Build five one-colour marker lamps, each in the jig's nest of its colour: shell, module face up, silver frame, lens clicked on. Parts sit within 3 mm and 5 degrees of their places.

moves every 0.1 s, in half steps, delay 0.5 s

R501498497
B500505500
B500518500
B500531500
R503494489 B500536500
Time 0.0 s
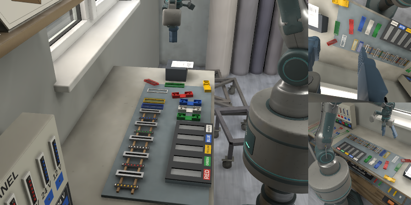C531 R518616571500600499491499400090e591516521

B500529500
B500514500
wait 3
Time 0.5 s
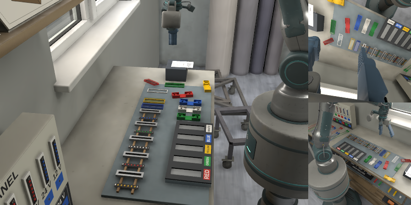C531 R517616557501600500491500400090e590516510

hold
hold
hold
hold
R508516497
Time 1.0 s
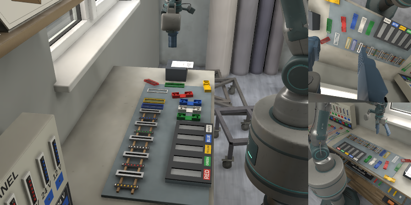C531 R517617557500600499491499400090e589516507

R513536496498502501500
R519562494496504501500
R527584493496504501500
R532598494494504502500
R531600492494504502460
R531600492496504501460
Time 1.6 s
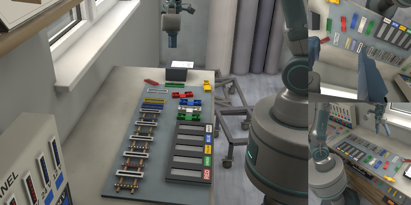C531 R518619556500600499490499400090e589516507

R531600492496504501460
R531594492494504502470
R527586493494504502500
R522562495
R513538496500502500500
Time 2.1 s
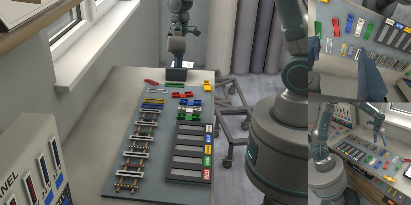C531 R525644555499600494487494401081e583520514

R507516496
hold
hold
hold
hold
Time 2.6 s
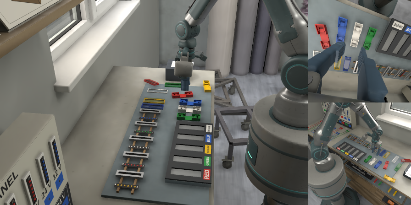C531 R531667554498599490484490402039e576527523

hold
R503494497
hold
hold
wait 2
R501508497e499512503
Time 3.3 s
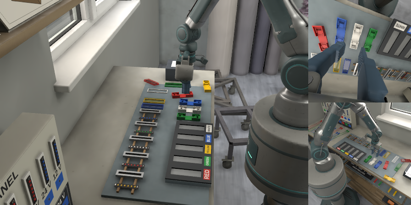C531 R532668553498600490483490402039e576527523

R501524497e499528503
R502540499e497542503
R502546499e496548506
R501548497e494548506
R501540497e497544503
R501528497e504538499
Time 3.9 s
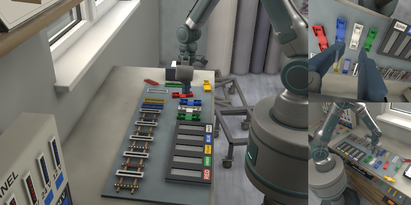C531 R532670553498600490483490402039e576529523

R502512499e507524496
hold
hold
hold
R501500497
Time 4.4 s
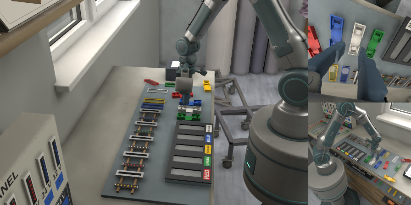C531 R532682553499599490483490402039e576541523

hold
hold
hold
hold
hold
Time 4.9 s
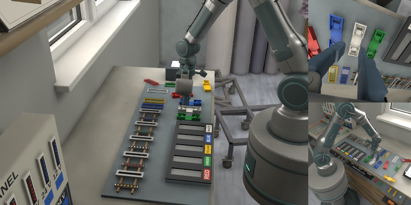C531 R532683553498600490483490402039e576542523

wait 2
R501508496498498501500
R497520492
R497528492
R498526494
R501522496
R501514497
R502506499
hold
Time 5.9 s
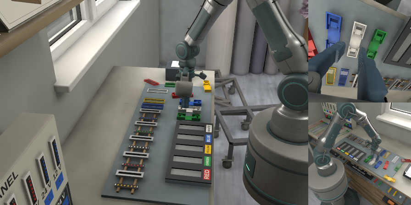C531 R531687552498599489484489402039e574544524

hold
R501498497500500500489
hold
hold
hold
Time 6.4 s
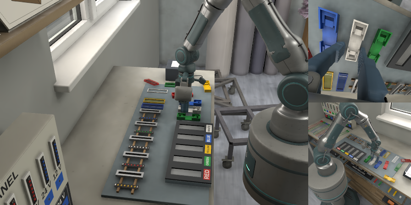C531 R531691552498599489484489402039e572546526

hold
R502496499501500502496
hold
R501498497500500500500
hold
R501494497
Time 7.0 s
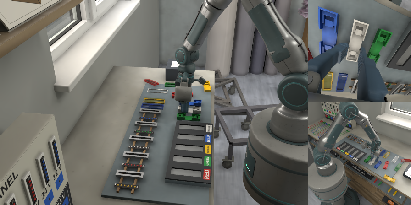C531 R531691552499599489484489402031e572546526

R502476499
R503458495
R501454470498500501500
R498462444496500499500
R497474421496502499500
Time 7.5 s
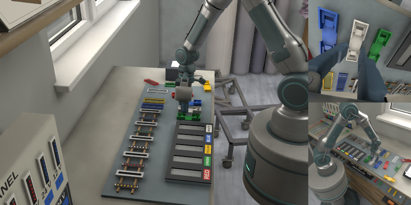C531 R531691552498599489484489402031e572546526

R497484408494502500500
R499490401491502499500
R498494404491502499500
R498496412492502501500
R498500425494502500500
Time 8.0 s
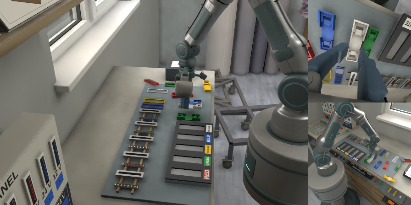C531 R530682544498599488484488402031e576540517

R499506448
R501512470496502501500
R502508487
hold
hold
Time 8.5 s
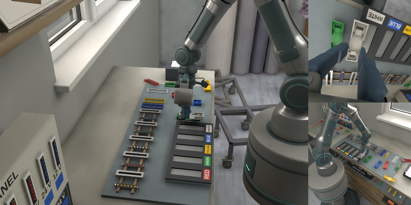C531 R529681518499598482481482403031e576537507

hold
hold
hold
R504504499500498500500
R503512497500496500500
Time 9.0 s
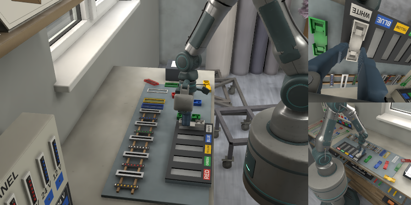C531 R529682514498598480480480404031e575537506

R503512497
R502508499
R502504499
hold
R502500499
R501500502502500499500
R500500500506500500500
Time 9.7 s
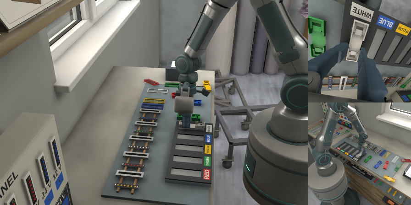C531 R529685514499598480482480404031e573539507

R501502497511500501500
R503504497511500503500
R503504497507500502500
R501502497504500501500
hold
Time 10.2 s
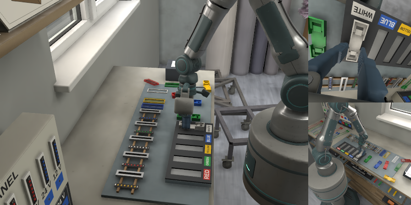C531 R529686514499598482482482403031e572539507

hold
R500498500498500501510
R500498500498500501508
hold
hold
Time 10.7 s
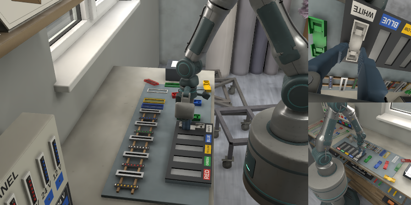C531 R530687514498599489482488402031e572538505

hold
hold
hold
hold
hold
R503496497
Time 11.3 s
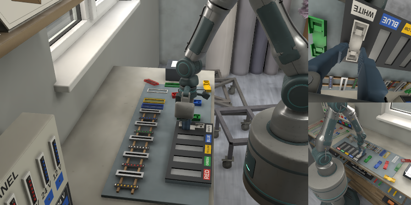C531 R529687514498599488482487402031e572539505

R503492497
R501480497
R501470502
R501468521502500499500
R499474542
R499486566
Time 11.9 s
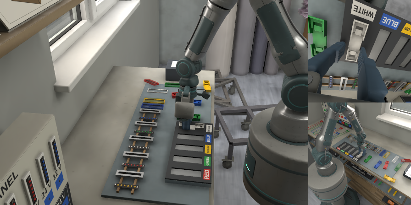C531 R530687514498599488482487402039e572538505

R499498580502498499500
R499508580
R499512566
R499516542
R501516521
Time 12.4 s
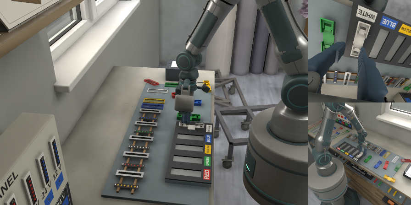C531 R529680520498599488482488402039e577536507

R502508506
R503500501503500501500
hold
R501498497
hold
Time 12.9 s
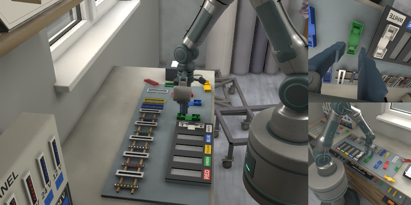C531 R529684537499599488483488402039e574541516

hold
hold
hold
hold
hold
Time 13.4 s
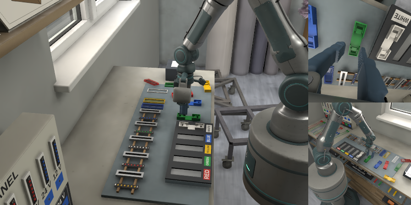C531 R528684538498599489483489402039e574541516

hold
hold
R503512495500498500500
R501528491
R500530494
R501522497
R502510499
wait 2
R501498497500498500489
hold
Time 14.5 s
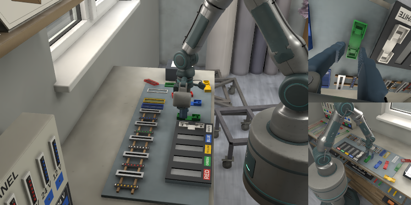C531 R528690537499599489484489402039e570544518

hold
hold
hold
R502498499500500500496
hold
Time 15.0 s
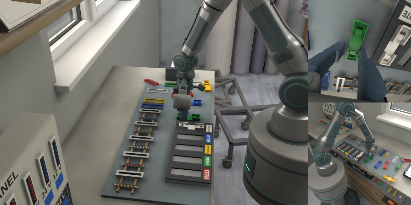C531 R528691537498599489485489402031e570544518

hold
hold
R501484497
R501470497
R501454497
R502448493
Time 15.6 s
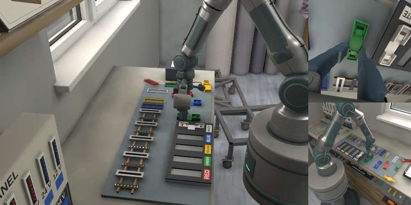C531 R528691537498599489485489402031e570544518

R498454463
R494468424498502501500
R489484398496502499500
R491494389
R490498387494500500500
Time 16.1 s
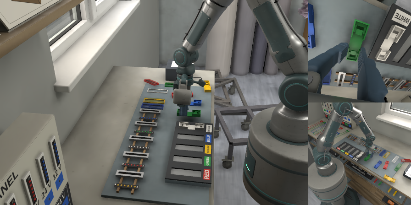C531 R528681536498599489485489402031e575540515

R490498386
R490500386494500500500
R489500384494502500500
R490500386492502503500
R490500387492500503500
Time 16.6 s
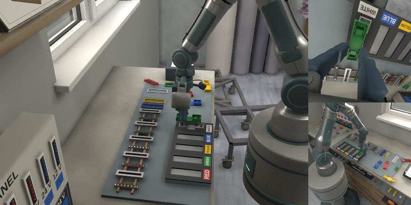C531 R526679511499599487484487402031e576535501

R490502394494500500500
R490506406494500500500
R494512432
R498514463
R499508485
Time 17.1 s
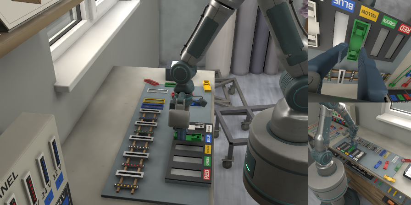C531 R522679481499599483483483403031e574535488

R499502496
hold
hold
hold
hold
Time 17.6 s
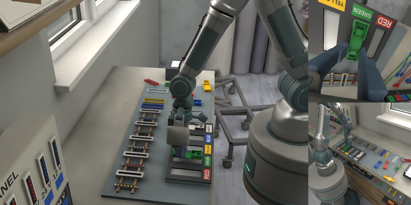C531 R521682465499598481483481403031e571537481

hold
R503498503
hold
hold
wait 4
R504504501
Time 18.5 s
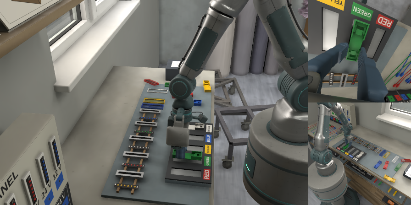C531 R521682465499598481483481403031e570537481

R506512500
R504512501
R503508501
R503504501
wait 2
R501500502
R501502502506500500500
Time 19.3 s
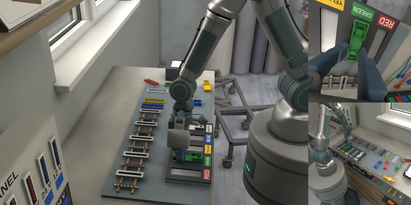C531 R521685465499598481483481403031e568538481

R500504500511500501500
R502504499509500501500
R502504499507500502500
hold
hold
hold
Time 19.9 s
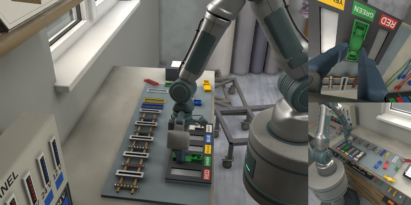C531 R521686466499599484483484403031e568539480

R502498499500500500510
R502498499500500500508
hold
hold
hold
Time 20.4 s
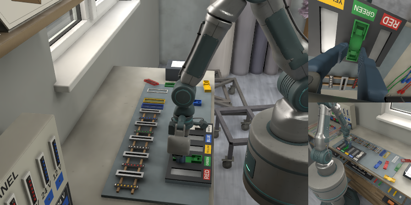C531 R521687465498599488483488402031e567539479

R502496499
R502486499
R502472499
R503466516
R506468544
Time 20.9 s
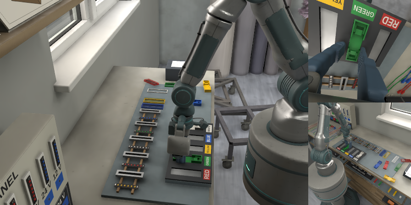C531 R521687465498599488483488402039e567539478

R509478573
R513490597
R513498609
R514500611
R514500611
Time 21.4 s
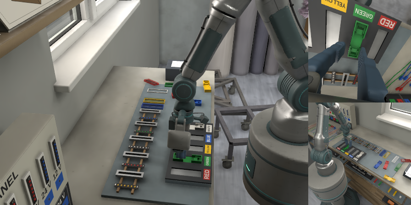C531 R522681469498599488483488402039e573536481

R516500611504500501500
R514500611
R514500611
R514500611
R514500611
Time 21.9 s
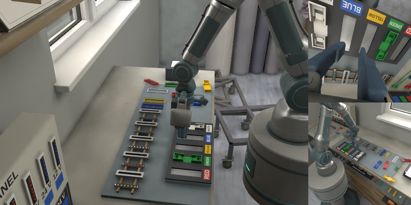C531 R525680500498599487483487402039e575535495

R514500611504498499500
R516502611
R515502609
R513500609
R512502606
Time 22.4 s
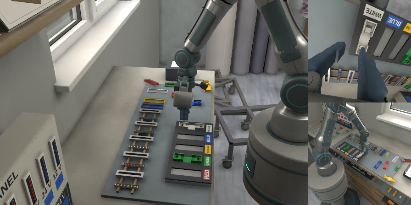C531 R528680527497599488483487402039e577537509

R513506597
R510510575504500499500
R505514547
R503514522
hold
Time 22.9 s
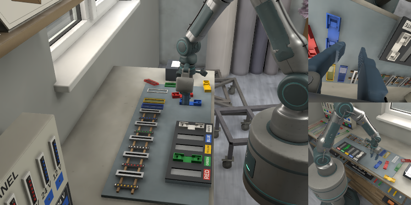C531 R532681557498599488484488402039e578542524

hold
hold
hold
hold
R501498496
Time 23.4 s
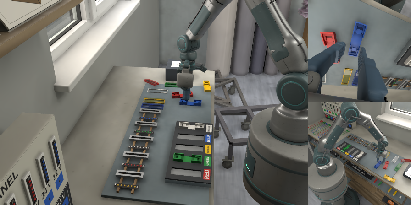C531 R534685569498599489484489402039e577547532

hold
hold
hold
hold
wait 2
R500512494
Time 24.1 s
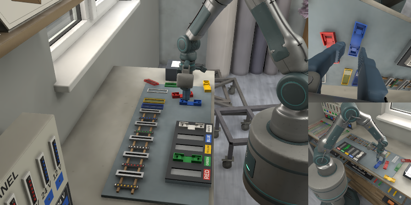C531 R534685568498599490484489402039e577546531

R497526492
R498528494
R501522497
hold
R502502499
hold
R501498497500500500489
R501496497
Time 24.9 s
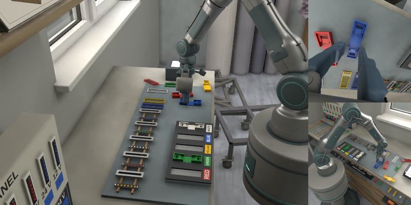C531 R533690568498599490484489402039e574549534

hold
hold
hold
hold
R502498499500500500496
hold
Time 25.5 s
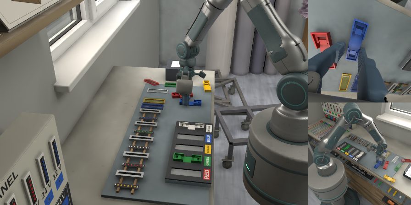C531 R533691568498599490484489402033e574550534

hold
hold
R501476497
R502454493
R500442468
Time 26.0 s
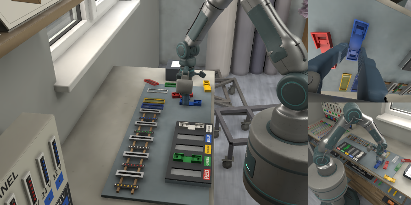C531 R533691568498599489484489402031e574550534

R497448440497500499500
R492466412496500499500
R491486396
R492494387496500499500
R491496383494502500500
R491498383492502501500
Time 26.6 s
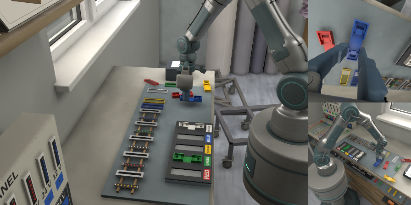C531 R533681561499599489484489402031e578543526

R491498385
R491498385494500500500
R490498386494500500500
R490502394494502500500
R494506405494502500500
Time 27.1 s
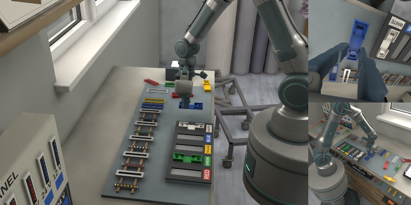C531 R530679535499599486483486402031e577538512

R494510432
R498514461496500501500
R499510484
R501502496
hold
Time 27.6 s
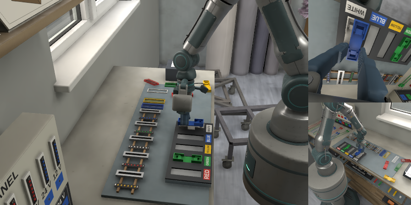C531 R527680505500598483482483403031e575536499

R502498499
hold
hold
hold
hold
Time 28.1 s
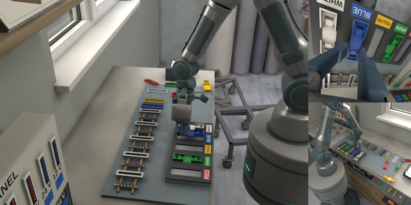C531 R526682498499598480482481404031e573536498

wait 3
R502504499
R504512499
R502512499
R502508499
R502504499
R502502499
hold
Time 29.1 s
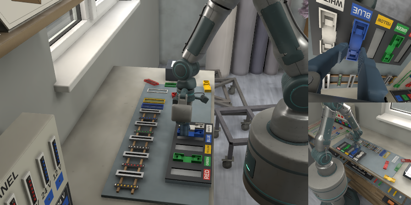C531 R527684498500598480482481404031e572537498

R501498502503500501500
R501500502507500502500
R502504499511500503500
R501506497509500503500
R501504497507500502500
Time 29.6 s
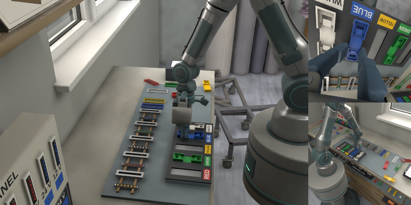C531 R526685498499598481482481404031e570538499

hold
hold
hold
R502498499500500500510
R502498499500500500508
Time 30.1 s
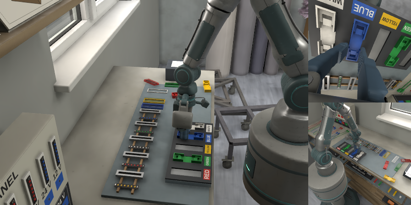C531 R526687498498599488482488402031e570538496

hold
hold
hold
hold
R501496497
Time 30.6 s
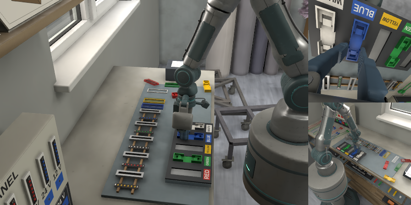C531 R526687498498599488482488402032e570538496

R501494497
R501486497
R502474499
R502468514500498500500
R502470539500496500500
R501480567500494500500
R500490590502492499500
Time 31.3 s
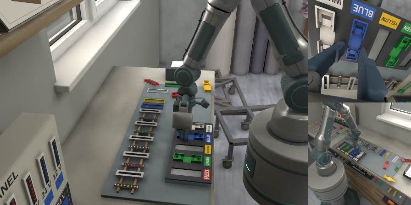C531 R526686497498599488482488402039e571537496

R500496603502490499500
R502500607502490499500
R502502607502490499500
R501500605502490499500
R501500605502490499500
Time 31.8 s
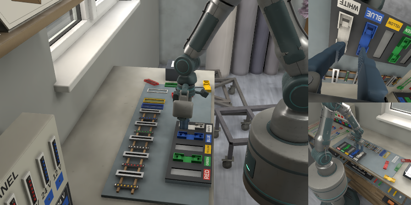C531 R526680511498599488487488402039e576535501

R501500605502490499500
R499500606504490499500
R501500605504490499500
R500500603502490499500
R500500603503490501500
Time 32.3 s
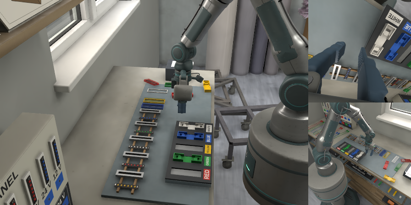C531 R526680540499599488496488401039e575540516

R501502599503490501500
R502506588504490499500
R500510570504494499500
R499514542503496501500
R502512518
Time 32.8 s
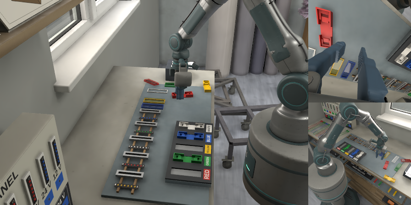C531 R526681571500599488507488401039e574548530

R501506504
hold
hold
R502496499
hold
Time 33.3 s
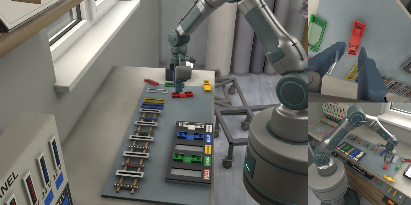C531 R526684585501599489512489401039e572555540

hold
hold
R502496499
hold
hold
hold
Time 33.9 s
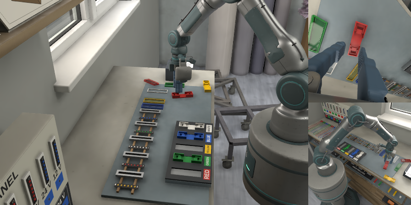C531 R526684585501599490511489401039e572555540

hold
hold
hold
hold
hold
R501498496
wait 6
R503512495
R501526491500502500500
R502530493
R501522497
R502510499
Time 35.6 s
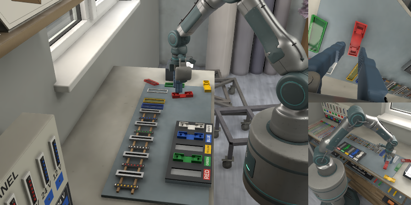C531 R526684585501599490511489401039e572555540

hold
hold
R501498497500500500489
hold
hold
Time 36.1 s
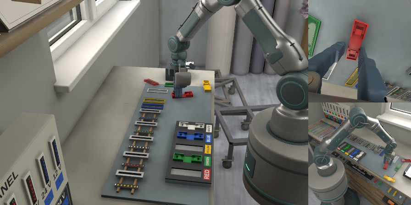C531 R526691584501599489511489401039e570558542

hold
hold
R502496499500500500496
hold
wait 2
R501480497
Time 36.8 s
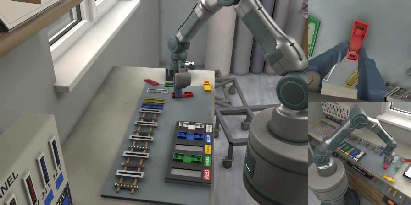C531 R526691584501599489511489401031e570558542

R503462495
R501448478
R501446458500502500500
R499460427499504498500
R495480403497506499500
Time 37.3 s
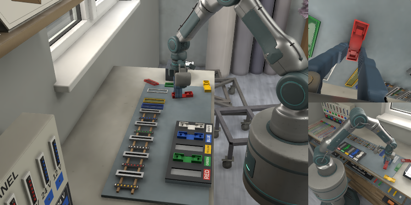C531 R526690584501599489511489401031e570557541

R495492390497506499500
R495496390497506499500
R497498389496506501500
R495498390496506501500
R495496390496508501500
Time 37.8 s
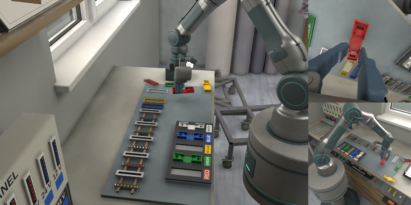C531 R525679570501599489508489401031e573548530

R495496390496506499500
R497498389496506499500
R495498390496506501500
R495498390496506501500
R495498390496506501500
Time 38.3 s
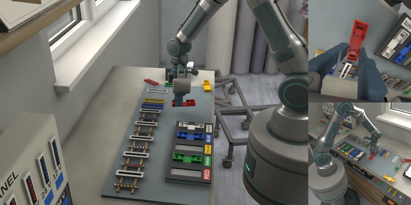C531 R524679540501599488501488401031e573541515

R495498390496508501500
R495496390496508499500
R495496390496506499500
R493498391496506501500
R495498390496506501500
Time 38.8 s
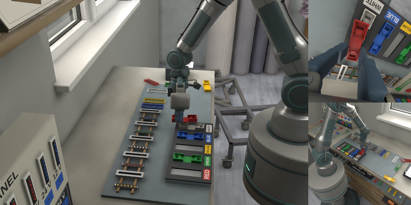C531 R522679511500599486495486401031e573537502

R495498390496506501500
R495498390496506499500
R493498391496506499500
R494500399496506501500
R494504411496506501500
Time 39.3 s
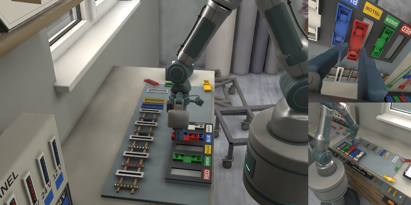C531 R520679481500599485489485402031e573536488

R496510438
R497514465
R500510487
R499500498
R501496502498500501500
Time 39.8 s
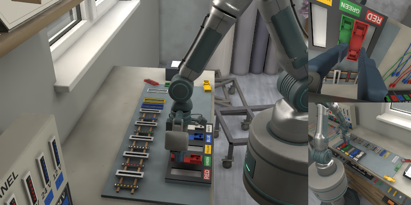C531 R519680453499599483483483403031e572537475

hold
hold
hold
hold
hold
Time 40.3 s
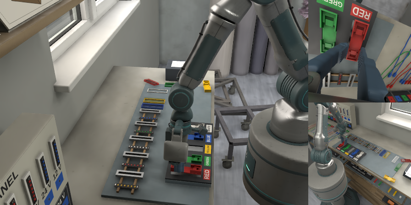C531 R518682449499598482483482403031e569538473

R501498504
hold
hold
R503498501
hold
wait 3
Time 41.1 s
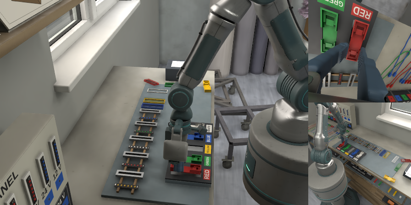C531 R518682449499598482483482403031e569538473

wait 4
R504504501503500497500
R505510503506500494500
R503510501506500494500
R503508501
R503504501
hold
hold
R501500504
R501502504504498501500
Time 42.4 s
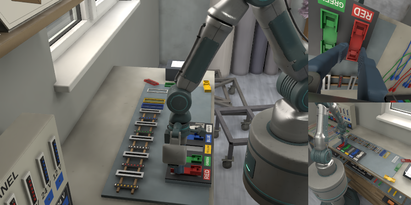C531 R518684449503599485482486403031e567540471

R503504501511500503500
R502504499511500503500
R502508499507500502500
R502508499
hold
hold
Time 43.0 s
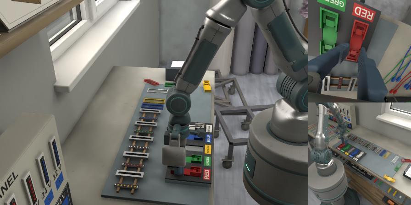C531 R518685450502599488483488402027e567541470

hold
R503498501500500500500
hold
hold
hold
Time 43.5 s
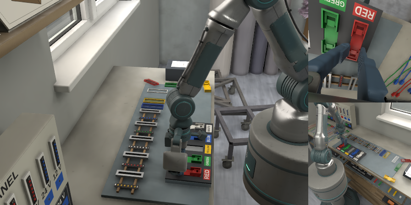C531 R518686450501600494483494402027e567541469

hold
R502496499498500501510
R501494497
hold
R500494500
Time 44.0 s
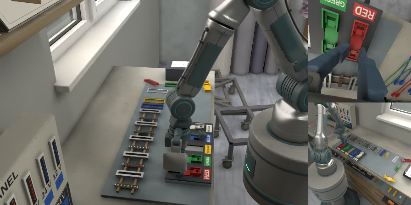C531 R518686450501600494483495402027e567541468

hold
hold
hold
hold
hold
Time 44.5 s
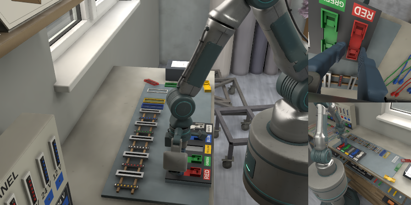C531 R518685449501600494483494402037e567540469

hold
R503492501
R503488501
R503480501
R504474505500502500500
R508472525500506500500
R513474551500512500506
R519484578500518500500
R526494597500524500500
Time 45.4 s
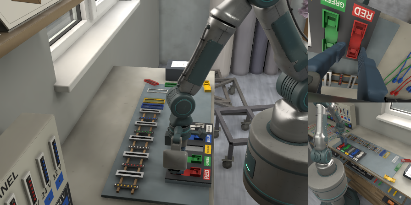C531 R518683449501600494483494402037e569539469

R529500606500526500500
R527500607501526502496
R529500606500526500500
R527500607500526500500
R527502607503526501500
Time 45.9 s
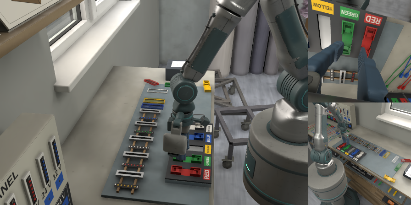C531 R522678464500600493470493405043e575535478

R529502606503526501500
R527500607502526499500
R527500607502526499500
R527502607503526501500
R527502607503526501500
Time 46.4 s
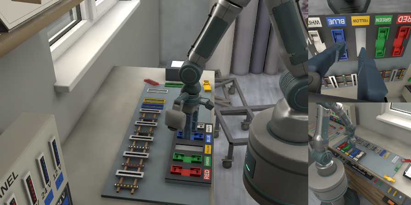C531 R529679493497600492448492415039e580532491

R527502607502526499500
R527502607502526499500
R527500607502526499500
R528500604504528499500
R526502605504526501500
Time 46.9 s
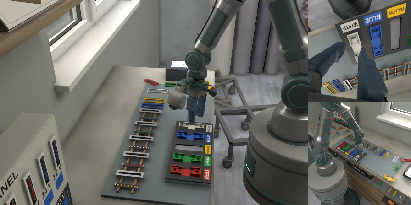C531 R537679522494600492429491430039e583533504

R526500605503526501500
R527500607502526499500
R527500607502526499500
R526500605503526501500
R526500605503526501500
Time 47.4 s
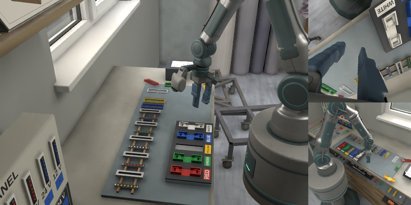C531 R544680550492600494414490450039e586536518

R526500605502526499500
R526502605502526499500
R526500605503528501500
R526500603503526501500
R525502595502524499500
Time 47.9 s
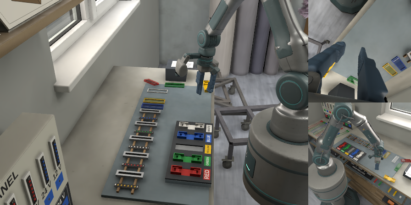C531 R551680579490599496404489473039e590541533

R523508583502520499500
R515512558504514501500
R508514531504508501500
R503508509502504499500
hold
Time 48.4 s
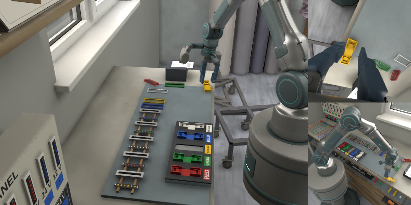C531 R559682610489599498401489499039e593550547

R502498499
hold
hold
hold
R501496496
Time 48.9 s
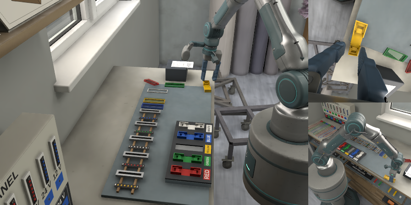C531 R560684616489599500401489504039e593554552

R502496493
hold
hold
hold
hold
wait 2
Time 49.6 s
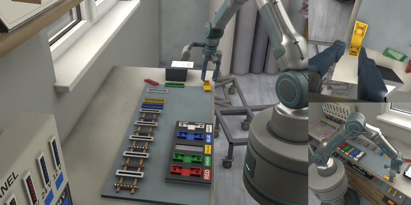C531 R560684616489599500401489504039e593554552

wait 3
R496512499
R491526499
R495530497
R501522497
R503510497
hold
R502498499
R502498499500500500489
hold
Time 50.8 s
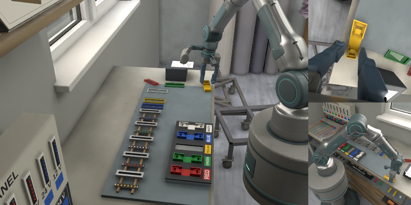C531 R559690616490599500401490504039e592557554

hold
hold
hold
R501496497500500500496
hold
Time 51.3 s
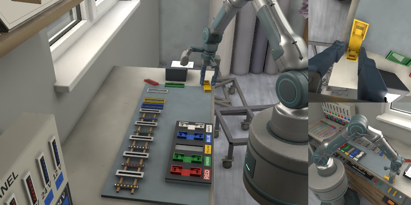C531 R559691616490599500401490504033e592558555

hold
hold
R502486499
R501472496
R499454485501496502500
R494444470501490502500
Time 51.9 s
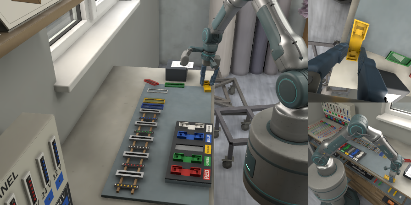C531 R559691616490599500401490504031e592558555

R486452437500480500500
R476472407498472501500
R472488391499468503500
R474494389499466503500
R474498389497466503500
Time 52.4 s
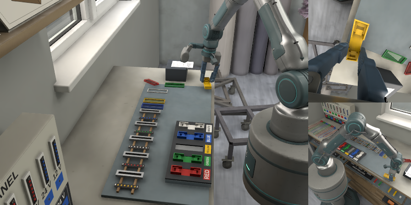C531 R558683613489599500401489501031e593552550

R472498389496466501500
R472498389496468501500
R474496389497468503500
R474498389497466503500
R474498389496466501500
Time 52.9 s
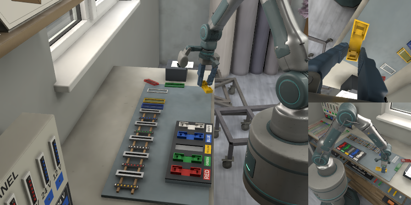C531 R551679585488599497405488472031e591542535

R472498389496466501500
R472498389497466503500
R474498389497466503500
R474498389496468501500
R472496389496468501500
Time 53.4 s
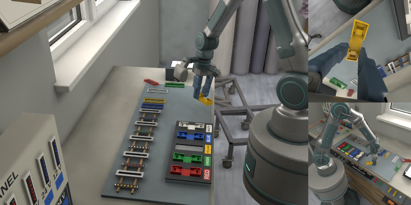C531 R543679556489599491418486444031e587537521

R471496387496466501500
R473498387496466501500
R474498389494466502500
R472498389494466502500
R472498391496468501500
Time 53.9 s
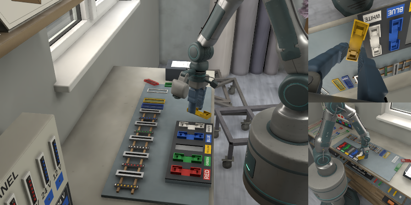C531 R535679526492599487440484422031e583534508

R474500397496470501500
R478504408496472499500
R483510436496480499500
R490514463496490501500
R495510485
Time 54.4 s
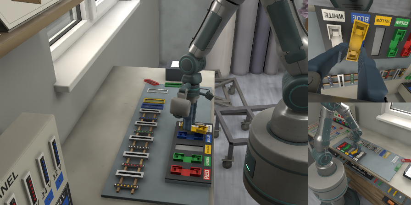C531 R528679496496598483467483407031e578534496

hold
R502498499500500500500
hold
hold
hold
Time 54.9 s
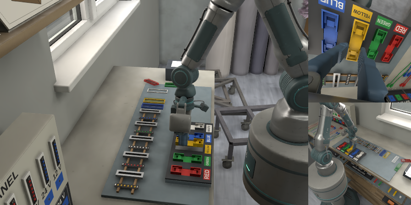C531 R524682481499598480482480404031e572536490

hold
R501498502
hold
hold
hold
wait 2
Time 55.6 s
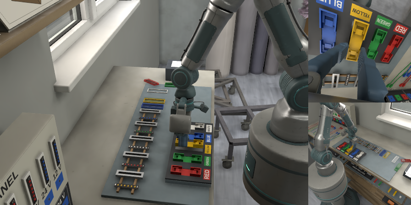C531 R524682482499598480482481404031e572536490

hold
R503504501
R503510501
R502512499
R502510499
hold
R502500499
hold
R501500502503498501500
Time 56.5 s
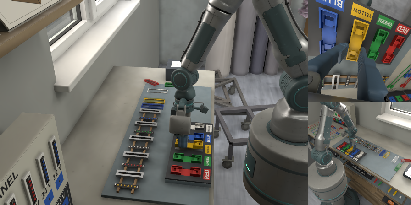C531 R524684482499598480482481404031e570537490

R501502502507498502500
R502504499511500503500
R502504499511500503500
R502504499507500502500
R502502499
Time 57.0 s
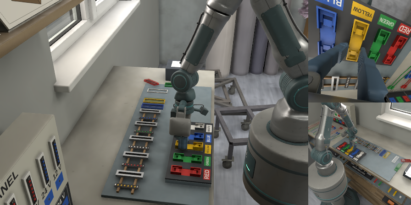C531 R524685482499598481483481403031e569538490

hold
hold
R502498499500500500510
R502498499500500500505
hold
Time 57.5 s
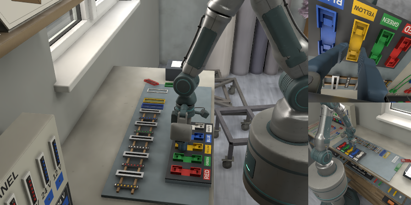C531 R524687482498599488483488402031e569538487

hold
hold
hold
R502496499
R502494499
R502486499
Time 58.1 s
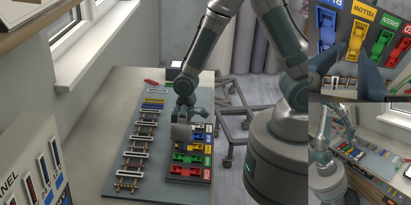C531 R524687482498599488483488402036e569538487

R502476499
R496470512499500496500
R483472533496498489500
R471480558492496477483
R459488579490494470500
R454494591491492465500
R456498595490492463500
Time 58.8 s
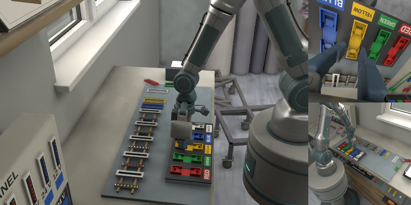C531 R523683482499599488483488402036e572536488

R455498593490492463500
R453496593490494463500
R453496593491492465500
R452498592492492465500
R457500586493492466500
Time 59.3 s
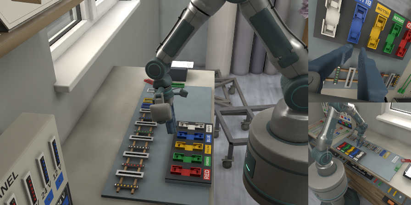C531 R512680503527594479485483403019e557548501

R459506579494494468500
R470512561494496475500
R483520533497496484500
R496518512
hold
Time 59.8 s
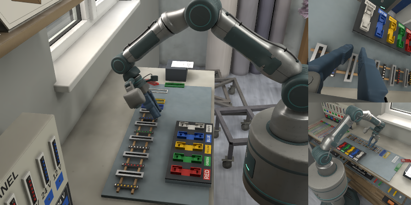C531 R499679529557578474485478404019e537577517

R501500497
R501498497500500500500
hold
R501498497
hold
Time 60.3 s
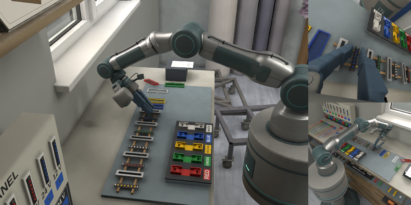C531 R495683538567569473484477404019e531596523

hold
hold
hold
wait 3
R503496495
hold
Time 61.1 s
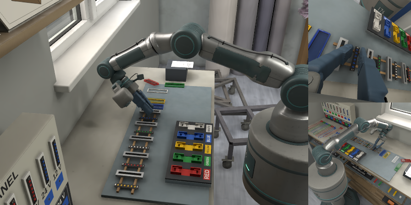C531 R495683538567569473484477404019e531597523

hold
R502498499
hold
hold
hold
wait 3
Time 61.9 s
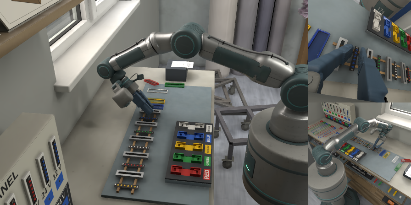C531 R495683538567569473484477404019e531597523

hold
R501512489
R499526484
R500530487
R501522496
R502512499
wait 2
R503496497500500500493
hold
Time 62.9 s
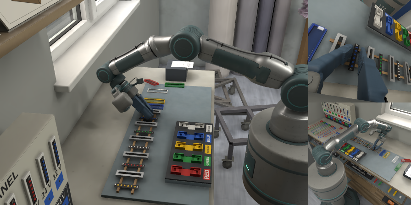C531 R494688536567569473484477404019e529600522

hold
hold
hold
hold
R501476497
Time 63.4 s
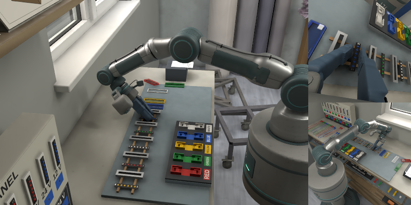C531 R494689536567569473484477404014e529601522

R504456494
R525446479
R546452460
R565466441
R578482430500502500500
R584490428
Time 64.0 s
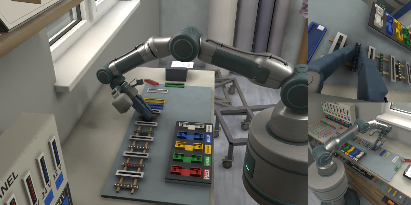C531 R494685536567569473484477404014e530597522

R583492426
R582494424500502500500
R583496426
R578498430499502498500
R568502439
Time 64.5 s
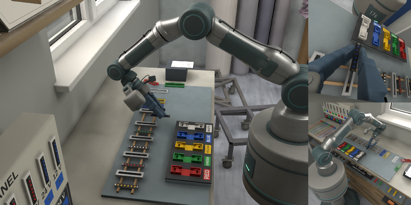C531 R511678521567569472484477404014e538573514

R549508456
R529512474498502501500
R511508490
hold
hold
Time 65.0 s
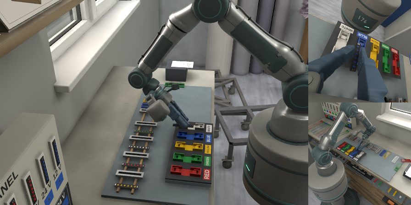C531 R532678502567569472483478404014e547559505

hold
hold
hold
R502500499
hold
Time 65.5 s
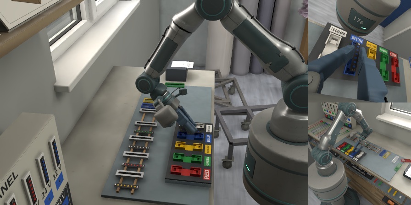C531 R536680499567569471482477404014e547558504

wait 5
R500504500500502500500
R500512500500504500500
R502514499
R502512499
R502510499
R502508499
R502506499
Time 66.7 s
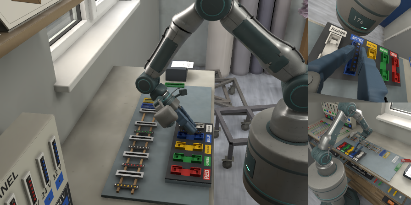C531 R536681499566569470481477405014e546559505

hold
hold
hold
R502498499500500500503
hold
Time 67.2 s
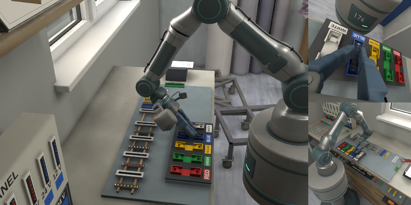C531 R536684499566568469480477405014e545561505

hold
hold
R501498497
R501498491
R501496491
hold
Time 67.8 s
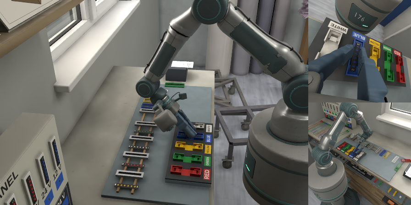C531 R536684499566568469480477405017e544561505

hold
hold
R503498501
hold
hold
hold
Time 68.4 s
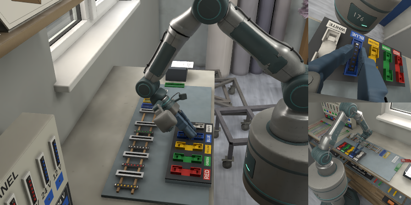C531 R535684498566568469480477405017e544561504

R502478499
R496460499502500499500
R474460498504500501500
R447472499508498499514
R422484499512498498500
R409496499512498498500
R407502499512496498500
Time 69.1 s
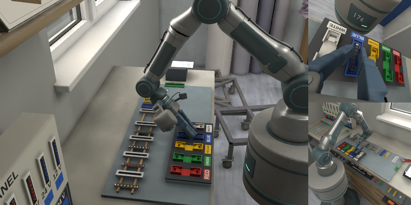C531 R535681498566568469480477405017e547558504

R407502499514496498500
R407502499514498498500
R410504500512498498500
R420510499510498499500
R434518499510498499500
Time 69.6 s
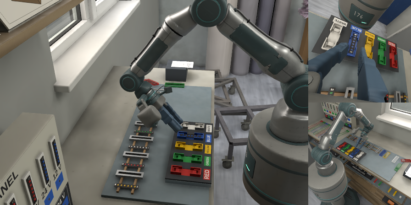C531 R517677498567570477481486403031e539566500

R460522499506498500500
R481522500
R496512501501500502500
hold
R502498499
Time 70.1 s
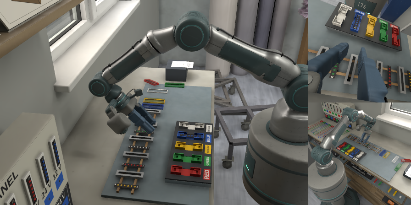C531 R492679498570570487484498401031e528586496

R502498499500500500500
hold
hold
hold
hold
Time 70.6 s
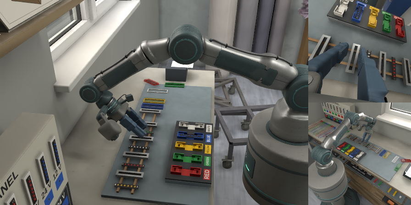C531 R488682498570571489484500401031e526590496

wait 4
R501514497
R501528496
R501530497
R503522501
hold
hold
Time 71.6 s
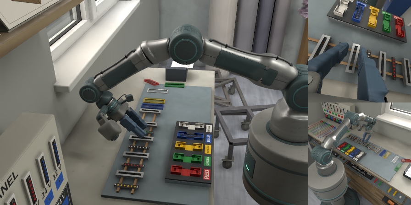C531 R488684498570571489484500401031e525591496

R502498499500500500490
R502498499
hold
hold
hold
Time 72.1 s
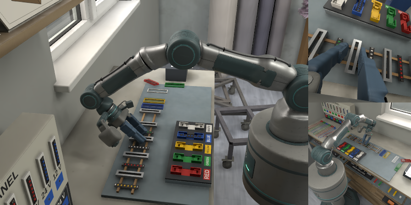C531 R488689498570571489484500401031e524594496

hold
R502486499501500502496
R504472499
R515458499
R532452500498500501500
R561460501496500501500
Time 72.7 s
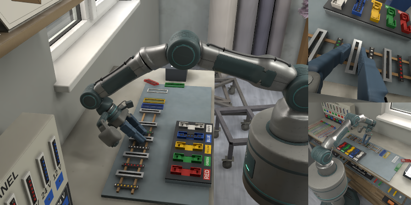C531 R488689498570570489484500401024e524595496

R587474501494502502500
R601484500494502502500
R604490502494500502500
R603492500494500502500
R601494500494500502500
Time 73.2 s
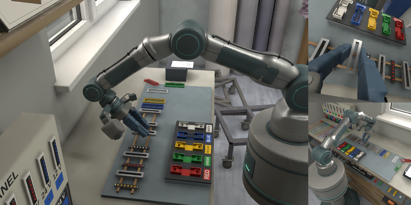C531 R495680498569571488484499401024e530581496

R593498501496500501500
R580502501496500501500
R557508500
R534512499
R515508499
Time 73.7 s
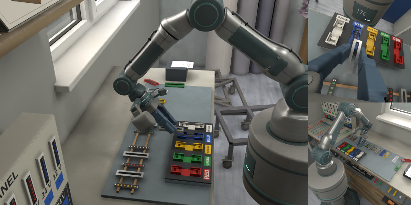C531 R525677498567572483484492402024e543561498

hold
hold
hold
hold
hold
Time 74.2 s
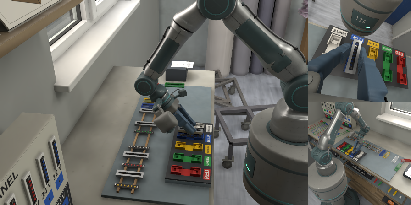C531 R535680498567572482483491402024e548556499

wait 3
R501504497498502501500
R501510496496502501500
R499510498
R502508499
R502504499
R502502499
R502500499
R504500501
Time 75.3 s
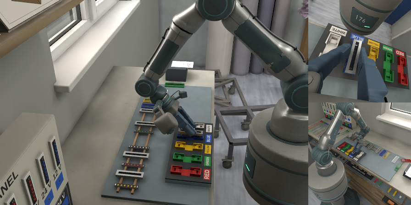C531 R535682497566572480483489402024e547557500

R504502501509500495500
R502504499518500492500
R499502498515500493500
hold
hold
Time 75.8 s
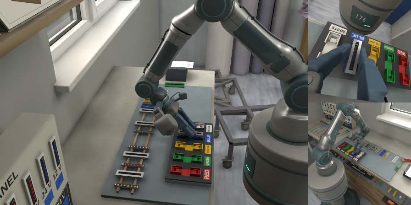C531 R535683498566572480483489402024e546558500

hold
hold
R502500499
R502502499500500500510
R502502499500500500505
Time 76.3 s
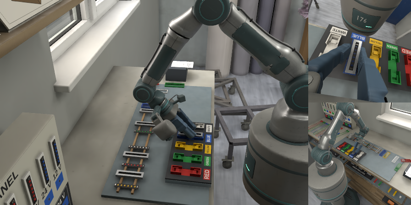C531 R535683498570571487482499402024e544559498

hold
hold
hold
R501494497
R501490497
R501480497
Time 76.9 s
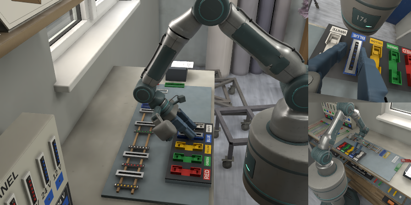C531 R535684498570571487482499402029e544560498

R497470499
R477468495496500501500
R453472490492500503490
R425486485490498501500
R408496482490498501500
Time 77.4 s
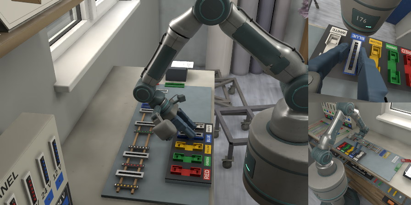C531 R535682497570571487482499402029e545559497

R401500480488500502500
R403500480486500502500
R403502481486498502500
R406504483488498502500
R414512482491500503500
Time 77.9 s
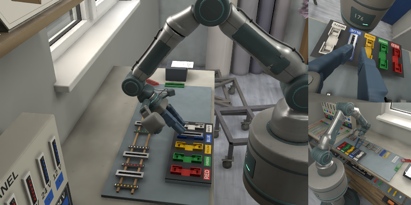C531 R519677494569571483483492402019e541563496

R430518485491500503500
R456522489
R480524496496500501500
R495514497
R500504500
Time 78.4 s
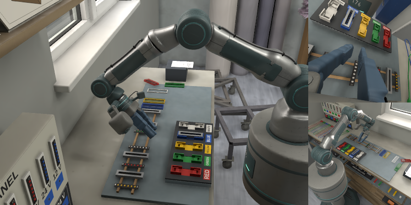C531 R493678490568569476485481403019e529582496

hold
hold
hold
hold
hold
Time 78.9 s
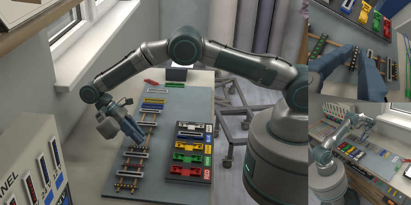C531 R487683488567569473485477404019e525591496

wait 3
R502512493500502500500
R500526487
R501530489
R503522497
R503510501
R503502501
hold
R502498499500500500494
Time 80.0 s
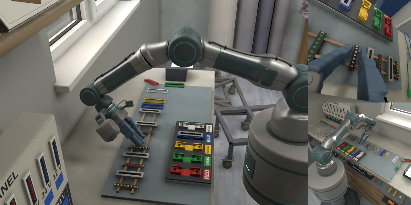C531 R486687487567569473484477404019e524594496

hold
hold
hold
hold
hold
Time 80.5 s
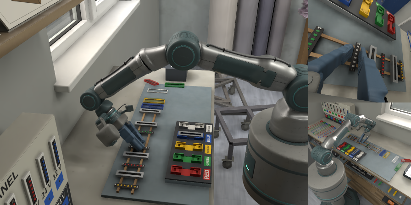C531 R486689487567569473484477404019e524595496

R503476501
R507456502
R522444510
R543448522
R564464536500502500500
R580482543
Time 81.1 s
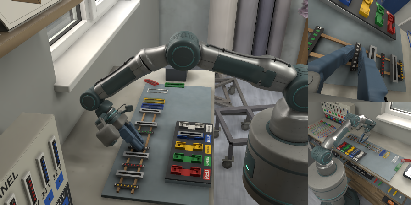C531 R486688487567569473484477404014e524594496

R587492547
R589494546
R589496546500502500500
R588496549
R588496549
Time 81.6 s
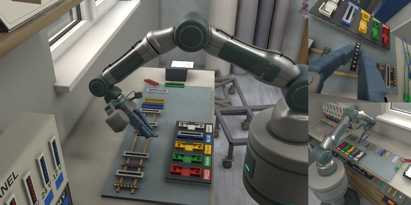C531 R499678494567569472483477404014e532577500

R585498546502500499500
R579500541
R569504536
R546510525499500498500
R525512513
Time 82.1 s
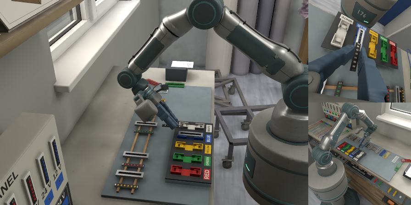C531 R523677506566569471482477404014e544563507

R510508505
R504502501
hold
hold
hold
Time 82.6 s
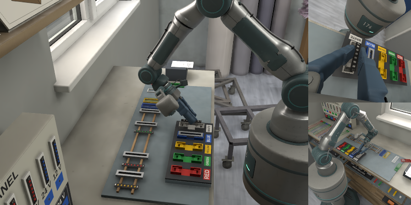C531 R538679515566569470481477405014e549559513

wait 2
R500504500501502502500
R498512501
R500514500
R501512497
R501510497
R501508497
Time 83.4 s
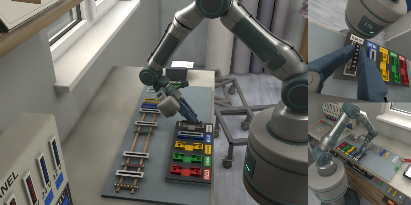C531 R538681515566569470481477405014e549559513

R502504499
R502502499
hold
hold
hold
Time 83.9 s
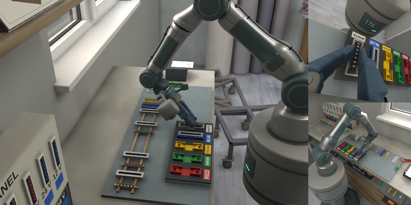C531 R538684515566569470481477405014e547562514

R501498497500500500503
hold
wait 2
R503498497
R502496493
R501496491
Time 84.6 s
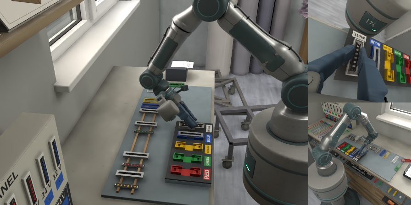C531 R538685515566569470481477405016e547562514

hold
hold
R503496501
hold
hold
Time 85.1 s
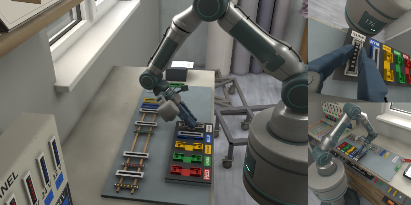C531 R538684514566569470481477405017e547562514

hold
R501476497
R496454499
R472454505504500501500
R444470510508500499514
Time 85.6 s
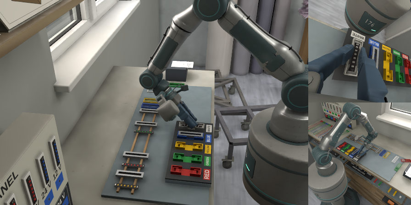C531 R538684514566569470481477405017e547562514

R422486513511498496500
R412496514513498496500
R408502514514498498500
R408502516515496499500
R410504515514496498500
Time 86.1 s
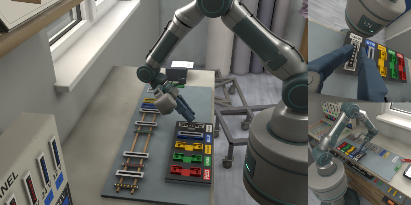C531 R529676516566570473481481404017e548559512

R412506514512498498500
R422514513510498499500
R438520510510498499500
R462524506
R484524503
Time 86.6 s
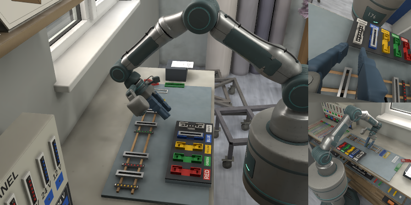C531 R507676520569571483483493402031e536574510

R498514501503500501500
hold
hold
hold
hold
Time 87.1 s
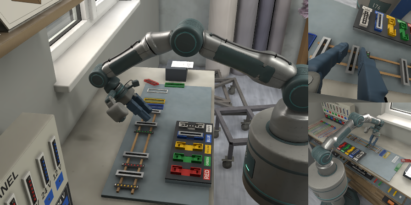C531 R492682523570570488484499401031e528591509

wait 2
R501512497
R501528496
R501530496
R501522497
R502512499
hold
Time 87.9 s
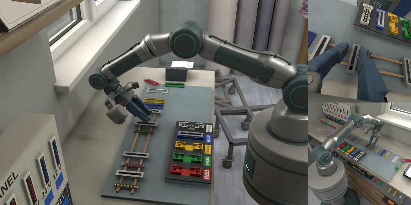C531 R492683523570571489484500401031e528592509

hold
R502496499498500501490
hold
hold
hold
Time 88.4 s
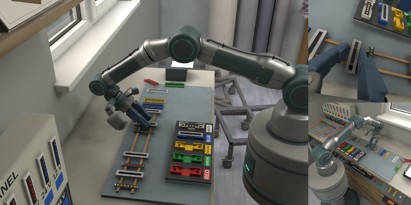C531 R492689523570571489484500401031e527595509

hold
R504498499500500500496
hold
hold
hold
R501486497
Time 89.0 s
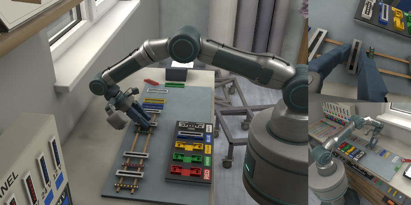C531 R492689523570571488484500401024e527595510

R504472499
R513456496
R528448495
R558456489496500501500
R585470484494500502500
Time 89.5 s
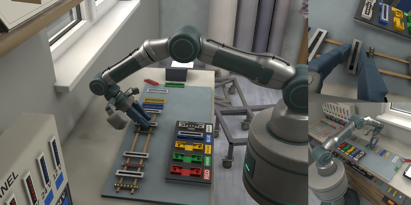C531 R492688523570571488484499401024e527595510

R599482482494502502500
R601490481492502503500
R599494482492502503500
R599494482494502502500
R594498484494500502500
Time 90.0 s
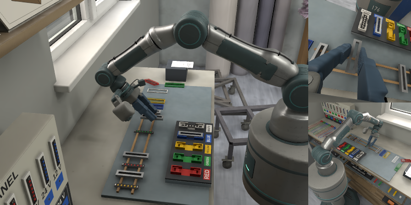C531 R503678521569571487484497401024e534577509

R582502486494500502500
R556508490
R532512494498502501500
hold
R504502499
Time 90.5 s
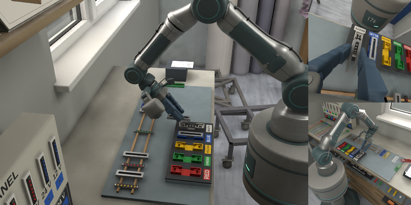C531 R530677516567572482483491402024e547559508

hold
hold
hold
hold
hold
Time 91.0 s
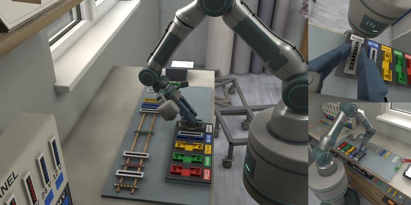C531 R538679514566572479482489402024e550557509

R501504497
R501512496501498502500
R501512496
R501508497
R501504497
R502502499
hold
R504500501502500499500
R504502499509500495500
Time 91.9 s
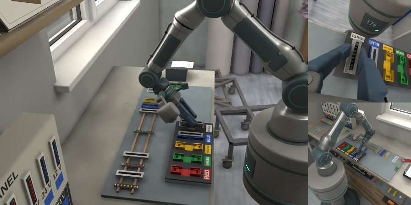C531 R538682514566573480483489402024e549558509

R501504497516500492500
R501504497515500495500
R501502497506500498500
hold
hold
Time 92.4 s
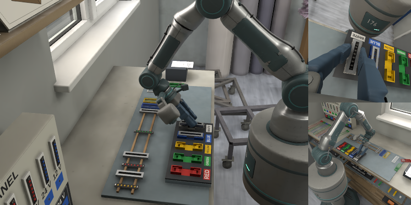C531 R538683514566572481483490402024e548559508

R502500499
R502504499500500500510
R502504499500500500505
hold
hold
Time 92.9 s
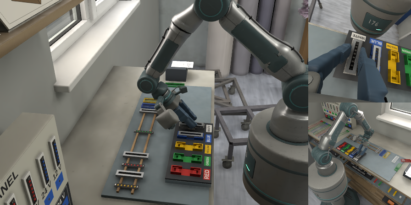C531 R538683514569571487483499402024e546560507

hold
R501494497
R501490497
R501478497
R497468499
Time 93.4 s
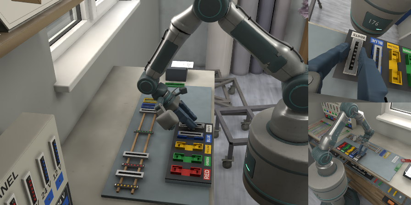C531 R538684514569571487482498402029e546560507

R478466497496500501500
R451472497494500502490
R425484497490500501500
R411496498488498502500
R405500498488498502500
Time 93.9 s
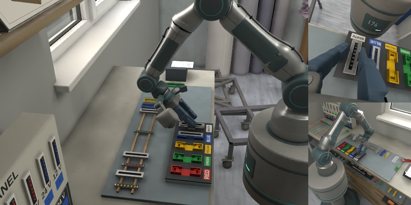C531 R537680514569571487483498402029e548558506

R405500498488498502500
R406502497488500502500
R409506499488500502500
R419512497488500502500
R434518497490498501500
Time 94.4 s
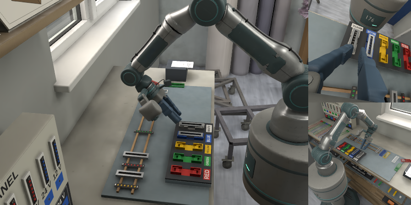C531 R514677513568571480484488402019e541566507

R459522497
R480522498498500501500
R496512499
R502504499
hold
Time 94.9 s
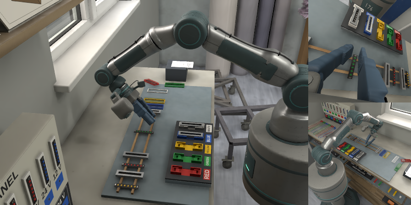C531 R493680513567569474485478404019e530587509

hold
hold
R502498499
hold
hold
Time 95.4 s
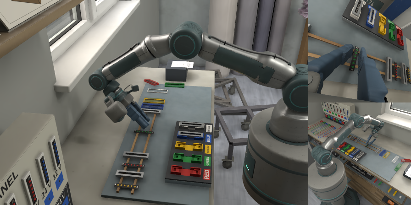C531 R491683513567569473485477404019e528592509

R499512492
R499526485
R501530489
R501522497
R502510499
R502502499
hold
R502498499500500500494
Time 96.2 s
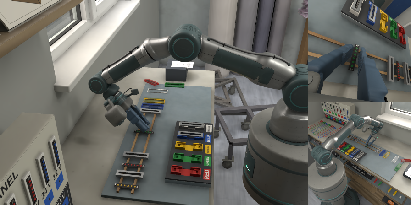C531 R490688511568569473485478404019e527595509

hold
hold
hold
hold
hold
R502486499
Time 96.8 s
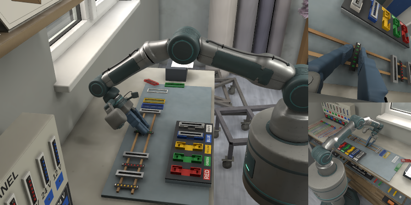C531 R490689512567569473485477404014e526596509

R503472497
R511456488
R523448475
R544458454500502500500
R560472434
R569484422
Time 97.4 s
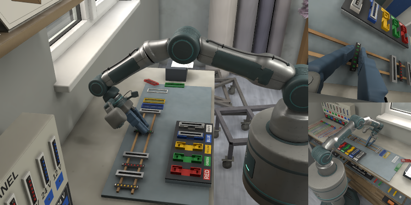C531 R490686511567569473485477404014e527594509

R570490420
R571494422500502500500
R571494422
R571494422
R571496422
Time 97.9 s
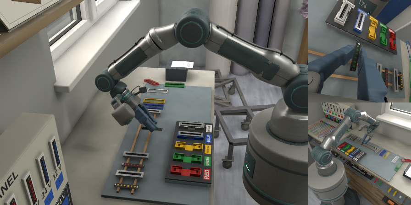C531 R502678498567569473484478404014e534576502

R565500428498502501500
R557502437
R540508455
R523512475499502498500
R510508491
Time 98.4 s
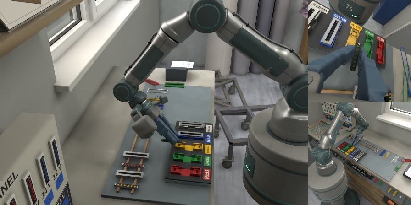C531 R521677477567569473483478404014e542562490

hold
hold
hold
hold
hold
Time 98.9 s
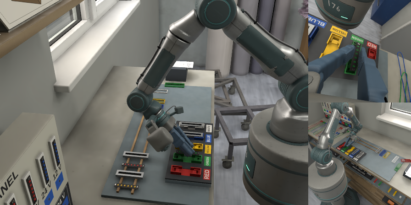C531 R530680466567569471482478404014e544559485

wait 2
R500506500
R500512500
R500514500500502500500
R502514499
R502512499
R502508499
hold
R503502501
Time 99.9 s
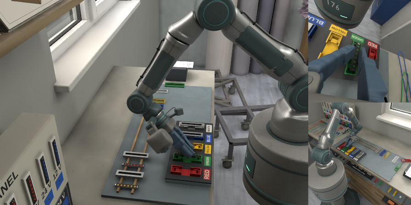C531 R530682466567569471482477404014e543560485

hold
hold
hold
hold
R502498499501500502503
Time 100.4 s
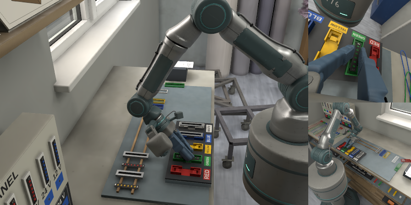C531 R530684466567569471481477404014e541562485

hold
hold
R501498502
R501498502
R501496497
R500496494
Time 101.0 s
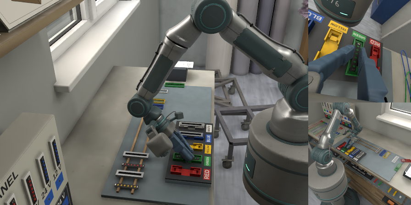C531 R530684466566569471481478404017e542561485

R501496496
hold
R503496501
hold
hold
R503498501
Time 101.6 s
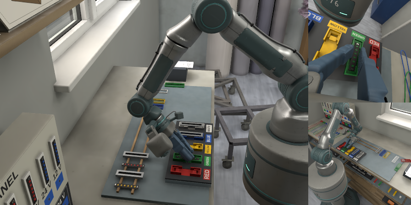C531 R530684465566569471481478404017e542561485

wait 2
R503478501
R496460501
R477460506502498499500
R449474511508498497514
R426486512512498498500
R414496514512498498500
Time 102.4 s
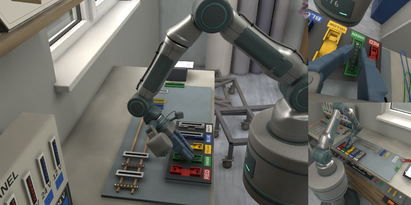C531 R530681465566569471481478404017e543560485

R408500516512498498500
R408502516514498498500
R410504515514498498500
R413506516512498498500
R423510515510498499500
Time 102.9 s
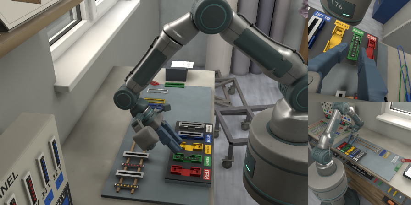C531 R514676468567570477482485403031e539564484

R437516513510498499500
R460520507
R482520504503500501500
R496512501
hold
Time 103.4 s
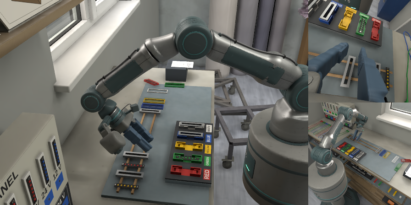C531 R488679473570570487484498401031e527585483

hold
hold
hold
hold
hold
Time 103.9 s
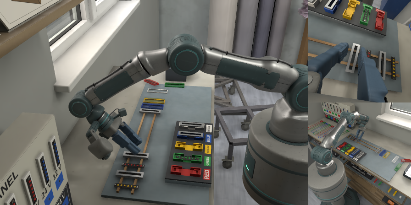C531 R484682473570571489484500401031e524594483

hold
hold
hold
R503496503
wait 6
R503514497
R503528497
R502530499
R503522501
R503512501
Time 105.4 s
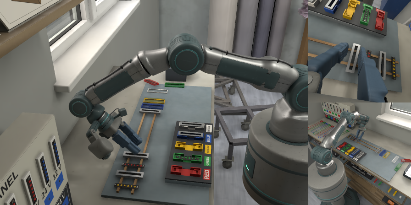C531 R484682474570571489484500401031e524593483

hold
hold
R503496501500500500490
hold
hold
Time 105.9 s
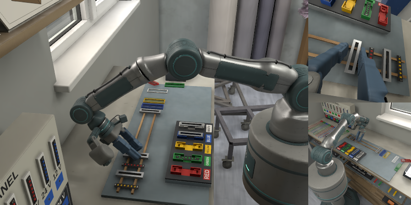C531 R484689473570571489484500401031e523598483

hold
hold
R502498499500500500496
hold
hold
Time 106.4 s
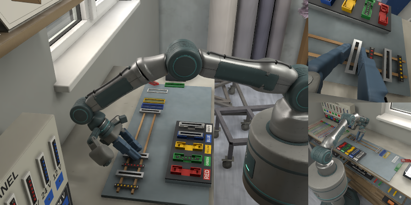C531 R484689473570571489484500401024e523598483

hold
R504486501
R506472500
R515458499
R530452496498500501500
R558458491497500503500
R584472487495502504500
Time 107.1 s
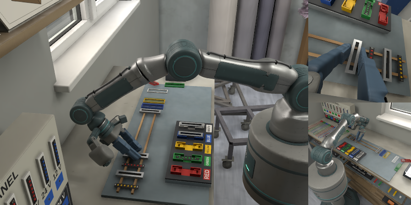C531 R484689473570571489484500401024e523597483

R598484484494502502500
R600490484494500502500
R600492484494500502500
R600494484494500502500
R592498486494500502500
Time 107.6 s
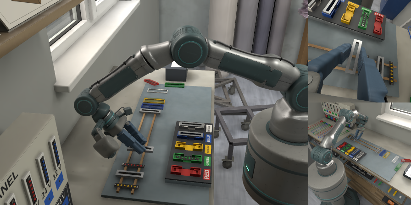C531 R493679472569572488484498401024e530578482

R578502489494502502500
R554508493
R530510496498500501500
R514508498
hold
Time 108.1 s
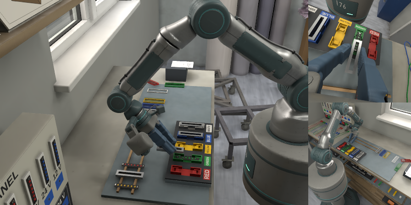C531 R520677467567572483484492402024e543560481

hold
hold
hold
hold
hold
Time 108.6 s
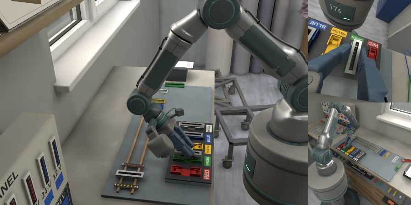C531 R530680465566573481483490402024e545557481

R500504500
R500510500
R500510500
R500508500
hold
R503500501
hold
R503500503
R503502501509500495500
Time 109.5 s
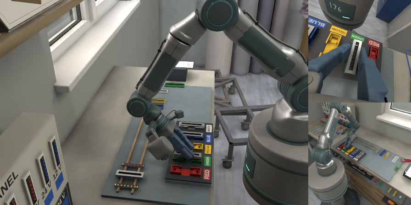C531 R530682465566572481483490402024e544559481

R502504499518500492500
R501504497513500494500
hold
hold
hold
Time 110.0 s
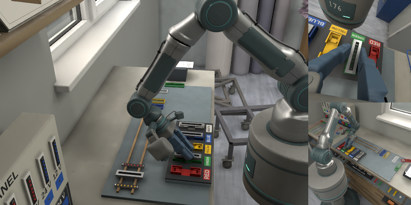C531 R530683465567572482483491402024e543560480

R503500501
R503502501502500499510
R503502501502500499505
hold
hold
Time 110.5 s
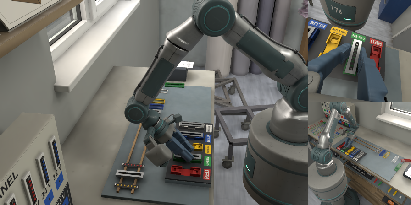C531 R530683465569571487483499401024e542561478

hold
hold
hold
R500496500
R501490497
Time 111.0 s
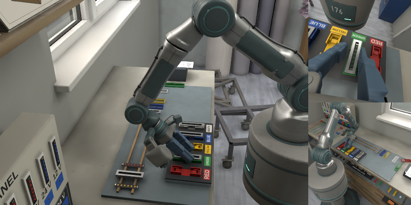C531 R530684465570571488483500401029e542562478

R502478499
R498468501498500501500
R477466501496500501500
R451474499494500502490
R428486499490500501500
R411494498488500502500
R405498500486498502500
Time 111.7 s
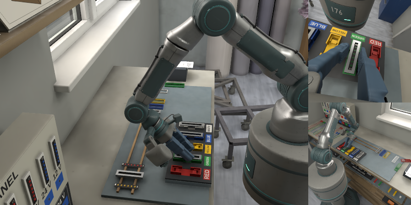C531 R530681465570571488483499401029e543559478

R405502498486498502500
R406502497488500502500
R409504499488500502500
R420512499488500502500
R434518499490500501500
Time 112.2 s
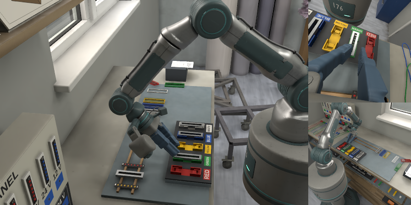C531 R511677464568571482483491402019e537568481

R460522499494500502500
R483522499496500501500
R496512499
R500504500
hold
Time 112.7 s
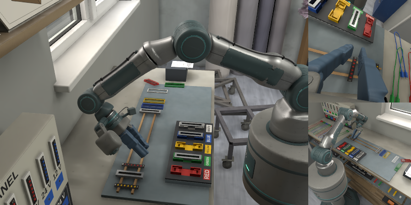C531 R487679464568569475484480403019e525589483

hold
hold
hold
hold
R502512493
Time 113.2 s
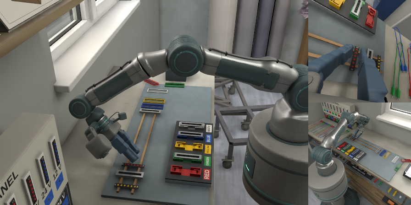C531 R483683464568569473485477404019e524594483

R500526487
R501528491
R502522499
R503510501
R503502501
hold
R503498501501500502494
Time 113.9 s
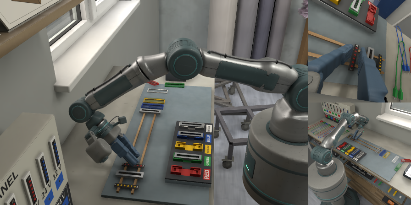C531 R482688462568569473485477404019e523598482

hold
R503496501500500500500
hold
hold
R502498499
hold
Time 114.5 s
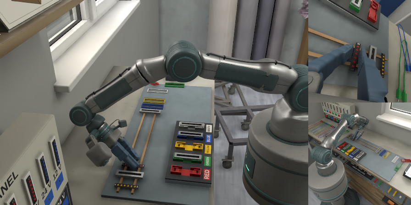C531 R482689462567569473485478404018e523598482

hold
hold
R503476501
R506456500
R524446496
R545450489500502500500
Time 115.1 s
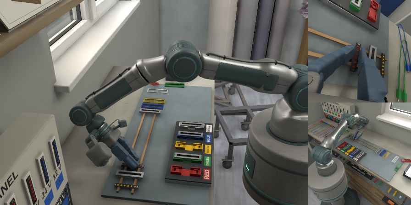C531 R482689462567569473485478404014e522599482

R568462484
R586480480
R594490477
R596494477500502500500
R596496477
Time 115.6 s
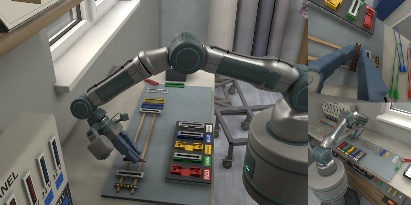C531 R487680461567569473484478404014e526587482

R592496478500502500500
R584500479
R572504482
R549510488
R528512495
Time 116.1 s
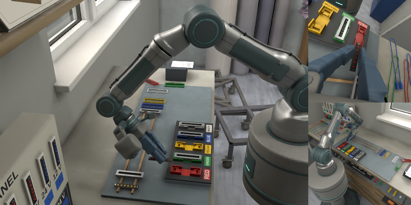C531 R511677455566569472483478404014e538567478

R512508498
hold
hold
hold
hold
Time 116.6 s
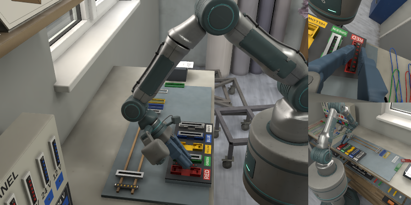C531 R527679450566569472482478404014e543560476

hold
R501504502498502501500
R500510500
R500514500
R500512500
R503510501
R503508501
R503504501
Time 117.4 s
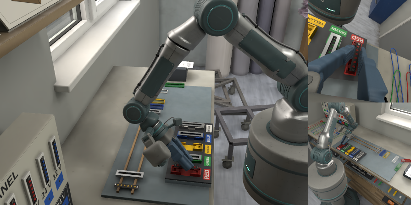C531 R528681450566569470481477404014e543561476

R503502501
hold
hold
hold
hold
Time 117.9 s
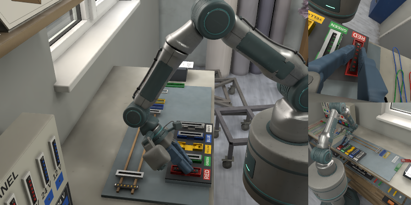C531 R527684450566569471481477404014e541563476

R501498502500500500503
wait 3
R502498499
R501496497
R501496496
R501496496
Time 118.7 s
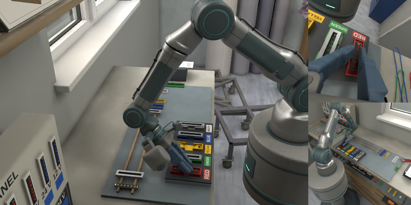C531 R527684450566569471481477404017e541563476

hold
R503496501
R503496503
hold
hold
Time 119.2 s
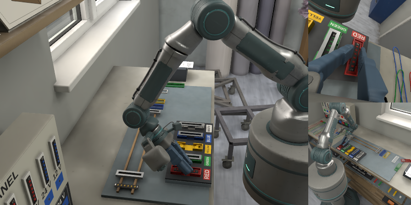C531 R527684449566569471481477404017e541563475

hold
R503476501
R496456501
R473456501504500501500
R443470500508498499514
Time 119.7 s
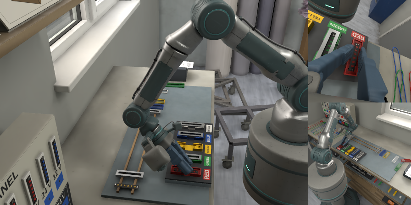C531 R527684449566569471481477404017e541563475

R420486499512498498500
R409496499512498498500
R407500499512498498500
R407502499514498498500
R407504499514500498500
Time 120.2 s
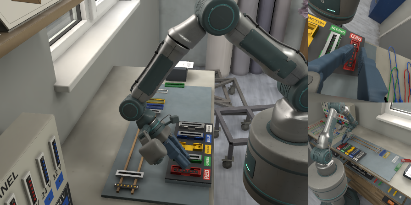C531 R521676449566570473482480404020e542561475

R411506500512500498500
R422512500510498499500
R436520498508498499500
R462524500
R485522501502500499500
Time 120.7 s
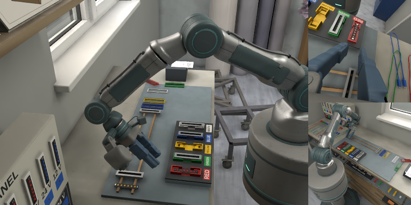C531 R495676449569571483483493402031e531580472

R499512503
hold
R503498501
hold
hold
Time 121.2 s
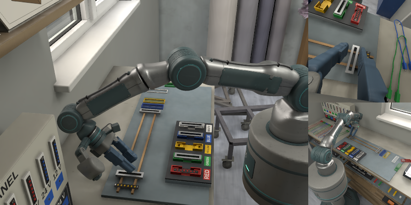C531 R480682449570571489484500401031e523601470

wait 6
R502512499
R502528499
R502530499
R503522501
R503510503
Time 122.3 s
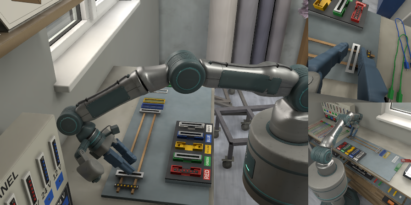C531 R480682449570571489484500401031e523602470

R503502503
hold
R503496501500500500490
hold
hold
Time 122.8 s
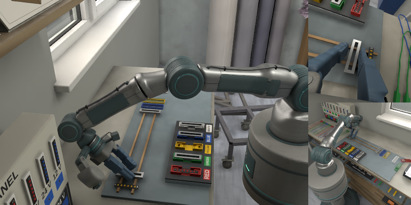C531 R480689449570571489484500401031e522606470

hold
hold
R503498501500500500496
hold
hold
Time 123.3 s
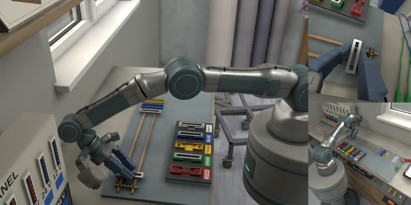C531 R480689449570571489484500401024e522607470

R505486503
R507472502
R515458501499500503500
R530452503
R560458503496502501500
R587470503494502502500
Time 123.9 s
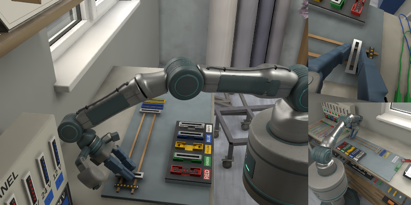C531 R480688449570570489484500401024e522606470

R601482505492500503500
R602488504492500503500
R602492504494502502500
R601492505494502502500
R594496503494500502500
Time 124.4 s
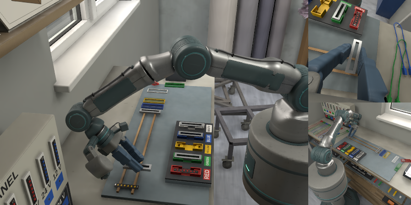C531 R492679449569571486483497401024e529584471

R581500503494500502500
R556508503
R532512502
R513508502
hold
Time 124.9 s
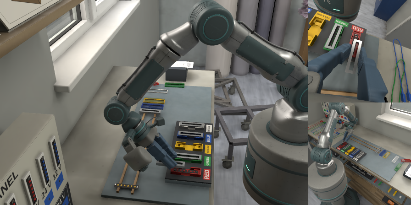C531 R521677449566572481482490402024e542562472

hold
hold
hold
R503498501
hold
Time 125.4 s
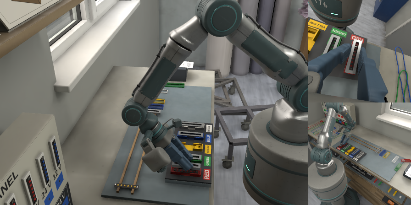C531 R527679449566572480482490402024e544559472

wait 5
R501504497498500501500
R499510498
R499512498
R500508500
R503504501
hold
R503500503
R503498503502500499500
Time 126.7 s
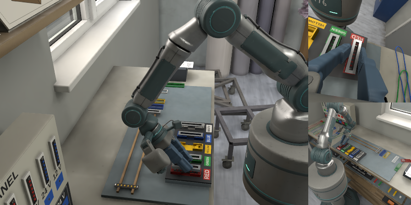C531 R527681449566572480482489402024e543561472

R503502501509500497500
R502504499517500494500
R502504499513500496500
hold
hold
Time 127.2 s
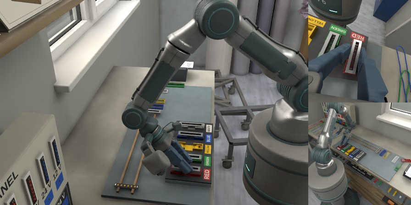C531 R527682449567572480482489402024e543561472

R503496501500500500500
hold
R503500501
R503502501500500500510
R503502501500500500505
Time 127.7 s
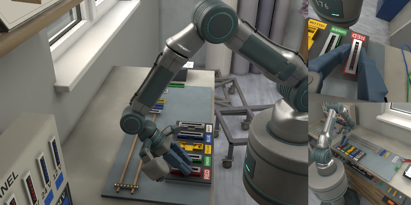C531 R527683449569571486482498402024e542563470

hold
hold
hold
hold
R501496502
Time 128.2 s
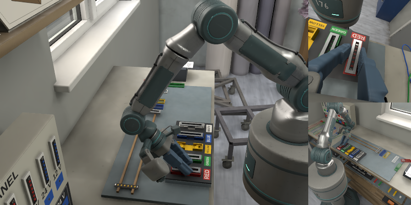C531 R527684449569571486482499402034e541564469

R501494502
R502490499
R502480499
R498470501
R478468497496500499500
R453472490494500500490
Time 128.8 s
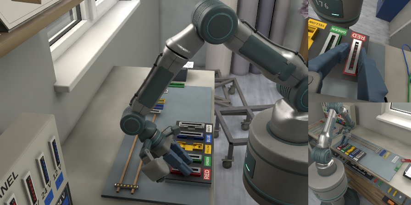C531 R527684449569571486482499402029e541564469

R426484487490500501500
R410496483488498502500
R403500481488498502500
R403500480488500502500
R403502481486500502500
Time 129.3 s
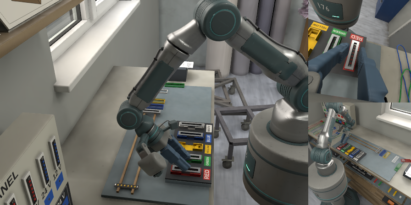C531 R521677448569571485482496402029e542563470

R408504482486500502500
R417510483488500502500
R430518485490500501500
R457524491
R482524496496500501500
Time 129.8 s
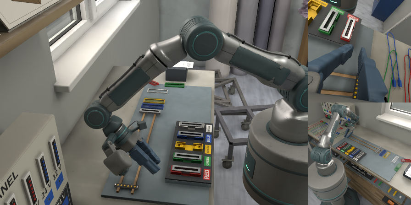C531 R492677442568570477484484403019e531580470

R495512497
hold
R503498501
hold
hold
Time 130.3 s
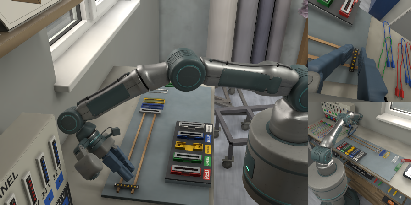C531 R479682439568569473484478404019e523602470

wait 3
R503512495
R501526489
R502530493
R503522501
R503510503
hold
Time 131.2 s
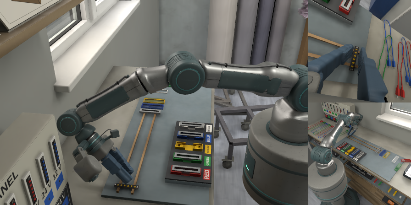C531 R479684439567569473484477404019e522603470

hold
R503498501500500500494
hold
hold
hold
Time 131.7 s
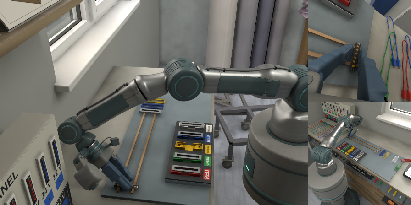C531 R478690438567569473484477404019e522608469

hold
hold
hold
hold
R503484503
R505470503
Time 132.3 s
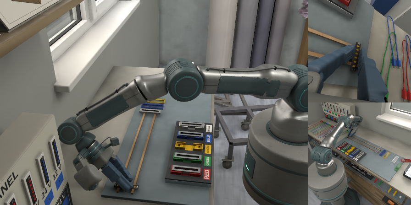C531 R478690437567569473484477404014e522608469

R511454509
R523446518
R547454539
R568470558
R579484567500502500500
R581492568
R582496570500502500500
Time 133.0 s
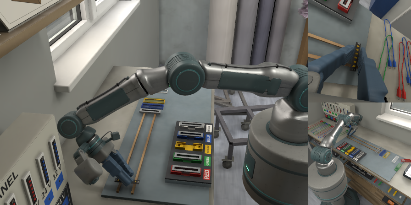C531 R480682439567569473484477404014e523599470

R582496570
R582496570
R580496568
R580496568502500499500
R580498568502502499500
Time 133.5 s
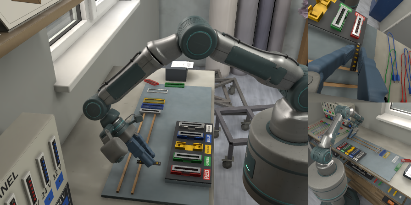C531 R501678456567569471482477404014e533574479

R573500562
R564504555500500500500
R544510538
R527514523
R511510509
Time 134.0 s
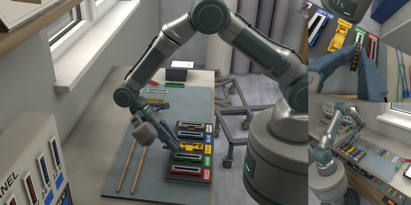C531 R523677474566569470481477405014e542561490

hold
hold
hold
hold
hold
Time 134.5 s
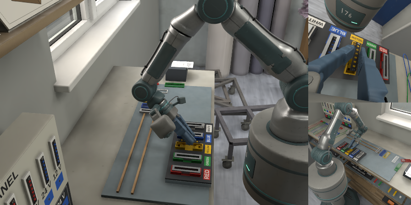C531 R533680483566569470481477405014e545558495

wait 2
R500504500500502500500
R499510498
R499514498
R502514499
R503510501
R502508499
R502504499
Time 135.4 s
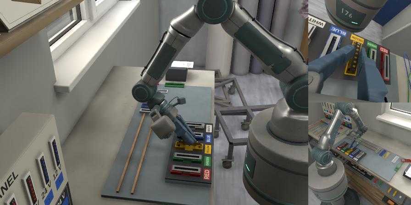C531 R533681483566569470480477405014e545559495

R502502499
hold
hold
hold
R502498499500500500503
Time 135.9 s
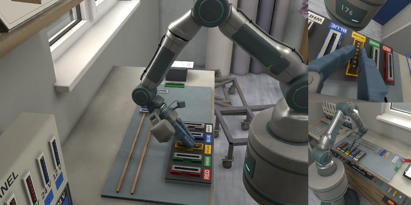C531 R533684482566569470480477405014e543561495

hold
hold
hold
R502498499
R501496496
R500496494
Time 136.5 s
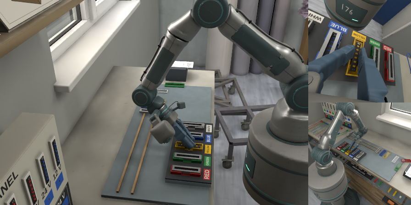C531 R533684482566569470480477405016e543561495

hold
hold
R503498501
hold
hold
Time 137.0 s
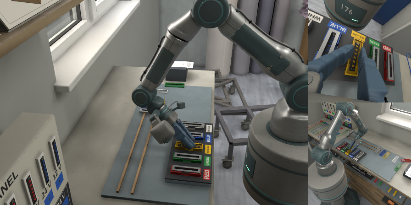C531 R532684482566569470480477405017e543561495

hold
R502474499
R499454504
R487456530504500501500
R470470556506500500514
R456484578508498497500
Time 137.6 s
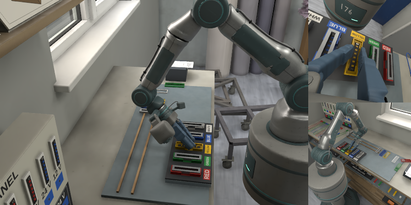C531 R533684482566569470480477405017e543561495

R452494590508498497500
R450500592510498499500
R452502592510498499500
R452502590510498499500
R450502592510496499500
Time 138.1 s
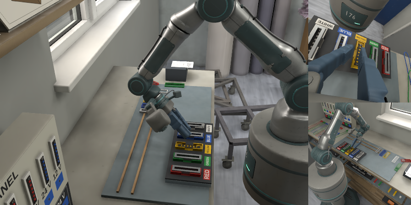C531 R526675492566570473480481404018e545559499

R450500592510496499500
R450500590510498499500
R450502590510498499500
R453504587510496499500
R458512577510496499500
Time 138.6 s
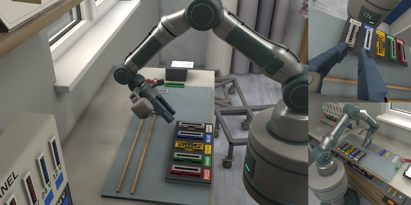C531 R513676518568570479482489402031e539570510

R464518564508498499500
R478524541
R492524520
R499516504502498499500
hold
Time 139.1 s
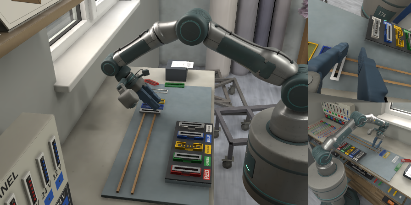C531 R499677542569571487483497401031e533587520

hold
R501498497
hold
hold
hold
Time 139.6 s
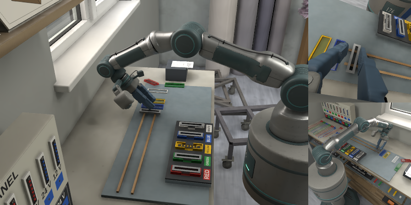C531 R496682548570570488484500401031e531596522

hold
hold
hold
R503496497
R503496495
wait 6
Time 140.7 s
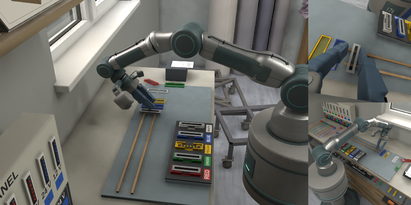C531 R496682548570571489484500401031e531596522

R501512497501502502500
R503528495
R503530495500502500500
R501522497
R502510499
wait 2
R501498497500500500489
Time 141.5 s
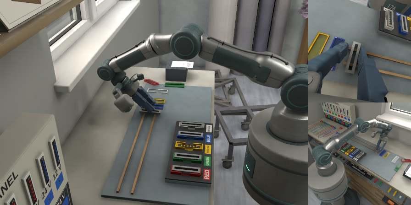C531 R496687547570571488483500401031e530599523

hold
hold
hold
hold
hold
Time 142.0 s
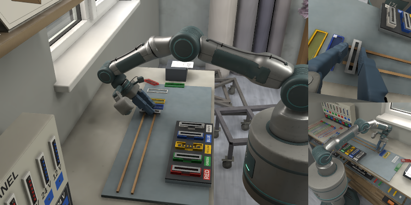C531 R496689547570571488483500401031e530600523

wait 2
R504484499
R505468496
R510452484
R519446468502500499500
R533456441504500501500
R546474417
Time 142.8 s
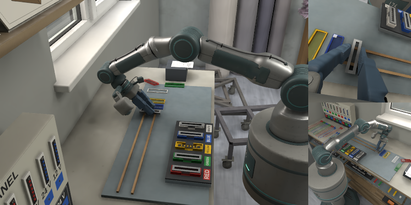C531 R496689547570571488483500401024e530600523

R553488405503500501500
R555494404503502501500
R556498401503502501500
R557498403502502499500
R554498402504502499500
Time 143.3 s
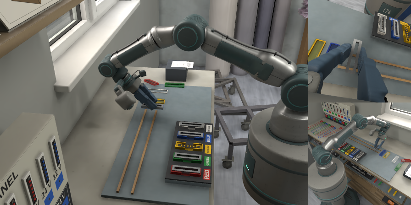C531 R501678538569571489483501401024e534581516

R555496404504502501500
R555496404
R555498404503500501500
R550502410
R544506422502502499500
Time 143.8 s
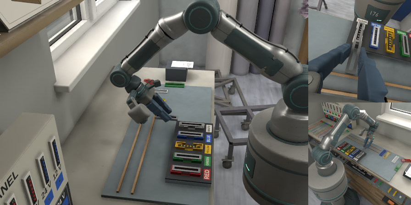C531 R515677512569572491482505402024e540565501

R530510446500502500500
R519514468
R509510489
R503502497
hold
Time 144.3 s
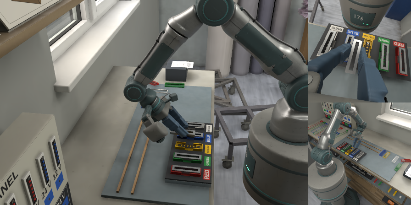C531 R529678487568573494483508402024e546557487

hold
hold
hold
R501500502
hold
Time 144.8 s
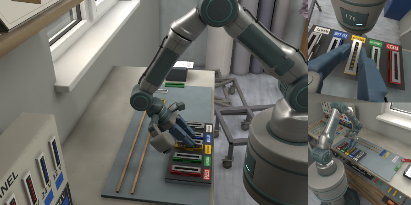C531 R533680481568573493482508402024e546557485

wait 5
R503502501
R503506501497500499500
R500508500
R500508500499500498500
R502504499
R503502501
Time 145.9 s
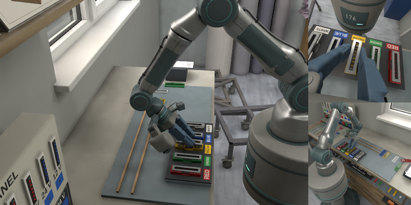C531 R532680481568573493482508402024e545557485

R504500499
R504498499498500501500
R502498499489500499500
R503500501480500498500
R503500501485500499500
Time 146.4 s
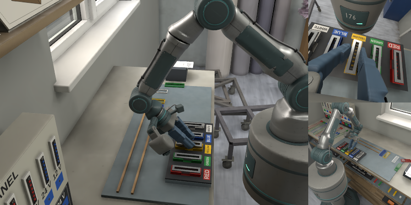C531 R532683481569572493482507402024e543559486

hold
R502498499
hold
hold
R501502502
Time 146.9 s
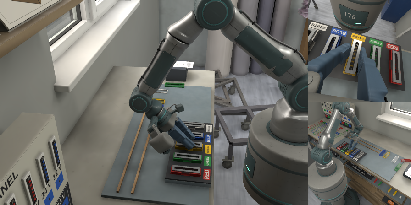C531 R533683481570570486482498402024e543560488

R501504502500500500510
R502502499500500500505
R502500499
hold
hold
hold
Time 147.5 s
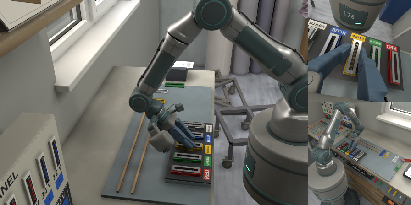C531 R532684481570570486482498402024e542561488

hold
R502494499
R502490499
R502482499
R502476499
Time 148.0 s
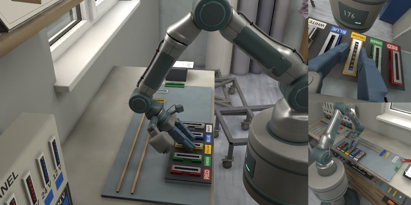C531 R532684481570570486482498402029e542561488

R502472499
R502470499
R502480499
hold
hold
B500499500
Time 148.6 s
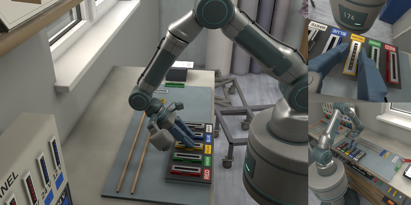C531 R532680481570570486482498402029e545558488

B498490500
R503496501 B496476500
B495466500
B495465500
B496475500
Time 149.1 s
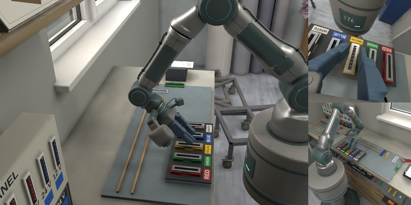C531 R532677481570570486482498402029e546557488

hold
hold
hold
hold
hold
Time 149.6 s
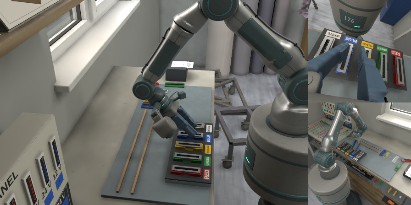C531 R536677496570570485482497402029e550557503

hold
hold
R497494516499504503508
R489490537498508507500
R480490566497514509500
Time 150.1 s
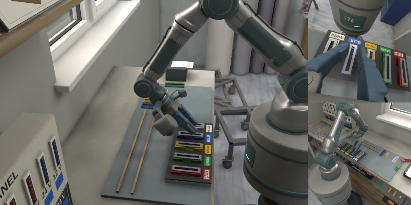C531 R536677496570570486482498402029e550557503

R471494585498518513500
R466500600497522516500
R464500602497522516500
R465500604499522515500
R464500602499522517500
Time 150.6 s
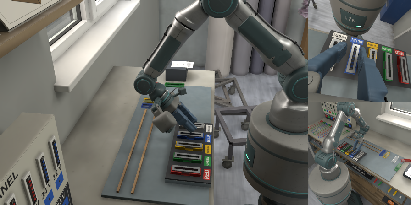C531 R534676501567572482478496403037e551555509

R464500602500522519500
R462498603501522516500
R462498603501522516500
R462500603502522518500
R462500603504524518500
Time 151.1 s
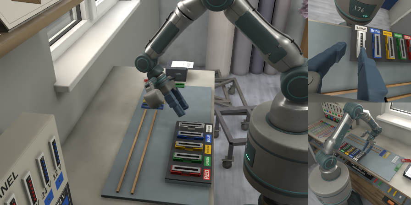C531 R525676528551579467459489409037e555557528

R462498603503524516500
R462498603503522516500
R462500603504522518500
R462500603506524517500
R461498604506524517500
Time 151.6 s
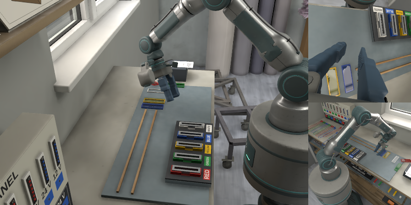C531 R514677557529586458443481420037e559562545

R461498604506524517500
R461498606508524516500
R463498605508522516500
R462500601508522516500
R464506594508522516500
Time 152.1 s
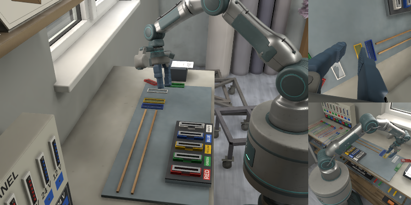C531 R504677587507590457430473434037e561573560

R468512580507518515500
R479520551505512509500
R489524523504506505500
R496516506
R500502500503502501500
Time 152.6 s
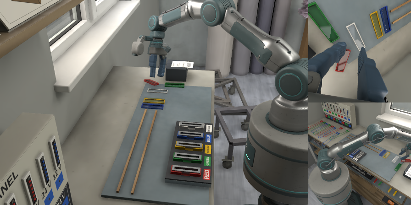C531 R493678618483591463421465449037e563590573

hold
R501496496
hold
hold
R503496495
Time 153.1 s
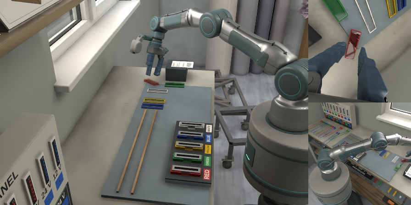C531 R490682626477591466420463453037e563598576

R502496493
hold
R503496495
R503496497
hold
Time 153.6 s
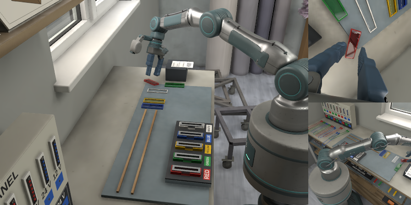C531 R490682626477592467420463453037e563598576

hold
hold
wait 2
R501498497
R501504496
R501508496
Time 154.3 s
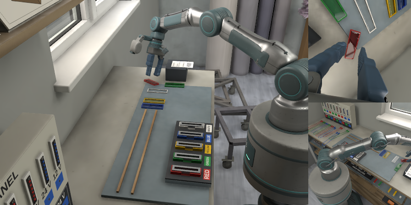C531 R490682626477592467420463453037e563597576

R503508495
R503508495498500501500
R501508496
R501508496
R502508493
R503508495501500502500
R501508496
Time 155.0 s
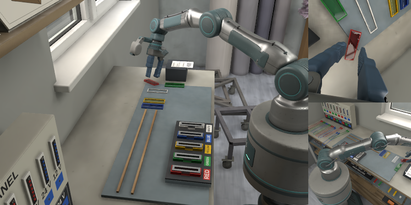C531 R490685625477591466420463453037e563599576

R503508495
R503508495
R503508495
R503508495
R503504497
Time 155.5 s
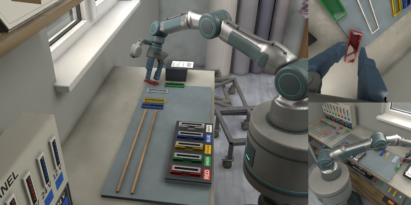C531 R489688625476591466420462454037e562600576

hold
hold
R501496497
hold
hold
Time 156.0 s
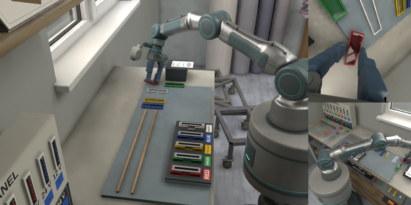C531 R490691624476591466420462454037e562600576

hold
R503496497500500500489
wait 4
R501498497500500500495
hold
hold
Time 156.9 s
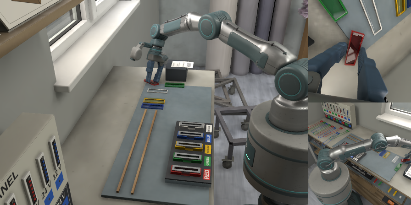C531 R490691624477591466420462454030e562601576

R503480497
R503460495
R504438486500498500500
R508432468500496500500
R515444438503492501500
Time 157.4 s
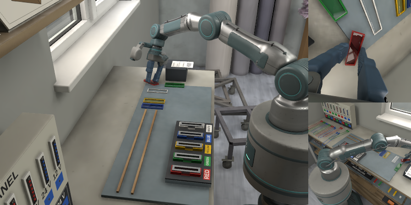C531 R490691624477591466420462454030e562601576

R520464409503488501500
R522482396502486499500
R524494393502486499500
R524498393502486499500
R523496391500486500500
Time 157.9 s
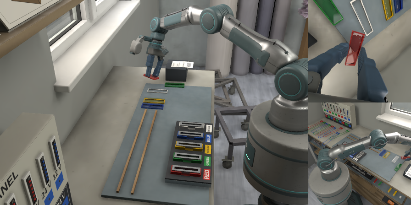C531 R490679620477591466421462452030e564585571

R524496393501486502500
R524496393501484502500
R524496393500484500500
R522496394502486499500
R522496394503486501500
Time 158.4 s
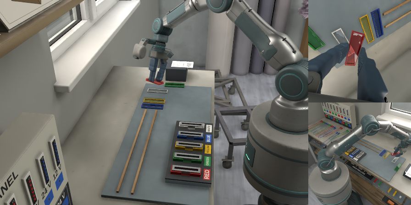C531 R496676592481592466428463441030e566563556

R524496393501486502500
R524496393501486502500
R524496393500486500500
R524496393500486500500
R522498394501486502500
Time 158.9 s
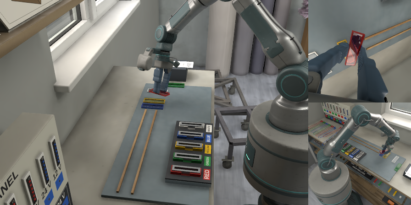C531 R502676560484593465438464430030e569551541

R522498394501486502500
R522496394501486502500
R524496393501486502500
R524496393501486502500
R522496394499486503500
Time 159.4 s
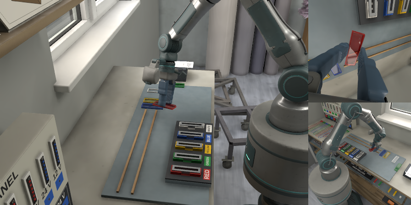C531 R507676534488593465447464423030e571543526

R522498394499486503500
R524498393501486502500
R522496394501486502500
R522496394499486503500
R522496396499486503500
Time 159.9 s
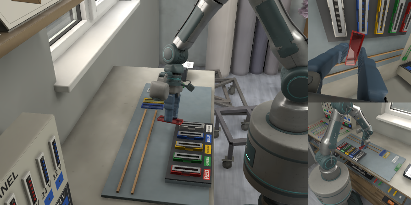C531 R513676505491593465458465416030e574538512

R522496396499486503500
R522498396499486503500
R519500403499486503500
R517504417499488503500
R512510441498492501500
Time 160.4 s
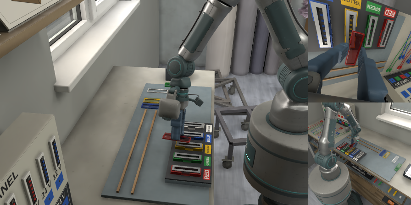C531 R519676476494594466471465411030e576536498

R508512466498496501500
R502506487
hold
hold
hold
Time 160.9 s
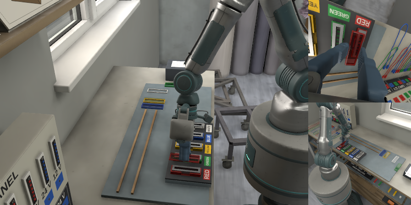C531 R524677451496594466482466408030e577537486

hold
R501498504
R500498506
R502498506
hold
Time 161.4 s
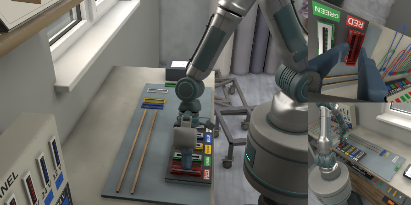C531 R524678448496594465483465408030e576537485

R503498501
hold
hold
hold
hold
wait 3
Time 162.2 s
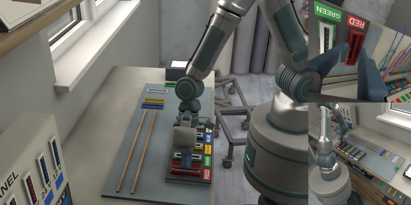C531 R524678448496594465483465408030e575537485

hold
R501504504
R502510506
R503510503
R503506501
R503502501
R503500501
R504500499
R504500499502500499500
R504502499511500501500
R502504499517500501500
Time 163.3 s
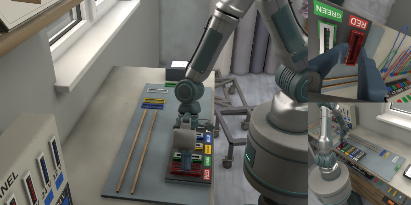C531 R524681449496594465484465408030e573539485

R502502499513500502500
hold
hold
hold
hold
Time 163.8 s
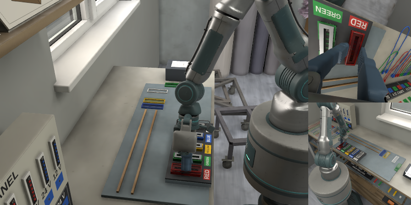C531 R524682449496595470483470406030e574539483

R500502500
R500504500
R501506502
R501510502
R501514502
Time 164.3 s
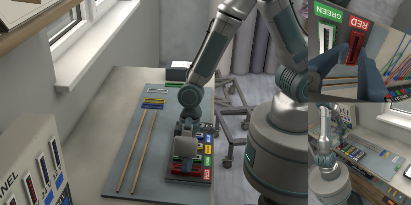C531 R524682448496596474484474405030e574539482

R500516500
R500516500
hold
hold
R500506500
R500496500500500500510
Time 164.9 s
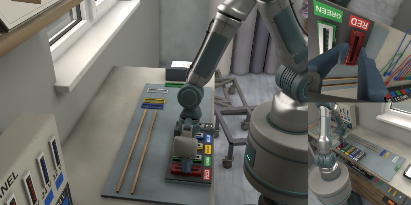C531 R524683448496597474483474405030e573539482

R500496500500500500507
R503496501
hold
hold
R502494499
R502490499
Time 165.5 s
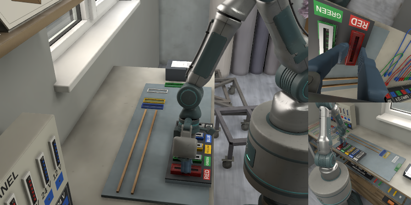C531 R524683448496597475483474405030e573539482

R502478499
R502470506
R502468531
R501472561
R500482589
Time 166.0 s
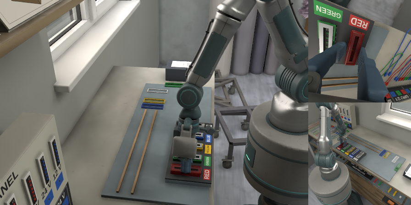C531 R524682448496597474483474405037e574539482

R499494606
R500498614
R502500615502498499500
R502500615
R500502614
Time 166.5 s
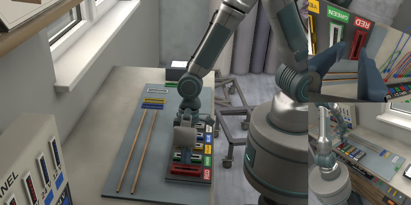C531 R524675460496596474484474405037e579535489

R500502614
R500500614
R500500616504500501500
R500500616
R500500614
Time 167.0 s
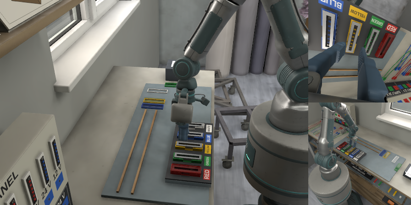C531 R524675487496596473484473405037e579534503

R500500614502498499500
R500500614
R499500612
R499500612504500499500
R500500614
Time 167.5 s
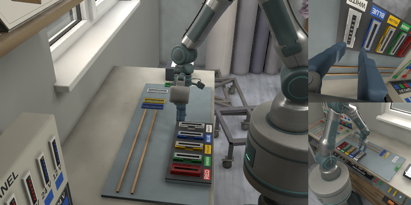C531 R523676518496596474485474405037e579536518

R500500614
R499500612
R499500612
R499500612504498501500
R499500612
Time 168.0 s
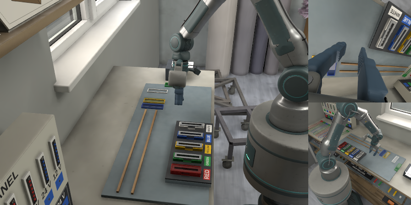C531 R523676549496596474485474405037e577542533

R498500610
R498500610502500499500
R500502608
R501508599
R500516582
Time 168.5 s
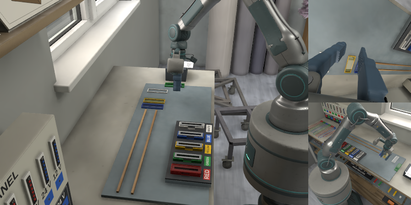C531 R523676580496597475486475404037e576550548

R501524552
R500526525
R500516506
hold
hold
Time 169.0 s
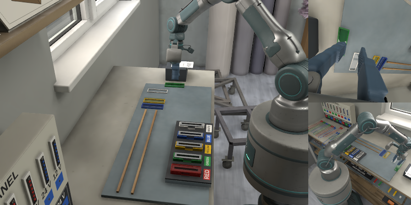C531 R523678609497597475486475404037e575564564

hold
hold
hold
R502498493
hold
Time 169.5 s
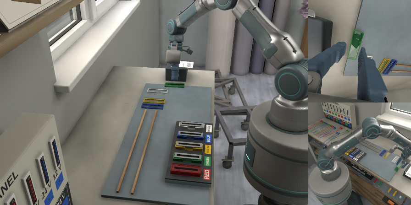C531 R523683614497597475486475404037e574568566

hold
hold
hold
hold
R501496497
hold
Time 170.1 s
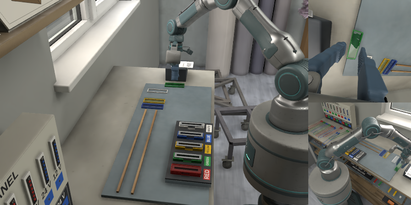C531 R523683613497597476486475404037e574567566

hold
R502508493
R501520489
R500526487
R499524492
R501520496
R502516499
R502508499
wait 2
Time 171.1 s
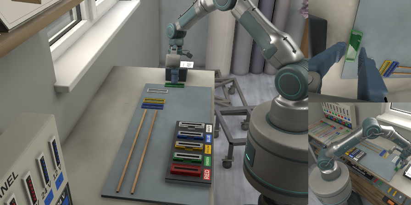C531 R523688612497597476486475404037e572569567

R501496497502500499488
hold
hold
hold
hold
hold
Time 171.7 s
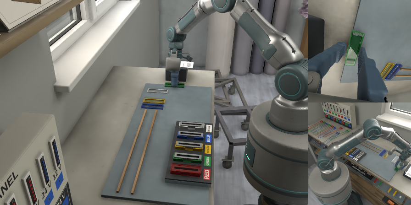C531 R522691612497597476486476404037e572570567

R504480499
R503460497
R501440485
R502434468
R502446436498500501500
R503466408
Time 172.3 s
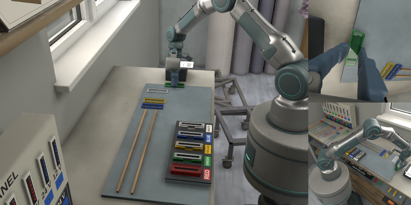C531 R522691612497597476486476404030e572570567

R504484391496500499500
R505492389
R503496389496500499500
R503496389
R503498387496500501500
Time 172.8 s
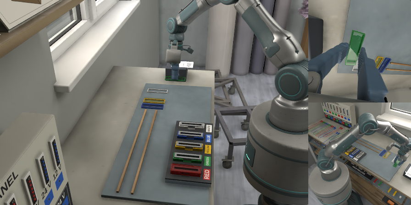C531 R523677602496597476486476404030e575557556

R503498387496502501500
R503496389496502499500
R503496389
R505496389496500501500
R505496387496500501500
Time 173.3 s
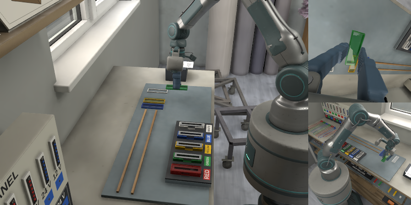C531 R523676572497597474486474404030e576546542

R503496389496500499500
R502496390496502499500
R503496389
R503496387494500502500
R503498387
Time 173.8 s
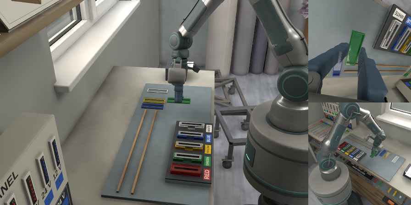C531 R524676539497596472485472405030e578539527

R502498390
R503496389496502499500
R503496389494502500500
R503496387
R502496390496500501500
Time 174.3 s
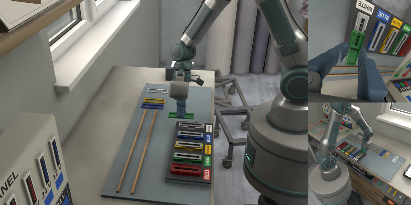C531 R524676512497595470484469406030e578536513

R502500398496500501500
R502504411494500502500
R500508437
R499512465
R499508485
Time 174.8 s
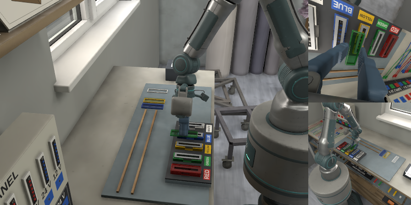C531 R525676482497595468483468407030e579535500

hold
hold
hold
hold
R501498502
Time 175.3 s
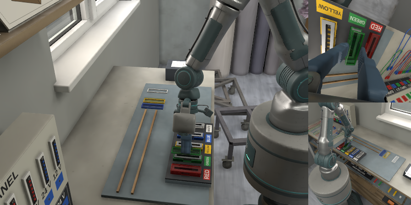C531 R525678464496594466483466408030e576536493

R501498504
hold
hold
hold
hold
hold
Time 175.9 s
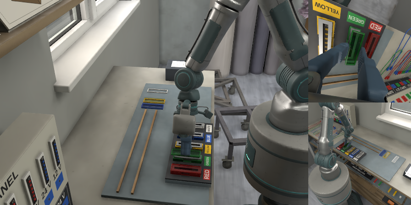C531 R525678464496594466483465408030e576536493

hold
R508500504
R512504504499498498500
R509506503
R505506503
R503506501
R503504501
R502504499
hold
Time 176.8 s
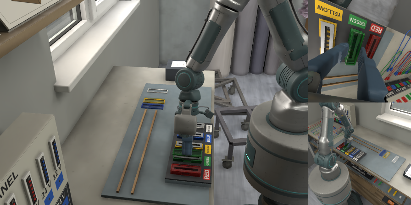C531 R526679465497594465484465408030e575537494

R504500499
R504498499501500502500
R504502499509500501500
R504506499518500503500
R502504499515500501500
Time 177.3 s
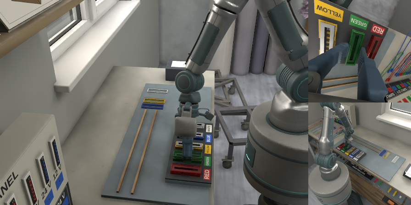C531 R526681465497594465484465408030e574537493

hold
hold
hold
hold
hold
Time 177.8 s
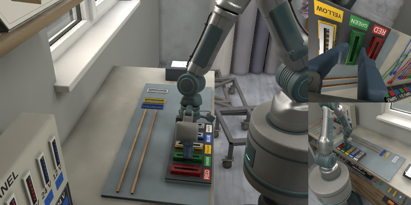C531 R527682465496597474484474405030e575537490

hold
hold
R502500499
R502504499
R502508499
R502510499
R502514499
R502518499
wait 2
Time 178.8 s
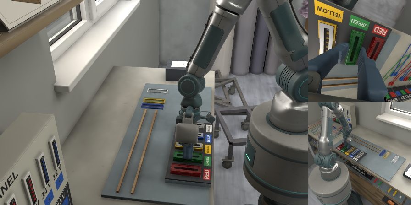C531 R527683465496597474484474405030e575537490

R502520499498500501490
R501522497
R502522499
R502524499
hold
hold
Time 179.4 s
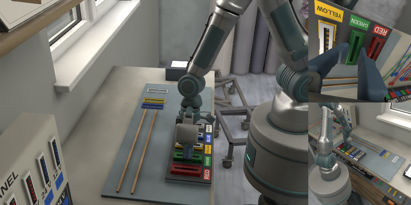C531 R527683465496597474484474405030e574537490

R502510499
R502498499500500500510
R502496499500500500508
hold
R504496501
hold
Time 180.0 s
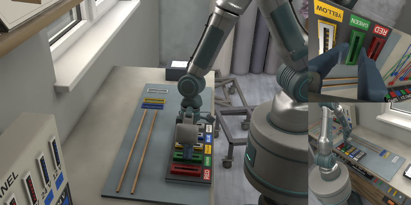C531 R526683465496596474484474405029e574537490

R502494499
R499490498
R500480500
R502470506
R497468528
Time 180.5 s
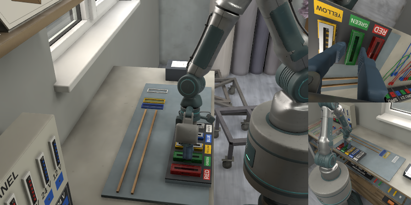C531 R527683465496597474484474405038e575537490

R491474556502500499500
R484484585504500499500
R482494605504500499500
R480500612504500501500
R480500612506500500500
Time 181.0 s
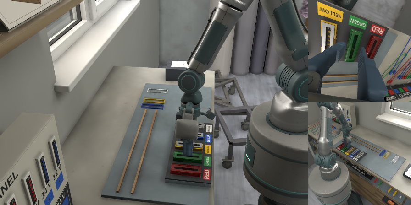C531 R526677466496597474484474405038e579535492

R482500611
R480500612506500500500
R480500612
R480502610506500500500
R480502610506500500500
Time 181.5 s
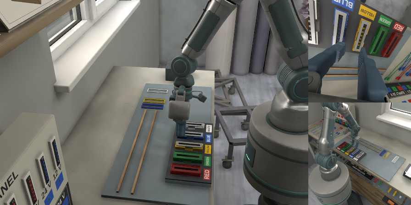C531 R521675493497597477484476404038e578535504

R480500610506500498500
R480500610506500498500
R480500610506500500500
R480500610506500500500
R480500610506500500500
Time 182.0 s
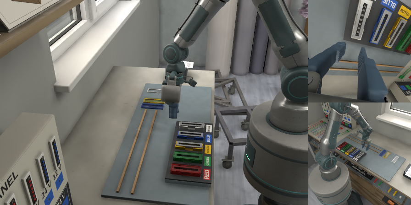C531 R515676523497598480484480403038e574539517

R479500608506500500500
R479500608506500500500
R479500608506500500500
R481500607506500500500
R480502606506500500500
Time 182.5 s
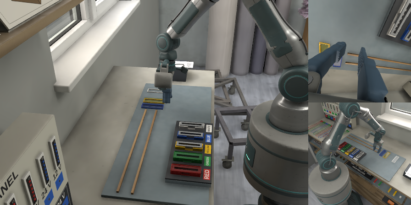C531 R510676554498599483484483403038e570545531

R481506601
R485518587504500501500
R488532567504500501500
R491536537
R496532514
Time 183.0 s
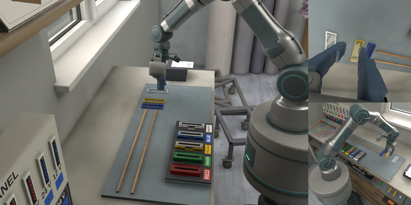C531 R504677584498599487484487402038e566556545

R501516502
hold
R501498497
R501498497502500499500
hold
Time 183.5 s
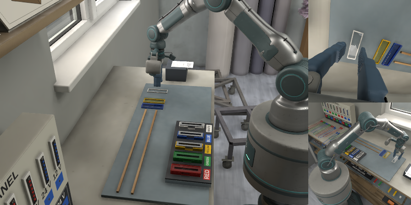C531 R501685599498599489484489402038e562567554

hold
hold
hold
R501496496
hold
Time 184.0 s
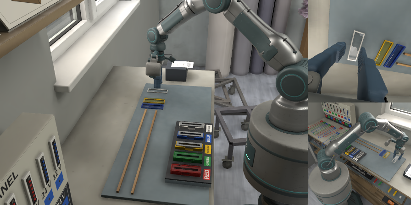C531 R501686599499599490484490402038e562567554

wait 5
R502512493
R501528489
R499530492
R501522497
R502510499
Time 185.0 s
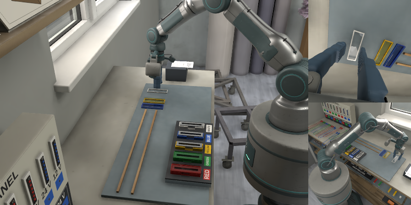C531 R501686599499599490484490402038e562567554

hold
hold
R501496497500500500485
hold
hold
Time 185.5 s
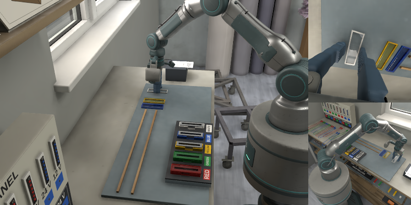C531 R501692598499599490484490402038e560570555

hold
hold
hold
R504498499500500500490
hold
hold
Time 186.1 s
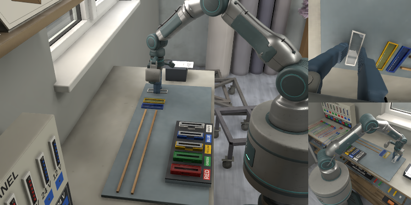C531 R501692598499599490484490402030e560570555

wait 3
R501480497
R501460496
R507442483
R517438463498500501500
R528452432
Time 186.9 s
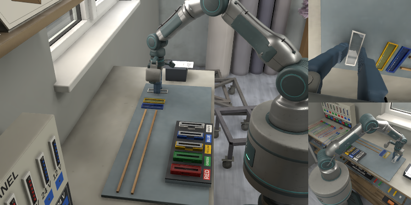C531 R501692598499599489484489402030e560570555

R539472407496500499500
R543486395496500499500
R543492395496500499500
R543494395496500499500
R543494393494500500500
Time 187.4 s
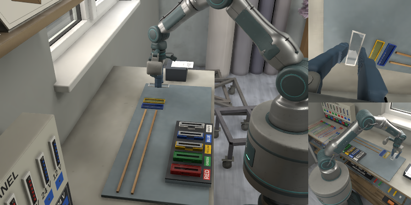C531 R504680590498599489484489402030e565559548

R545494394
R545494394496500499500
R545494393493500498500
R543494393
R543496395496500499500
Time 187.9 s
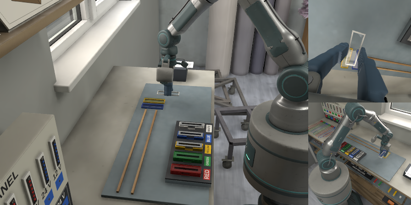C531 R516678559498599485484485402030e572545534

R544496397494500500500
R541498402
R536502412496500499500
R526508439496500499500
R514512466
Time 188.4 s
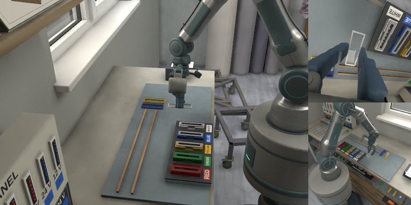C531 R527677533499598483484483403030e579537521

R506508485
hold
hold
hold
hold
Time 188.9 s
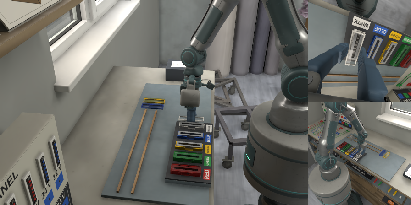C531 R535679514499598480484480403030e582534513

hold
R500500500
hold
hold
hold
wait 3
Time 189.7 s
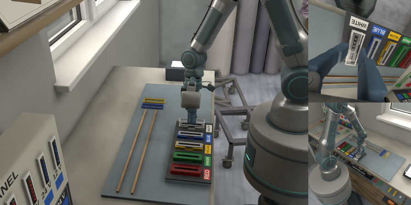C531 R535680513499598479484479404030e581534513

R503502501
R503508501
R503510501
R502508499
hold
R502500499
R502500499
R503500497
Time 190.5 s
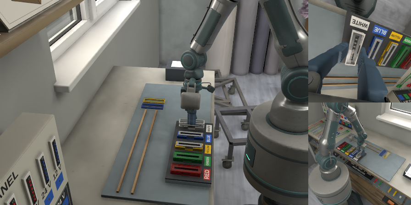C531 R535682514499598479484479404030e580535514

R503502497509500501500
R501506497518500503500
R501504497515500501500
hold
hold
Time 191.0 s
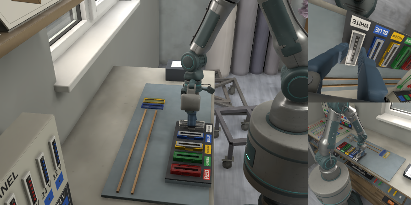C531 R535683514499598479484479404030e579536514

hold
R502500499
R501502497
R501506497
R501508497
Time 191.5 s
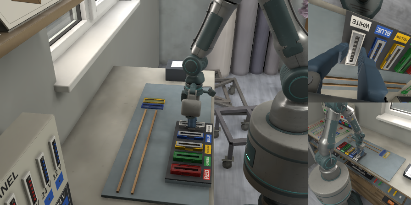C531 R535684513499599488484488402030e579535511

R501510497
R501514497
R501516497
R501518497
R501520497
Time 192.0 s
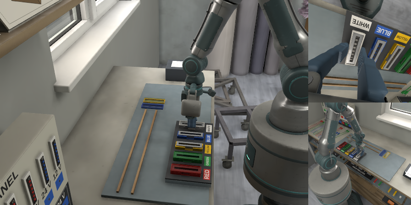C531 R535684513499599489483489402030e579535511

R501524497
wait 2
R501510497
R501498497498500501510
R502496499498500501506
hold
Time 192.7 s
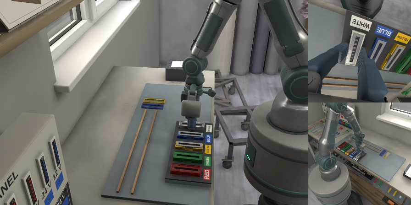C531 R535684513499599489483489402030e578536511

R504496499
hold
R501494497
R501490497
R502482499
R499474503
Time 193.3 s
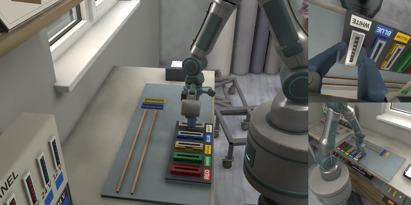C531 R535684513499599488483488402036e579535511

R488472521
R476474542498500501500
R461484566496500499500
R449492582496500499500
R445498590496500501500
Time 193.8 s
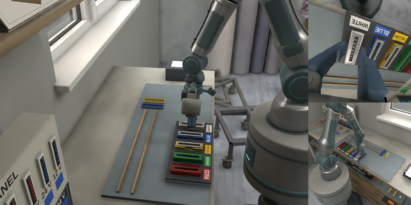C531 R535681513498599488483488402036e582534510

R447498589496500501500
R447498589496500501500
R445498590496500501500
R445498590497500503500
R447498589497500503500
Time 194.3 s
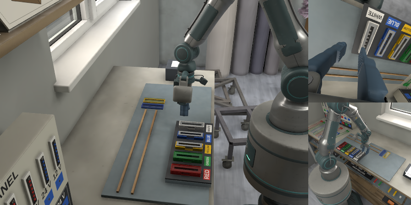C531 R523677531498599484484484403036e578537519

R447500587496500501500
R447504583496500501500
R454514572
R465524560499500503500
R478528535
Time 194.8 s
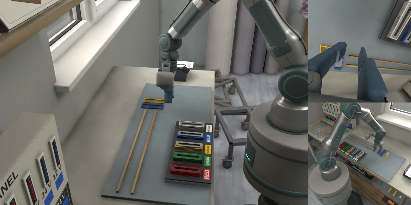C531 R510677554497598480484479403036e569547534

R492526513
R500514500
R501504497
hold
hold
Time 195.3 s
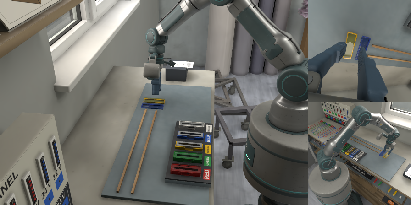C531 R498681574497597476485476404036e561561546

hold
hold
R503496497
hold
hold
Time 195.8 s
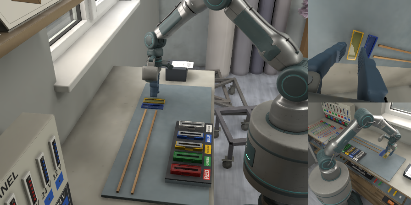C531 R497685575496597476485476404036e560562546

hold
hold
R501496497
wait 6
R501512491
R499526485
R501530489
R501522497
R502510499
R502502499
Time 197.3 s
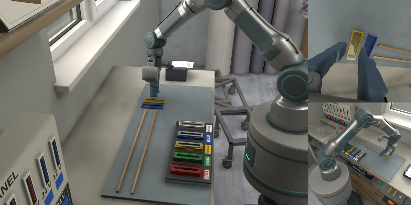C531 R497685574496597476485476404036e560562546

hold
R501498497500500500485
R501496497
hold
hold
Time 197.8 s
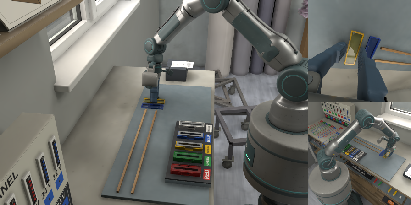C531 R497691573496597476485476404036e558565547

hold
hold
hold
hold
R502480499
R501462497
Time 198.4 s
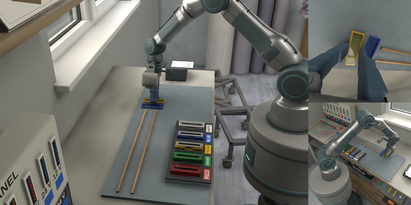C531 R497691573496597476485476404030e558565547

R506442487
R511434471498500501500
R523446442
R531466414498500501500
R536484398496500501500
R539492396
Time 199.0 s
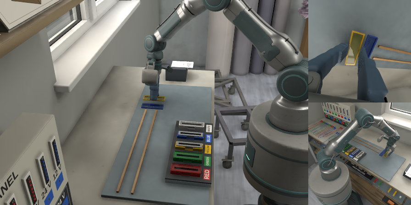C531 R497684572496597476485476404030e560561545

R539496396496500501500
R539496396494500502500
R539498396
R539498396496500499500
R537496395496500501500
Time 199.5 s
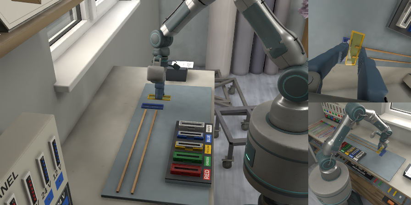C531 R505676550495597475484474405030e568547532

R537496395494500502500
R539496396494500502500
R538496397494500502500
R538496397
R538498399496500501500
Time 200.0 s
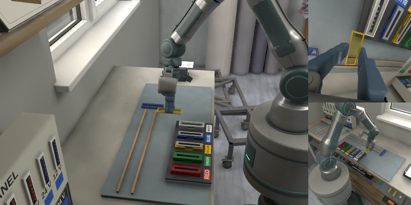C531 R515676522494596472484471405030e574539519

R536500404494500502500
R531504416
R521508442496500501500
R512512467
R506508487
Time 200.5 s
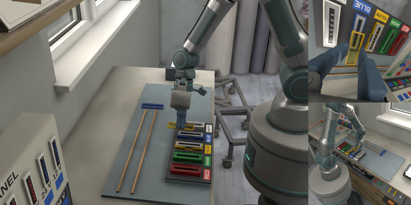C531 R525676494492595469485469406030e580534506

R501502497
hold
hold
hold
hold
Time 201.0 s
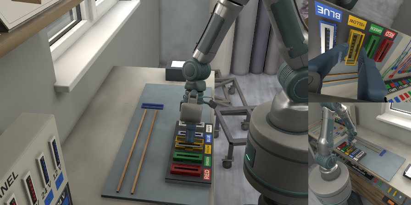C531 R530678481492594467485466407030e580534501

hold
R501498502
hold
hold
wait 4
R503504503
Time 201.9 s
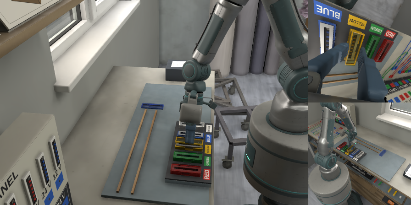C531 R529679481492594467485466407030e580534501

R506510504497500499500
R503510503
R503508501
R502504499
hold
R499498498
R499500498502500499500
R499504498509500497500
R501506497517500494500
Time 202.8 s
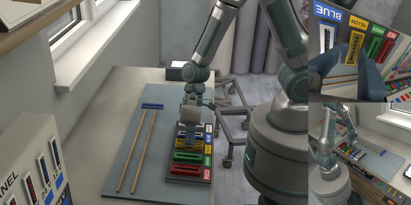C531 R530681481492594466484465408030e577535502

R502502499513500496500
hold
R501498502
hold
hold
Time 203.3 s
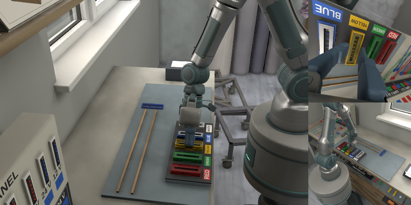C531 R529682481494595470484470406030e577536499

hold
R502500499
R502504499
R502506499
R502510499
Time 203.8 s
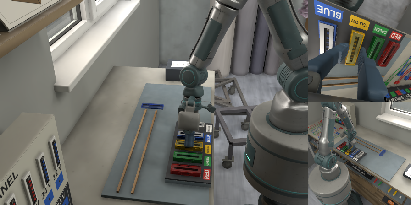C531 R529683481495597475483474405030e577536499

R502512499
R504514499
R502516499
R502518499
R502522499
R502524499
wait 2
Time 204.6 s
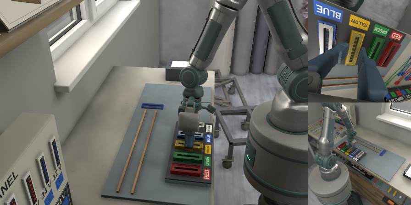C531 R529683481496597475483474405030e576536498

R502510499
R502496499500500500510
R502494499500500500508
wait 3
R502494499
R502490499
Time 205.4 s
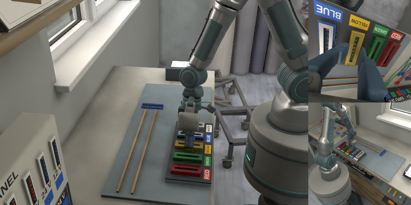C531 R529683481496597475483475405039e576536498

R502480499
R501472504
R491470524
R479474551502500499500
R467486578504500499500
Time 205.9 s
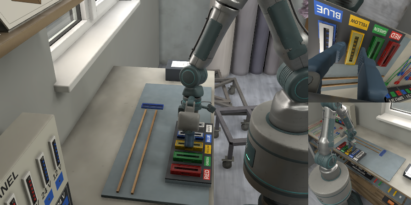C531 R529682481496597475483474405038e577535498

R460496595506500498500
R456500603508500499500
R457500605508500499500
R457500605506500500500
R457502605506498500500
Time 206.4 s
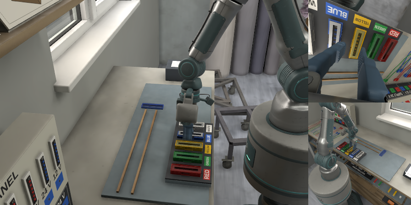C531 R526676488496597475484475405038e580534503

R456502603508500499500
R458500602508500499500
R458500602508500499500
R456500603508500499500
R455502599508500499500
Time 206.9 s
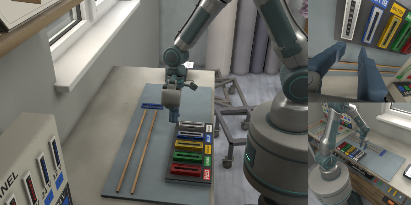C531 R513676519497598480484480403038e573539515

R458508596506500500500
R466520581506500500500
R473532564
R484536535504498501500
R494532513
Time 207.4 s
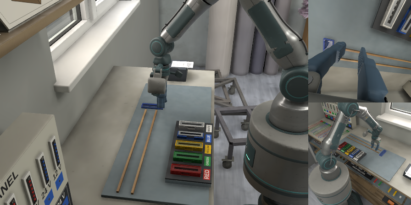C531 R501677547499599486484486402038e565547527

R500518500
hold
hold
hold
hold
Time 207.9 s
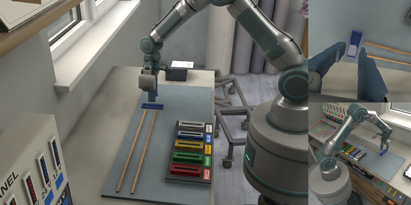C531 R495684562499599489485489402038e558557535

hold
hold
R503496497
hold
hold
R501498497
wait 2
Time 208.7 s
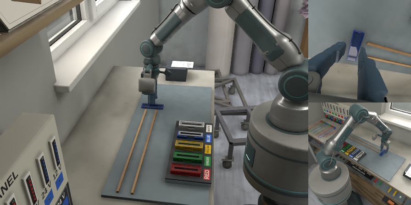C531 R495686562499599489485489402038e558557535

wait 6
R501512496501502502500
R499526492
R500530494
R501522497
R502510499
hold
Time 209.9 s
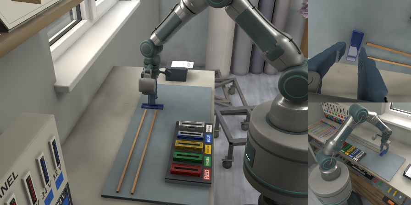C531 R495687561498599490484489402038e558557535

hold
R502498499500500500485
hold
hold
R501496497
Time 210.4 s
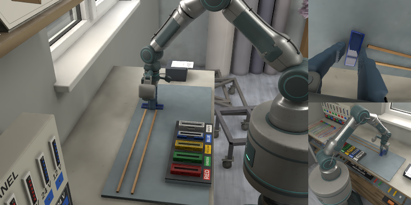C531 R495692561498599490484489402038e556560536

hold
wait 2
R502496499500500500490
hold
hold
R501498497
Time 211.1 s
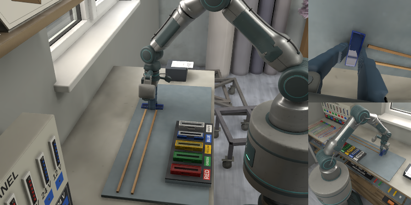C531 R495692561498599489484489402031e556560536

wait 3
R503484497
R503468497
R506448492
R513436481
R530442452498500501500
R546460424496500499500
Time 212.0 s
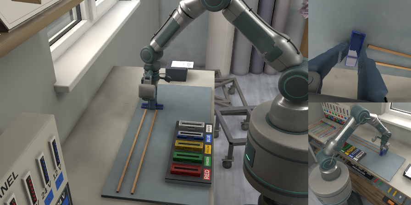C531 R495692561498599489484489402030e556560536

R553478407
R557490403495500497500
R558496403493500498500
R557498405
R557498403494500500500
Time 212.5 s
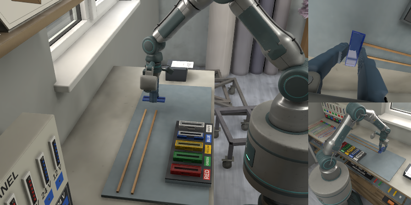C531 R499679554498599489484488402030e565548529

R558496403494500500500
R559496405494502500500
R557498405494502500500
R551500412494500500500
R546504422
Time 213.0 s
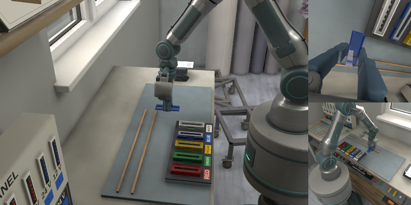C531 R514677528498599485483485402030e573539517

R532510445496500499500
R519514468
R508510487497500499500
hold
hold
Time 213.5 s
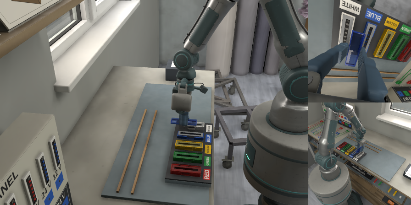C531 R528677503498598481483481403030e581534506

hold
hold
hold
R501498502
hold
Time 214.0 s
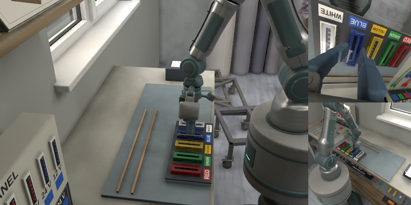C531 R532680497499598480482480404030e580534505

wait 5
R503504501
R503510503
R503510503
R503506501500500500500
R502502499
hold
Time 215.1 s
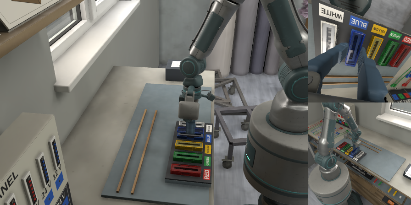C531 R532680497499598480482480404030e579534505

R501500497
R503500497502500499500
R504504499511500501500
R502506499518500503500
R499502498513500502500
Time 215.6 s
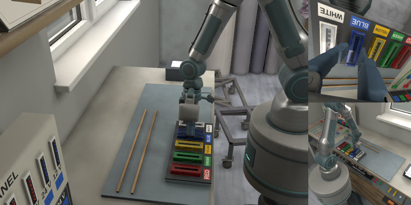C531 R532683498499598480482480404030e578535505

hold
R503498501
hold
hold
hold
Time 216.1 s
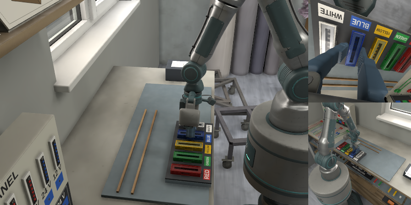C531 R532684497498599489483488402030e577535502

R502500499
R499504498
R499506498
R501508497
R501512497
R502514499
R502518499
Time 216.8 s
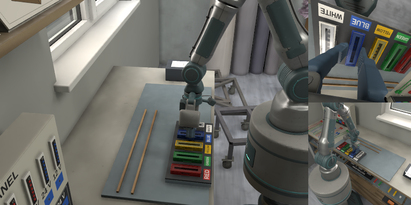C531 R532684497498599489482489402030e577535502

R501520497
R501522497
R501524497
hold
hold
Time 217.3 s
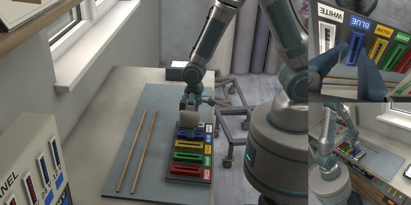C531 R532684497498599489482489402030e577536502

R501510497
R502498499498500501510
R502496499498500501506
hold
hold
hold
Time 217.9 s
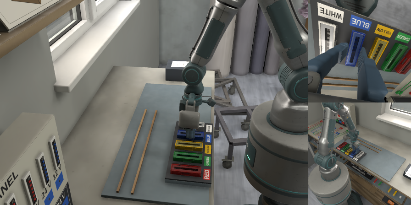C531 R532684497498599489482489402030e577536502

hold
hold
R502494499
R501488497
R501470497
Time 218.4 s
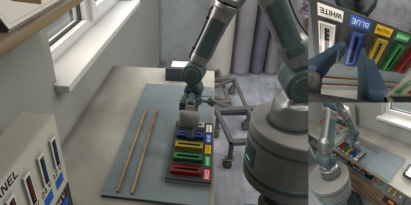C531 R532684497498599489482488402037e577535502

R504448499500500500524
R513422500
R523406499
R533406498
R537416496
R531438498
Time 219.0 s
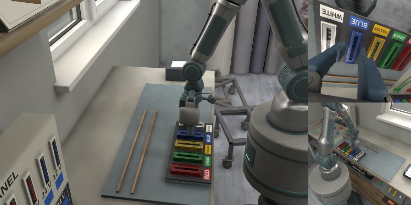C531 R533676497498599489482488402042e583532502

R522460497
R510480499
hold
hold
hold
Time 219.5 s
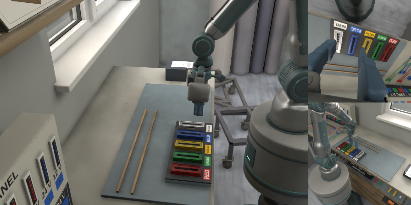C531 R540655496497599489482488402061e609525500

hold
hold
hold
hold
hold
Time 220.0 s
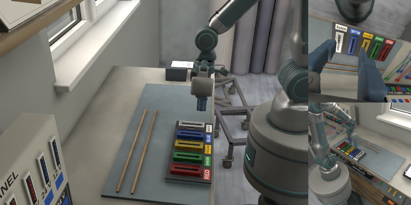C531 R541653496498599489482488402061e612525500

hold
hold
hold
hold
hold
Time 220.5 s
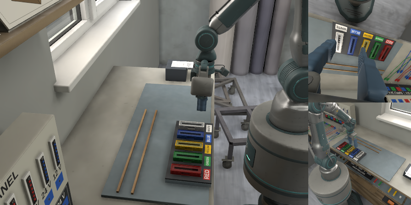C531 R541653496498599489482488402061e612525500

hold
hold
hold
hold
hold
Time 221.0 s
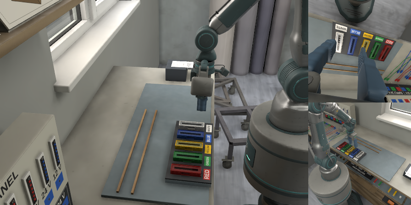C531 R541653496498599489482488402061e612525500

done
